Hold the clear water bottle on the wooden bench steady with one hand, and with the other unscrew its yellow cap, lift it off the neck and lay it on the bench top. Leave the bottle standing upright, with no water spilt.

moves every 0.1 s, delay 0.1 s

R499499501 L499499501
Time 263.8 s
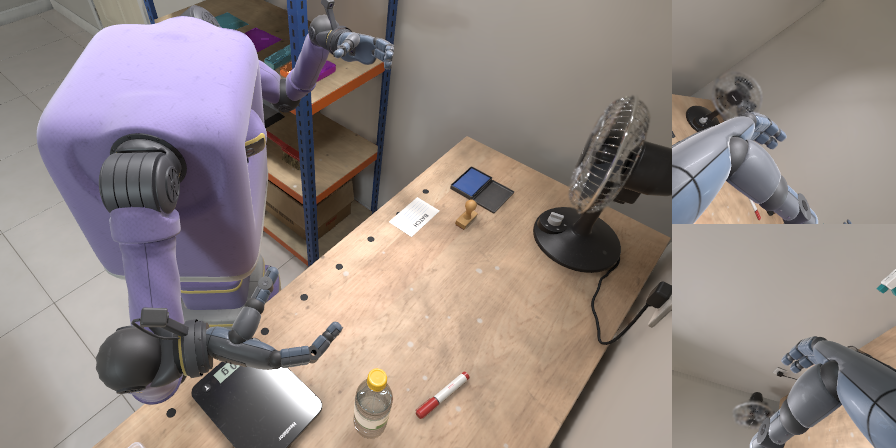C548 R490612324568485572572529437083t517489604i526592607m507592607e425681336 L517611467491486401401492510083t517511604i526408607m507408607e465679539

R499506499499501500500 L500503494500501498500
R499518496498501499500 L502509484501502496500
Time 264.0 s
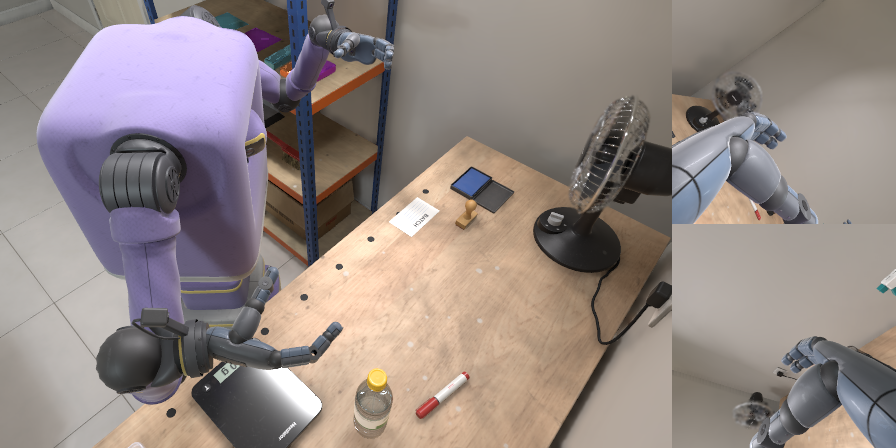C548 R490612324568485572572529437083t517489604i526592607m507592607e425681336 L517611467491486401401493510083t517511604i526408607m507408607e465679539

R500531493497502499500 L505515474504505488500e503500496
R501540491496503498500 L507518468508509479500e508493502
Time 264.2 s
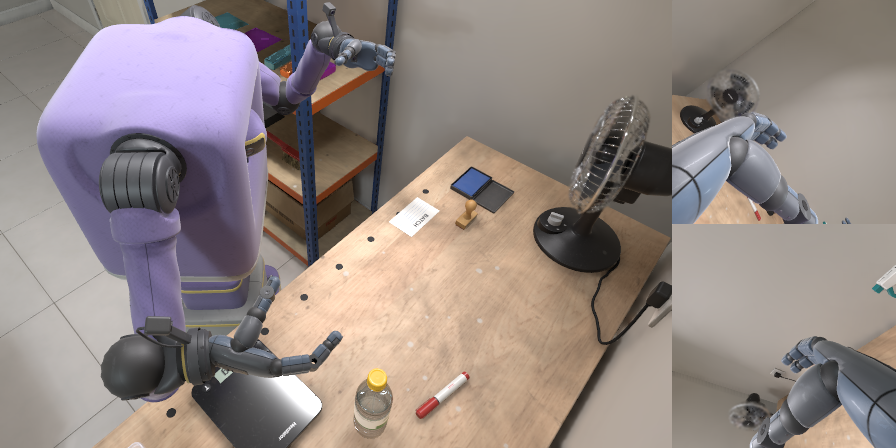C548 R490618322569486571572527436083t517489604i526592607m507592607e424683338 L518614462488488401401497512083t517511604i526408607m507408607e465679537

R502545491495503498500 L508520468511511473500e513489499
R503546491495503499500 L508518473511512470500e516488494
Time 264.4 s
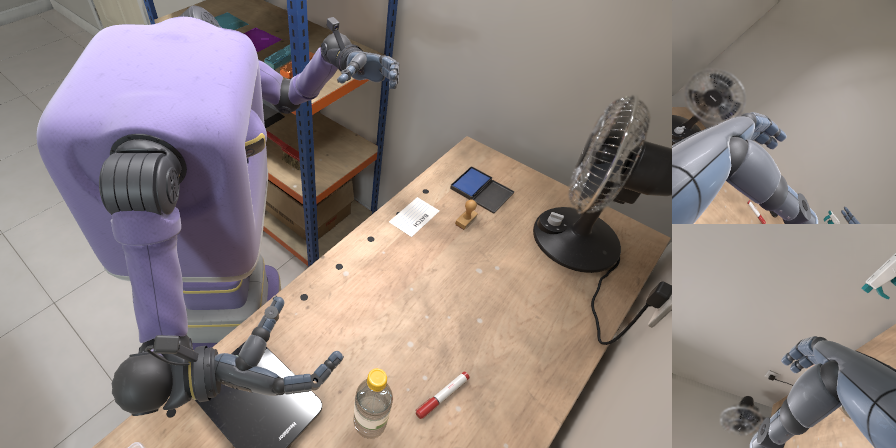C548 R491627320570487570571524433083t517489604i526592607m507592607e423688345 L519618454479497402403513520083t517511604i526408607m507408607e467678537

R503544491495503499500 L507515478511512470500e517489489
R503546490495503499500 L507514481511512469500
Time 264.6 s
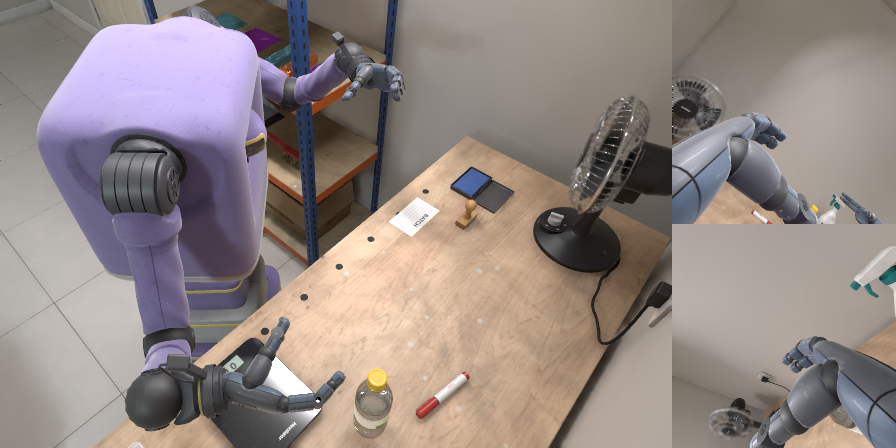C548 R492638318572490569569521431083t517489604i526592607m507592607e422691351 L521623449471510405410532530083t517511604i526408607m507408607e470676536

R504549490495503499500 L507514484512513468500
R506552490494503498500 L507514487513514466500
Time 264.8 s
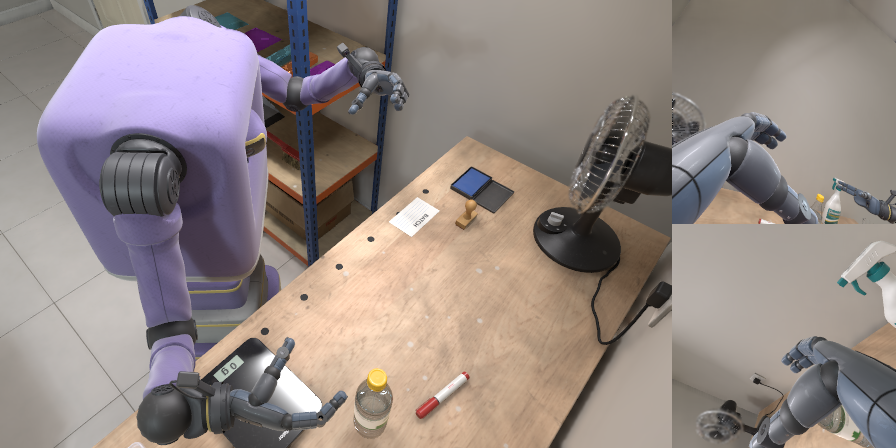C548 R492648315573491568568518429083t517489604i526592607m507592607e421694357 L523627445467525409423548542083t517511604i526408607m507408607e474674532

R507555491494504498500 L507514489514515463500e523476487
R508557492494505498500 L506514489514516462500e525468494
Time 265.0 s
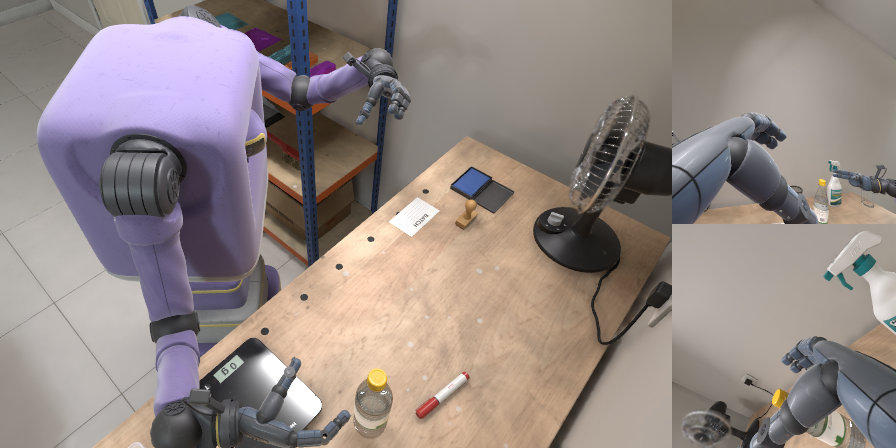C548 R494660313575493566567514427083t517489604i526592607m507592607e421695362 L525631442466542416442560554083t517511604i526408607m507408607e478670528

R509558494493505498500 L506514490514516462500e523467493
R510555497492504498500 L506514490513514464500
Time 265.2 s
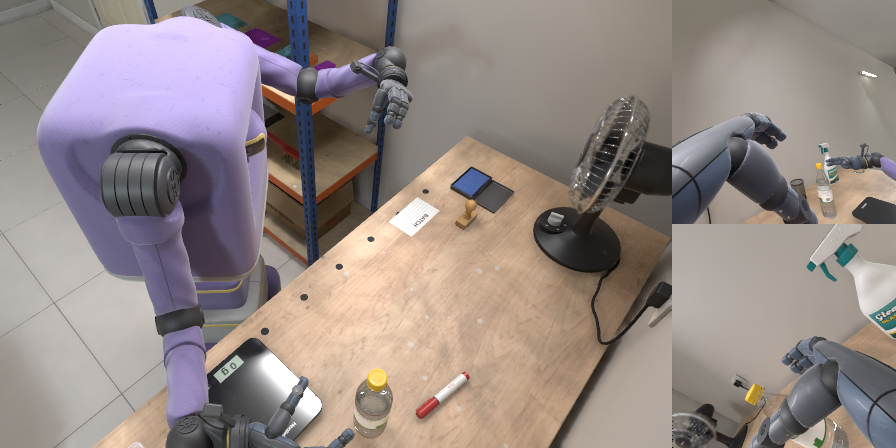C548 R496673311577495564564510424083t517489604i526592607m507592607e422697367 L526634440470559425467567567083t517511604i526408607m507408607e483664527

R510547500493504499500 L505513489511512469500
R509534503494504499500 L503510490509510476500
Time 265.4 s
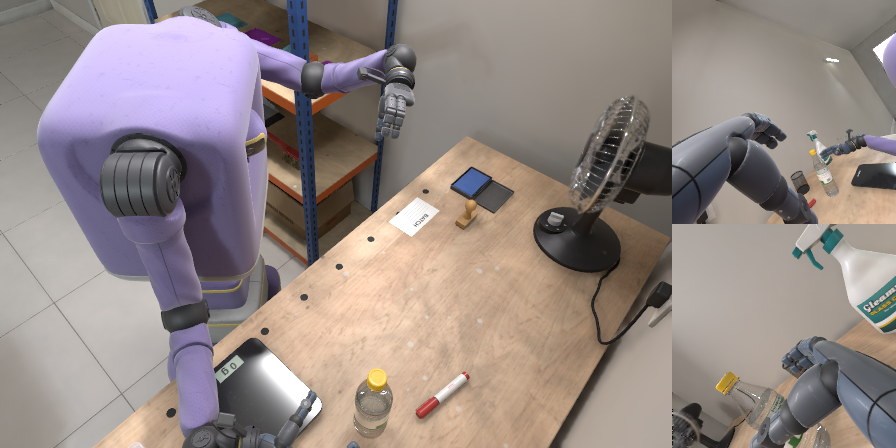C548 R498685310579497562562505422083t517489604i526592607m507592607e424697370 L528638438480572434492566575083t517511604i526408607m507408607e487658524

R506522504496503499500 L502507493506506484500
R504512504497501499500 L501504496503503490500
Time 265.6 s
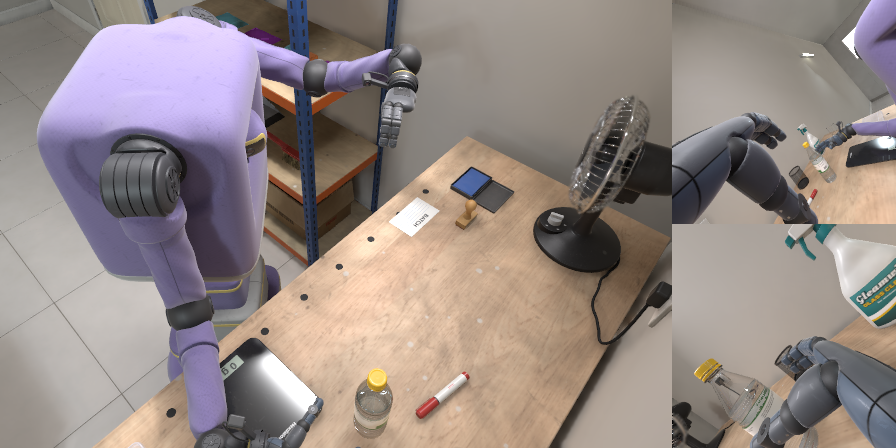C548 R500692311580499560560502420083t517489604i526592607m507592607e426698373 L529640436487579440507561579083t517511604i526408607m507408607e489654521

R501504502
L499499500501501499500
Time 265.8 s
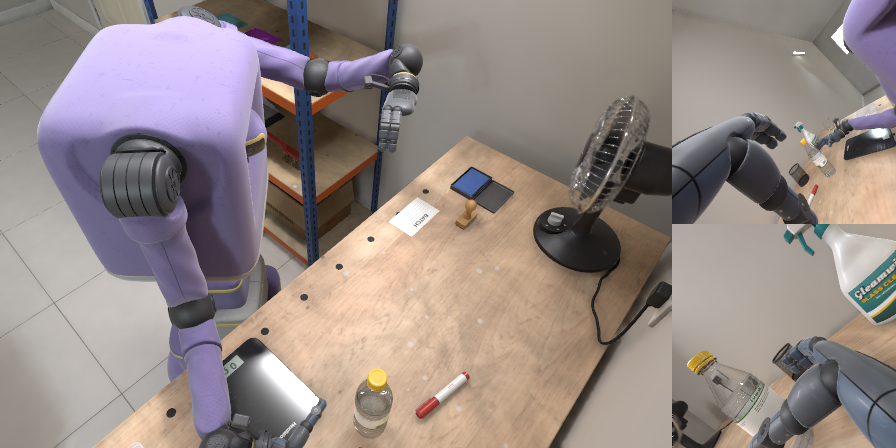C548 R501695311580500559559500420083t517489604i526592607m507592607e426698374 L530642435491581441512559580083t517511604i526408607m507408607e490653520

hold
L498498501
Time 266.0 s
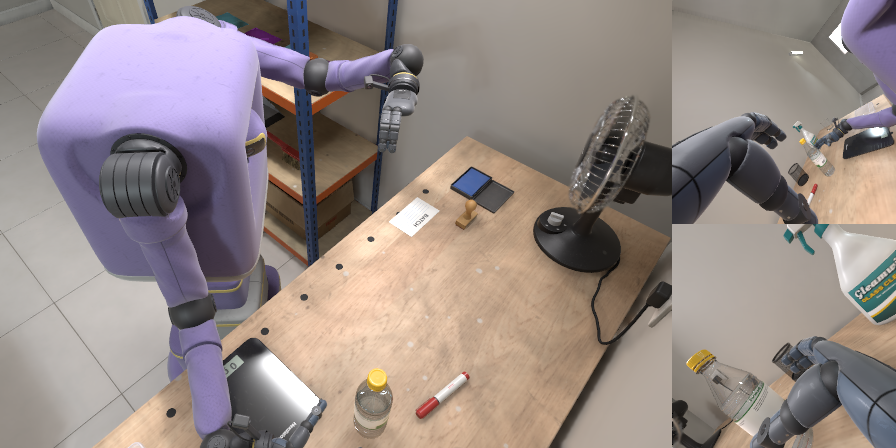C548 R501695311580500559559500420083t517489604i526592607m507592607e427698373 L530642435491581442513559580083t517511604i526408607m507408607e490653520

R499498501
hold
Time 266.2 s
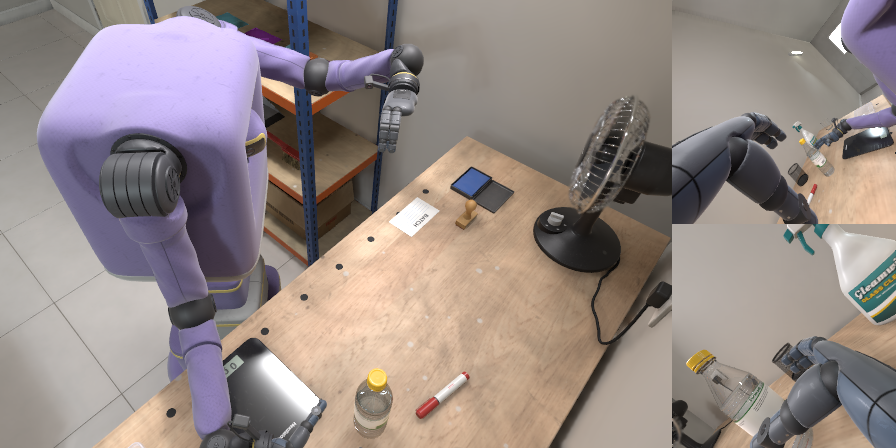C548 R501695311580500559559500420083t517489604i526592607m507592607e427698373 L530642435491581442513559580083t517511604i526408607m507408607e490652519

R498497502
hold
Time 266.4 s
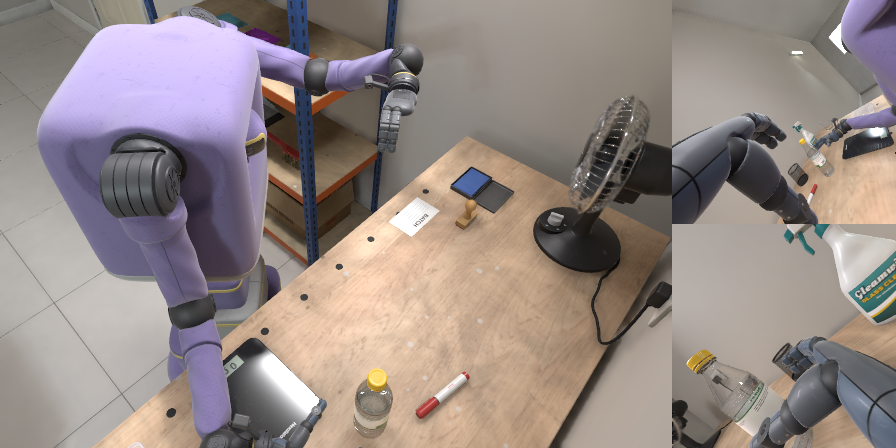C548 R501695311580500559559500420083t517489604i526592607m507592607e427698373 L530642435491581442513559580083t517511604i526408607m507408607e490652520

R498497501
hold
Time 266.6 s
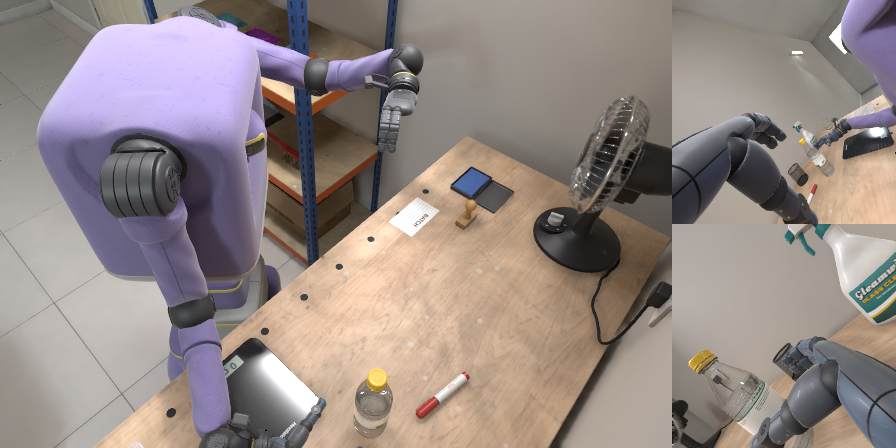C548 R501694311580500559559500420083t517489604i526592607m507592607e426698374 L530642435491581442513559580083t517511604i526408607m507408607e490652520

hold
R500498502
R505497505
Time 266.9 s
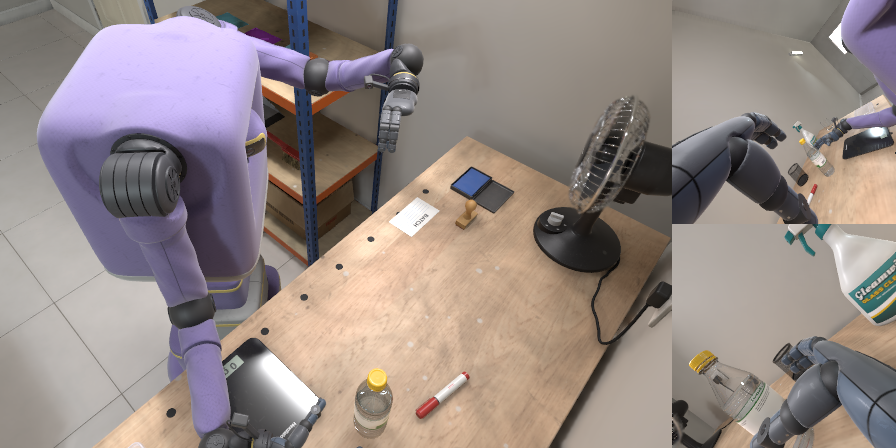C548 R501694311580500559559500420083t517489604i526592607m507592607e426698374 L530642435491581442513559580083t517511604i526408607m507408607e490653520

R510495510
R517493516e512501513
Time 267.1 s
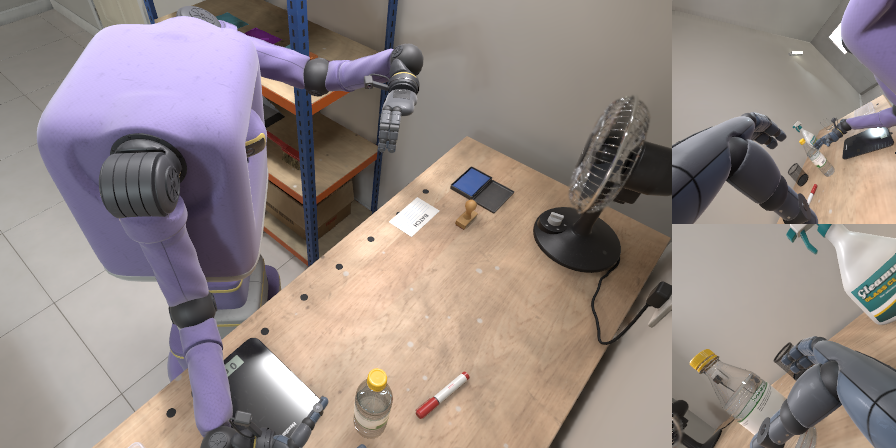C548 R503694312580500559559500420083t517489604i526592607m507592607e427698374 L530642435491581442513559580083t517511604i526408607m507408607e490653520

R522493520
R525495521
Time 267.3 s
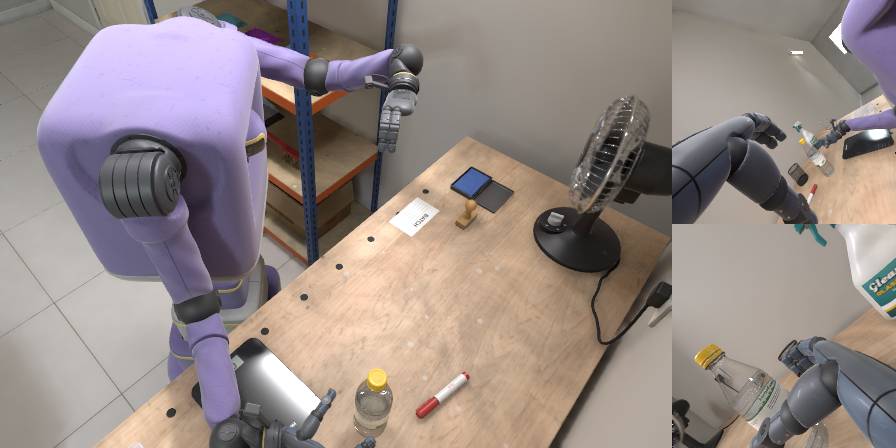C548 R507693316580500559559500420083t517489604i526592607m507592607e429698377 L530642435491581442513559580083t517511604i526408607m507408607e490653520

R525497520e507500511
R521498518t500508502i500494501m500497500e500500506
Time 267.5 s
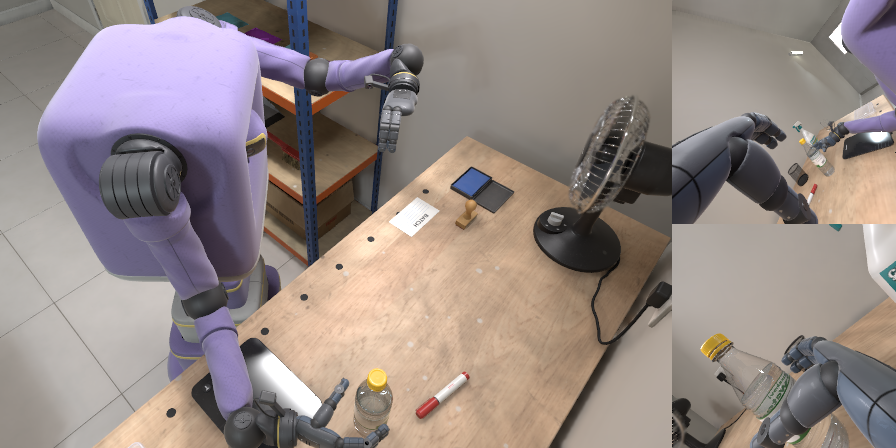C548 R513692320580500559559500420083t517489604i526592607m507592607e432698380 L530642435491581442513559580083t517511604i526408607m507408607e490653520

R516498515t500504501i500495500m500495500e496500502
R511498511e498500501
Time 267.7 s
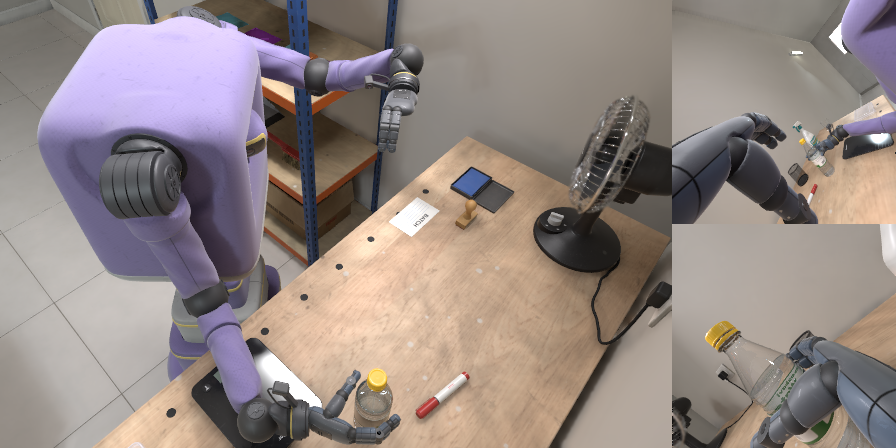C548 R517692324580500559559500420082t517492605i526590607m507590607e432698381 L530641435491581442513559580083t517511604i526408607m507408607e490653520

R507499506t500505501i500498500m500499500
R503499503t500516502i500491501m500496501
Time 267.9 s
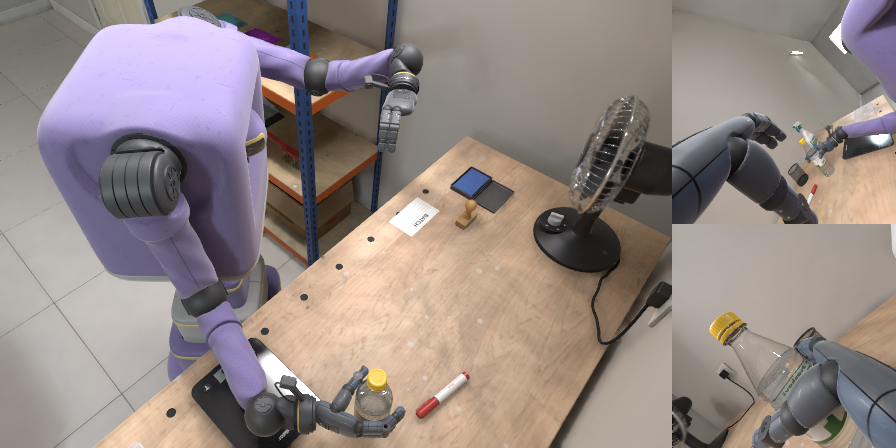C548 R520692326580500559559500420078t517494605i526587607m507587607e431698381 L530642435491581442513559580083t517511604i526408607m507408607e490653520

Rt500501500i500499500m500499500
hold
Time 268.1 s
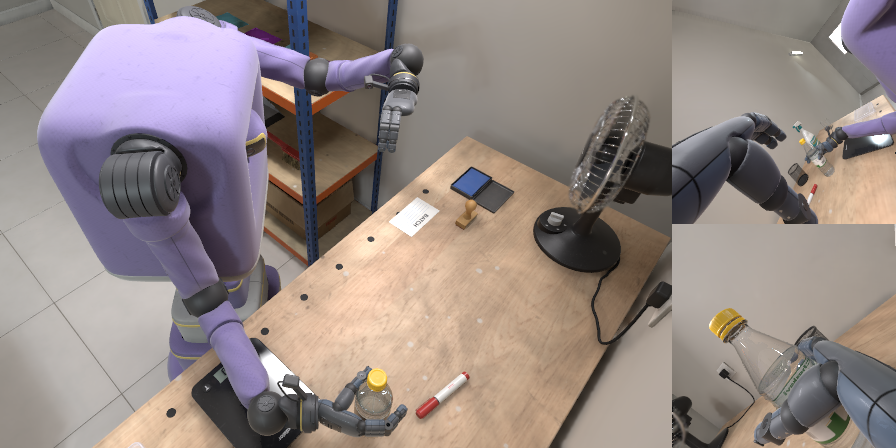C548 R520692326580500559559500420068t517501607i526585607m507585607e432698381 L530642435491581442513559580083t517511604i526408607m507408607e490653520

Ri500497499m500497499
hold
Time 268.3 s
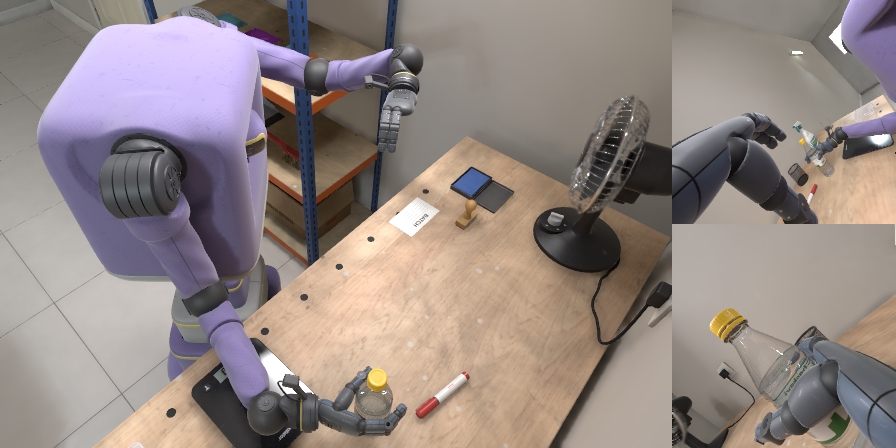C548 R520692326580500559559500420072t517498606i526585607m507585607e432698381 L530642435491581442513559580083t517511604i526408607m507408607e490653520

hold
Ri500495500m500495500
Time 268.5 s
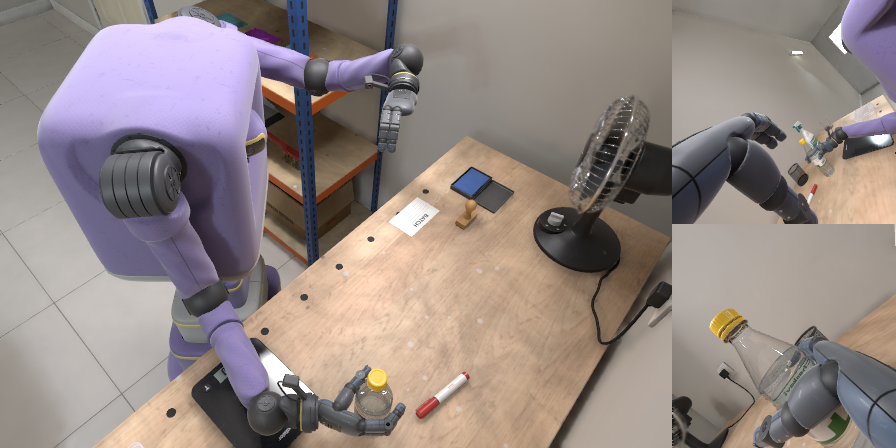C548 R520692326580500559559500420071t517496606i526582606m507582606e432698381 L530642435491581442513559580083t517511604i526408607m507408607e490653520

Ri500495500m500495500
Ri500495500m500495500
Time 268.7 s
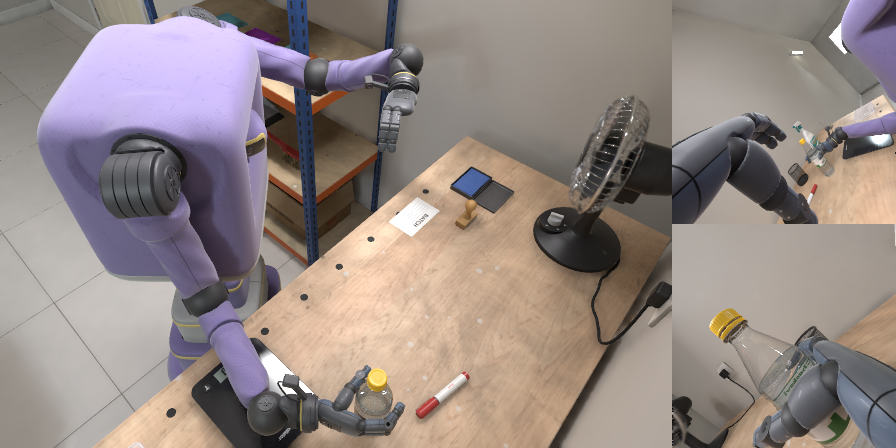C548 R520692326580500559559500420069t517495606i526580606m507580606e432698381 L530642435491581442513559580083t517511604i526408607m507408607e490653520

Ri500495500m500495500
Ri500495500m500495500
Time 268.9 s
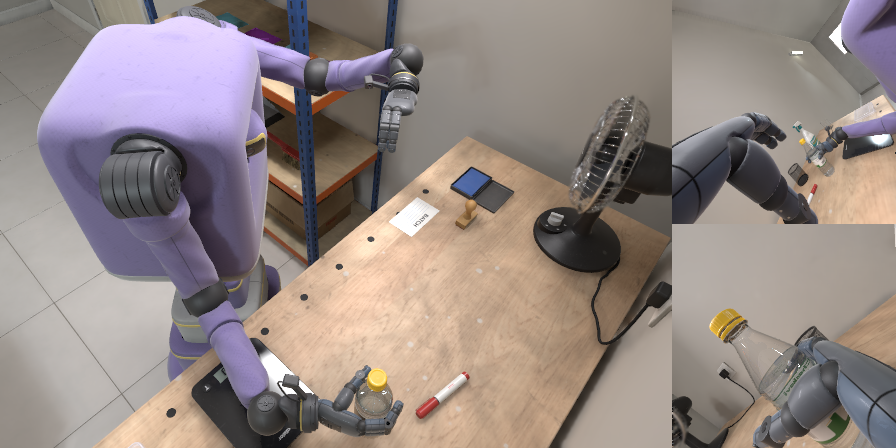C548 R520692326580500559559500420066t517495606i526577606m507577606e432698381 L530642435491581442513559580083t517511604i526408607m507408607e490653520

Ri500495500m500495500
Ri500501500m500495500
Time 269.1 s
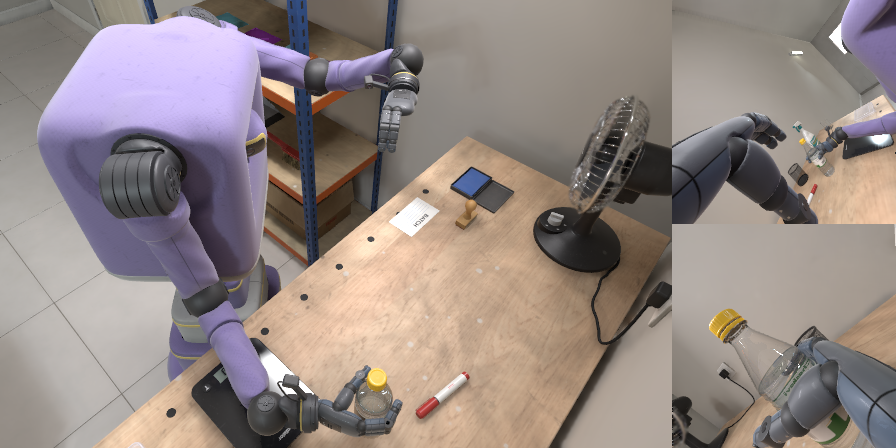C548 R520692326580500559559500420063t517495606i526574606m507574606e432698381 L530642435491581442513559580083t517511604i526408607m507408607e490653520

Rt500505501i500498500m500499500
Rt500516502i500491499m500496500
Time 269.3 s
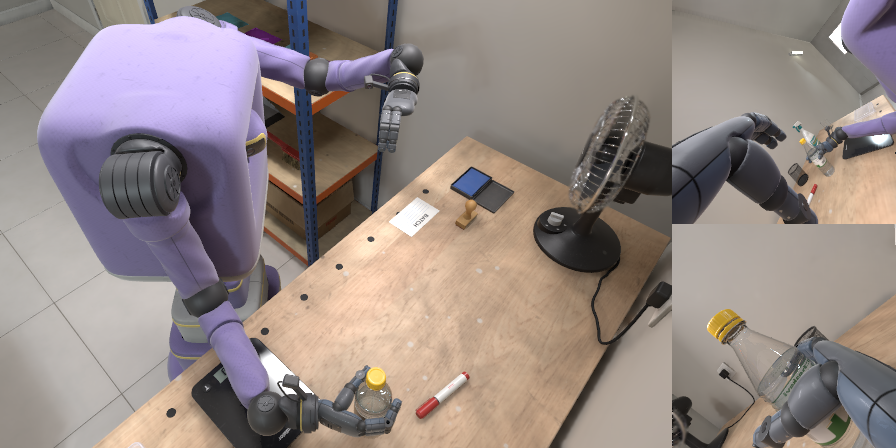C548 R520692326580500559559500420062t517495606i526573606m507573606e432698381 L530642435491581442513559580083t517511604i526408607m507408607e490653520

Rt501528501i500483497m500491499
Rt502534497i500478494m500488498
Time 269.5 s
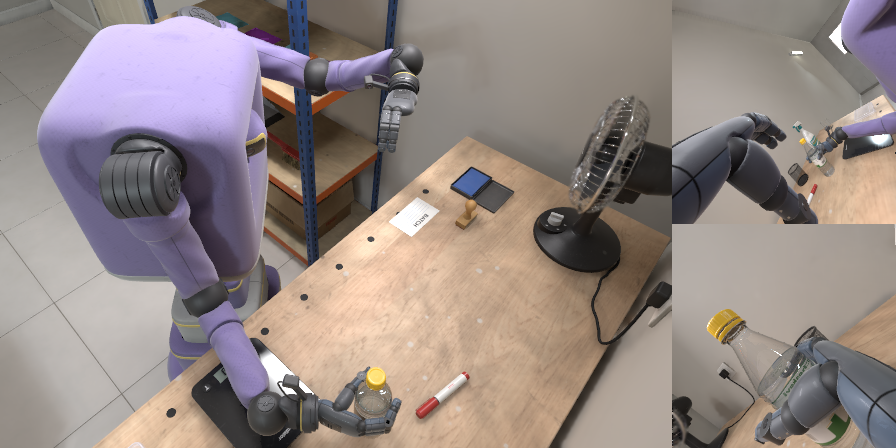C548 R520692326580500560560500420053t517502607i526571606m507571606e432698381 L530642435491581442513559580083t517511604i526408607m507408607e490653520

Rt501528497i500478494m500489498
R499499501500501500500t501525495i500476492m500486497
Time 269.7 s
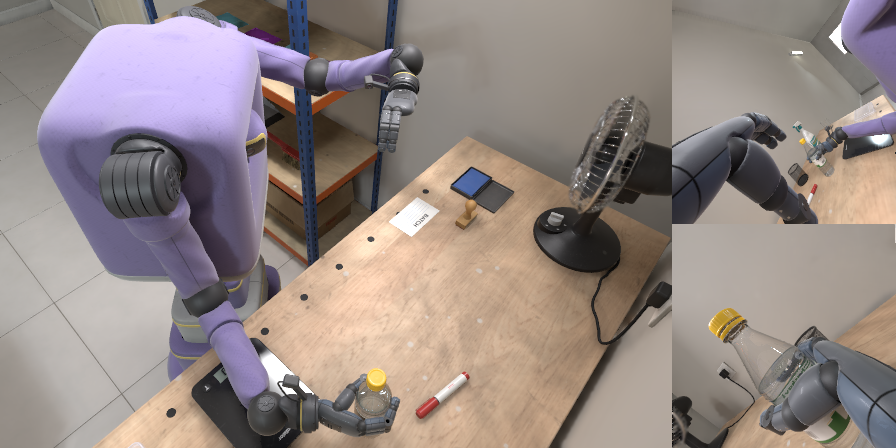C548 R520692326580500560560500420041t518512607i526568606m507568606e432698381 L530642435491581442513559580083t517511604i526408607m507408607e490653520

Rt500521496i500477493
hold
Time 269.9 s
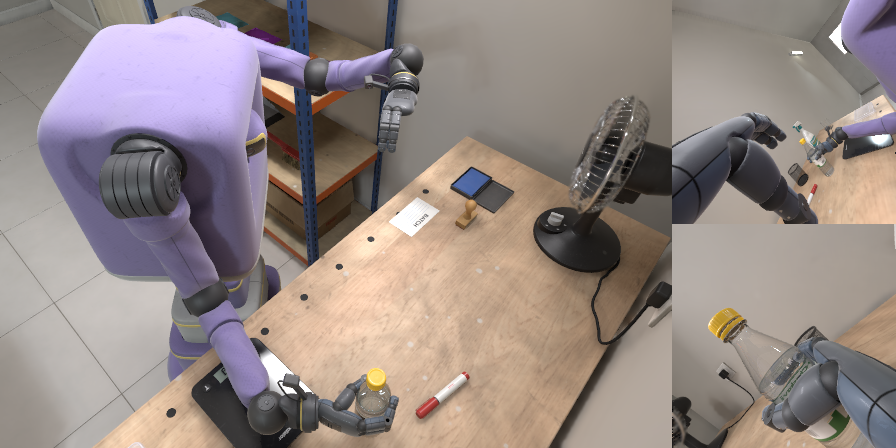C548 R520692326581500559559500419035t518515606i526566605m507566605e432698382 L530642435491581442513559580083t517511604i526408607m507408607e490653520

hold
R498490506500499500500e493501497
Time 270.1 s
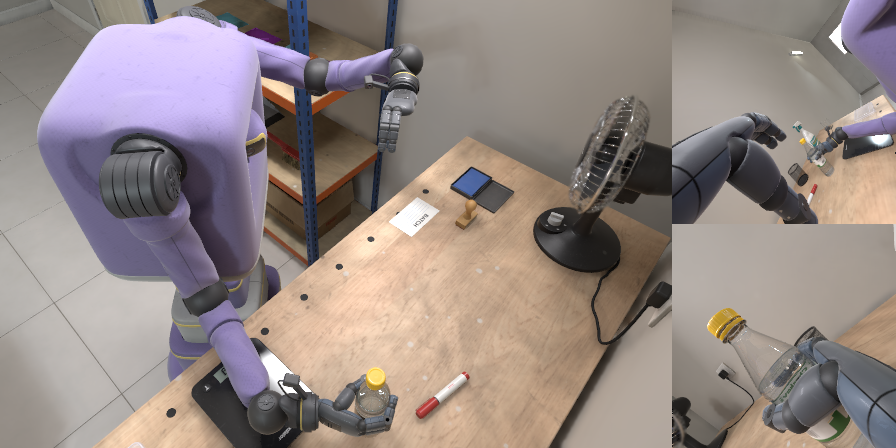C548 R520692326581500559559500419034t517514606i526564605m507564605e432698382 L530642435491581442513559580083t517511604i526408607m507408607e490653520

R499482514500497500500e484501495
R500477527500495499500e476501493
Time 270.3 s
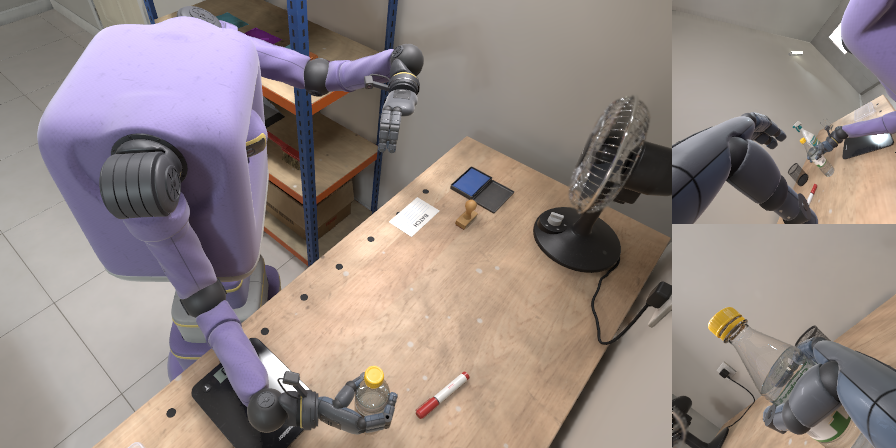C548 R520691327580501560560500420032t516515606i526563605m507563605e430699382 L530642435491581442513559580083t517511604i526408607m507408607e490653520

R501479540500493499500t503526492i500476491m500485497e471501492
R502484548500491500500e469499490
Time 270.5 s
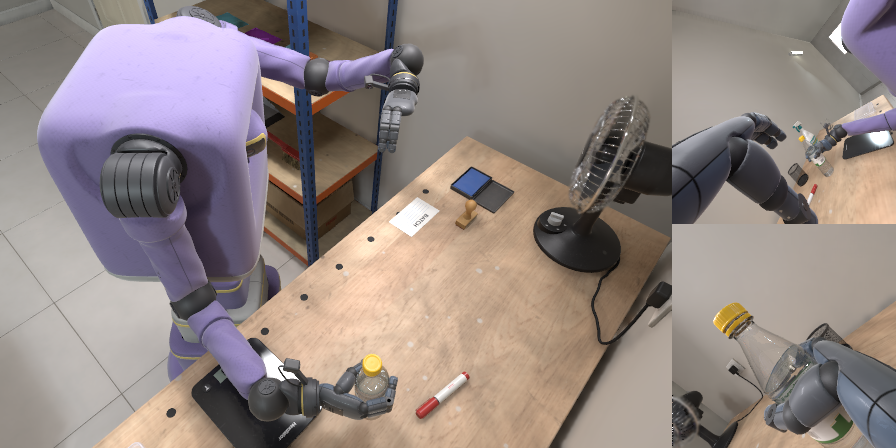C548 R521686334578500563563500422031t516516606i526563605m507563605e425699380 L530642435491581442513559580083t517511604i526408607m507408607e490652520

R502488550500491500500e471497486
R502492550500491500500e474496483
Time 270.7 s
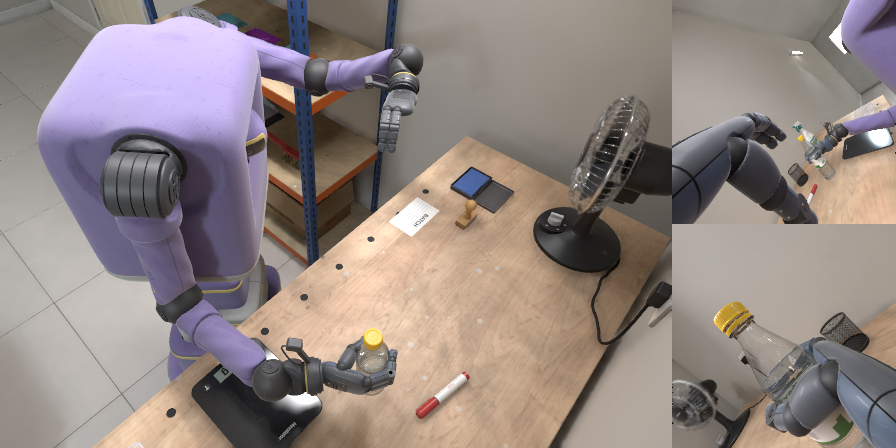C548 R522684345573500568568500427028t517517604i526560605m507560605e418699379 L530641435491581442513559580083t517511604i526408607m507408607e490653520

R502494549500491500500e479495480
R502495550500491500500e484493476
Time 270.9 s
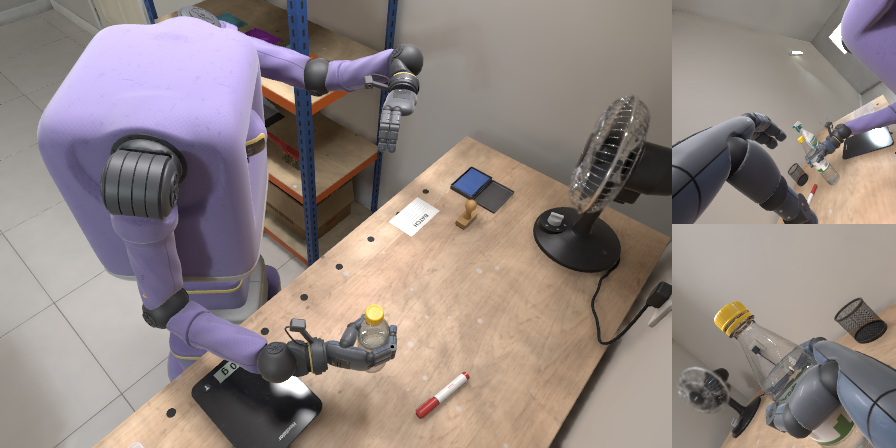C548 R523683355569500573573500431028t517517604i526560605m507560605e412698375 L530642435491581442513559580083t517511604i526408607m507408607e490653520

R501496550500490500500e490493476
R501497549500490500500e498495480
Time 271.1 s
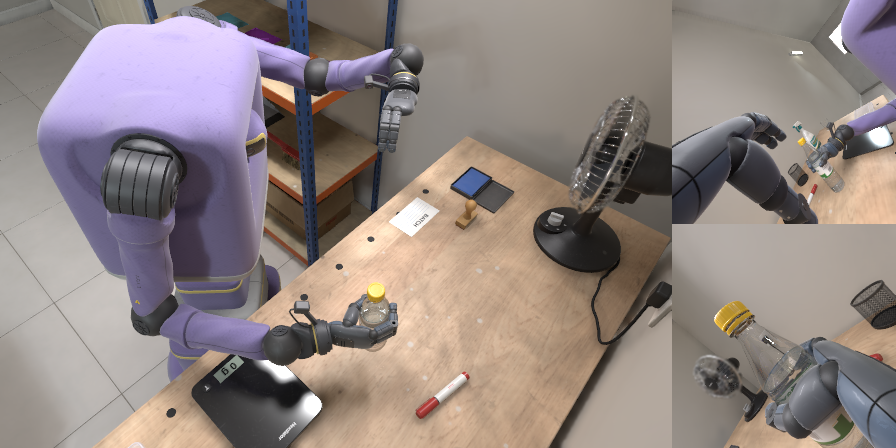C548 R524682366563500577577500437027t517517604i526560605m507560605e408696371 L530641435491581442513559580083t517511604i526408607m507408607e490652520

R502497549499491500500e504498488
R502498549499491500500
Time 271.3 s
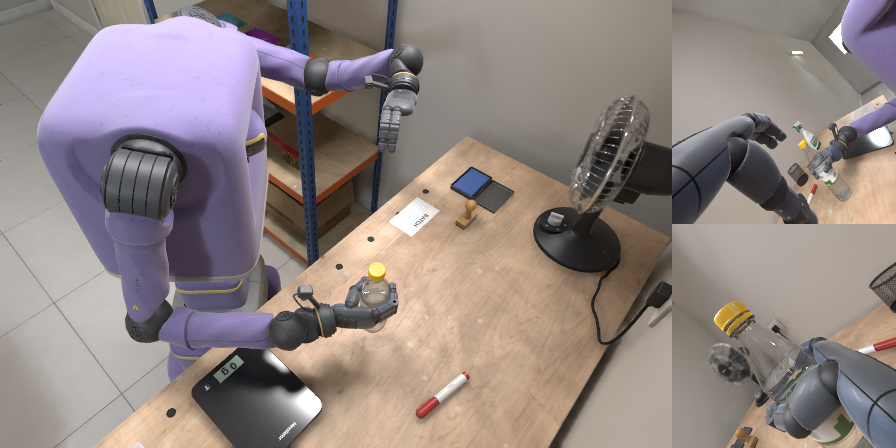C548 R524682377558500582582501442027t517517604i526560605m507560605e407695366 L530642435491581442513559580083t517511604i526408607m507408607e490653520

R502498549500491499500
R502499549500491500500e513503506
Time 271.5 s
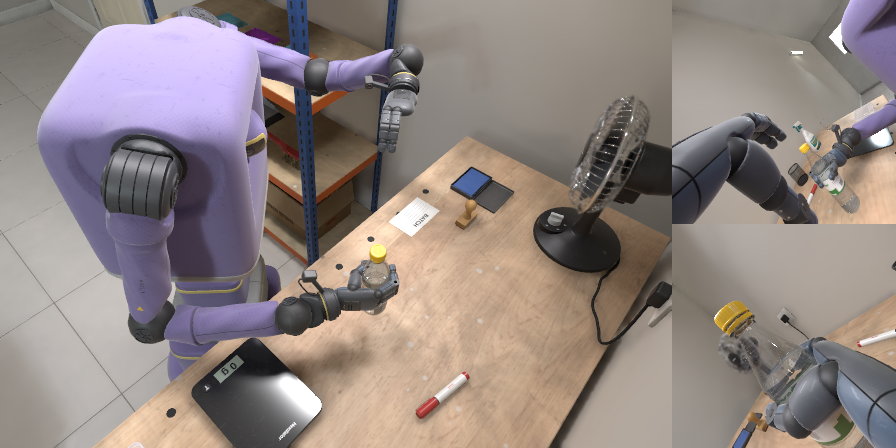C548 R525682388552500585585500448027t517517604i526560605m507560605e409695366 L530642435491581442513559580083t517511604i526408607m507408607e490653520

R502501550499490500500e515502501
R502502549499490500500e517503504
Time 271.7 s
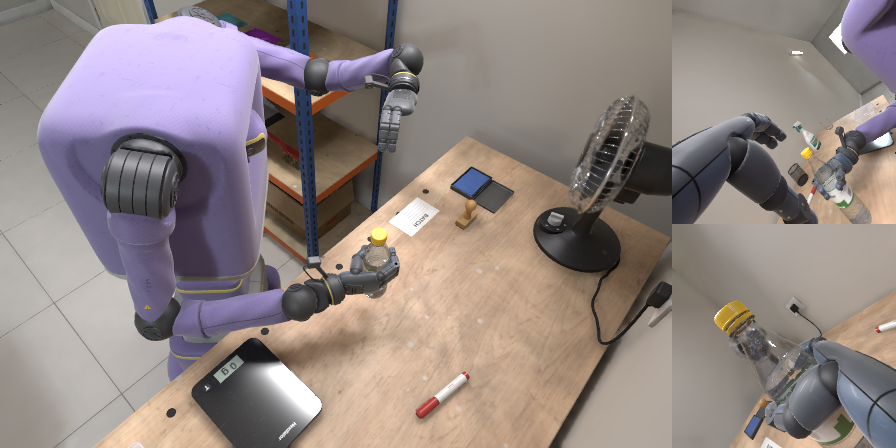C548 R526682399546500589589500454027t517517604i526560605m507560605e411696368 L530641435491581442513559580083t517511604i526408607m507408607e490653520

R502504549500491500500e519502502
R501506545500492500500e518502501
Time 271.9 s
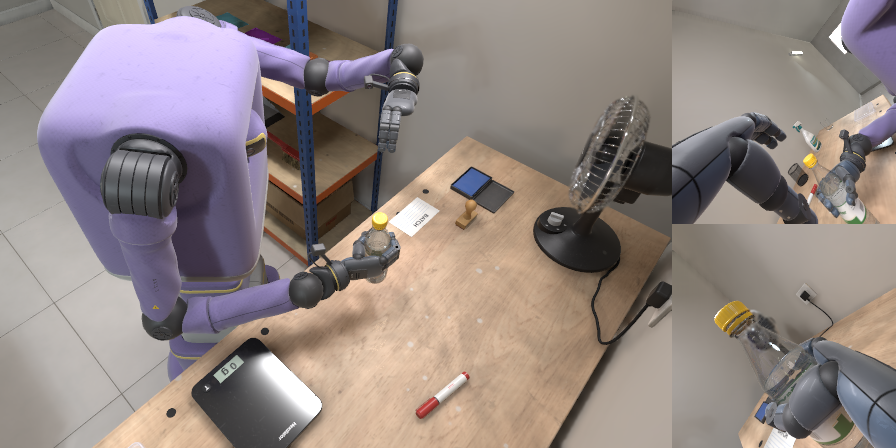C548 R526684409540500592592500460027t517517604i526560605m507560605e414697369 L530642435491581442513559580083t517511604i526408607m507408607e490653520

R501508539499493500500e517502505
R501511530499494500500e514501505
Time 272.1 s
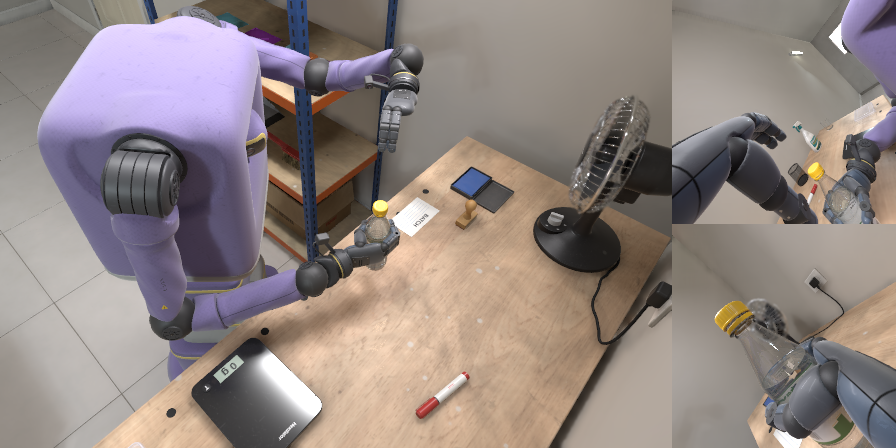C548 R527686419534499594594500466027t517517604i526560605m507560605e418697368 L530642435491581442513559580083t517511604i526408607m507408607e490653520

R500513522499496500500
R499512511500498500500
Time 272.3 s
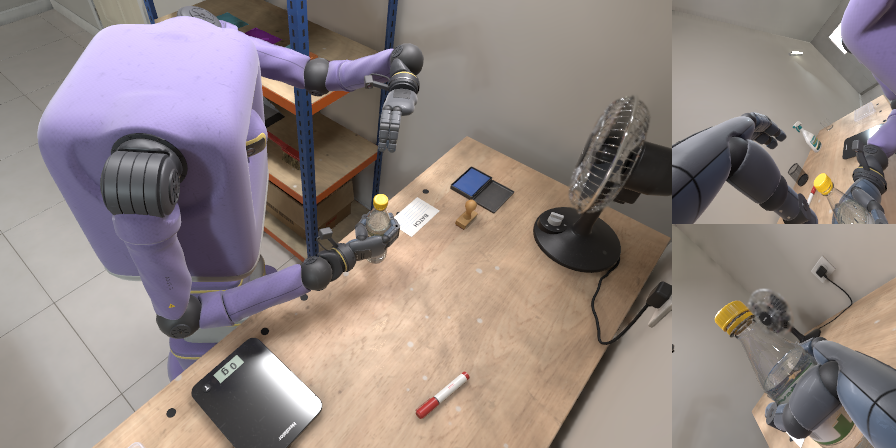C548 R527688425530500595595500470027t517517604i526560605m507560605e421697370 L530641435491581442513559580083t517511604i526408607m507408607e490653520

R499508504500499500500
R500503501
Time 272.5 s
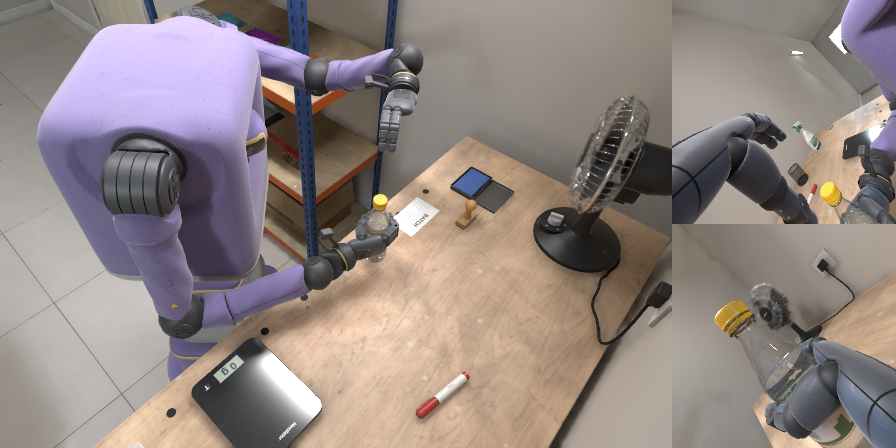C548 R527691427529499596596500471027t517517604i526560605m507560605e422697369 L530642435491581442513559580083t517511604i526408607m507408607e490653520

R499500501
hold
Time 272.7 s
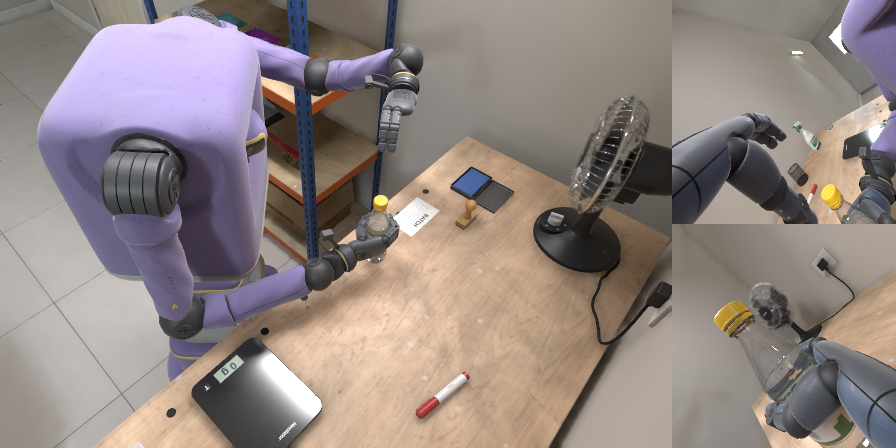C548 R528692427529500596596500471027t517517604i526560605m507560605e423697369 L530642435491581442513559580083t517511604i526408607m507408607e490653520

hold
R499499500499500500500 L498502497503502498500t500495501i500506500m500506500
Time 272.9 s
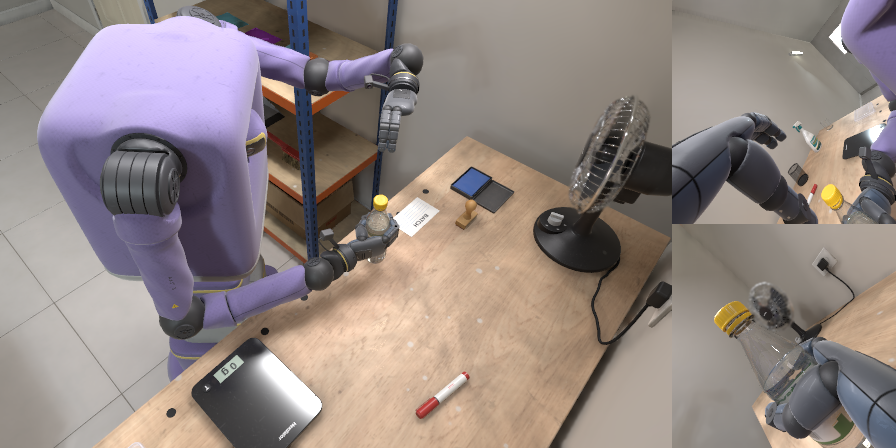C548 R528692427529500596596500471027t517517604i526560605m507560605e423697369 L530642435491581442513559580083t517511604i526408607m507408607e490653520

R499499501 L497505493508506497500t500489501i500512500m500512500
R499499501498500500500t502524495i500478491 L496509489513510495500i500512500m500512500
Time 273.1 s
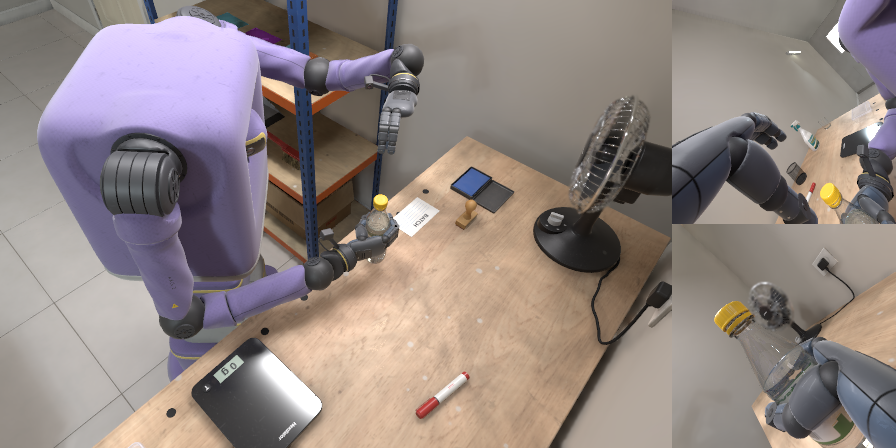C548 R528692427529500596596500471027t517517604i526560605m507560605e423697369 L529643434491583445515556581082t517509605i526411607m507411607e491652519

R499500502498500500500 L496511486516512493500t500488500i500512500m500512500
R499500502498500500500 L495513484518513493500t500494501i500503500m500501500
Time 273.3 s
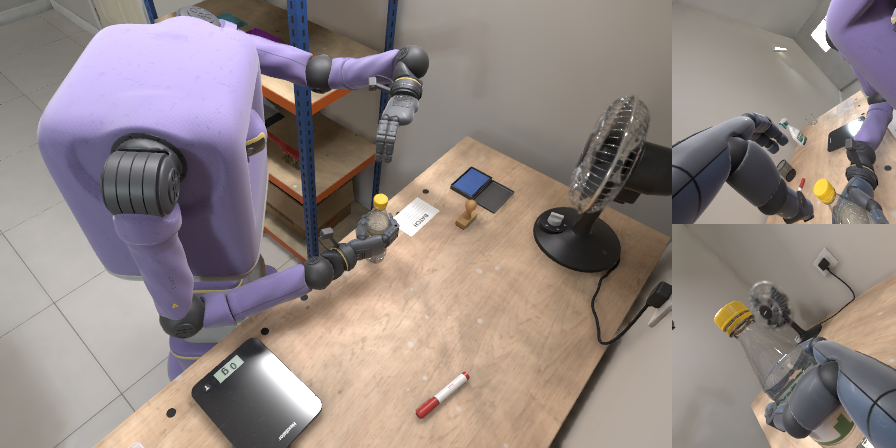C548 R528692427529502596596500471028t517517604i526560605m507560605e423697369 L529645432490589455524546585066t517501605i526419607m507419607e492648516

R498500502497500500500 L494513483518513493500t501479500i500514499m500507500e508468473
L495514485518513493500t500492500i500504500m500502500e506464474
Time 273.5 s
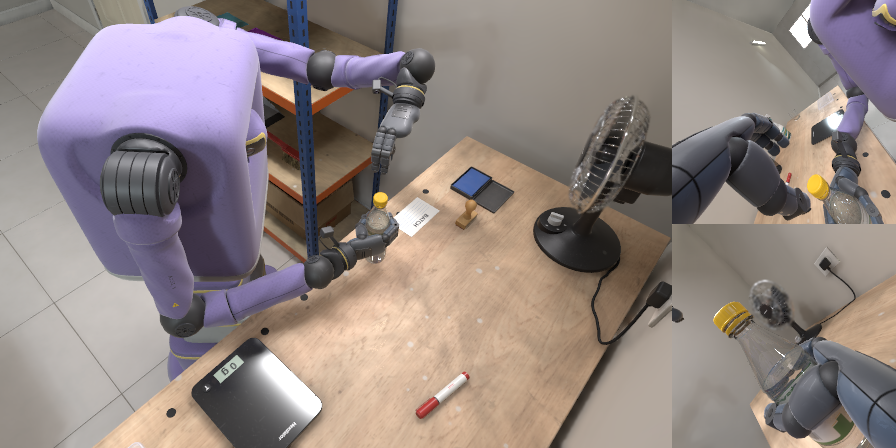C548 R528692428529503596596499471028t517516604i526560605m507560605e423697370 L528649429491594468535533588059t517496606i526422607m507422607e494642510

R499499502498500500500 L496513488518513493500t501479497i500515498m500508499e503463473
R499499502498500500500 L496511491515511494500t499507500i500499500m500499500e501470473
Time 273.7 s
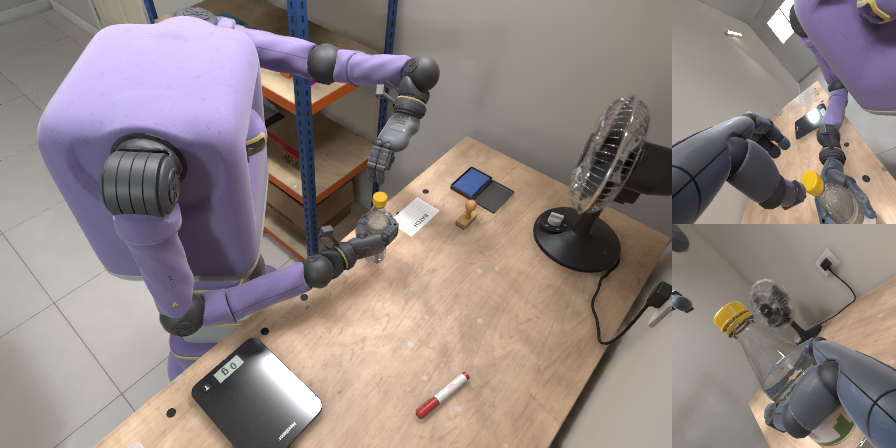C548 R527692428529505596596499471028t517516604i526560605m507560605e422697371 L527652426493598482545519587044t517486606i526427607m507427607e496635504

R499499502 L497509494512509495500e497478478
R499499501499500500500 L498506498509506496500e497485484
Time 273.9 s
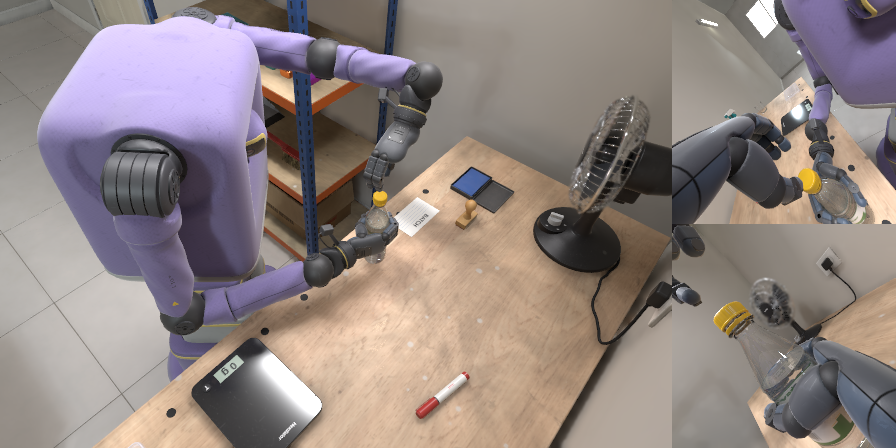C548 R527693428529506595596498471028t517516604i526560605m507560605e422698372 L527654424497600493553508585039t517484606i526429606m507429606e496628499

R499499501 L498504499505504497500e498491489
hold
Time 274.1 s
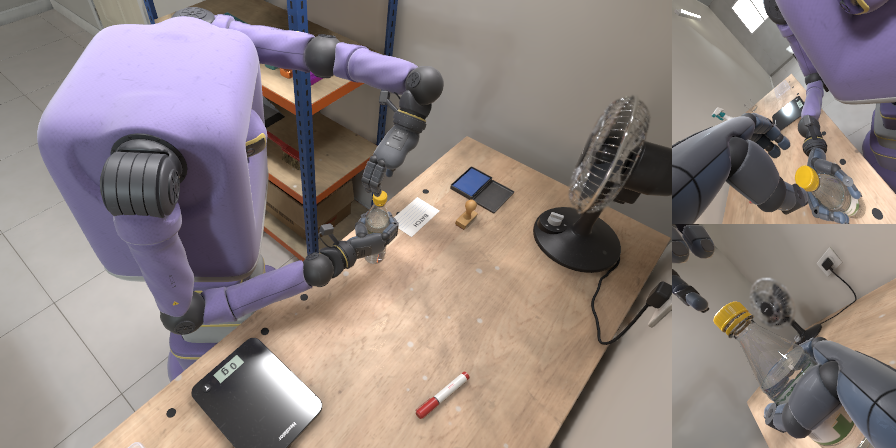C548 R527693429529507595596498471028t517516604i526560605m507560605e422698372 L527656424499600499556501583051t516492606i526426607m507426607e495624495

hold
L498499501500500500500
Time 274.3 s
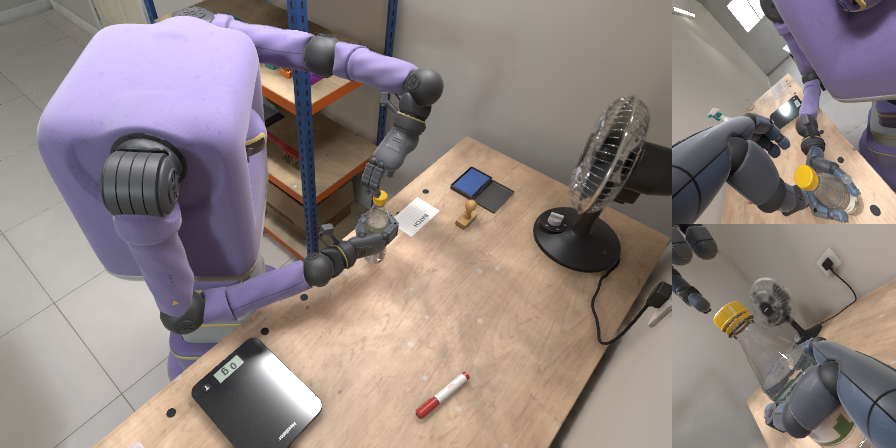C548 R527693429529507595596498471028t517516604i526560605m507560605e422698372 L527656424500600499557501582052t516493606i526426607m507426607e495624494

hold
hold
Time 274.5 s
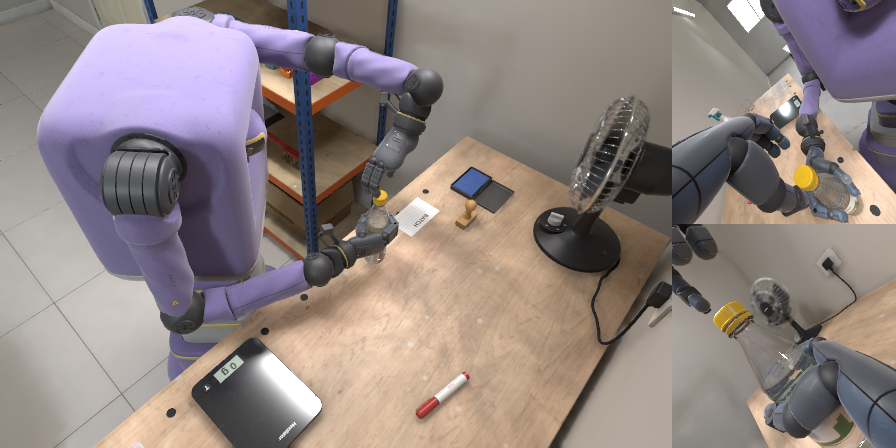C548 R527693429529507595596498471028t517516604i526560605m507560605e422698372 L527656424500600500557500582052t516494606i526426607m507426607e495624494

hold
L498498501
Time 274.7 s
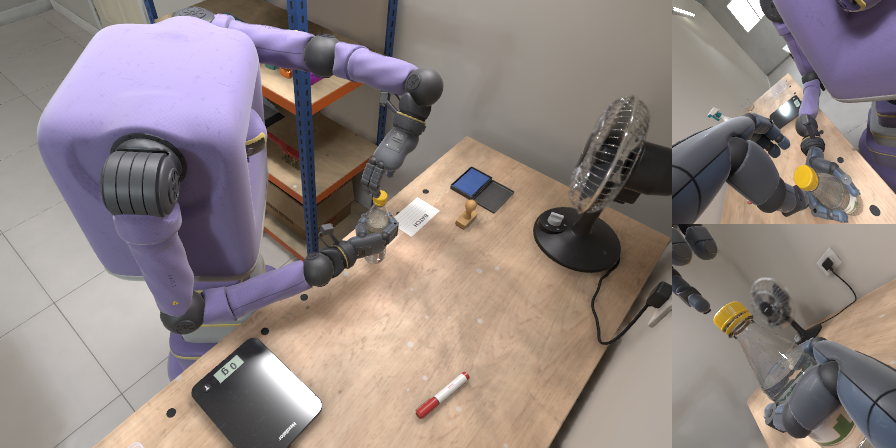C548 R528693429529507595596498471028t517516604i526560605m507560605e422698372 L527656424500600500557500582052t516494606i526426607m507426607e495624494

L497498502
hold
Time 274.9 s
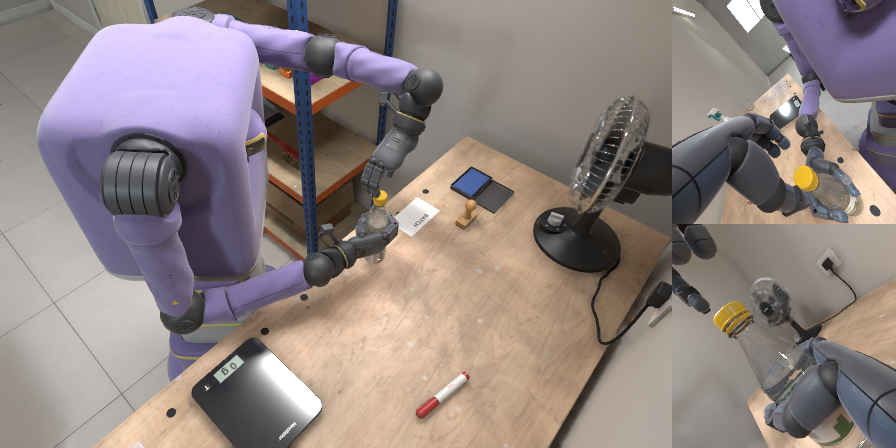C548 R528693429529507595596498471028t517516604i526560605m507560605e422698372 L527656424500600500557500582052t516494606i526426607m507426607e495624494

L498498501
Rt500525495m500488496
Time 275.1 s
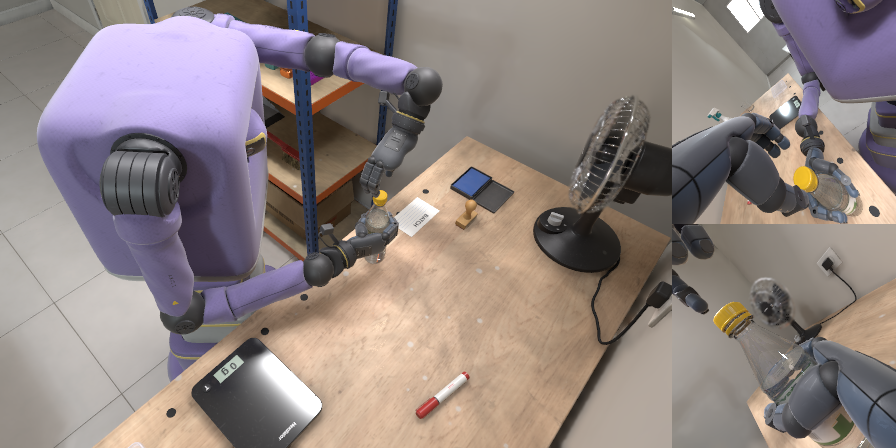C548 R527693429529507595596498471028t517516604i526560605m507560605e422698372 L526656424500600499557501582052t516494606i526426607m507426607e495624495

hold
L499502501i500502500m500501500
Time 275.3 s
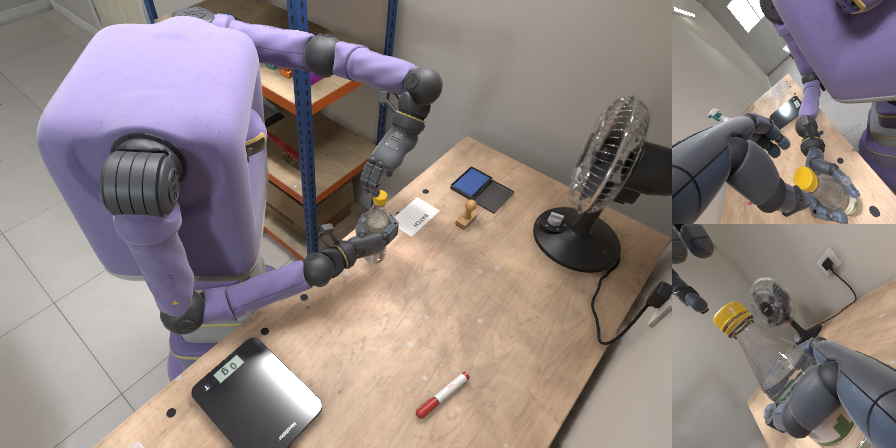C548 R527693429529507595596498471028t517516604i526560605m507560605e422698372 L526656424500600499557501582052t516494606i526426607m507426607e495624495

L499508500t501489499i500509499m500505499e500500500
L499514499t501498499i500504500m500504500e500499500
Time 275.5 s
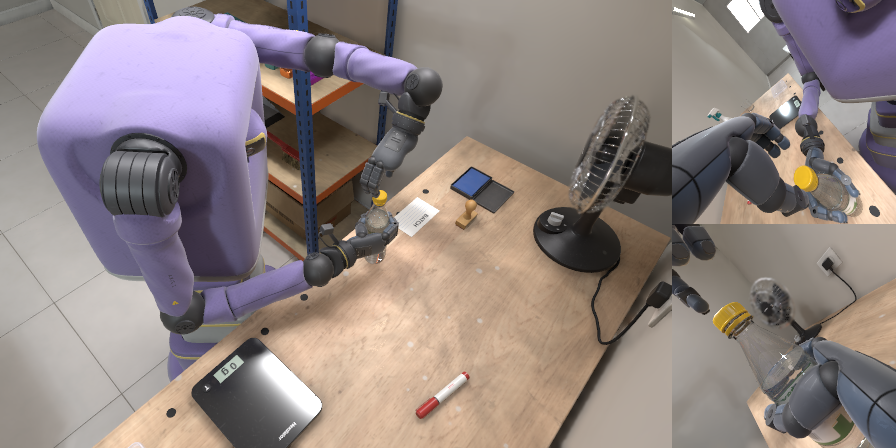C548 R527693429529507595596498471028t517515604i526560605m507560605e422698372 L526657424500600499557501582051t516493606i526426607m507426607e495624495

L499518500t500498499i500502500m500502500e501502500
L499519500t500493499i500507499m500504500e500504500
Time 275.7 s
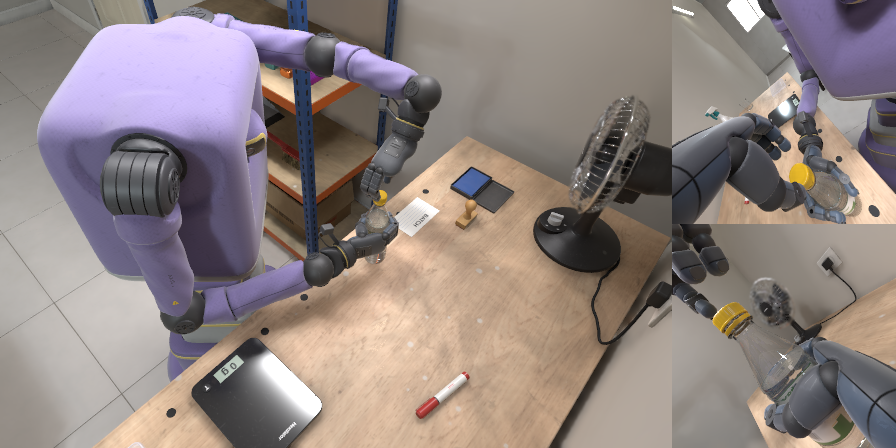C548 R528693429529507595596498471028t517515604i526560605m507560605e422698372 L527660424500600500557500582042t517488606i526430606m507430606e495624495

L498515501t500499500i500502500m500502500e501503500
L498507501t501490500i500507499m500504500
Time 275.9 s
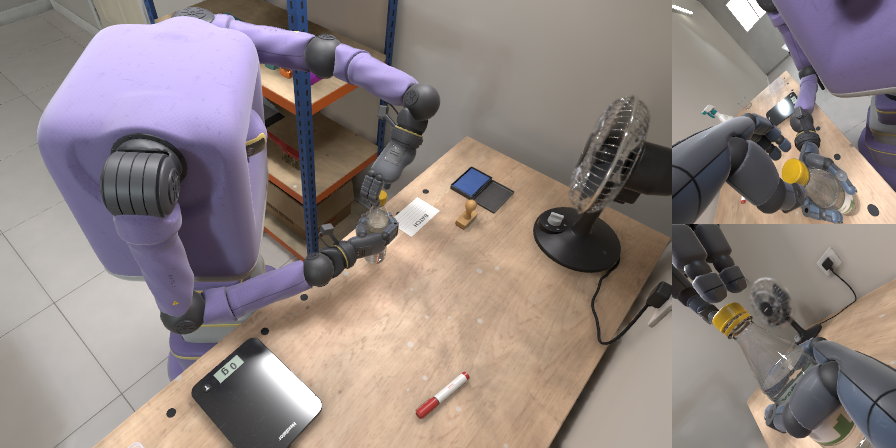C548 R528693429529507595596498471028t517515604i526560605m507560605e422698372 L527665424500600500557500582039t517487605i526432606m507432606e495625495

Lt500498500i500503500m500503500
L499500501t500497500i500504500m500504500
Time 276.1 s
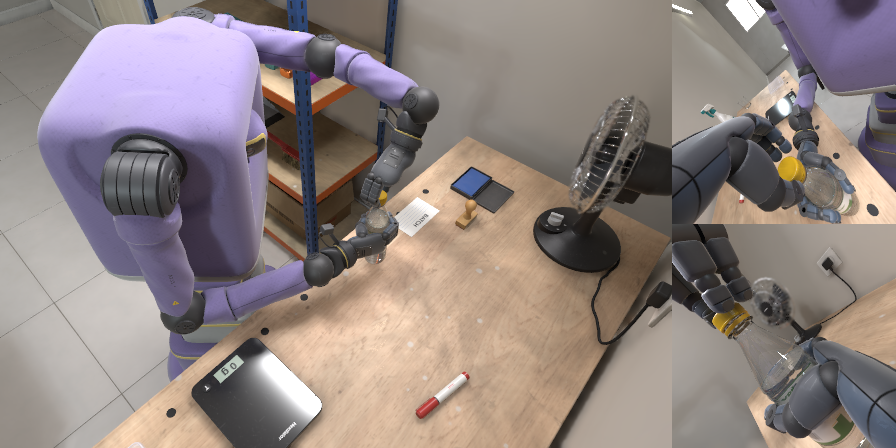C548 R528693429529507595596498471028t517515604i526560605m507560605e422698372 L527666424500600499557500582034t517484605i526434606m507434606e495625496

Lt500503500i500504500m500504500
Li500504500m500504500
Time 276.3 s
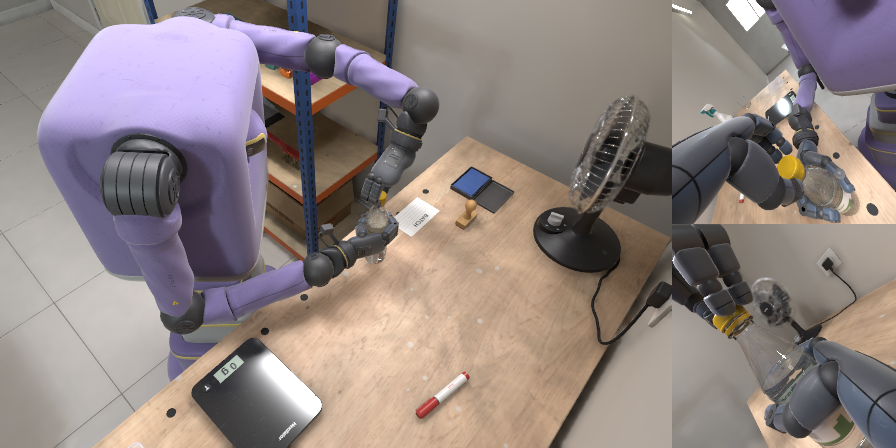C548 R527693429529507595596498471028t516515604i526560605m507560605e422698372 L527666424500600499557500582031t517483605i526436606m507436606e495625496

Li500504500m500504500
Li500504500m500504500
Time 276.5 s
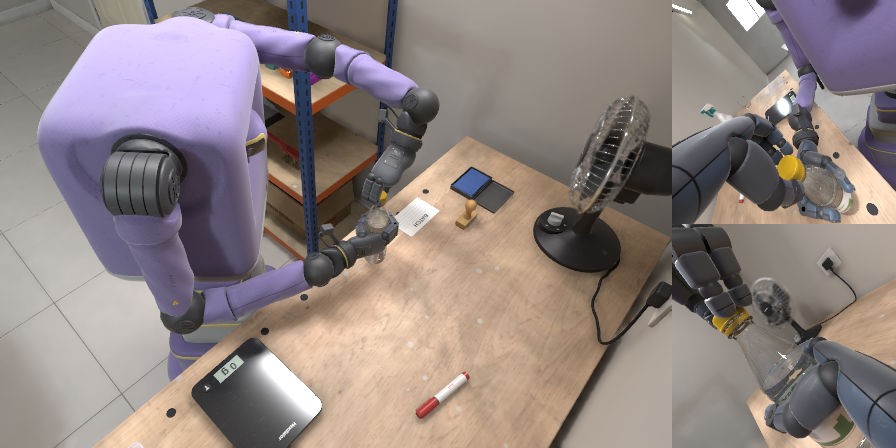C548 R528693429529507595596498471028t516515604i526560605m507560605e422698372 L527666424500600499557500582031t517485605i526439606m507439606e495625496

Li500504500m500504500
Li500504500m500504500
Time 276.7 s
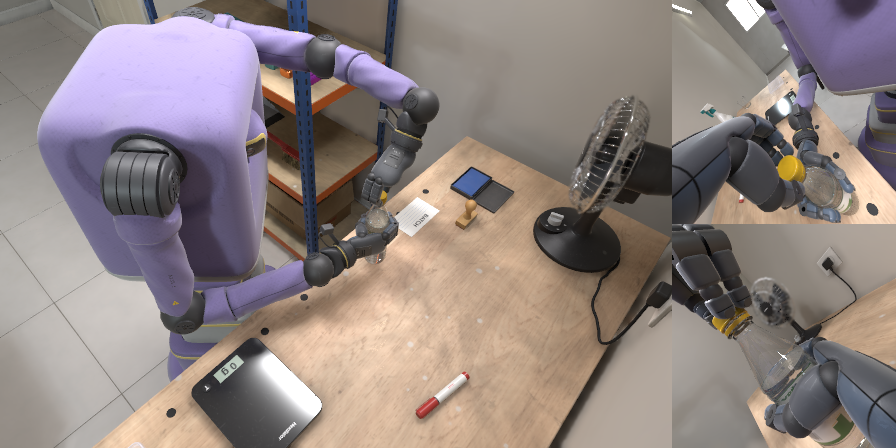C548 R528693429529507595596498471028t516515604i526560605m507560605e422698372 L527666424500600499557500582029t517486605i526441606m507441606e495625496

Li500499500m500504500
Lm500504500
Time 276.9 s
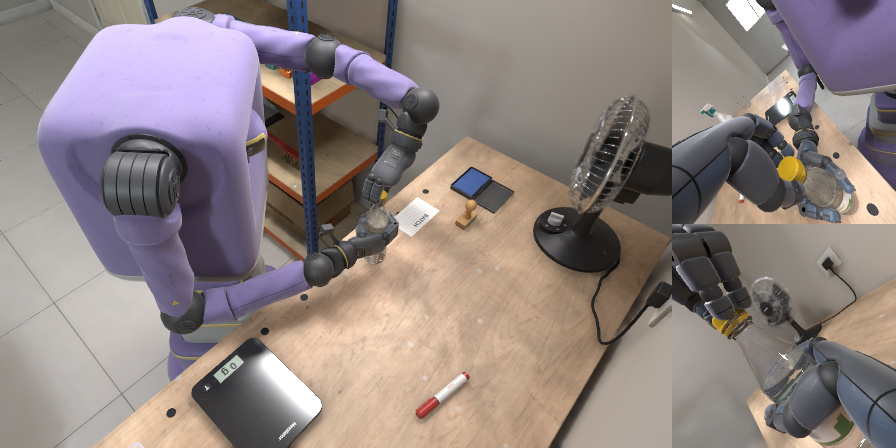C548 R528693429529507595596499471028t516516604i526560605m507560605e422698372 L527666424500600499557500582028t517486605i526443606m507443606e495625496

R499499501500500499500 Lm500504500
Lt500497500i500501500m500501500
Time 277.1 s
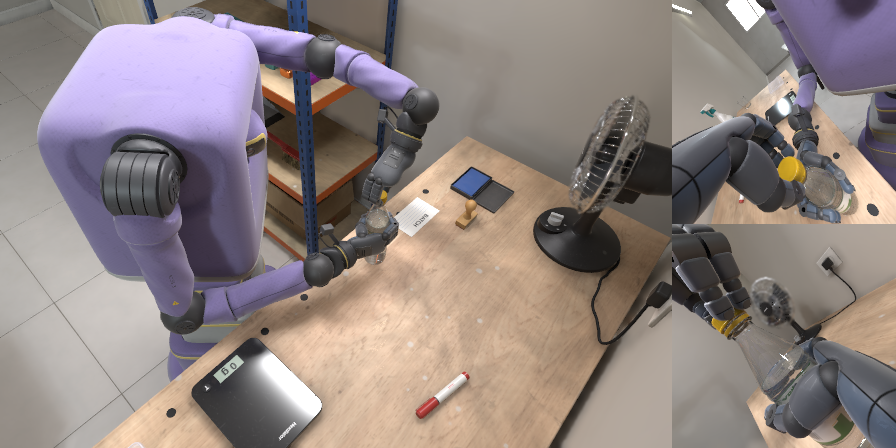C548 R528693428529507595596498471028t516516604i526560605m507560605e422698372 L527666424500600499557500582028t517486605i526443606m507443606e495625496

Lt501480496i500511496m500506498
Lt502472493i500517493m500509497
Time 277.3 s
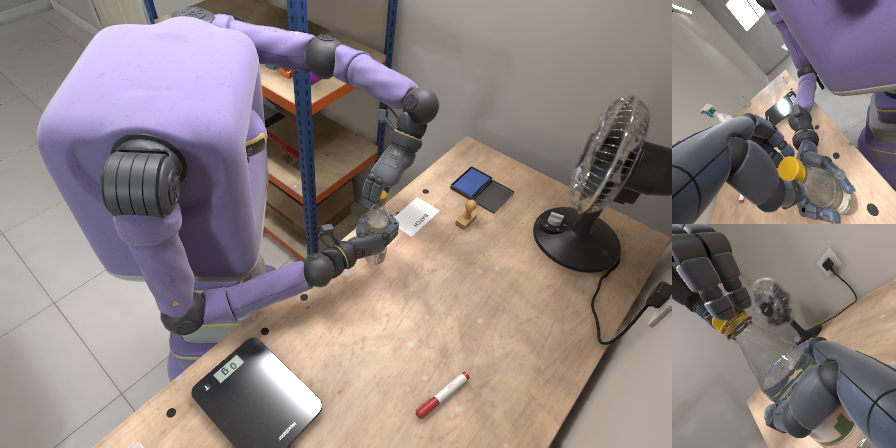C548 R528693429529507595596498471028t516516604i526560605m507560605e422698372 L527666424500600500557500582027t517486605i526443606m507443606e495625496

Lt502477494i500515494m500508497
R498499501 L498498501t502475493i500518492m500510497
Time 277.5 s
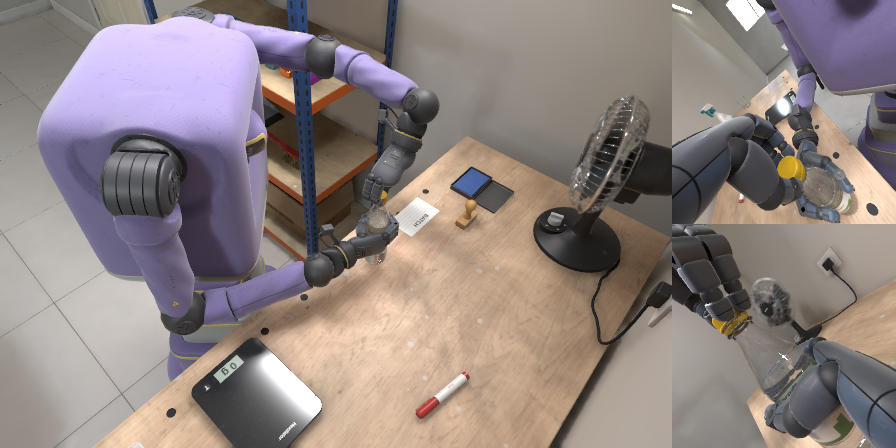C548 R528693429529507595596498471028t516516604i526560605m507560605e422698372 L527666424500600500557500582023t517482605i526444606m507444606e495625496

Lt503471490i500520490m500511496
Lt503470490i500521490
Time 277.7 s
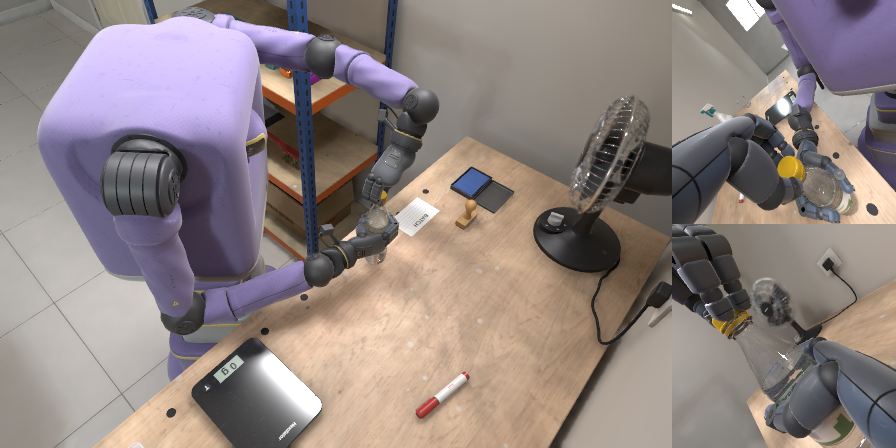C548 R528693429529507595596498471028t516516604i526560605m507560605e422698372 L527666424500600500557500582023t517482605i526444606m507444606e495625496

Lt503469489
Lt503468488i500521489m500512495
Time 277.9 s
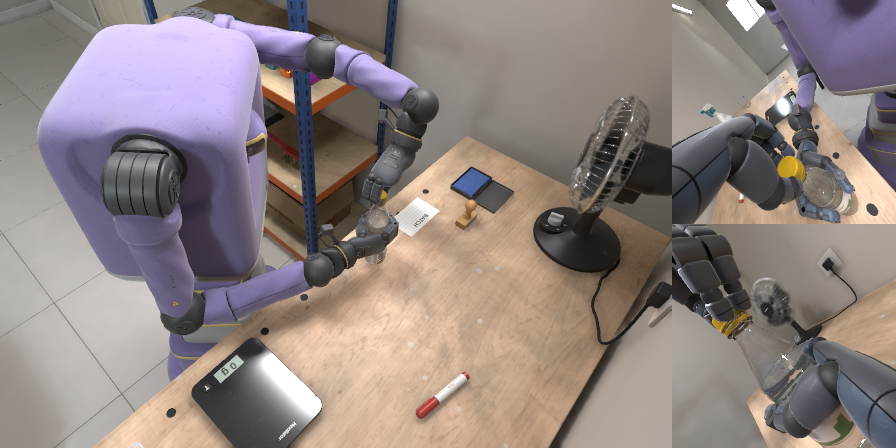C548 R528693429529507595596498471028t517516604i526560605m507560605e422698372 L527666424500600500557500582022t517482605i526444606m507444606e495625496

Li500522489
Lt504467487i500522488
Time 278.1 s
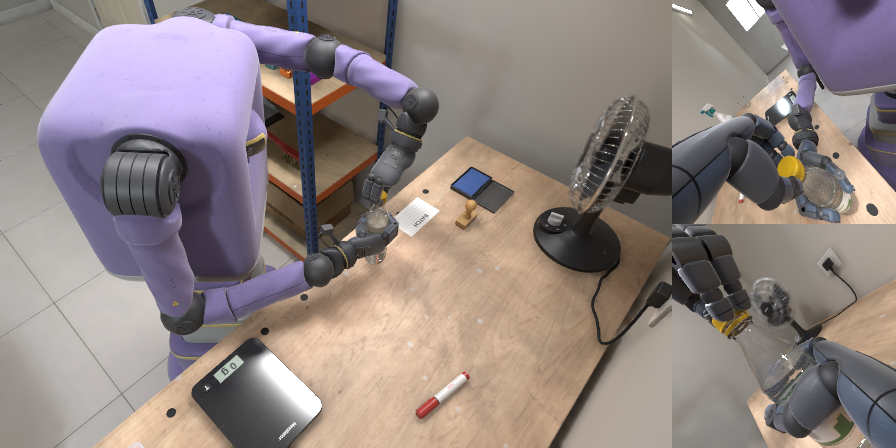C548 R528693429529507595596498471028t517516604i526560605m507560605e422698372 L527666424500600500557500582022t517482605i526444606m507444606e495625496

Lt504466487i500523488m500513495
L499497501t504466486i500523487
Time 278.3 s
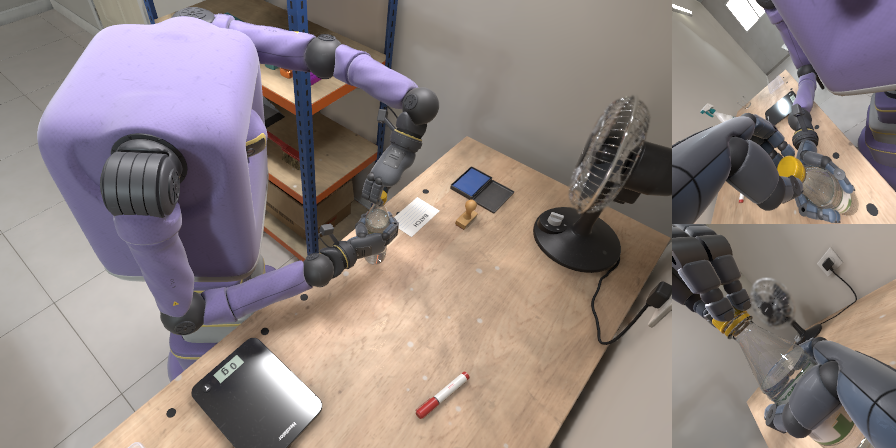C548 R528693429529507595596498471028t517516604i526560605m507560605e422698372 L527666424500600500557500582022t517482605i526444606m507444606e495625496

Lt504465486i500524487m500513494
Lt504464485m500514494
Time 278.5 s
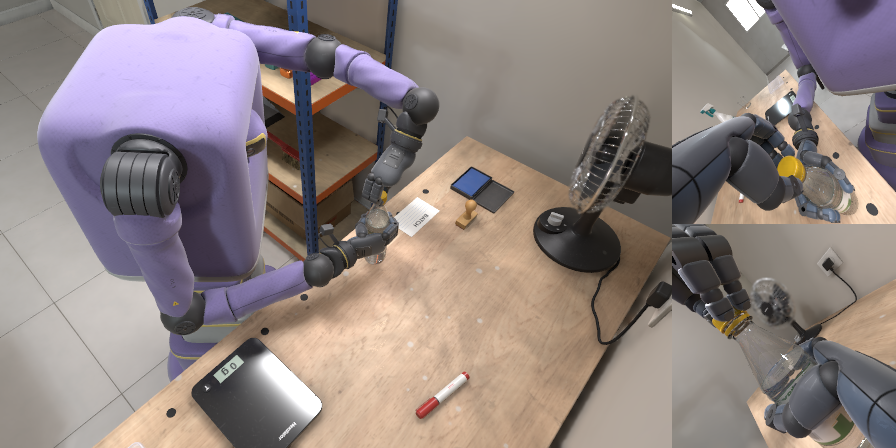C548 R528693429529507595596498471028t517516604i526560605m507560605e422698372 L527666424500600500557500582022t517482605i526444606m507444606e495625496

Li500525486
L498497501500499500500t505463484
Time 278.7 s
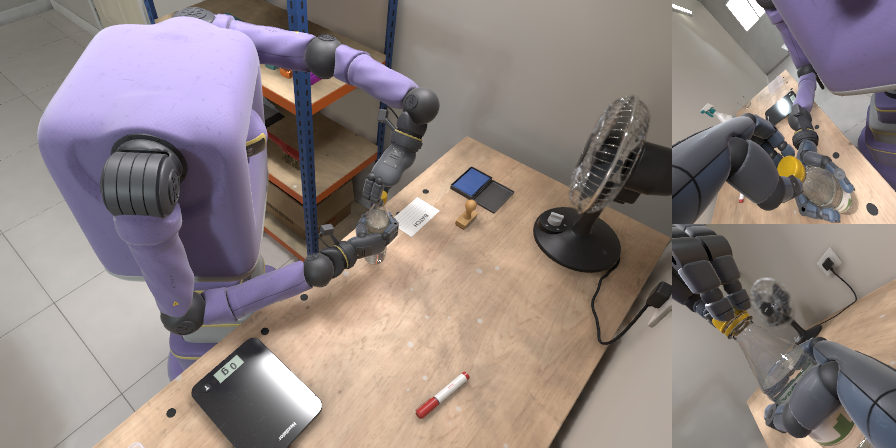C548 R528693429529507595596498471028t517516604i526560605m507560605e422698372 L527666424500600500557500582022t517482605i526444606m507444606e495625496

L497497501500495500500t505462483i500526485m500515494e501496508
L497498501500490500500t505461482m500515493e503492514
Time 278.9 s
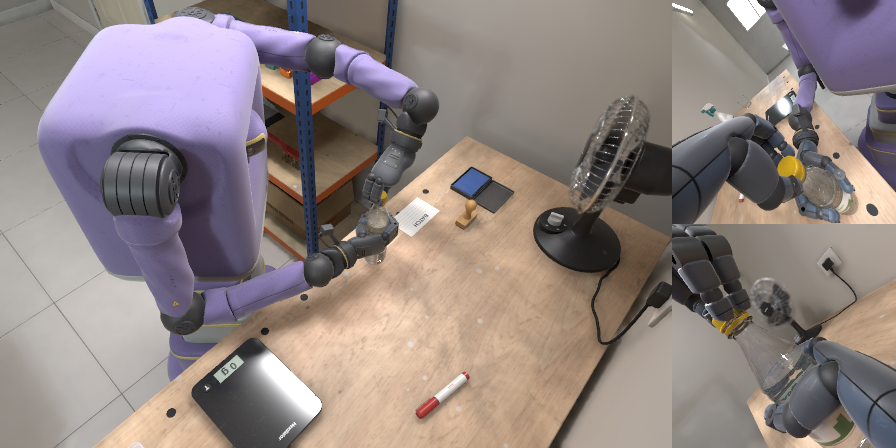C548 R528693429529507595596498471028t517515604i526560605m507560605e422698372 L527666424500600500556500583022t517482605i526444606m507444606e495625496

L497498502500486500500t506460481i500527484
L498498502500486500500
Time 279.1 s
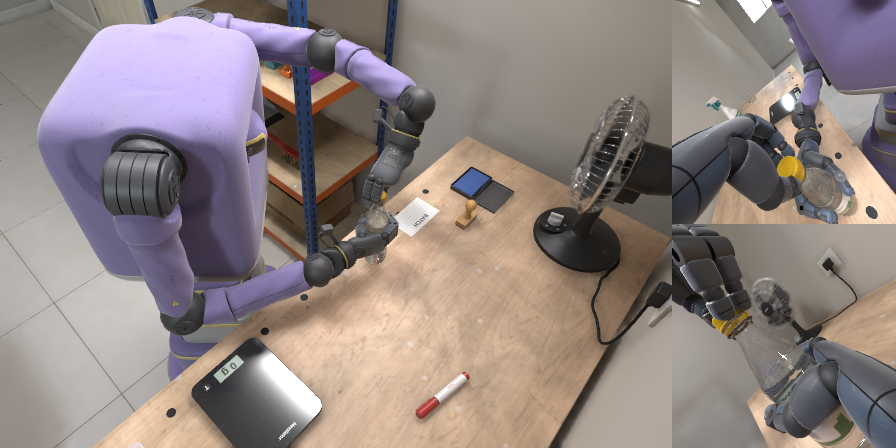C548 R527693429529507596596498471028t516516604i526560605m507560605e422698372 L526666424500600500549500587022t515481605i526444606m507444606e496624499

Rt502525494i500478490 L498498501500488500500
L498498500500491500500
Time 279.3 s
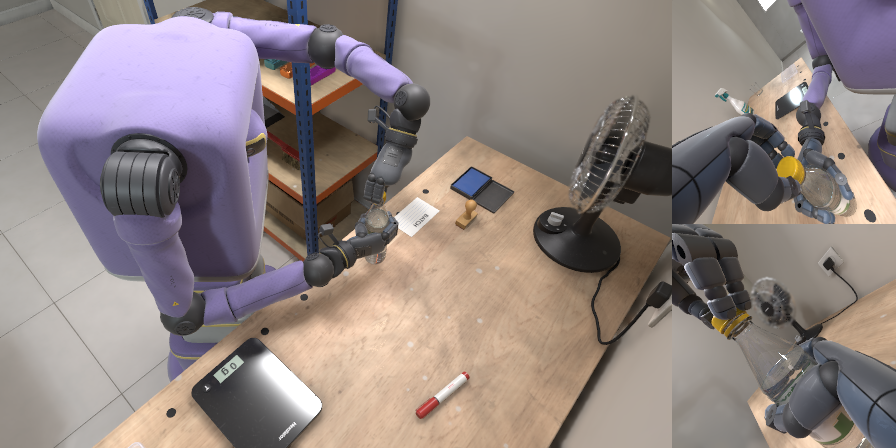C548 R527693429528507596596498472028t516516604i526560605m507560605e422698372 L526666424500600499540501592021t513481605i526444606m507444606e497623503

L499498501500494500500
L499498501500495500500
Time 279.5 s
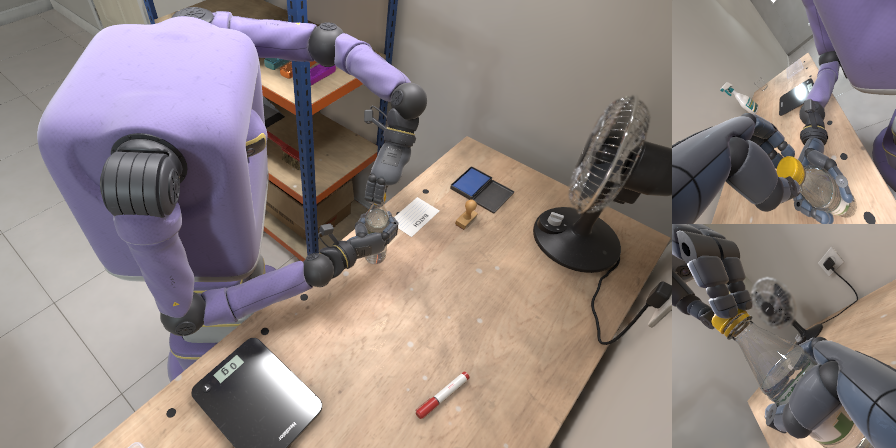C548 R527693429528507596596498472028t516516604i526560605m507560605e422698371 L526666424500600499535501594021t512481605i526444606m507444606e497623505

L499498501501496500500
L499498501501496500500t512460481
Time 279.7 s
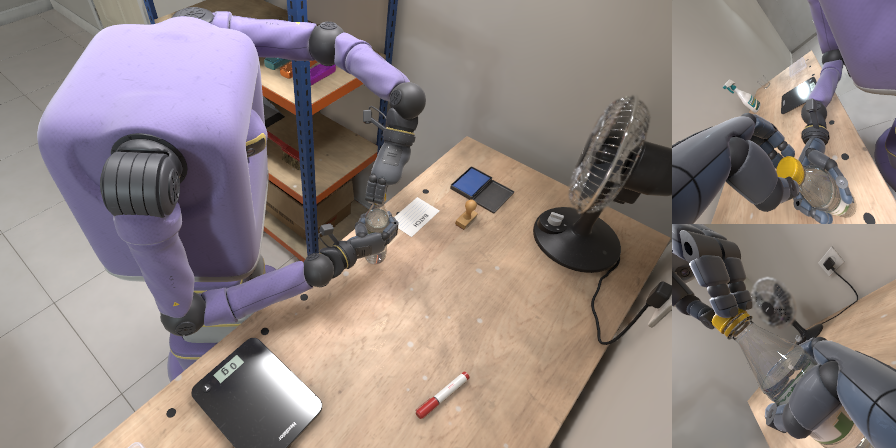C548 R527693429528507596596498472028t516516604i526560605m507560605e422698371 L526666424500600499532501595021t512481605i526444606m507444606e497623506

L499498501500496500500
L499498501500496500500
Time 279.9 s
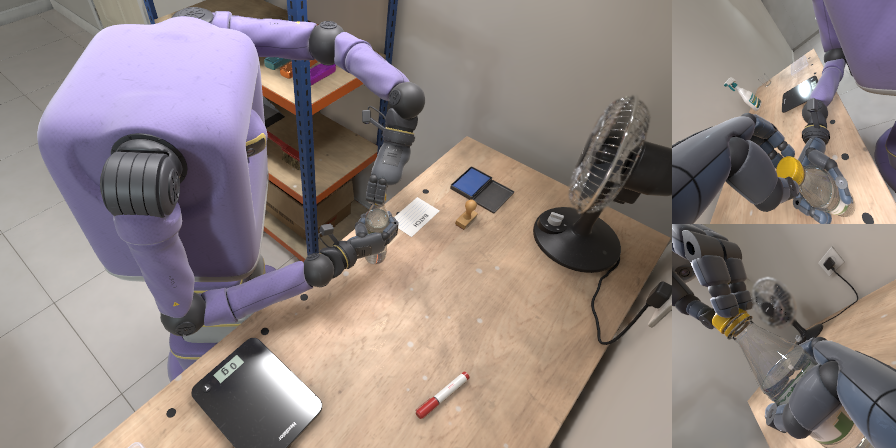C548 R527693429528507596596498472028t516516604i526560605m507560605e423698371 L526666424500600500530500595021t512481605i526444606m507444606e497623506

L498498501500496500500
L498498501500496499500
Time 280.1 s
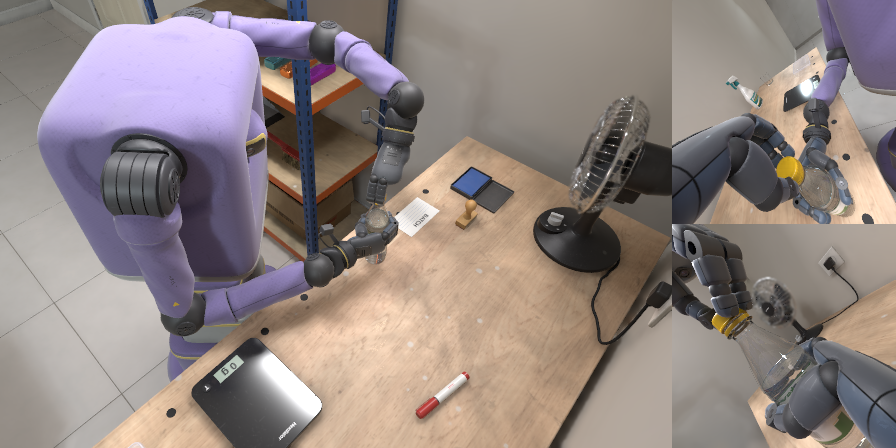C548 R527693429528507596596498472028t516516604i526560605m507560605e423698371 L526666424500600500528500596021t512481605i526444606m507444606e497623507

L499498501500495500500t514460481
L499498500500495500500
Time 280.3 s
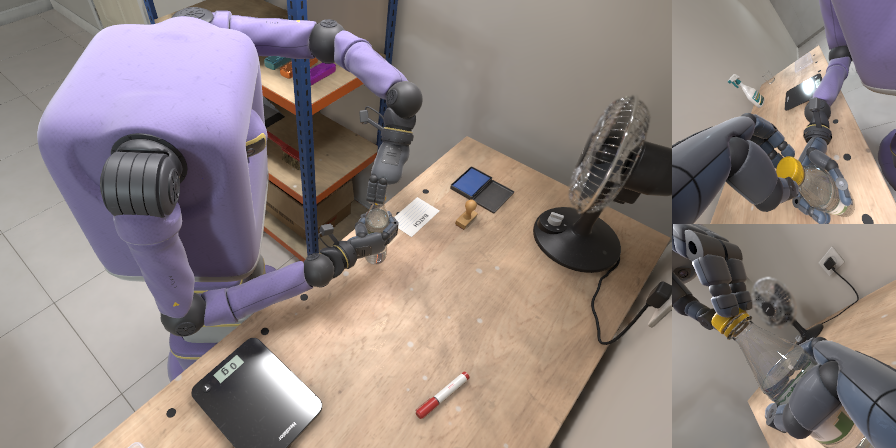C548 R527693429528507596596497472028t516516604i526560605m507560605e423698371 L526666424500600499526501597021t511481605i526444606m507444606e497622508

Rt503524496m500487496 L499498501500496500500
L498498501501496500500
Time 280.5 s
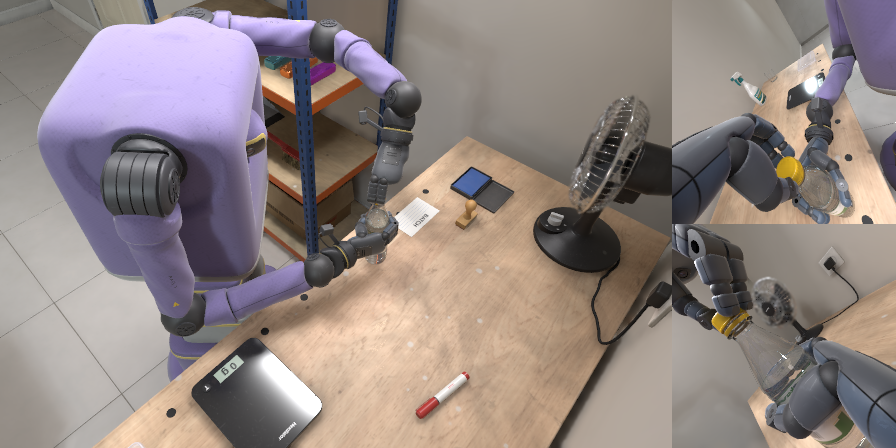C548 R527693429528507596596497472027t516516604i526560605m507560605e423698371 L526666424500600499523501597021t511481605i526444606m507444606e497622508

L498498501501495500500t516460480
L499498501500495499500
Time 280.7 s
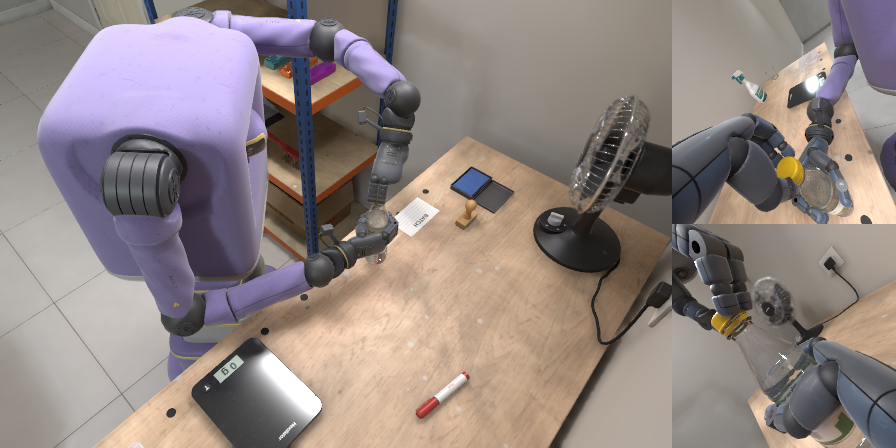C548 R527693429528507596596497472028t516515604i526559605m507559605e423698371 L526666424499600500521500598021t511481605i526445606m507444606e497622509

L499498501500495499500
L499498501500495500500
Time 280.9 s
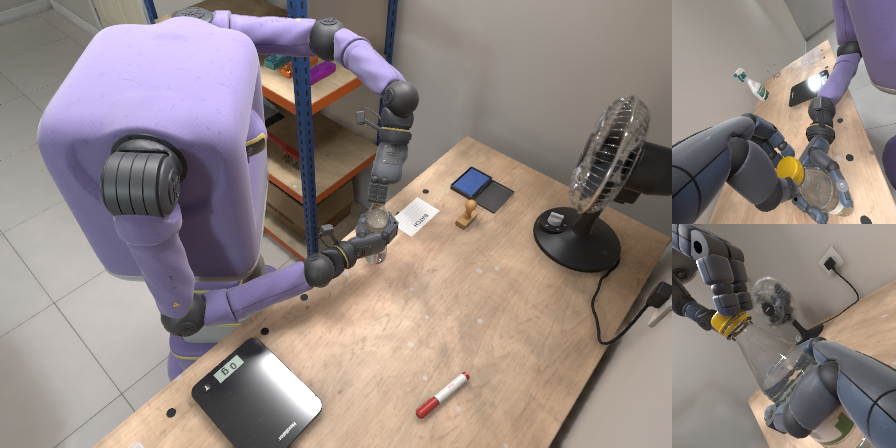C548 R527693429528507596596497472028t516515604i526559605m507559606e423698371 L526666424500600500519500598021t511481605i526444606m507444606e497622509

L499498500500495500500
L499498500500495500500t517460480
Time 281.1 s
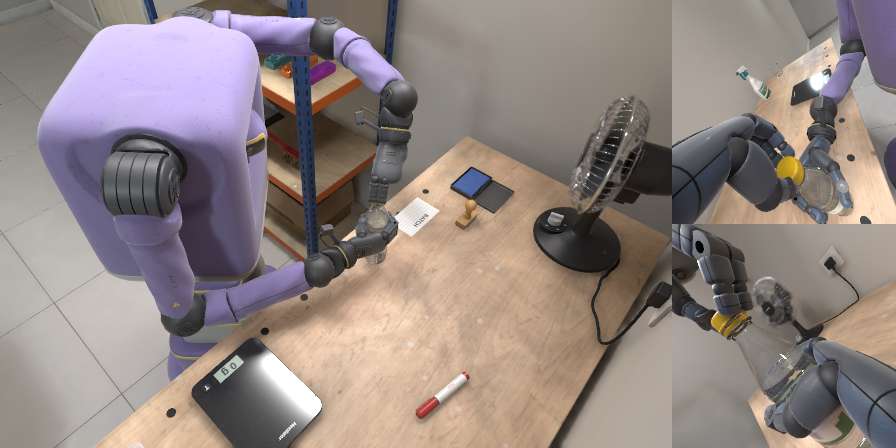C548 R527693429528507596596497472028t516515604i526559605m507559605e423698371 L526666424500600500516501599021t511481605i526444606m507444606e497622510

L498498501500495500500
L498498501500495500500
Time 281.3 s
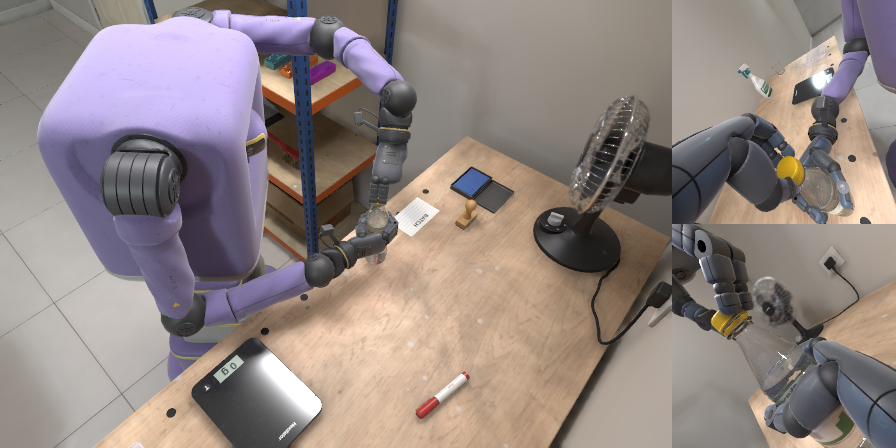C548 R527693429528507596596497472028t516515604i526559605m507559605e423698371 L526666424500600499514501599021t511481605i526444606m507444606e497621510

Rt503526494 L499498501501495500500t518459480m500516493
L499498501501495500500
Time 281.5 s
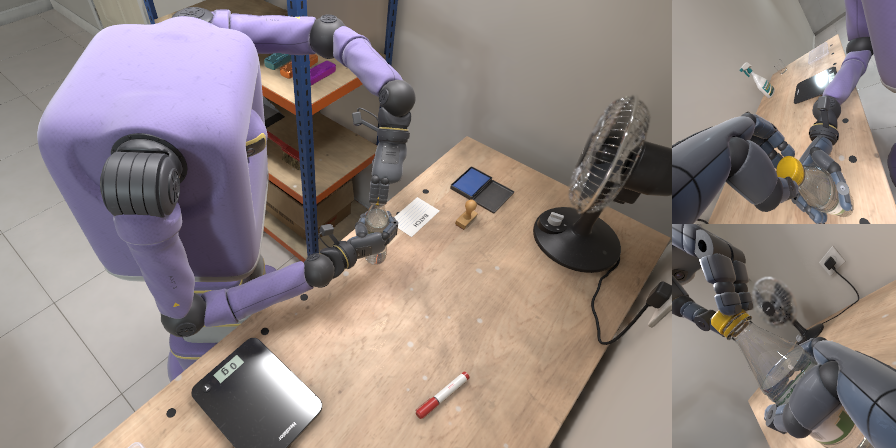C548 R527693429528507596596497472028t516515604i526558605m507558605e423698371 L526666424500600499512501599021t511481605i526444606m507444606e497621511

L499498501500495500500
L499498501500495500500t519459479
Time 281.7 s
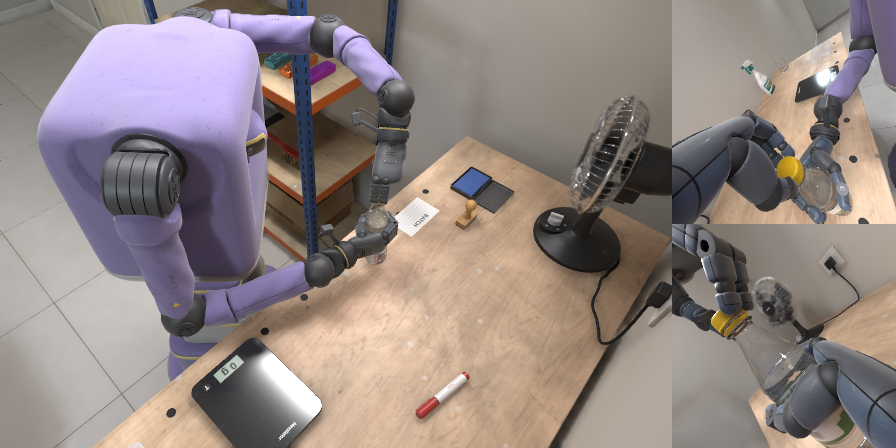C548 R527693429528507596596497473026t516516604i526558605m507558605e423698371 L526666424500600500509500600021t511481605i526445606m507444606e497621511

Rt504524495m500488495 L499499501500495499500
L498499501500495500500
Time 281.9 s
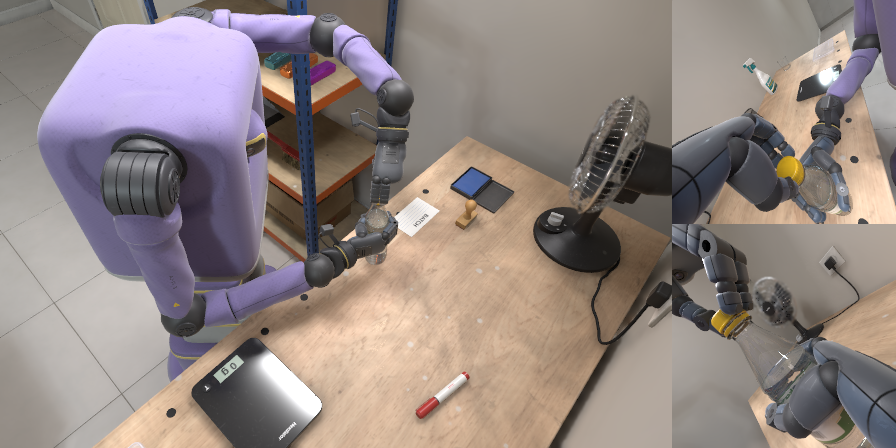C548 R527693429528507596596497473026t516517604i526558605m507558605e423698371 L526666424500600500507501600021t511481605i526445606m507444606e497621512

L498499501501495500500
L499499501501495500500
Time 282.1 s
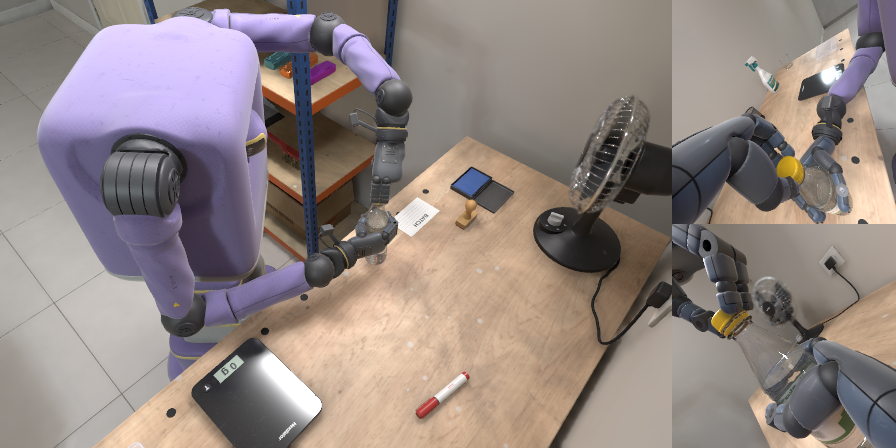C548 R527693429528507596596497473026t517517604i526558605m507558605e423698370 L526666424500600499505501600021t514481605i526444606m507444606e497620512

L499499501500495500500
L499499501500494500500
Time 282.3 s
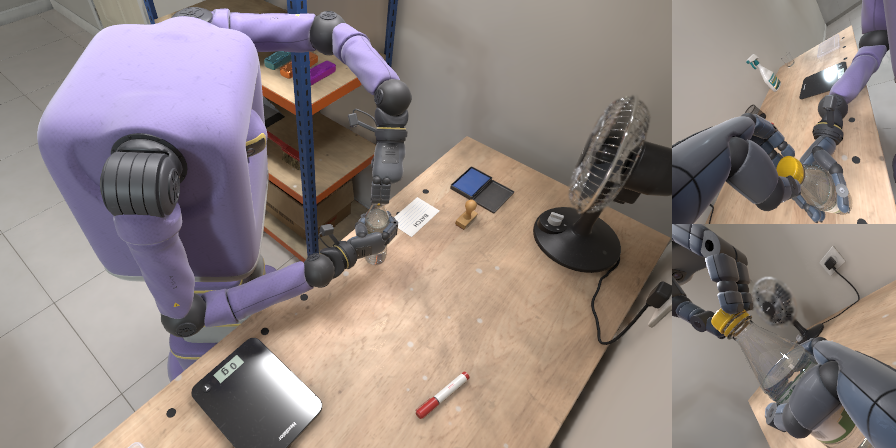C548 R527693429528507596596497473026t517517604i526558605m507558605e423698371 L526666424500600500503500600021t514481605i526444606m507444606e497620513

L498499501500494500500
L498499501501494500500
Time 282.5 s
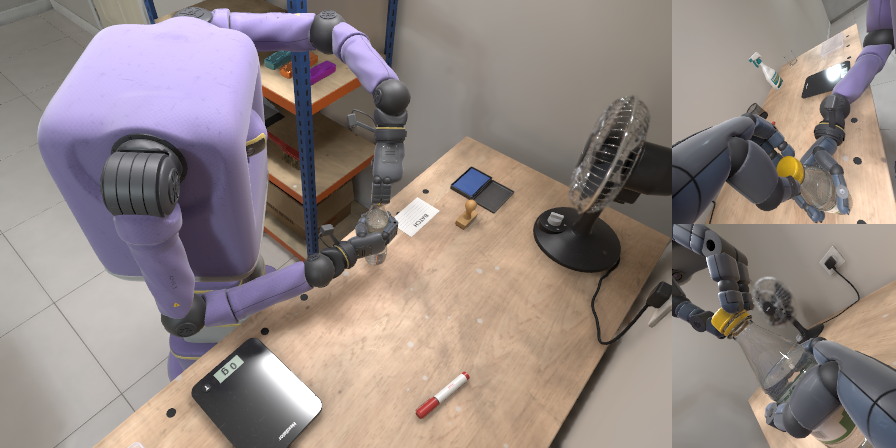C548 R527693429527507596596497473025t517517604i526558605m507558605e423698371 L526666424500600499500501600021t514481605i526445606m507444606e497619513

L499499501501493500500
L499499501500493500500
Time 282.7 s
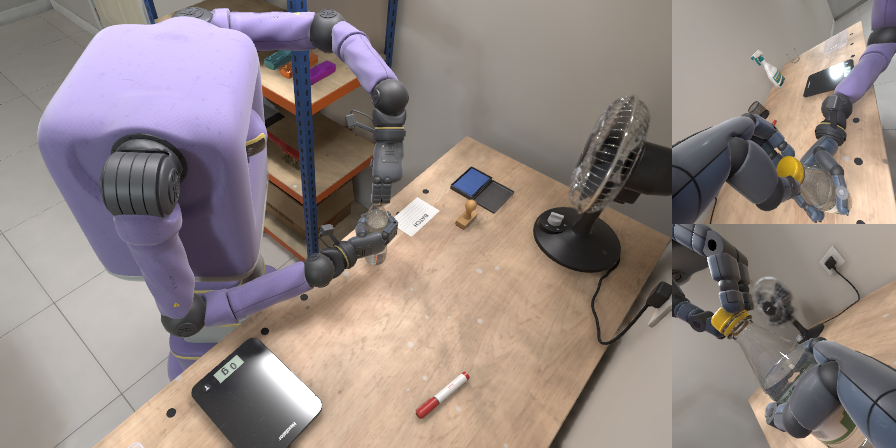C548 R527693429527507596596497473025t517517604i526557605m507557605e423698370 L526666424500600500497500600021t514481605i526445606m507444606e497619513

L499499502500493500500
L499499502501493500500
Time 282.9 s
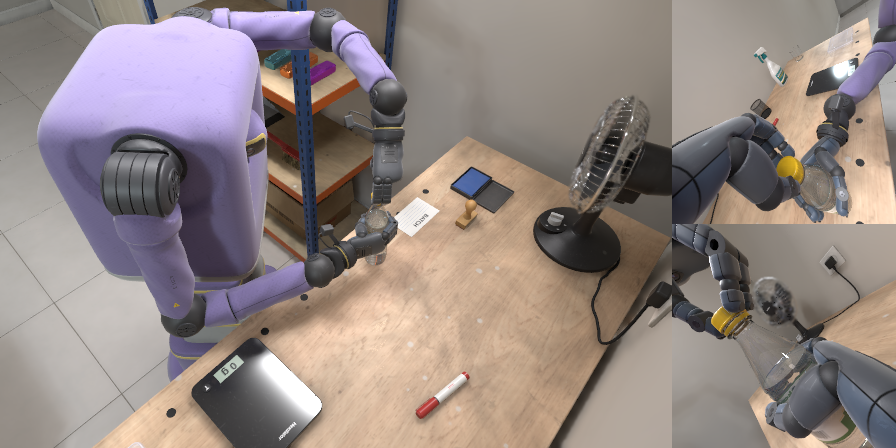C548 R527693429527507596596497473024t517517604i526557605m507557605e423698370 L526666424500600499494501600021t514481605i526445606m507444606e497618514

L499499501501493500500
L499499501501492500500
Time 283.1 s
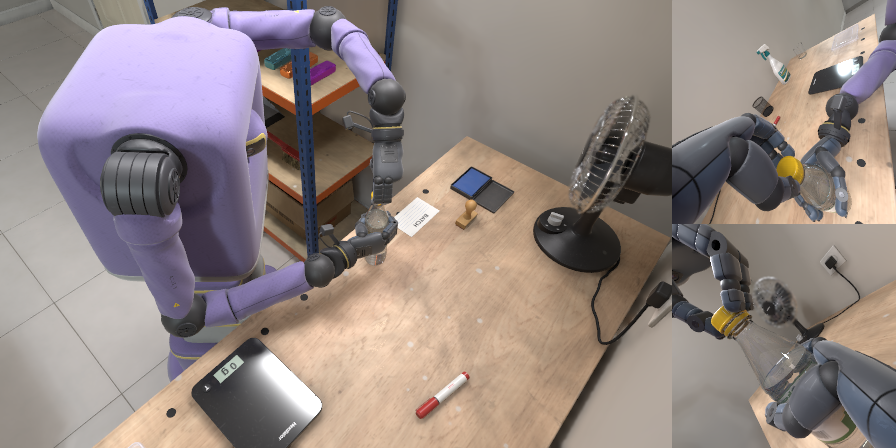C548 R527693429527507596596497473024t517517604i526557605m507557605e423698370 L526666424500600499490501600021t513481605i526445606m507444606e497618514

L499499502501492500500
L499499502500493500500
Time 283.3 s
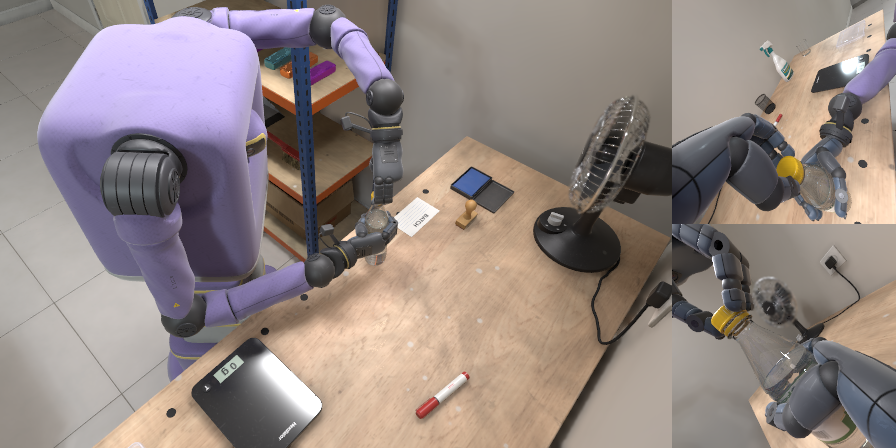C548 R527693429527507596596497473023t517518604i526557605m507557605e423698370 L526666424500600500486500599021t513481605i526445606m507444606e497617515

L499499502500493500500
L499499501501493500500
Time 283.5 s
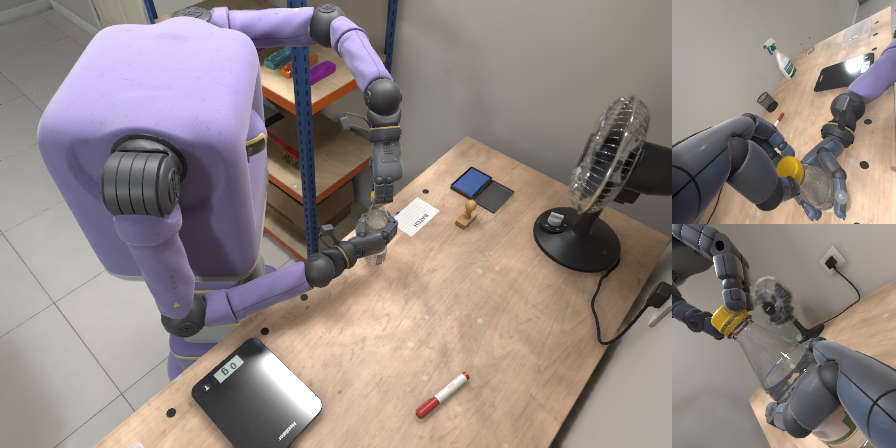C548 R527693429527507596596497473023t517518604i526557605m507557605e423698370 L526666424500600499483501599021t513481605i526445606m507444606e497616515

Rt503522496 L499499501501493500500
L499499501501492500500
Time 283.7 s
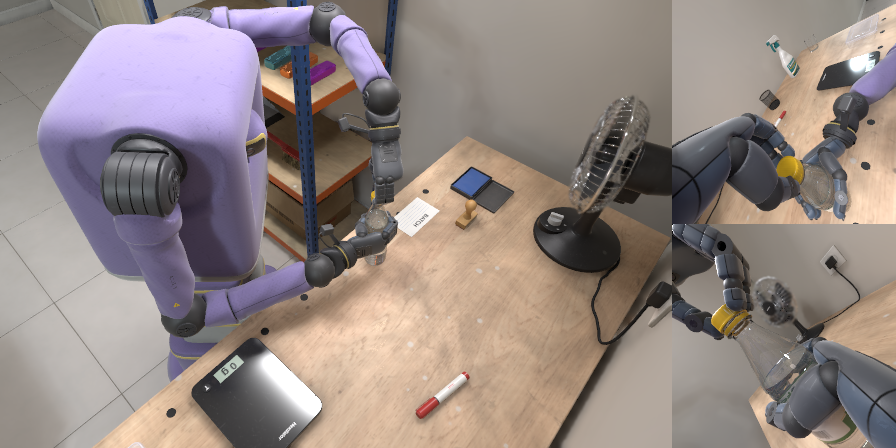C548 R527693429527507596596497473023t517518604i526556605m507556605e423698370 L526666424500600499480501598021t513481605i526445606m507444606e497616515

L499499502501492500500
L499500502501492500500
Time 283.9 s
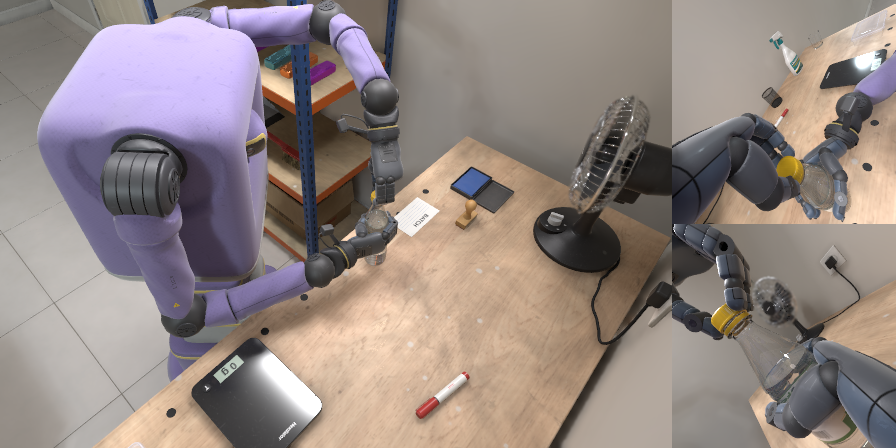C548 R527693429527507596596497473023t517517604i526556605m507556605e423698370 L526666424500600499476501597021t514481605i526445606m507444606e497615516

L499500502501492500500
L499500502501492500500
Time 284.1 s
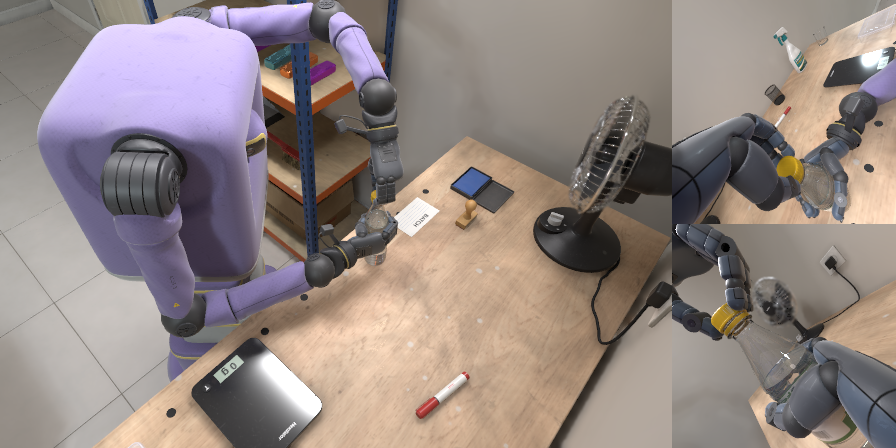C548 R527693429527507596596497473023t517517604i526556605m507556605e423698370 L526666424500600499472501596021t514481605i526444606m507444606e497614516

L498500502501492500500
L498500502501492500500t514458478m500515493
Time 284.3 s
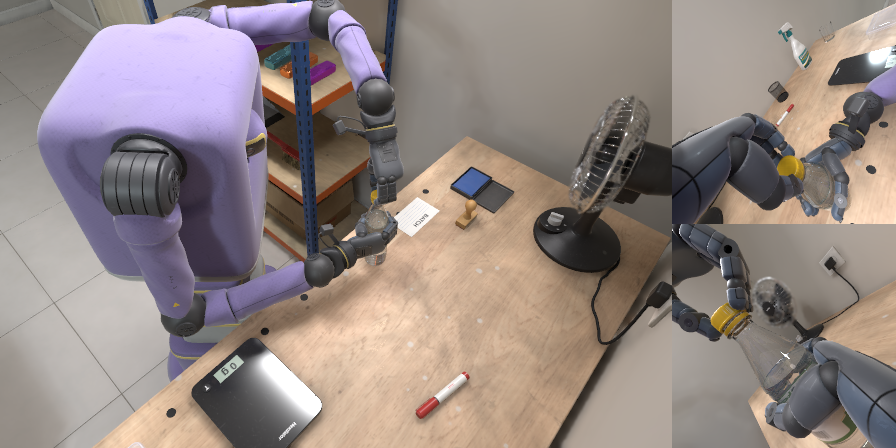C548 R527693429528507596596497472024t517517604i526556605m507556605e423698371 L526666424500600499467501594022t519482605i526444606m507444606e497613516

L498500501501493500500
L498500501501494500500t507460479
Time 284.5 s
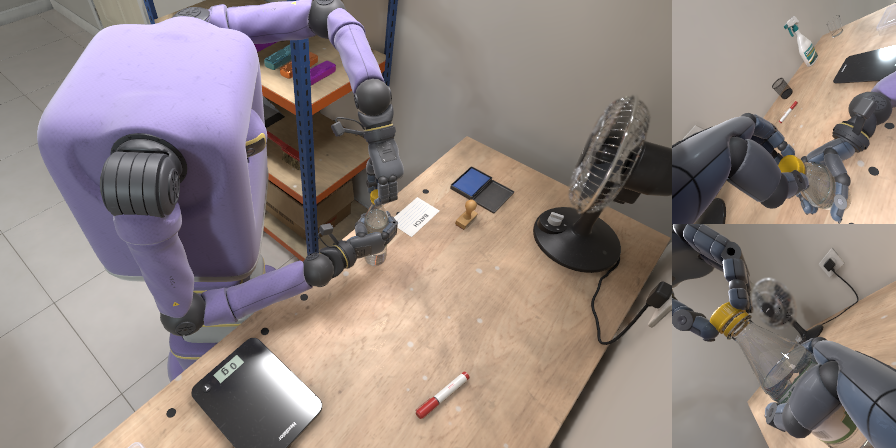C548 R527693429529507596596497471024t517517604i526556605m507556605e422698371 L527666424500600499462501592021t526481605i526445606m507445606e497612516

L497500501501494500500t503460480
L496500501501494500500
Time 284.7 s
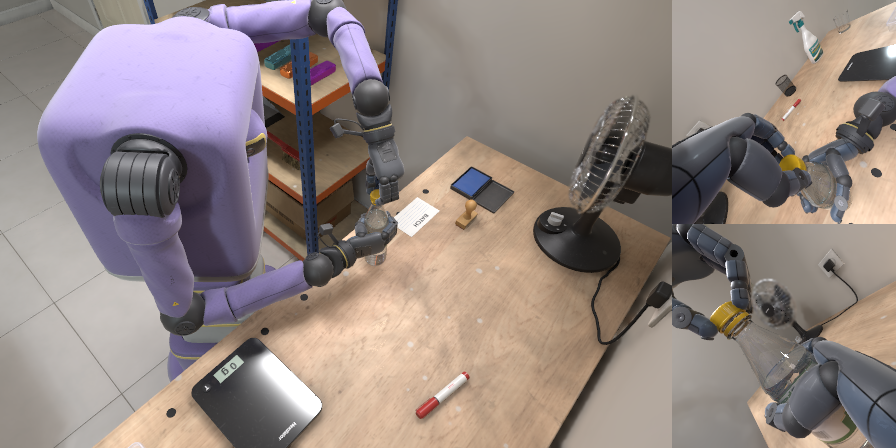C548 R527693429529507595596497471024t517517604i526556605m507556605e422698372 L527666424500600499458501591021t529481605i526445606m507445606e497611516

L496500501501494501500t499461482m500514494
L497500501501494501500
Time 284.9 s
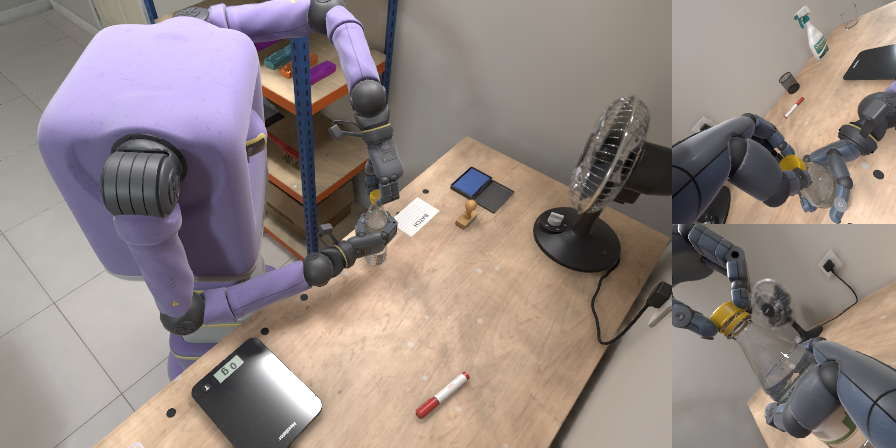C548 R527692429529507595596497471024t517517604i526556605m507556605e422698372 L527666424501600499454501589021t529481605i526445606m507445606e496610516

L497500501501494500500t499461482
L497500501501495500500
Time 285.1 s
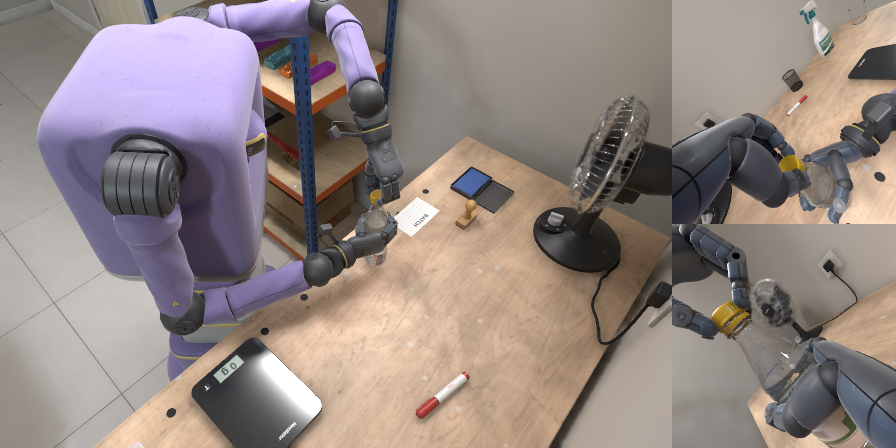C548 R527693429529507595596497471024t517517604i526556605m507556605e422698372 L527666424500600499450501586021t527481605i526445606m507445606e496609516

L497500501501497500500
Lt500461481
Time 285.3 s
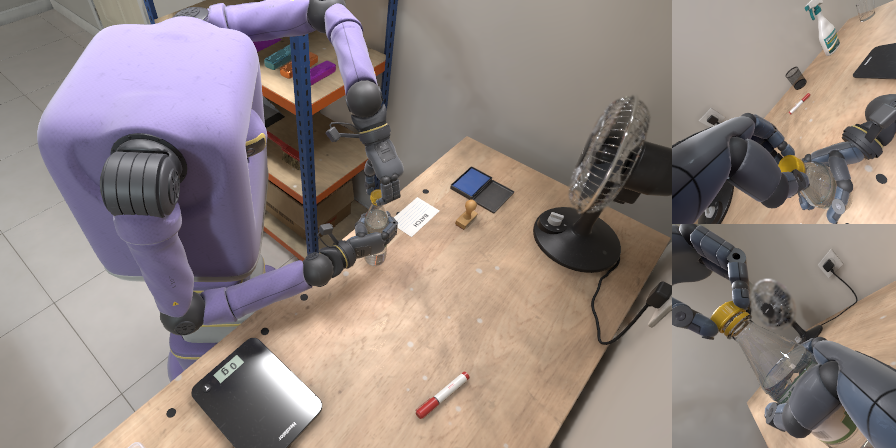C548 R527693429529507595596497471024t517517604i526556605m507556605e422698372 L527666424500600499447501585021t525481605i526445606m507445606e496608515

hold
hold
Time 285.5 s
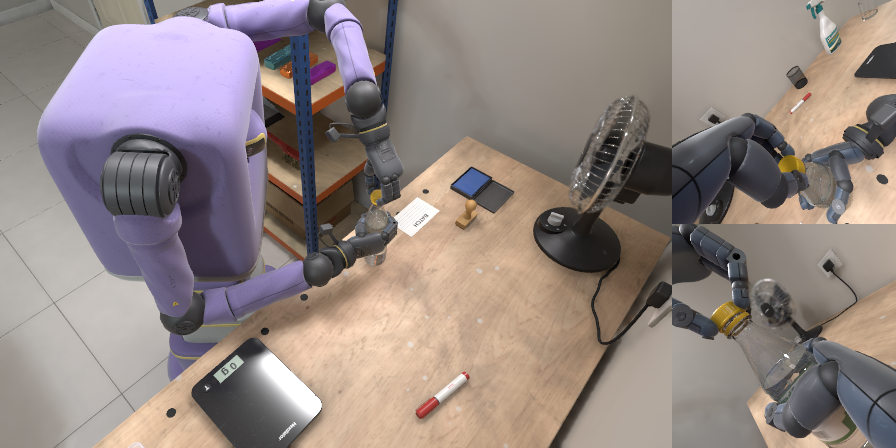C548 R527693429529507595596497471024t517517604i526556605m507556605e422698372 L527666424501600499446501584021t525481605i526445606m507445606e496608515

L498500501501486501500t500463483i500525486e501505496
L498500501501471501500t499469488i500521489m500511495e502512493
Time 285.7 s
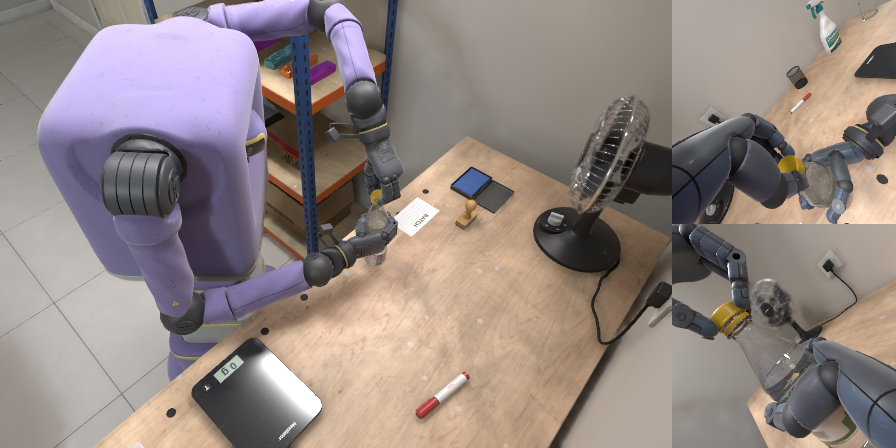C548 R527693429530507595596497471024t517517604i526556605m507556605e422698372 L527666424500600499444501583021t524481605i526445606m507445606e496608515

L498500501501465500500t498473491i500518492m500510496e503522489
R499499500 L498500501501458500500t499476493i500516493m500509497e502524482
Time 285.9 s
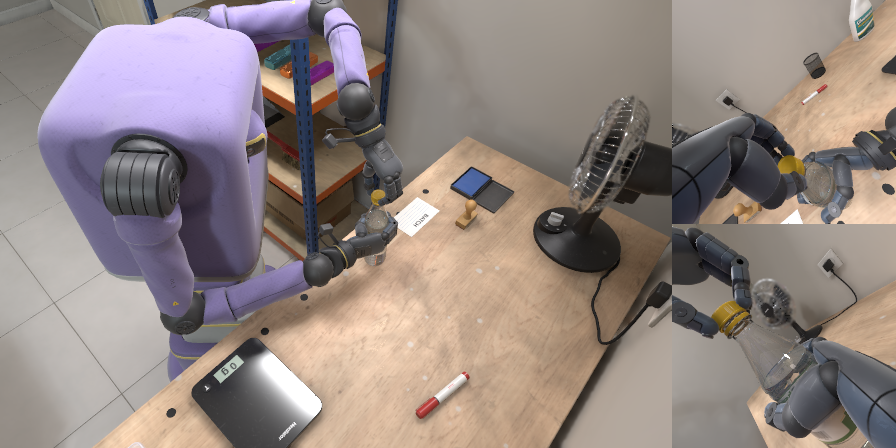C548 R527693429529507595596497471024t517517604i526556605m507556605e422698372 L527666424500600499426500567022t522481605i526444606m507444606e497610514

L499500501501451500500t499479494i500515494m500508497
Rt501523495 L498500501501447500500t500479494
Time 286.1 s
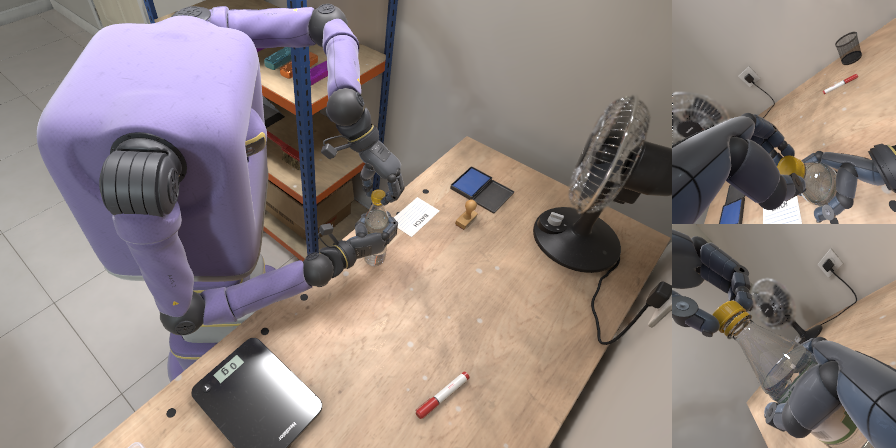C548 R527693429529507595596497471024t517517604i526556605m507556605e422697371 L526666424499600499408500540023t520482605i526444606m507444606e497615511

L498500501501445500500t500480494i500514494e494496455
L498500501501446500500t500480495m501507498
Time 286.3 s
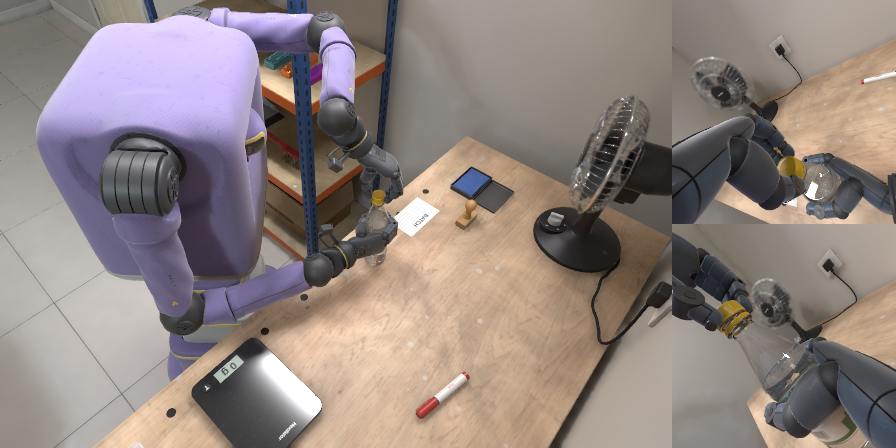C548 R527693429529507595596497471024t517517604i526556605m507556605e422697371 L526666424499600499400499502023t519483605i526444606m507444606e496616503

L498500501501447500500t500483496i500512496m500506498
L497499501501464500500t500493499i500505498m500502499
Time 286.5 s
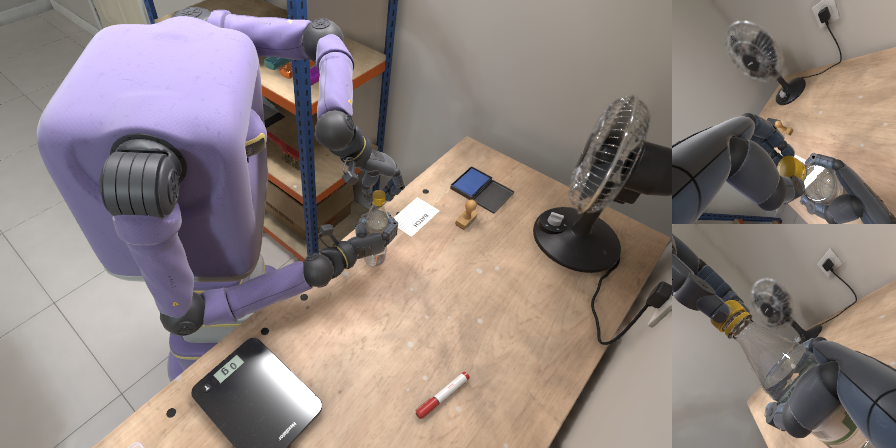C548 R527693428529507595596498471023t517517604i526556605m507556605e422698372 L527666424500600499407500463023t519483605i526444606m507444606e495615493

L497500501501485500500t501500500i500499500m500499500
L498500502500497500500t501502500i500497500m500497500
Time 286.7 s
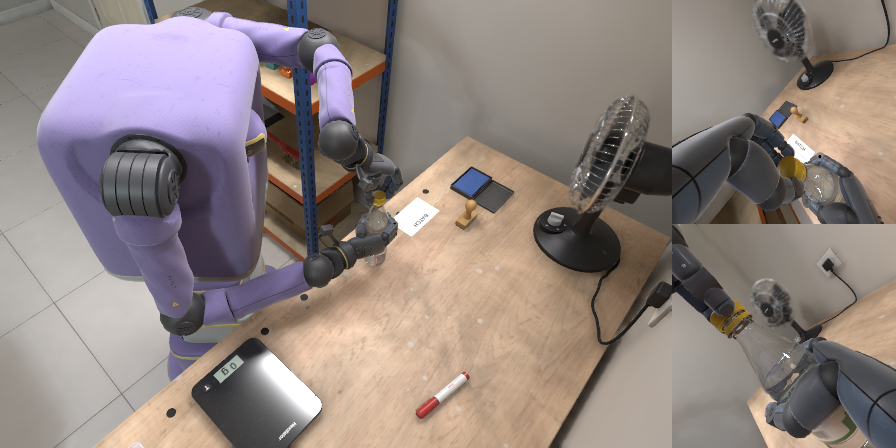C548 R527693428529506595596498471023t517517604i526556605m507556605e422698372 L526666424500600500418500443025t518484605i526443606m507443606e492617485

Lt501504500i500496500m500496500
Lt500504500i500493500m500493500
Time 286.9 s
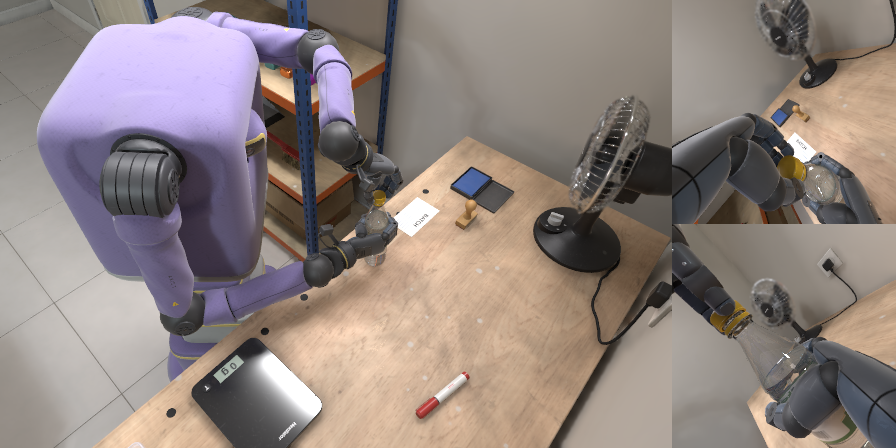C548 R527693428529506595596498471023t517517604i526556605m507556605e422698371 L526666424500600500418500442028t519485605i526441606m507441606e492617485

Lt499502500i500492500
Lt498499500i500495500
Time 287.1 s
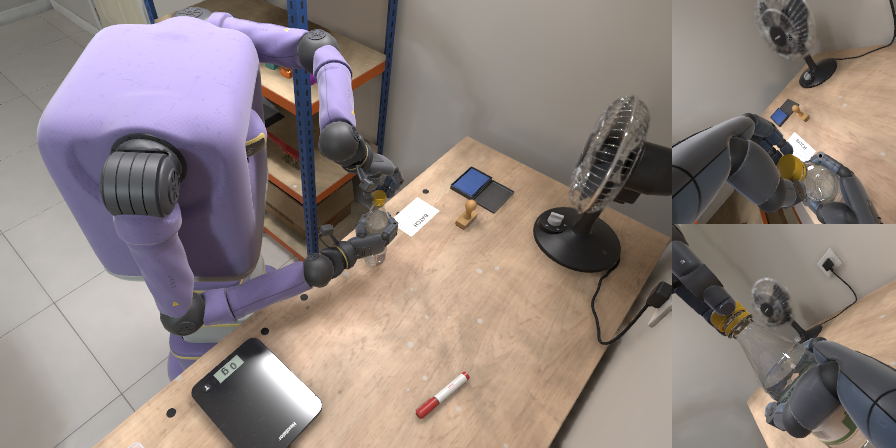C548 R528693428529507595596498471023t517517604i526556605m507556605e422698371 L526666424500600500418500442034t519487605i526438606m507438606e492617485

L499498501500502500500i500499500
L499498501500517500500t499498500
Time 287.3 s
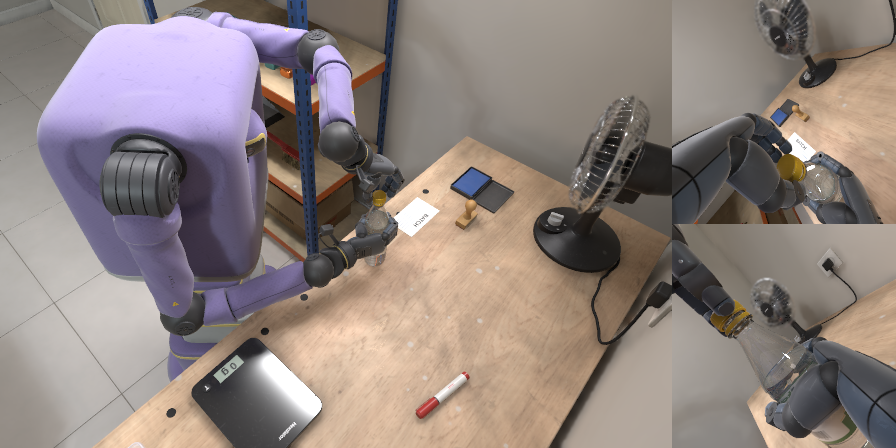C548 R527693428529507595596498471023t517517604i526556605m507556605e422698372 L526666424500600500418500443037t518487605i526435606m507435606e492617485

L500499501500537500500
L499499502499549500500
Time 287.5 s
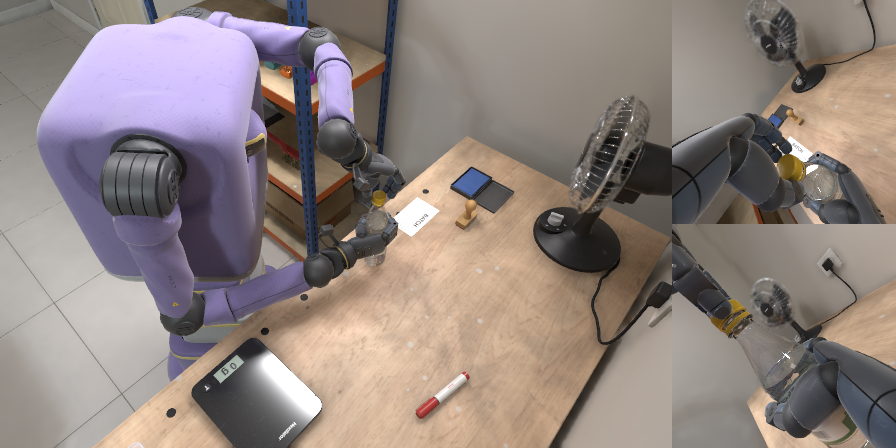C548 R527693428529506595596498471023t517517604i526556605m507556605e422698372 L526666424499600500409500458036t517486605i526435606m507435606e493617487

L499498502499552500500e509504546
L499498501499552500500
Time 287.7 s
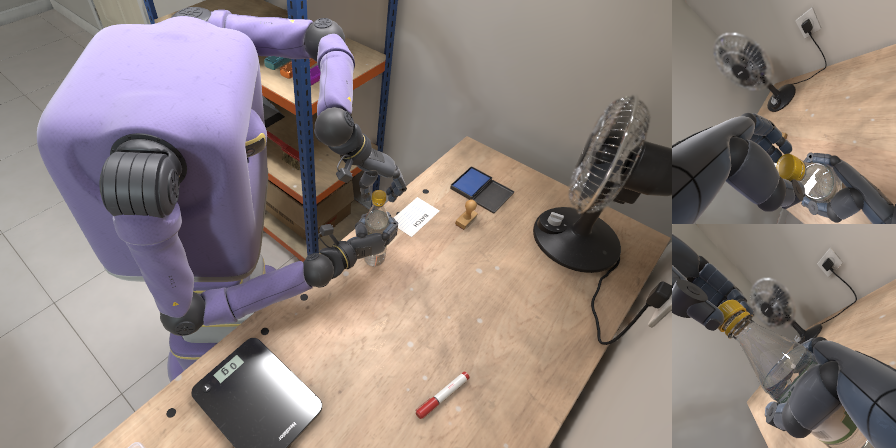C548 R527693429529507595596498471023t517518604i526556605m507556605e422698372 L526666424499600500400499494035t517485605i526435606m507435606e495616496

L499498500500551500500
L498499500500547500500e501503531
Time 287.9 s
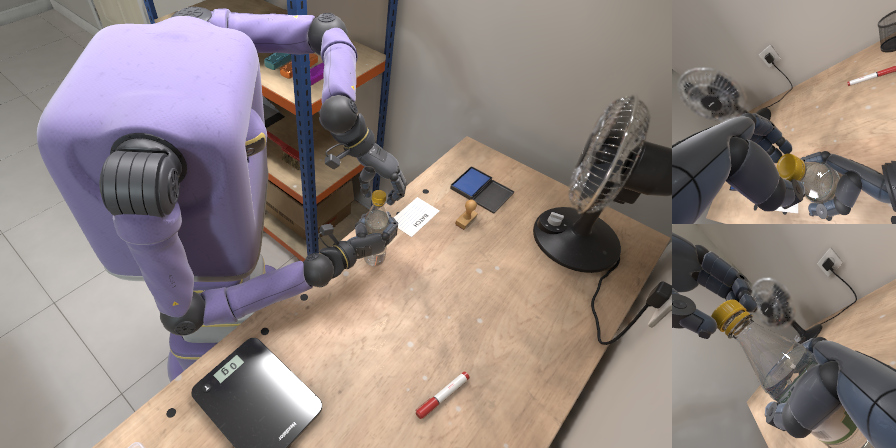C548 R527693429529507595596498471023t517518604i526556605m507556605e422698372 L526666424499600500405499532035t517485605i526435606m507435606e497618506

L498499500499544500500e499490524
L498499501499541500500e499481513
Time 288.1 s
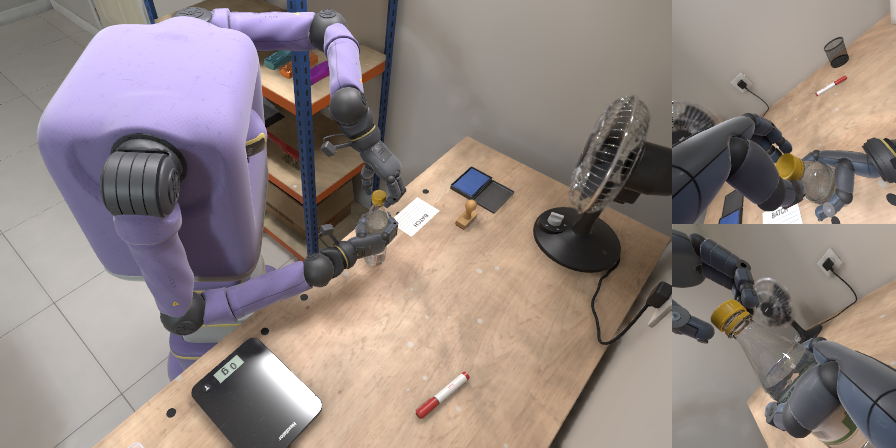C548 R528693429529507595596498471023t517518604i526556605m507556605e422698372 L526666424499600500422499562035t517485605i526435606m507435606e497618512

L499497501499537500500e499487507
L499498500499534500500e500501502
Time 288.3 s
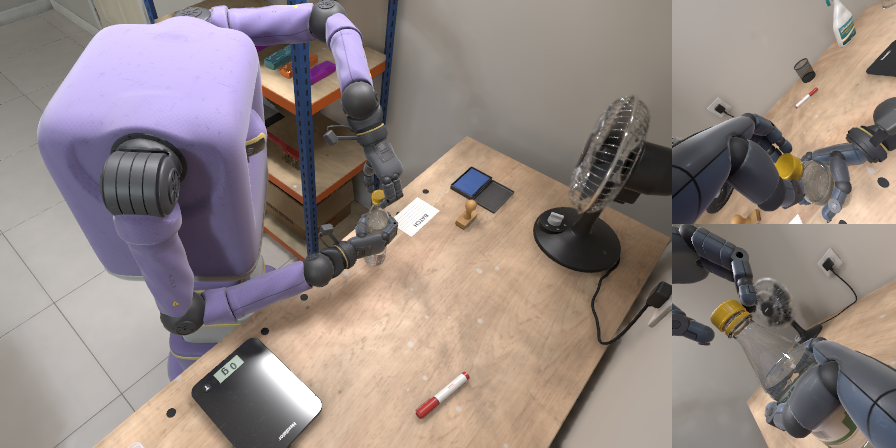C548 R527693429529507595596498471023t517518604i526556605m507556605e422698372 L526666424499600500443499582035t517485605i526435606m507435606e497614515

L499498500499533500500
L498499500500533500500
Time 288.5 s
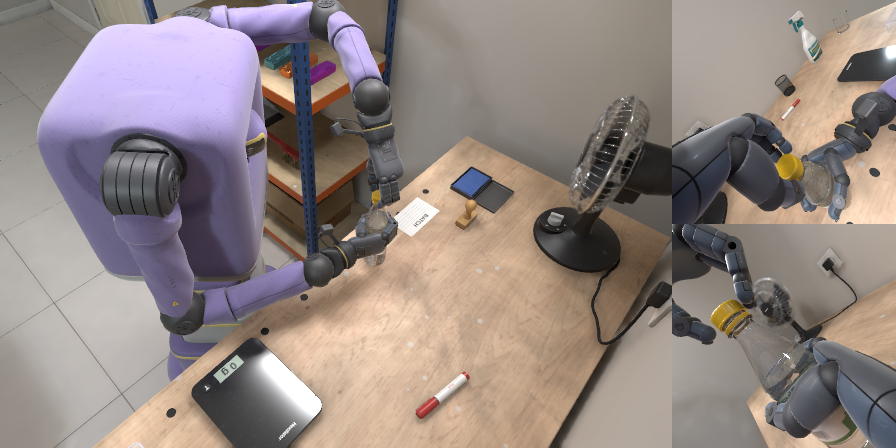C548 R527693429529507595596498471023t517518604i526556605m507556605e422698372 L526666424500600500464500593035t517485605i526435606m507435606e497614516

L498499500500534499500
L498498500499535499500
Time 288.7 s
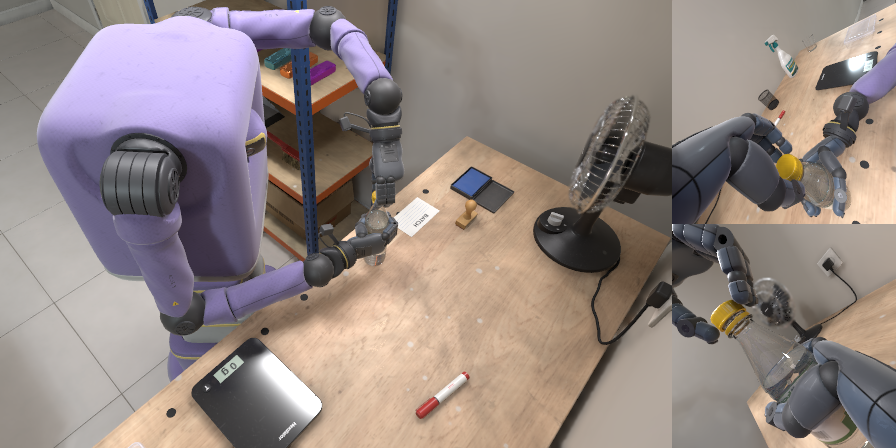C548 R527693429529507595596498471023t517518604i526556605m507556605e422698371 L526666424499600500488500599035t517485605i526435606m507435606e497618515

L499498501499537500500
Rt500522496 L499498501500540500500
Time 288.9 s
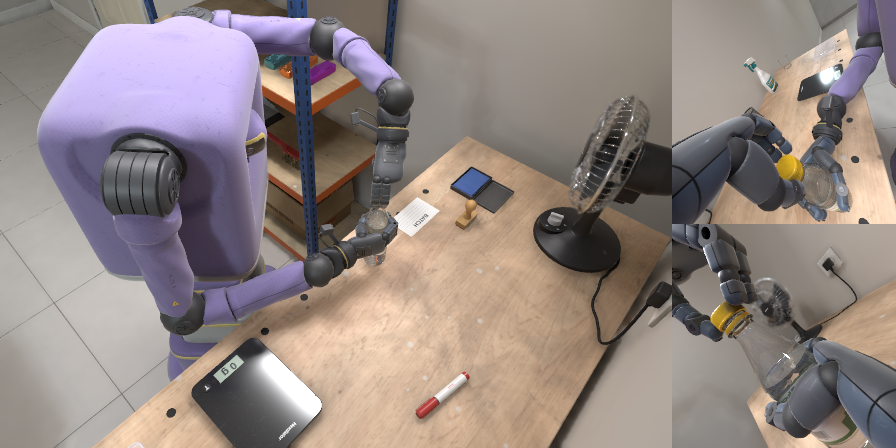C548 R527693429529507595596498471023t517518604i526556605m507556605e422698372 L526666424499600500513500599035t517485605i526435606m507435606e497622512

L498499500499533499500t500495500i500505500m500505500
L498499500499517499500
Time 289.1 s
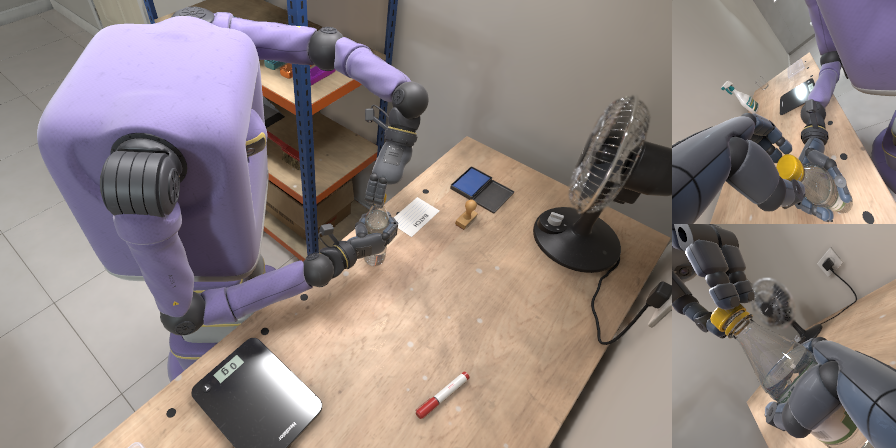C548 R528693429529507595596498471023t517517604i526556605m507556605e422698372 L526666424499600500541500591035t517485605i526435606m507435606e497625504

hold
Lt499499500i500505500m500505500
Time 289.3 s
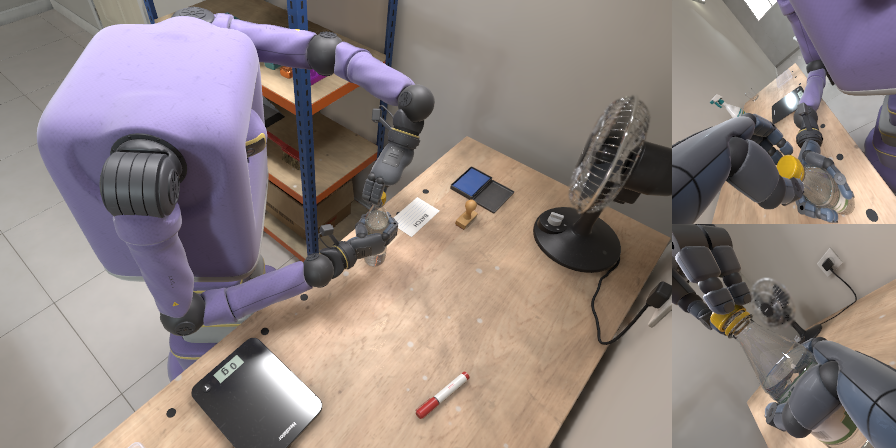C548 R527693428529506595596498471024t517517604i526556605m507556605e422698372 L526666424499600499548501588028t517482606i526439606m507439606e496626500

Lt499501500m500499500
Li500500501m500499500
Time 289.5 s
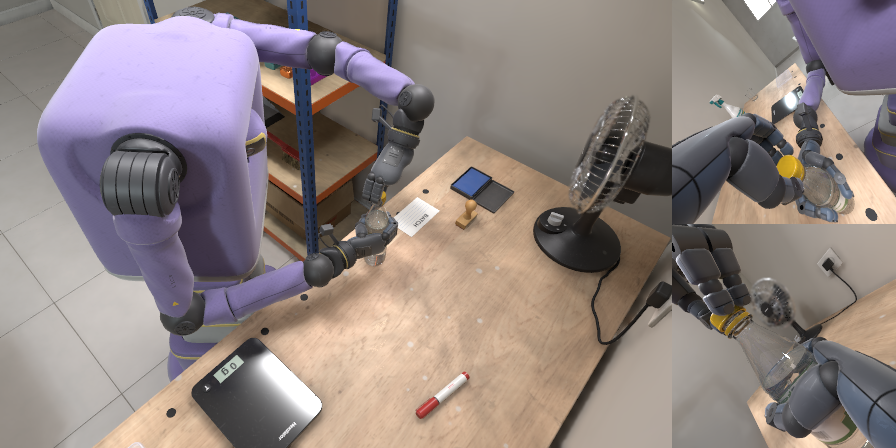C548 R527693429529507595596498471024t517517604i526556605m507556605e422698371 L526666424499600500548501588027t517483606i526440607m507440607e496626500

Lt500492499i500504499m500501500
Lt501483497i500509497m500504499
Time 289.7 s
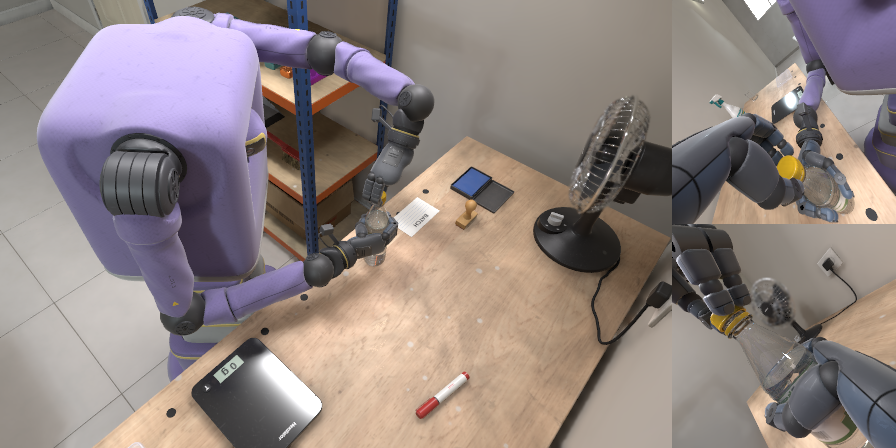C548 R527693428529507595596498471024t517517604i526556605m507556605e422698372 L526666424500600500548501588028t517483606i526440607m507440607e496625500

Lt502479495i500513495m500507498
Li500513495
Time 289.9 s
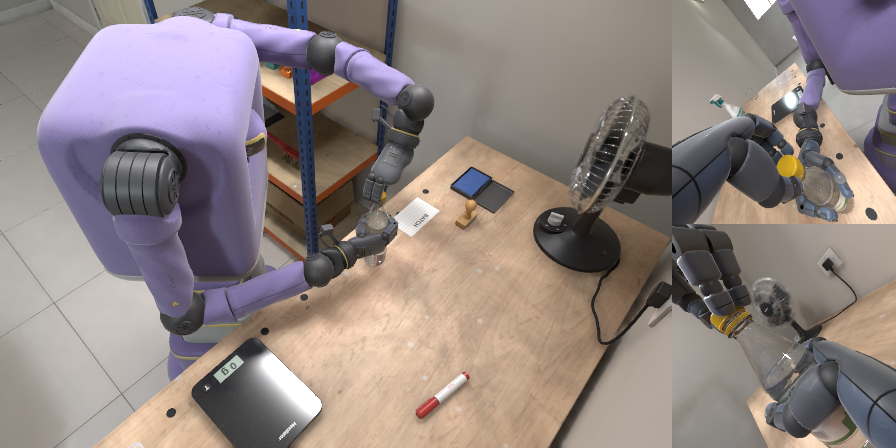C548 R528693428529507595596498471024t517517604i526556605m507556605e422698372 L526666424500600500548500588025t517480606i526440607m507440607e496625500

L499499501500491500500t501480494i500515494m500509497e502494510
L499499501501475500500i500515495
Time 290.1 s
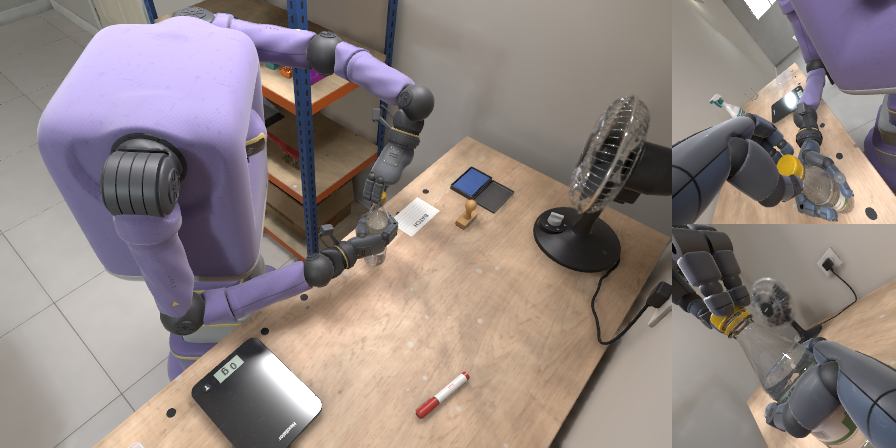C548 R528693428529507595596498471024t517517604i526556605m507556605e422698372 L526666424500600500547500588024t518480606i526441606m507441606e496625500

L498499502501463500500
L498499502500462500500m500508498e501484531
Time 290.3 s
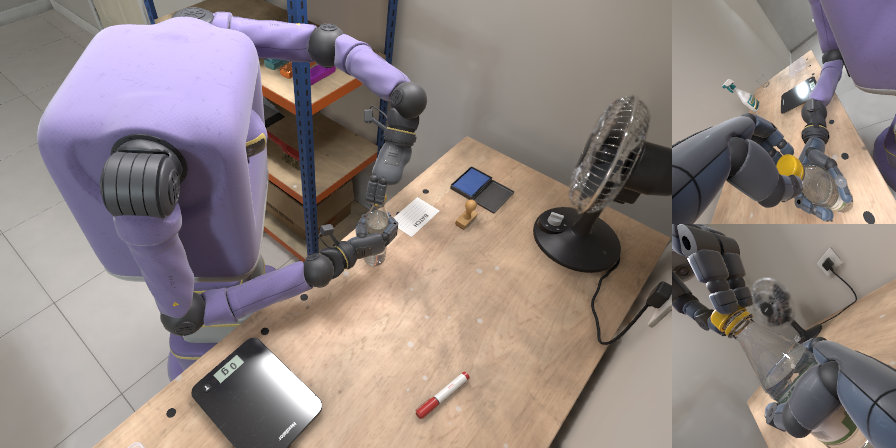C548 R528693428529507596596498471024t517517604i526556605m507556605e422698372 L527666424500600500526500597023t517480605i526441606m507441606e497623505

L498499501500464500500
L499500500500466500500
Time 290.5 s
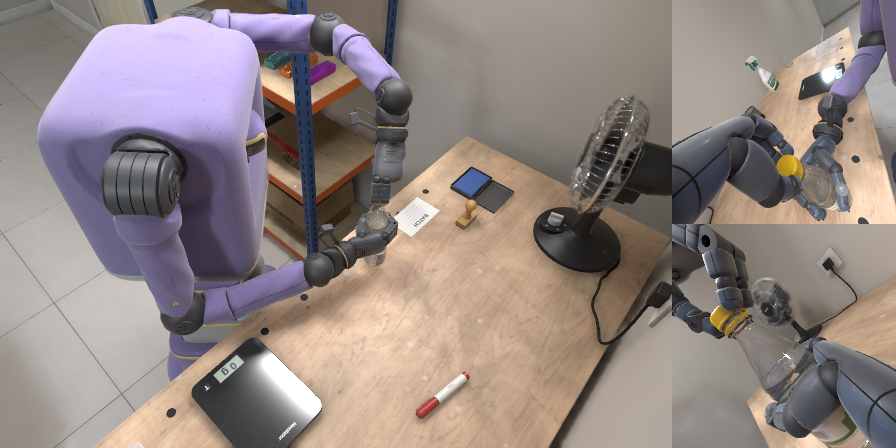C548 R527693429529507596596498471024t517517604i526556605m507556605e422698372 L526666424500600500499500600023t517480606i526441606m507441606e497620512

L499500500500467500500
L499500501501468501500
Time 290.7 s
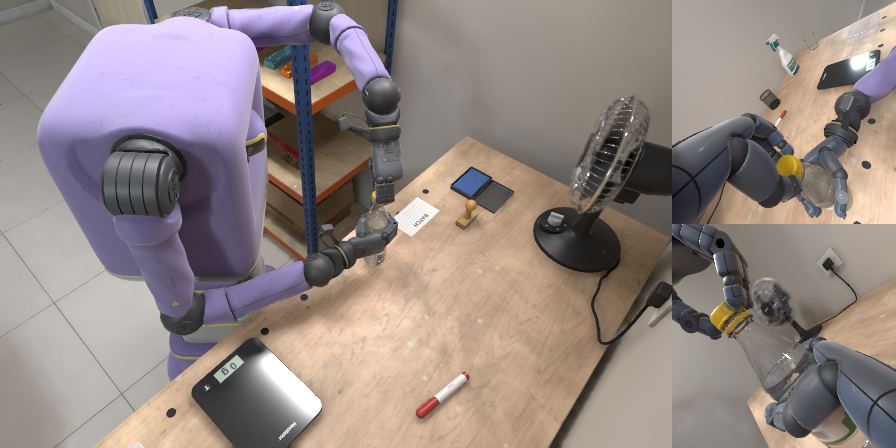C548 R527693429529507596596498471024t517517604i526556605m507556605e422698372 L526665424501600499475501597023t517480605i526441606m507441606e497615515

L499500502501469501500e498488499
L499500501500467500500e501507497
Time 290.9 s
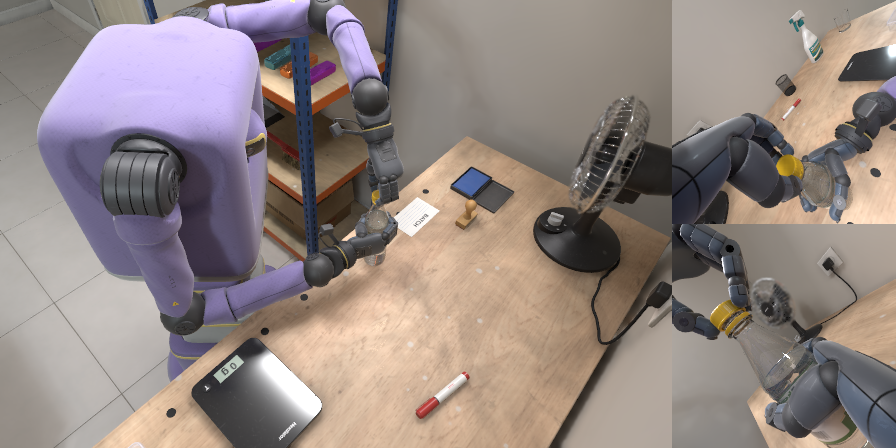C548 R527693429529507596596498471024t517517604i526556605m507556605e422698372 L526665424500600500453500588023t517480606i526441606m507441606e496609516

L499500501500463500500e503520492
L500500501500460500500e503526486
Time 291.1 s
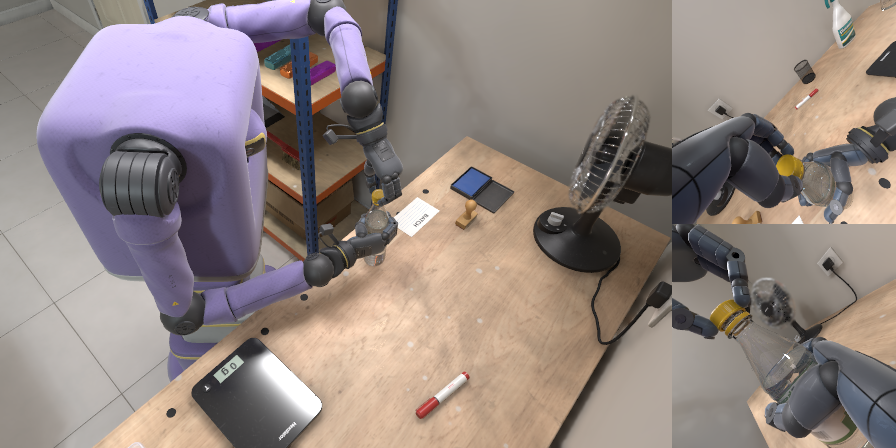C548 R527693429529507596596498471024t517517604i526556605m507556605e422698372 L526665424500600499433501574023t517480606i526441606m507441606e497610515

L500500501501455501500
L499500501501451501500
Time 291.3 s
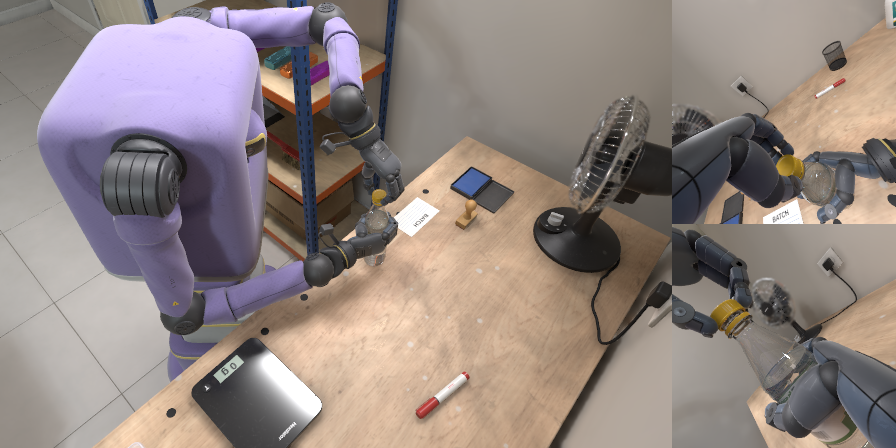C548 R528693429529507595596498471024t517517604i526556605m507556605e422698372 L526665424500600499414501551023t517480605i526441606m507441606e497615513

L499500501501448500500
L499500501501447500500
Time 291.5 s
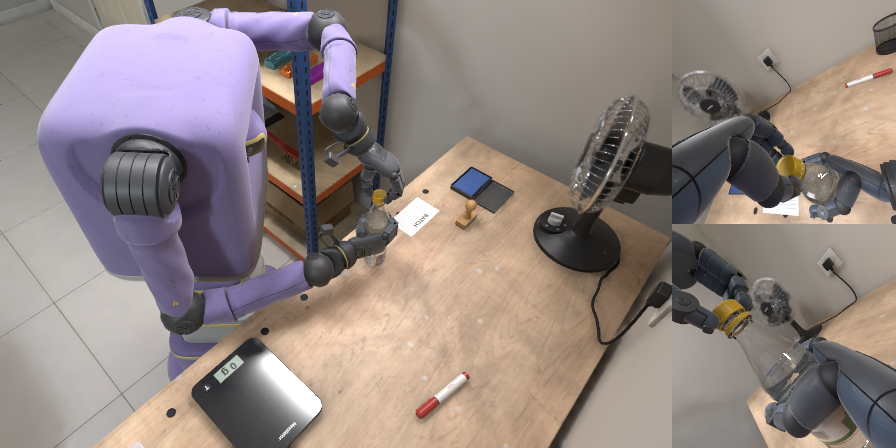C548 R528693429529507595596498471024t517517604i526556605m507556605e422698372 L526665424500600499401500517023t517480606i526441606m507441606e497616506

L499500501501447501500
L498500501501449501500e487501455
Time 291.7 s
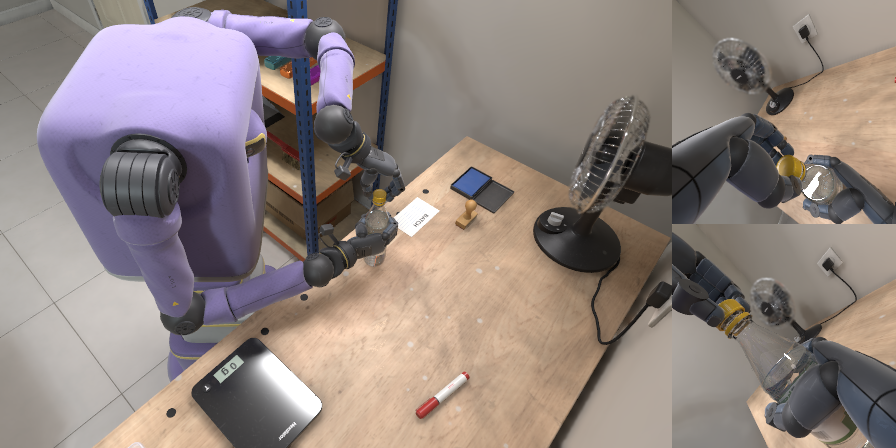C548 R528693428529507595596498471024t517517604i526556605m507556605e422698372 L527665424500600500402500478023t517481606i526442606m507442606e496616497

L497497501501467500500
L497494502500487500500
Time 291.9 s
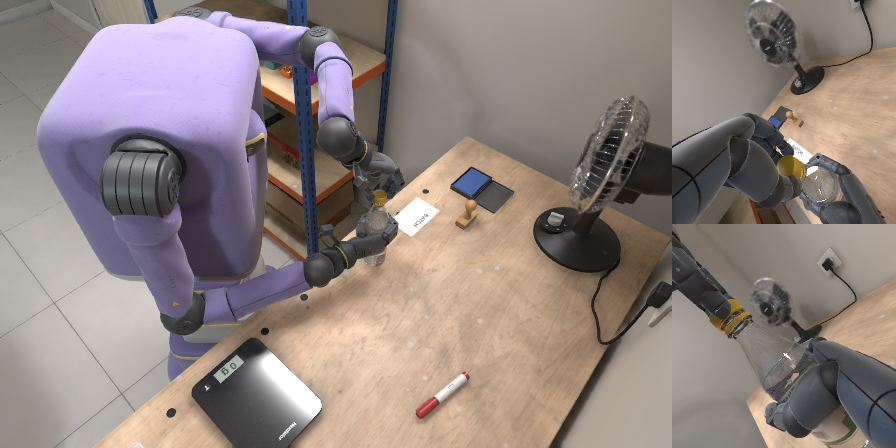C548 R528693428529507595596498471024t517517604i526556605m507556605e422698372 L527665424500600500415500447023t517480605i526442606m507442606e493617487

L498494503
hold
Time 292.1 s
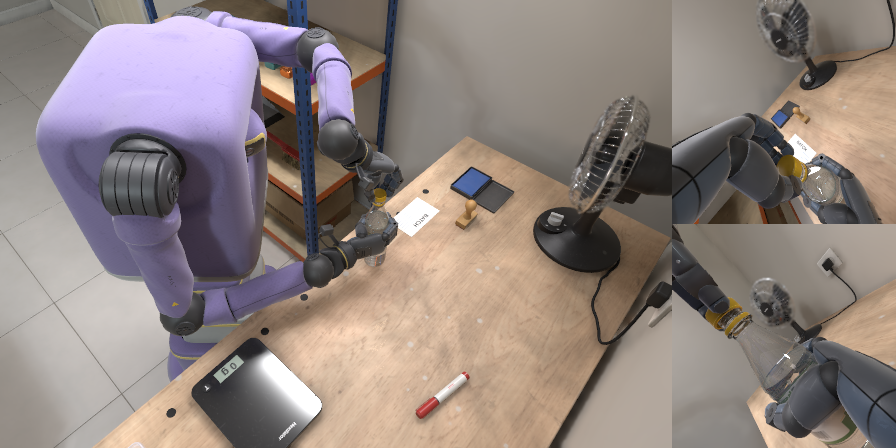C548 R527693428529507595596498471024t517517604i526556605m507556605e422697371 L526664424500600500418500442023t517480605i526442606m507441606e492616485

hold
hold
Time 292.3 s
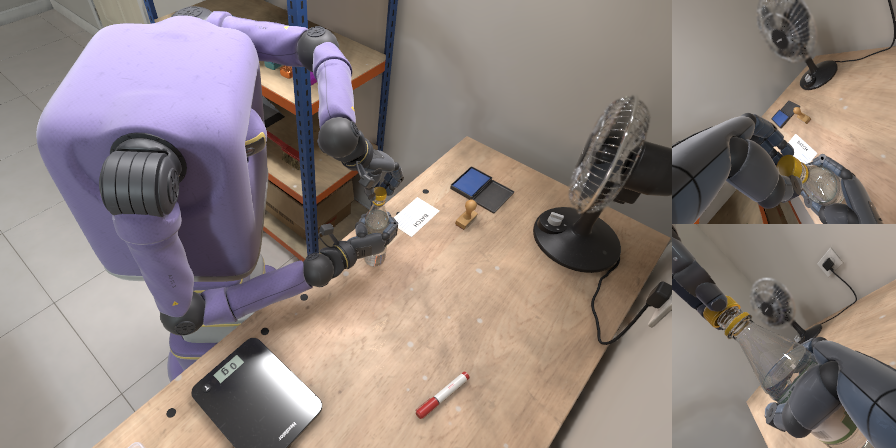C548 R528693429529507595596498471024t517517604i526556605m507556605e422697372 L526664424500600500418500443023t517480605i526441606m507441606e492616485

L499491501
L499482501500501500500t503480494i500513495
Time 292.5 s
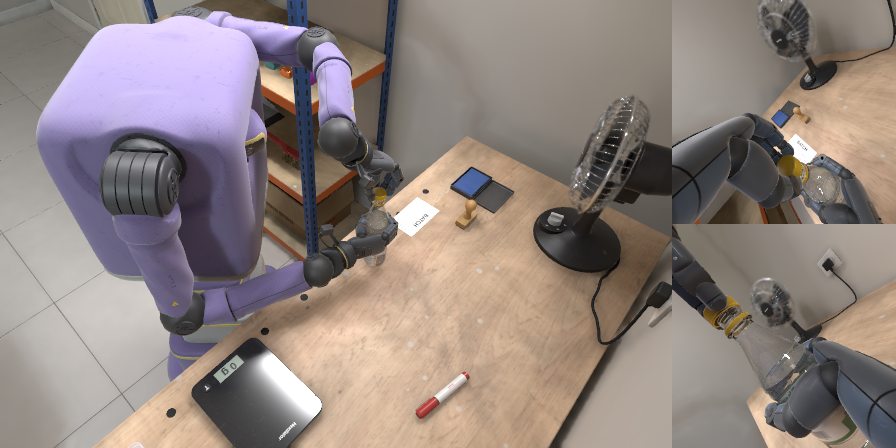C548 R527693428529507595596498471024t517517604i526556605m507556605e422697371 L526663424500600500418500443023t517480605i526441606m507441606e492616485

L499476502500505500500
R499497501 L499475503500510500500
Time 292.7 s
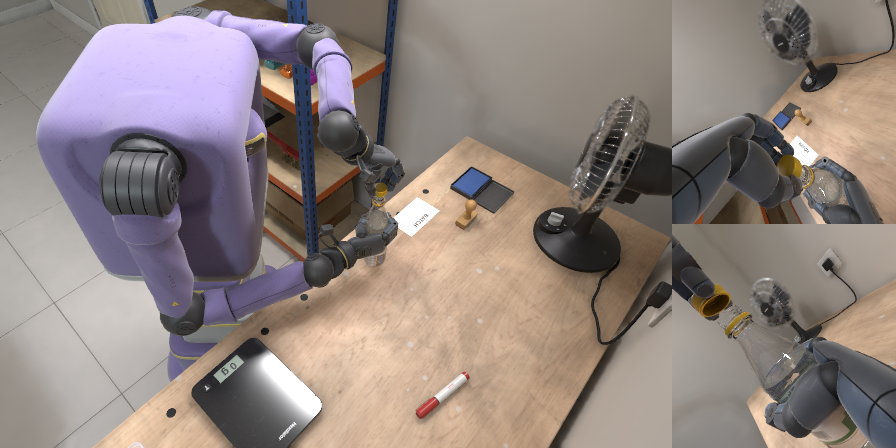C548 R527693428529507595596498471024t517517604i526556605m507556605e422697371 L526659424500600500417500444023t518480605i526441606m507441606e492614485

R499491495500501500500e499501498 L500476503500513500500
R498484487500503500500e496500495 L500479503500514500500e501482512
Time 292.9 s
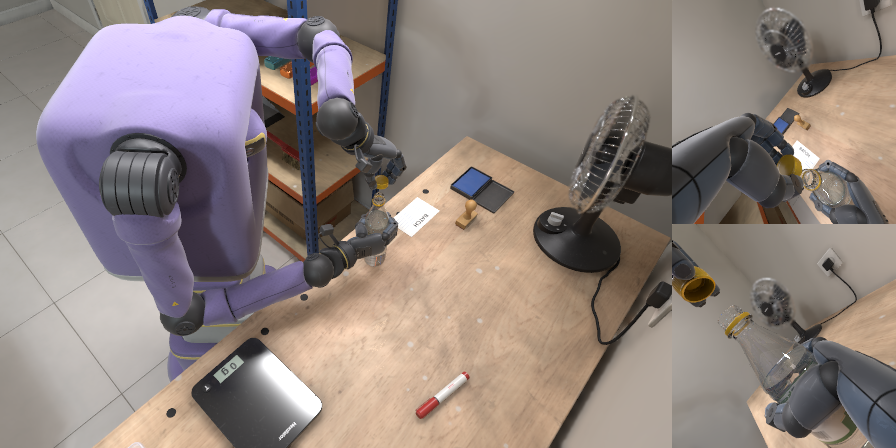C548 R527692428529507595596498471024t516517604i526556605m507556605e422697371 L527654424500600500413500451023t519480605i526441606m507441606e492611487

R498480472500507499500e498498496 L500485502500514500500e501484513
R497482460500509499500e485498493 L500491502500515500500
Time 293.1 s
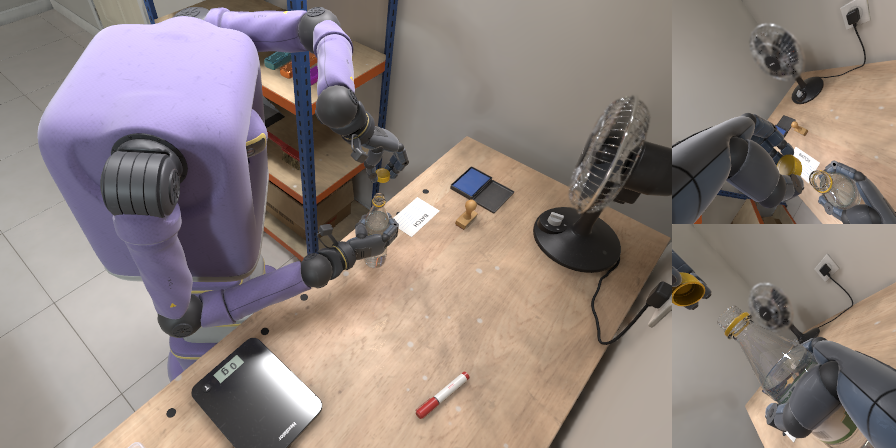C548 R527689424532507595595498468024t516517604i526556605m507556605e421698370 L527650425500600500408500460023t519480605i526441606m507441606e493608490

R497487453500510500500 L501500502500517500500
R497491452501511500500 L502508502500517500500t500480494
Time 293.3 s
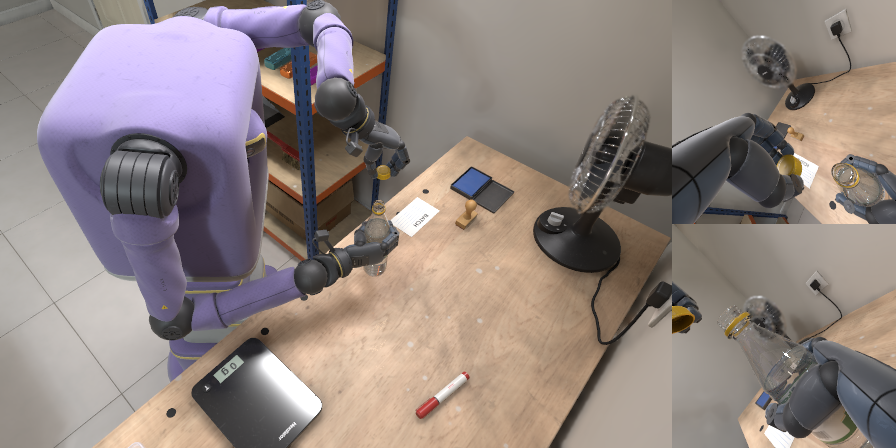C548 R527686414539506592592498461024t516517604i526556605m507556605e418697369 L527649425500600500404500472023t519480605i526441606m507441606e493605493

R498494452501511500500 L502518501500517500500
R497495451500511500500 L502525500499518500500
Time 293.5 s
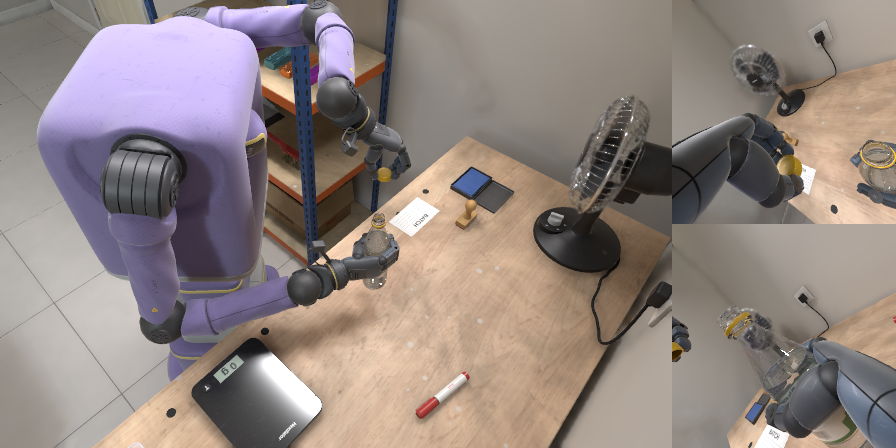C548 R526685404546506588589498454024t516517604i526556605m507556605e414696366 L528652425500600500401500484023t519480605i526441606m507441606e494606496

R497496452500511499500 L502530500499517500500
R497497452500511499500 L502535500499516500500e504526513
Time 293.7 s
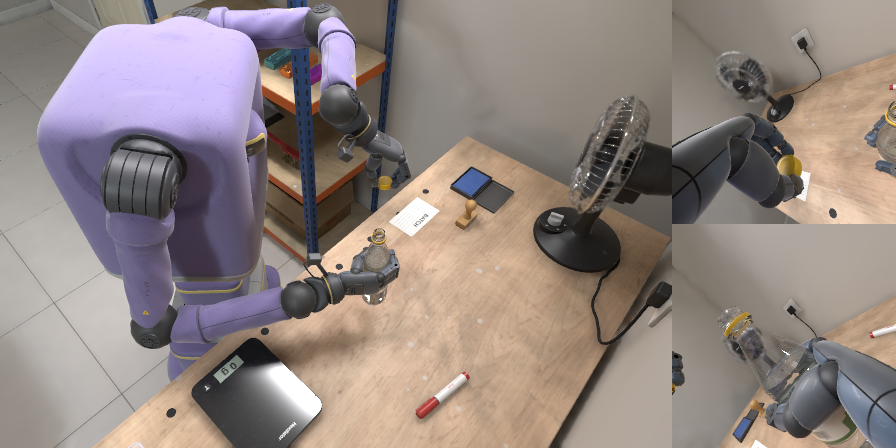C548 R526684393553505585585498447024t516517604i526556605m507556605e411695363 L529658425500600500400500498023t519480605i526441606m507441606e495610499

R497498451500511500500e490495490 L501540499500516500500e503538510
R497499452500511500500e491497492 L501543498500515500500e501546509
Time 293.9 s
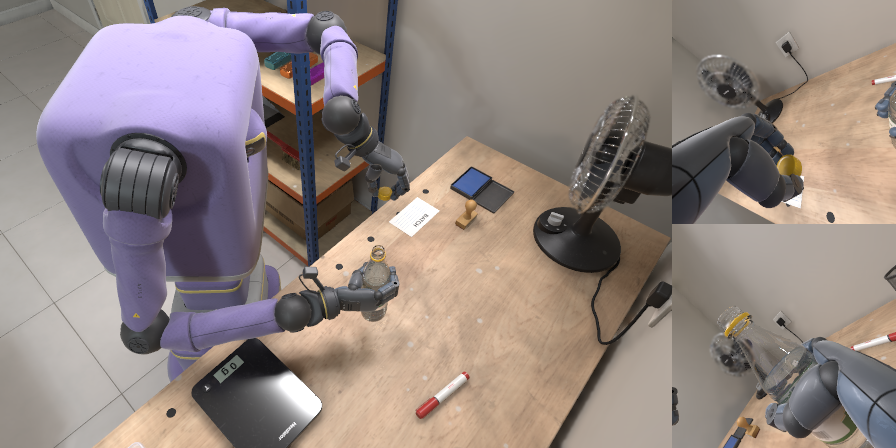C548 R526683382560505580580498440024t516517604i526556605m507556605e408693359 L529666424500600500400500510023t519480605i526441606m507441606e496615502

R497500453500511500500e492496491 L501546498499515500500e499545508
R497499452500511500500 L501546498499514500500t499480494
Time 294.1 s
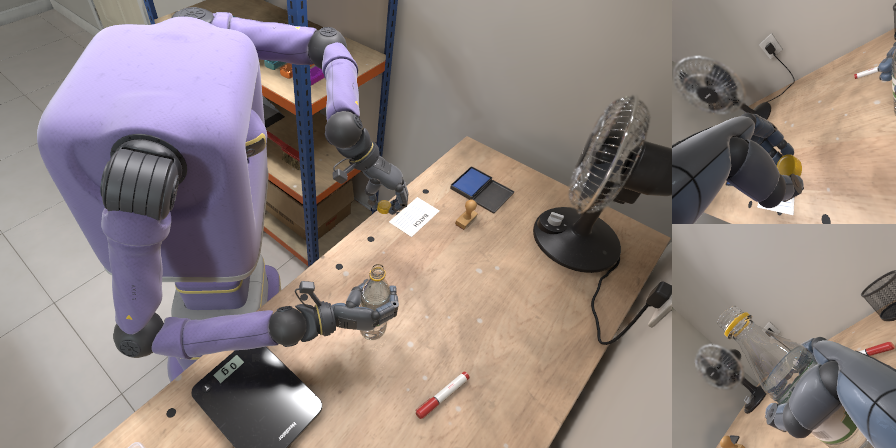C548 R525684371566504575575498434024t516517604i526556605m507556605e405692357 L530676424499600500402499521023t519480605i526441606m507441606e497625504

R496500451500511500500 L500547498499514500500
R497502451500511500500 L500546498499513499500
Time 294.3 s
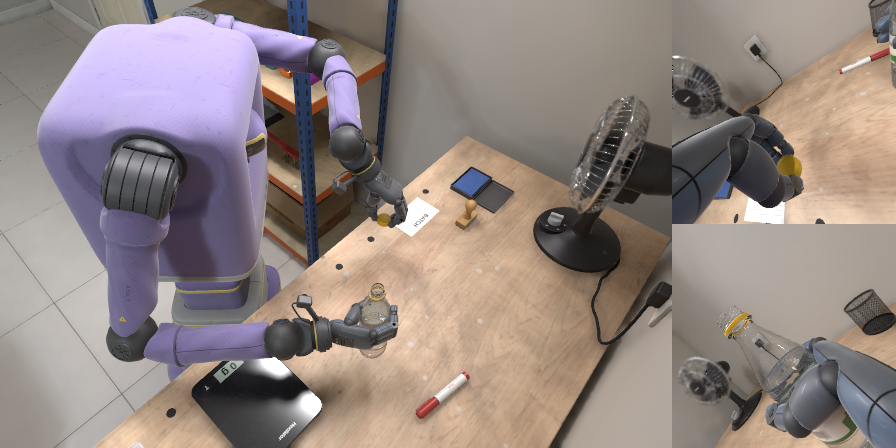C548 R525684360572504569569498428024t516517604i526556605m507556605e404690354 L530687423499600500405499531023t518480605i526441606m507441606e496633505

R497503452500511500500 L500542499500508499500
R497504453500511500500 L499538499500502500500e491530495
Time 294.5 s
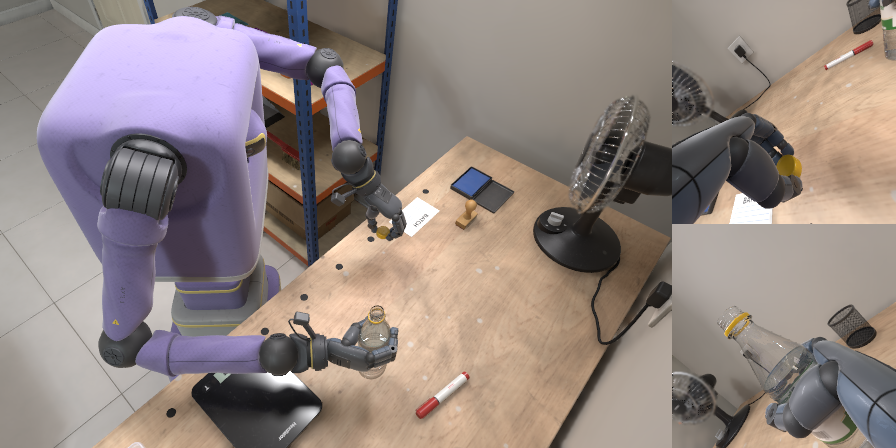C548 R524684350577504563563498423024t516517604i526556605m507556605e402688351 L530697423500600500408500540023t517480605i526441606m507441606e495638506

R496506457500510501500 L499531499e489532494
R496508461500509501500e500478468 L499526499e489529495
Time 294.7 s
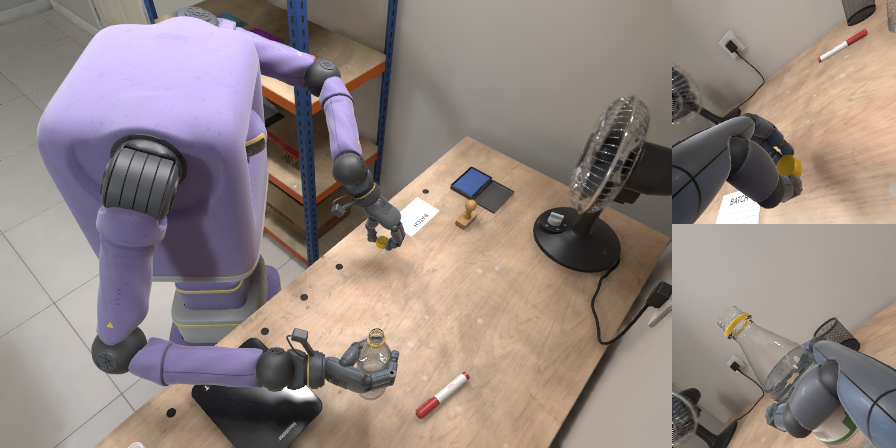C548 R524686339582503557557498418024t516517604i526556605m507556605e402686347 L530705422500600500409500540023t517480605i526441606m507441606e493644505

R497511470500507500500e503473463 L499519500e491521496
R498513477500505500500e506480475 L499514500e492516497
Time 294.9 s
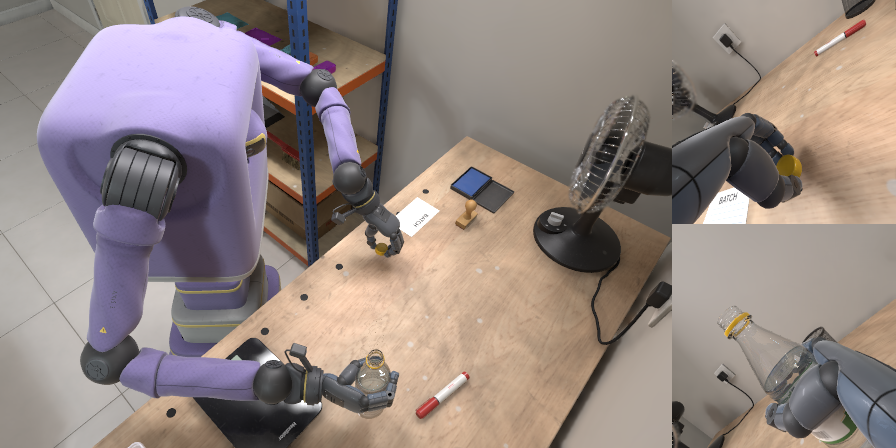C548 R523687331585504552552499414024t516517604i526556605m507556605e401681340 L530710422500600500409500540023t517480605i526441606m507441606e491651504

R498510487t503523496 L500509501e494512498
R498507495 L499505502e495509498
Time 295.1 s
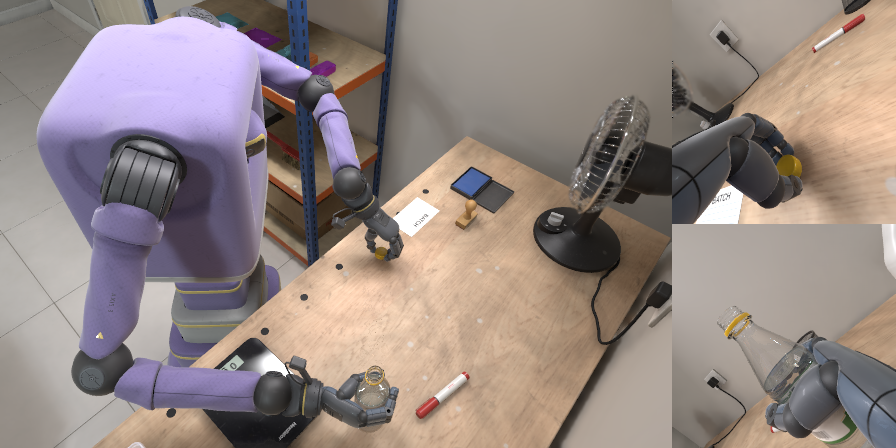C548 R523691327587503549550499413024t516517604i526556605m507556605e402676334 L530713422500600500409500540023t517480605i526441606m507441606e489654504

R498503499 L499502502
R498503500500501501500
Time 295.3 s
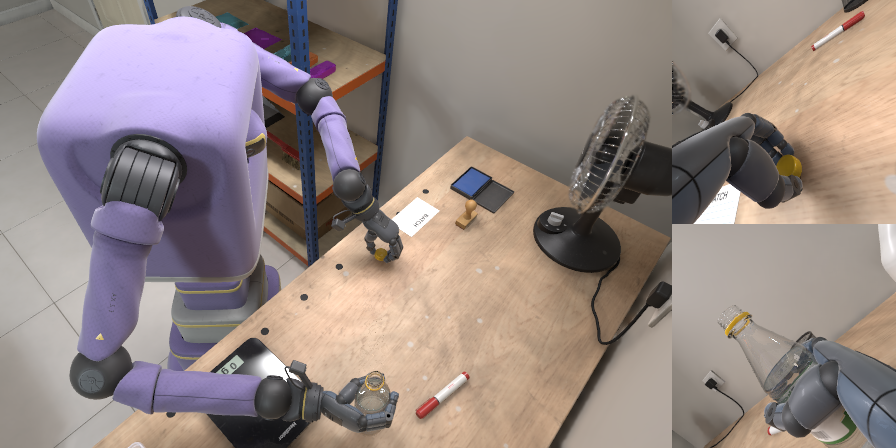C548 R523691326587503549550498413024t518517604i526556605m507556605e403674332 L530714422500600500409500540023t517480605i526441606m507441606e488657503

L499499500
hold
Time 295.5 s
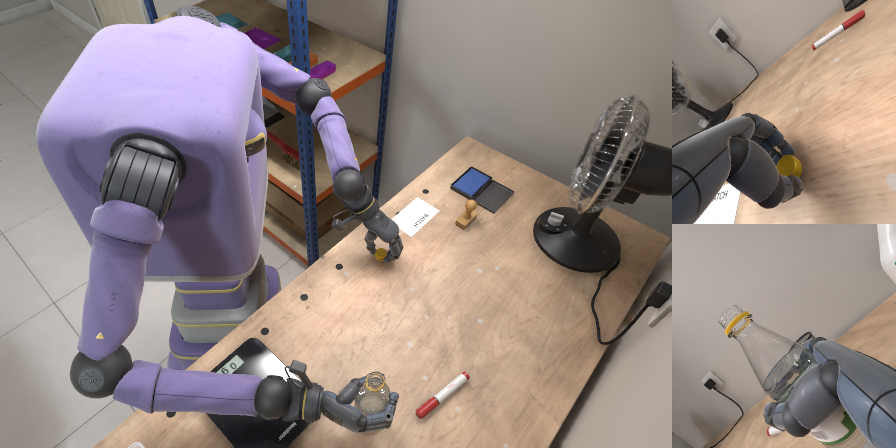C548 R523691326587503549549498413024t518516604i526556605m507556605e403674332 L530715422500600500408500540023t517480605i526441606m507441606e488657503

Rt500524495i500481490
hold
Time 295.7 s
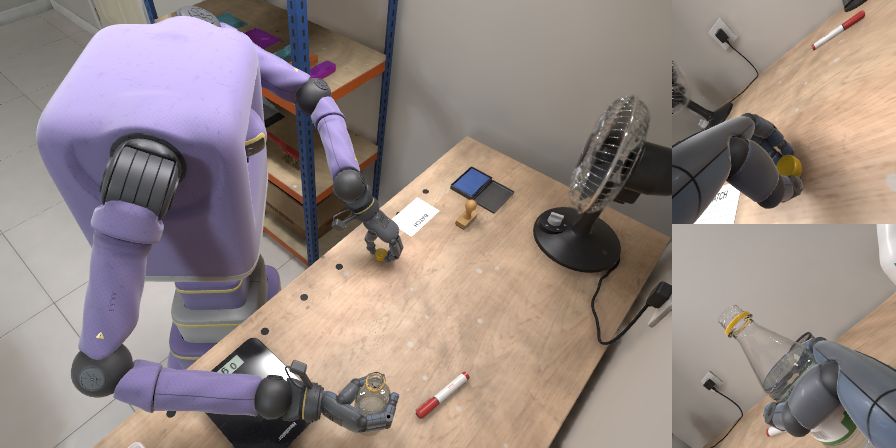C548 R523691326587503549549498413024t518516604i526556605m507556605e403675332 L530715422500600500408500540023t517480605i526441606m507441606e488657503

hold
L499499500
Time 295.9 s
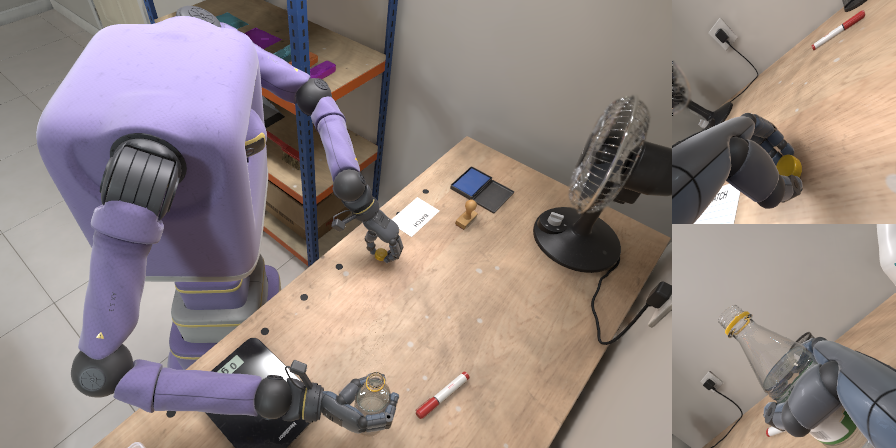C548 R523691326587503549549498413024t518517604i526556604m507556604e403675332 L530715422500600500408500540023t517480605i526441606m507441606e488657503

hold
hold
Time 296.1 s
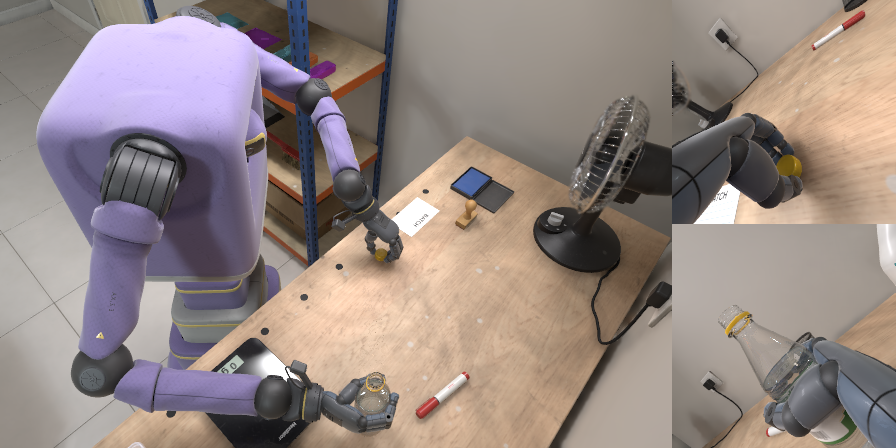C548 R523691326587503549549498413024t518517604i526556604m507556604e403675332 L530715422500600500408500540023t517480605i526441606m507441606e488657503

Rt499523495
hold
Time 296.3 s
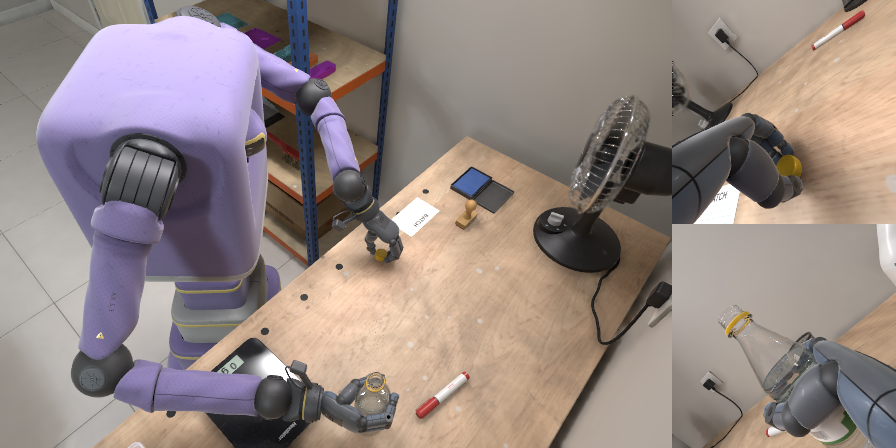C548 R523691326587503549549498413024t518517604i526556604m507556604e403675332 L530715422500600500408500540023t517480605i526441606m507441606e488657503

L499499501
L500501501
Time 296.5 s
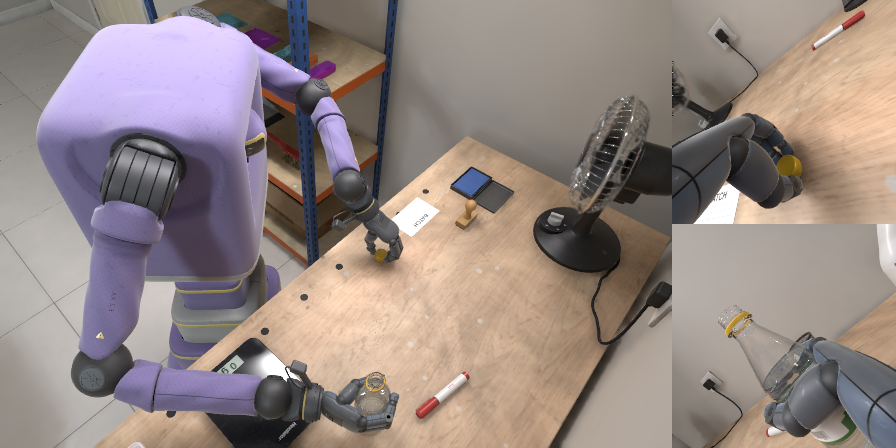C548 R523691326587503549549498413024t518517604i526556604m507556604e403675332 L530715422500600500408500540023t517480605i526441606m507441606e488657503

L500503501
L499504500
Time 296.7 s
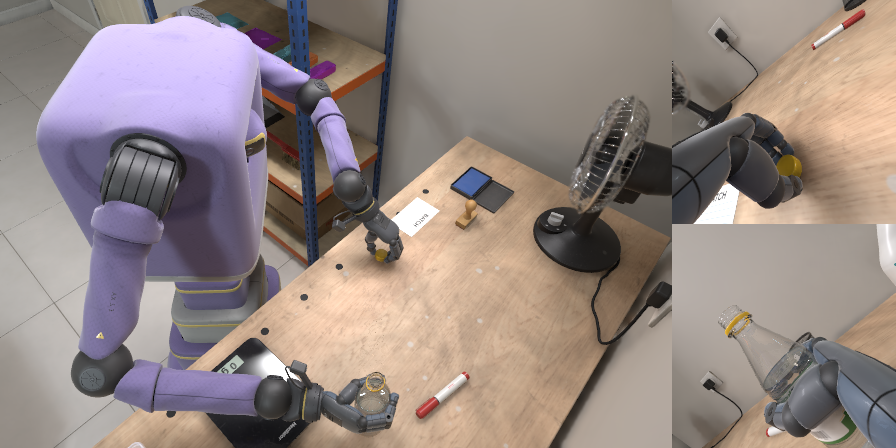C548 R523691326587503548549498413024t518517604i526556604m507556604e403675332 L530715422500600500408500540023t517480605i526441606m507441606e488657503

L499504500
L499503501
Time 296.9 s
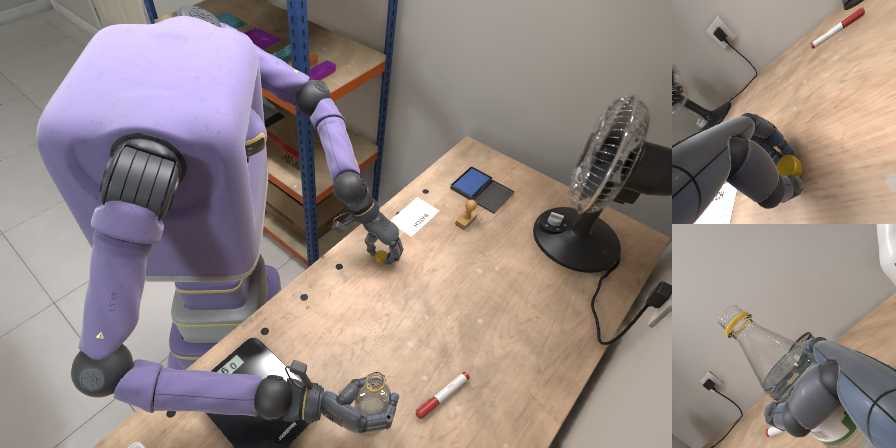C548 R523691326587503548549498413024t518517604i526556604m507556604e403675332 L530717422500600500409500540023t517480605i526441606m507441606e487658503

L499503501
R499498501500500500500 L499499501
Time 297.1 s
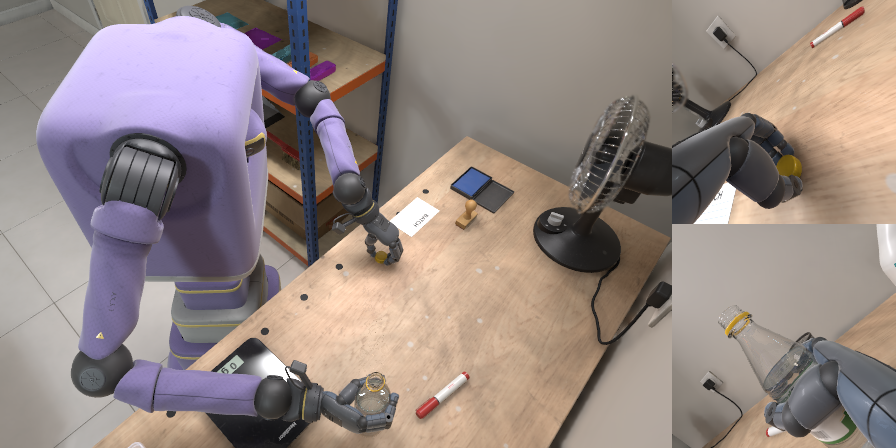C548 R523691326587503548549498413024t518517604i526556604m507556604e403675332 L530717422500600500409500540023t517480605i526442606m507441606e487658502

hold
hold
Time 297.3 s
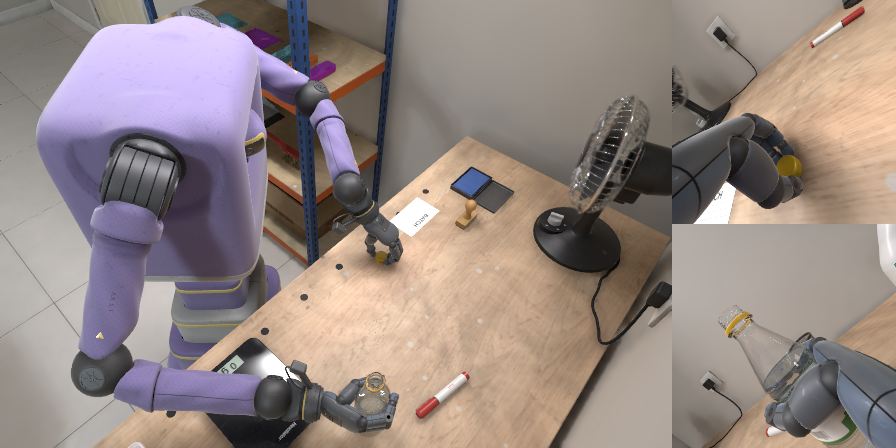C548 R523691325587504548549498413024t517517604i526556604m507556604e403675333 L530717422500600500409500540023t517480605i526442606m507442606e487658502

Lt502480495
hold
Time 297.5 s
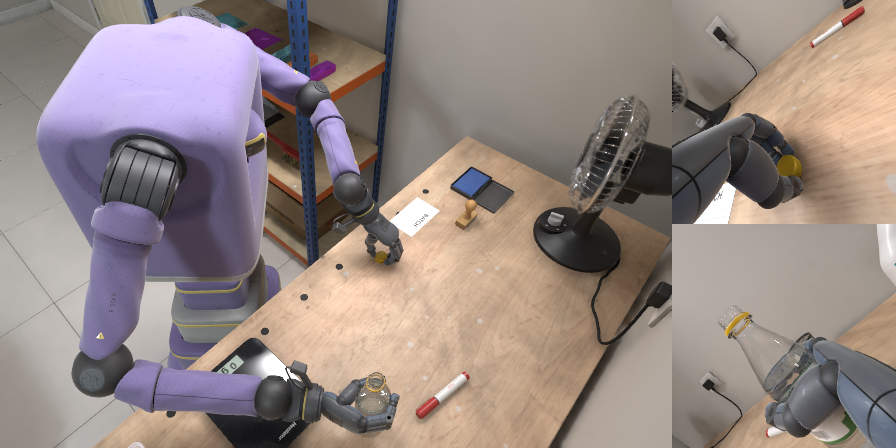C548 R523691325587503548548498413024t517517604i526556604m507556604e403675333 L530717422500600500408500540023t517480605i526442606m507442606e487658502

hold
R499499501t500511499i500490496m500495498 Lt501490498i500507498m500504499
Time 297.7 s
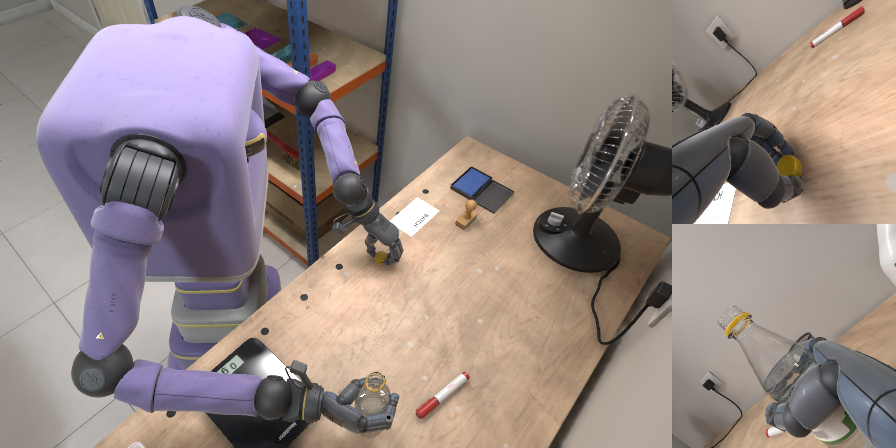C548 R523691326587503548549498413024t517517604i526556604m507556604e403675333 L530717422500600500409500540023t517480606i526442606m507442606e487658502

Rt501500500i500499500m500499500 Lt499500500i500499500m500499500
Rt500498500i500502500m500502500 Lt499502500i500498500m500498500
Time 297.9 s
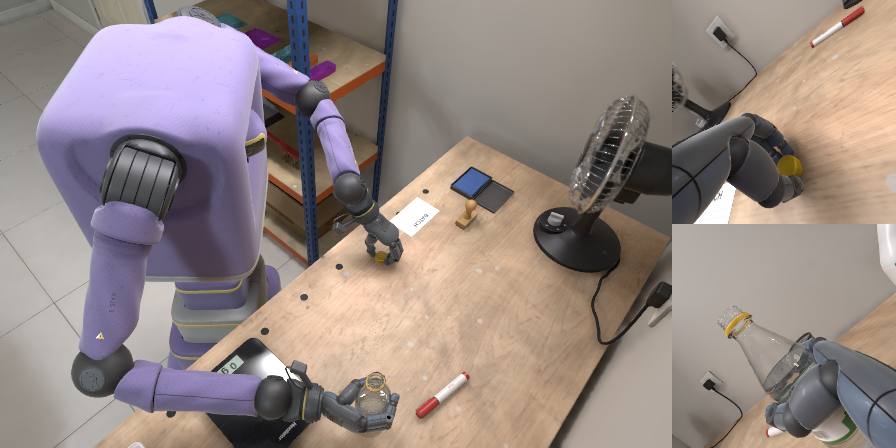C548 R523691325587503549549498413025t517516604i526557605m507557605e403675333 L530717422500600500409500540024t518481606i526441606m507441606e487658502

Rt500497500i500503500m500503500 Lt499504500i500496500m500496500
Rt500492500i500512500m500512500 Lt500509499i500489500m500489500
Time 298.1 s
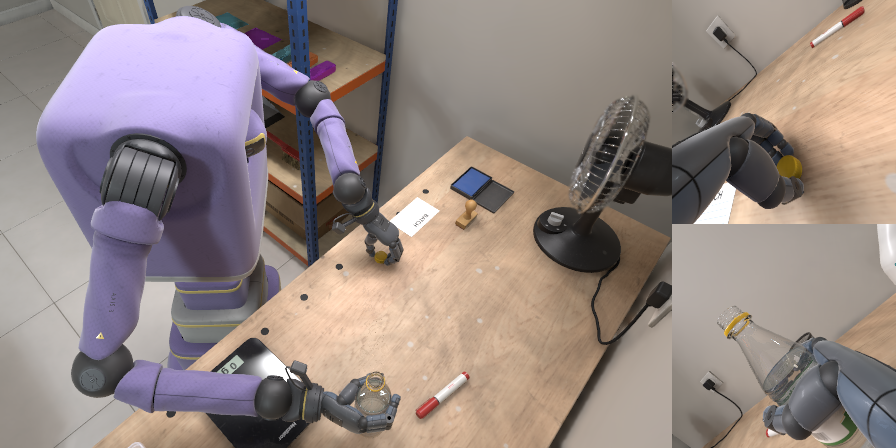C548 R523691325587503549549498413031t517513604i526560605m507560605e403675332 L530717422500600500409500540027t517483606i526440606m507440606e487658503

Rt500479500i500527500m500526500 Lt500509499m500488500
Rt500477499i500531499m500530499 Lt500506500m500488500
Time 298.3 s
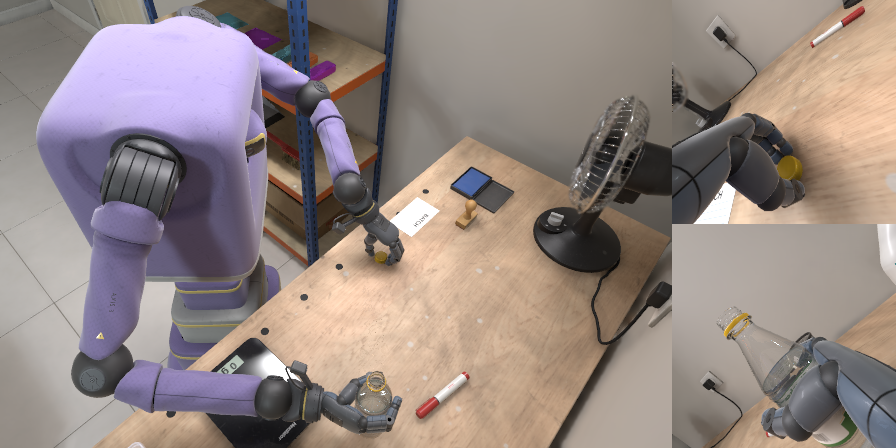C548 R523691325587503549549498413042t517509604i526566605m507566605e403675332 L530717422500600500408500540036t517487605i526435606m507435606e487658503

Rt500484500m500520500 Lt500501500i500497500
Rt500496500i500506500m500505500 Lm500495499
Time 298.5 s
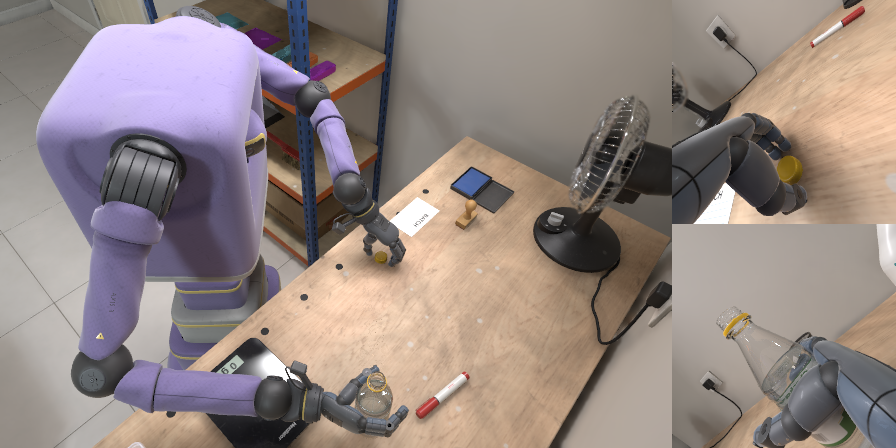C548 R523691325587503549549498413078t517492605i526586606m507586606e403675332 L530717422500600500408500540046t517491605i526429606m507429606e487658503

Ri500497501m500497501 Lm500496500
R494498498t500498499i500502501m500502501 L499493501t500504500i500497500m500492499
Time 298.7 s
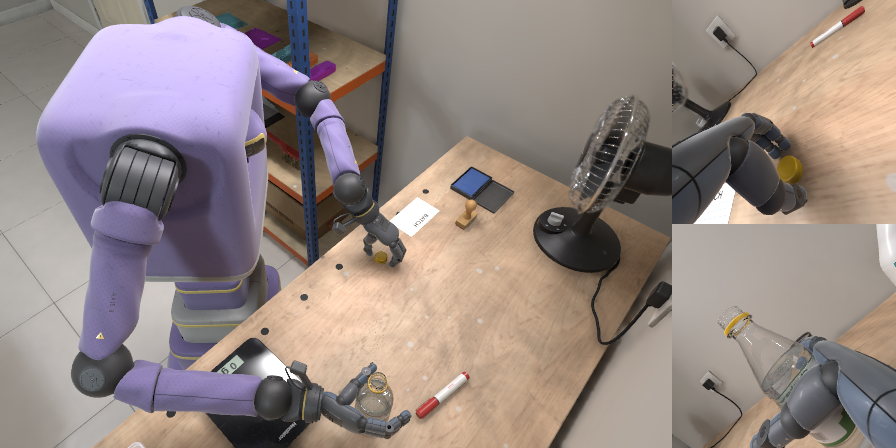C548 R523691326587503548549498413083t517490604i526590605m507590605e403675333 L530717422500600500408500540047t517490605i526428606m507428606e487658503

R486497493 L498484501m500494500
R476496487 L498473502497501494500m500497500
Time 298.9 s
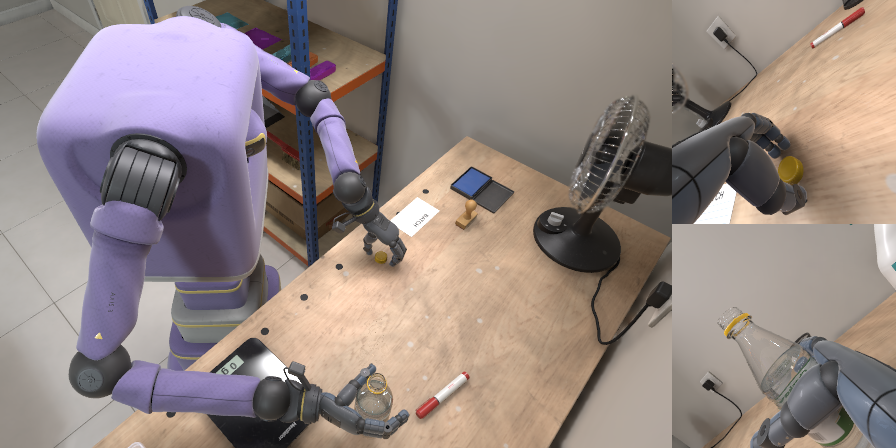C548 R522691325587503548548498413083t517490604i526589606m507589606e402674332 L530715422500600500408500540050t517491605i526426606m507426606e487658503

R466495482t500499500i500501500m500501500 L497464502492504485500m500501500
R460493479 L497459504488506477500
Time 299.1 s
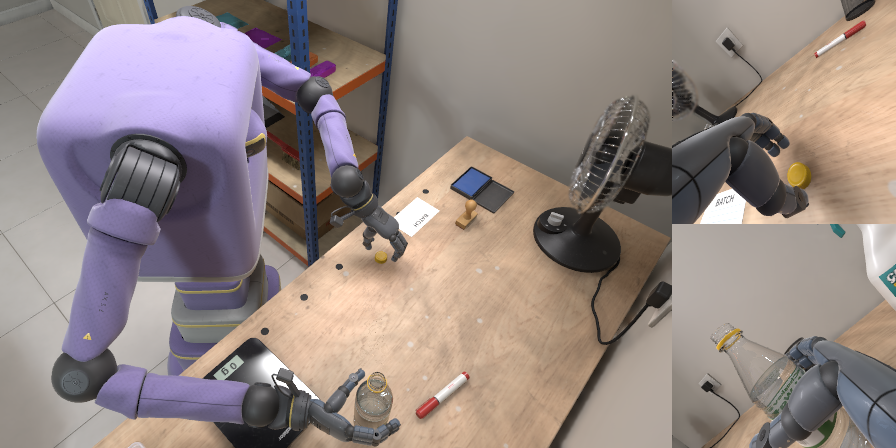C548 R516691321587503549549498413083t517488603i526592606m507592606e399669329 L530709422506600497409507541054t517494605i526424606m507424606e488656505

R458492478t500501501 L496459504487506474500e499502529
R462492480 L496464503488505476500e497504524
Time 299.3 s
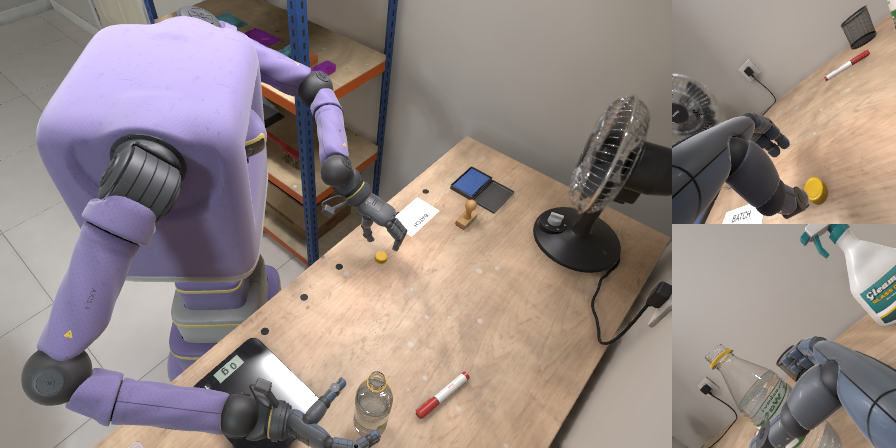C548 R507689317587503549549498413083t517488604i526592606m507592606e394661325 L530700422523596487414527544053t517494605i526425606m507425606e489657512

R468493482500501500500 L497469502489505480500e496505518
R477495487e487487501 L498478502492504485500e496506513
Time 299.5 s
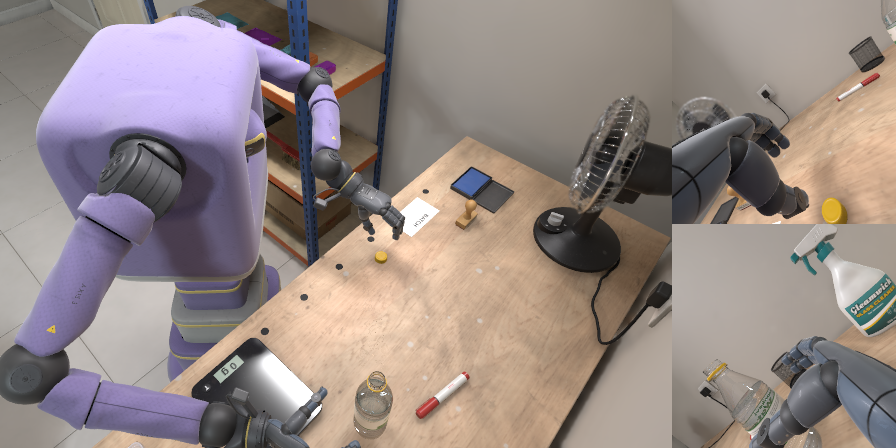C548 R499688313587503549549498413083t517489604i526592606m507592606e389653322 L530693422538590477422545544053t517494605i526425606m507425606e488657517

R484496492e490496503 L498485502494502490500e497504508
R490498496e494499503 L498491501497501494500e498502504
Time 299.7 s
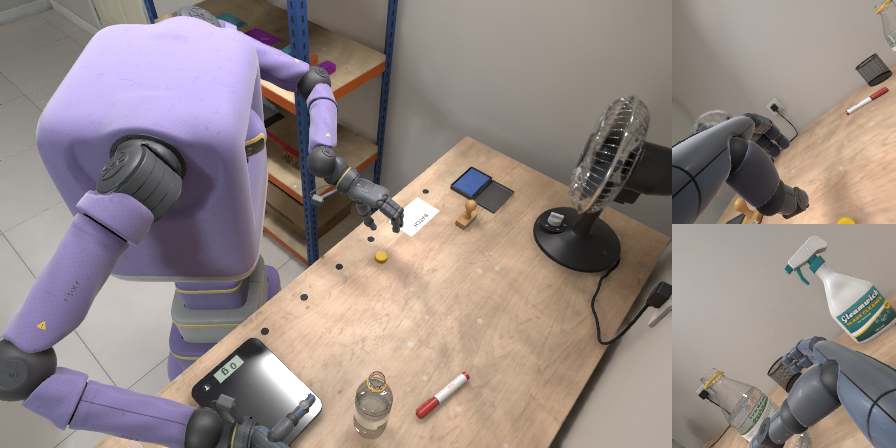C548 R495687310587503548548498413083t517489604i526592606m507592606e386649322 L530689422546584471428554544053t517494605i526425606m507425606e487658520

Re498500501 L499495501
hold
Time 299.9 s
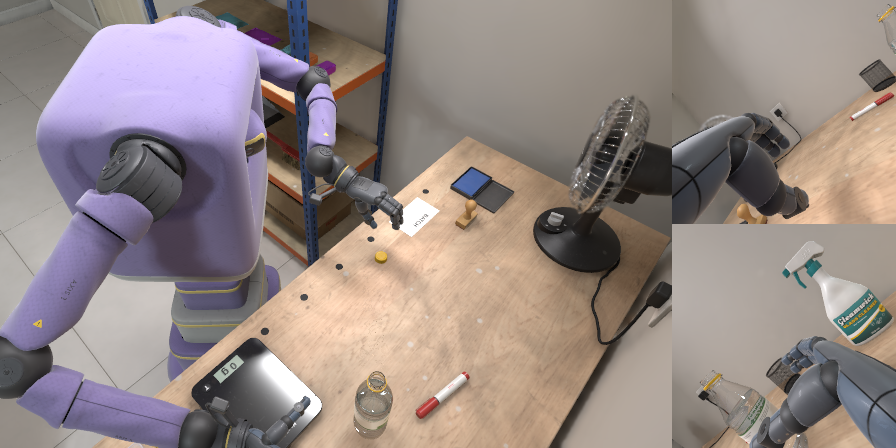C548 R494687309587503548548498413083t517489604i526592606m507592606e385649323 L530687422549582470430557543053t517494605i526425606m507425606e487659521

hold
R499498501
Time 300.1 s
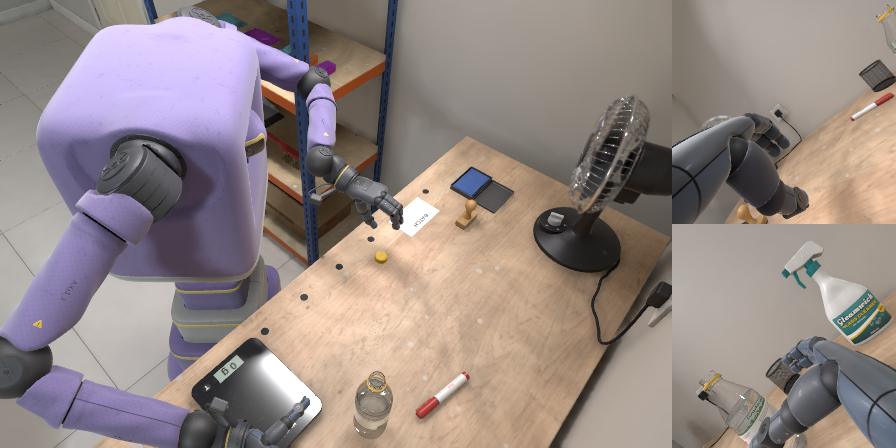C548 R494687309587503548548498413083t517489604i526592606m507592606e384649323 L530687422549582470430557543053t517494605i526425606m507425606e487659521

hold
hold
L499500502
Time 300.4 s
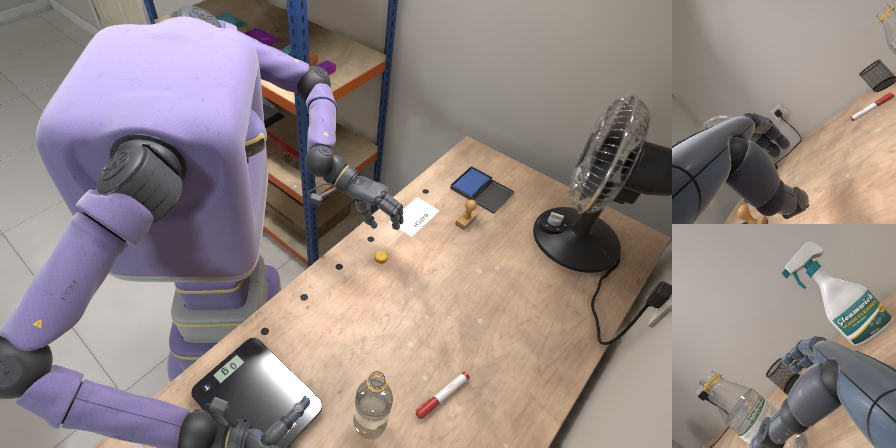C548 R493687309588503548548498412083t517489604i526592606m507592606e384649323 L530687422549582470430557543053t517494605i526425606m507425606e487659521

hold
hold
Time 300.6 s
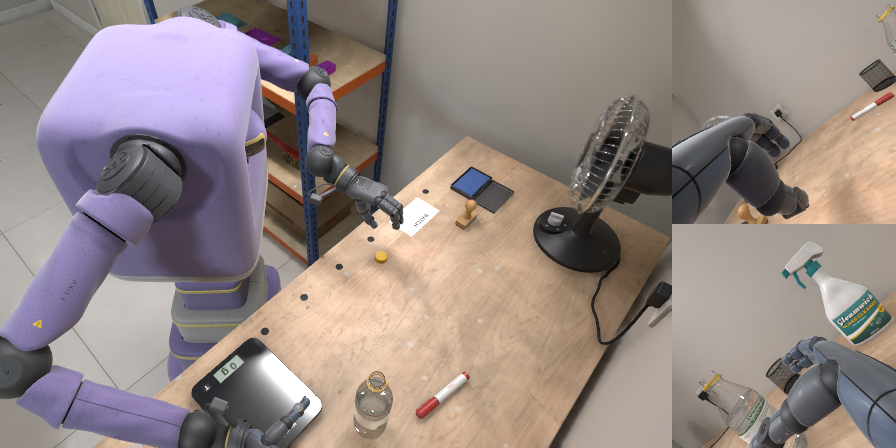C548 R493687309588503548548498412083t517489604i526592606m507592606e384649323 L530687422549582470430557543053t517494605i526425606m507425606e487659521

R499498501
hold
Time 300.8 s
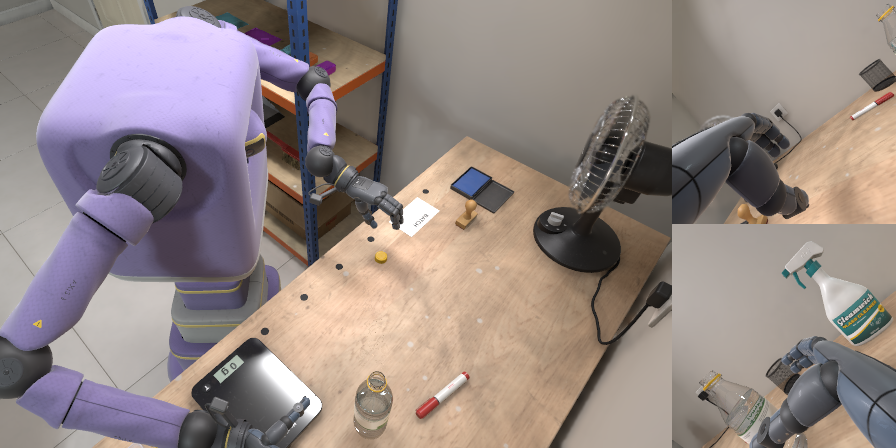C548 R494687309588503548548498412083t517489604i526592606m507592606e384649323 L530687422549582470430557543053t517494605i526425606m507425606e487659521

hold
hold
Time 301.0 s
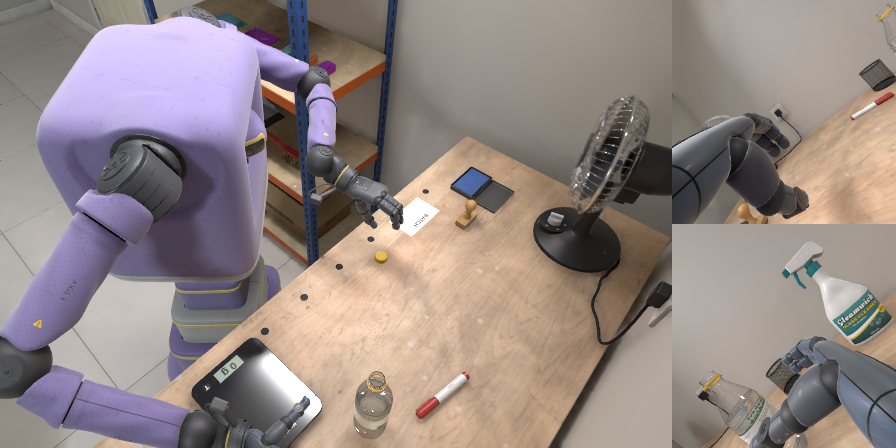C548 R494687309588503548548498412083t517489604i526592606m507592606e384649323 L530687422549582470430557543053t517494605i526425606m507425606e487659521

hold
hold
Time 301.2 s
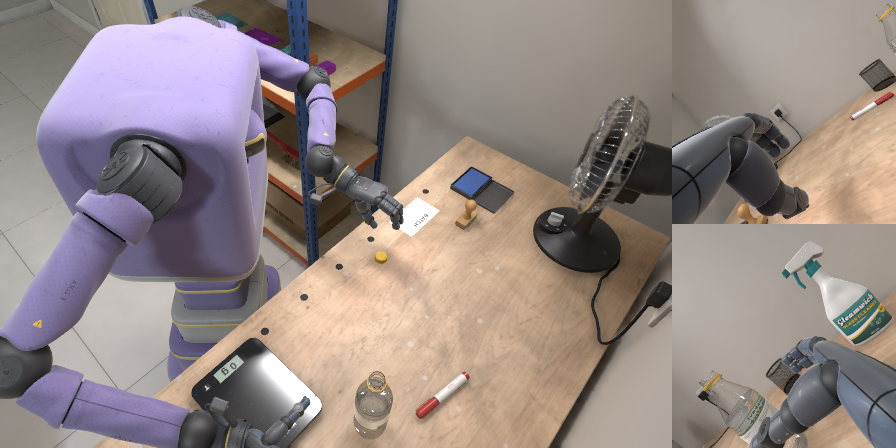C548 R494687309587503548548498412083t517489604i526592606m507592606e384649323 L530687422549582470430557543053t517494605i526425606m507425606e487659521

hold
hold
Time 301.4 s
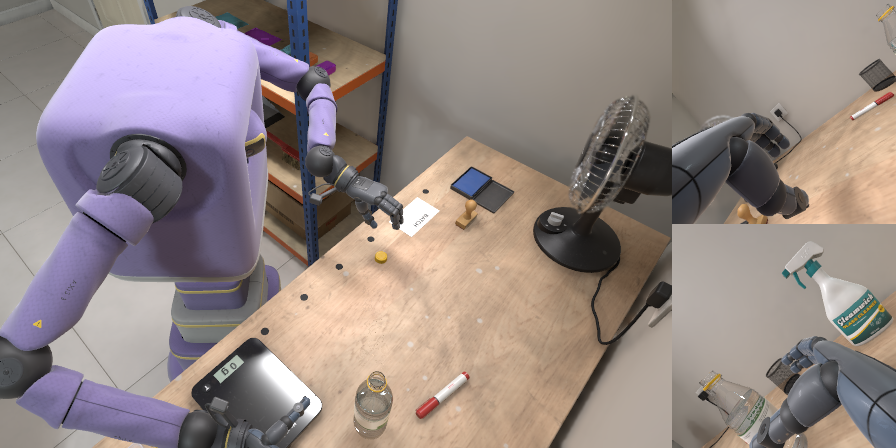C548 R494687309587503548548498412083t517489604i526592606m507592606e384649323 L530687422549582470430557543053t517494605i526425606m507425606e487659521

done
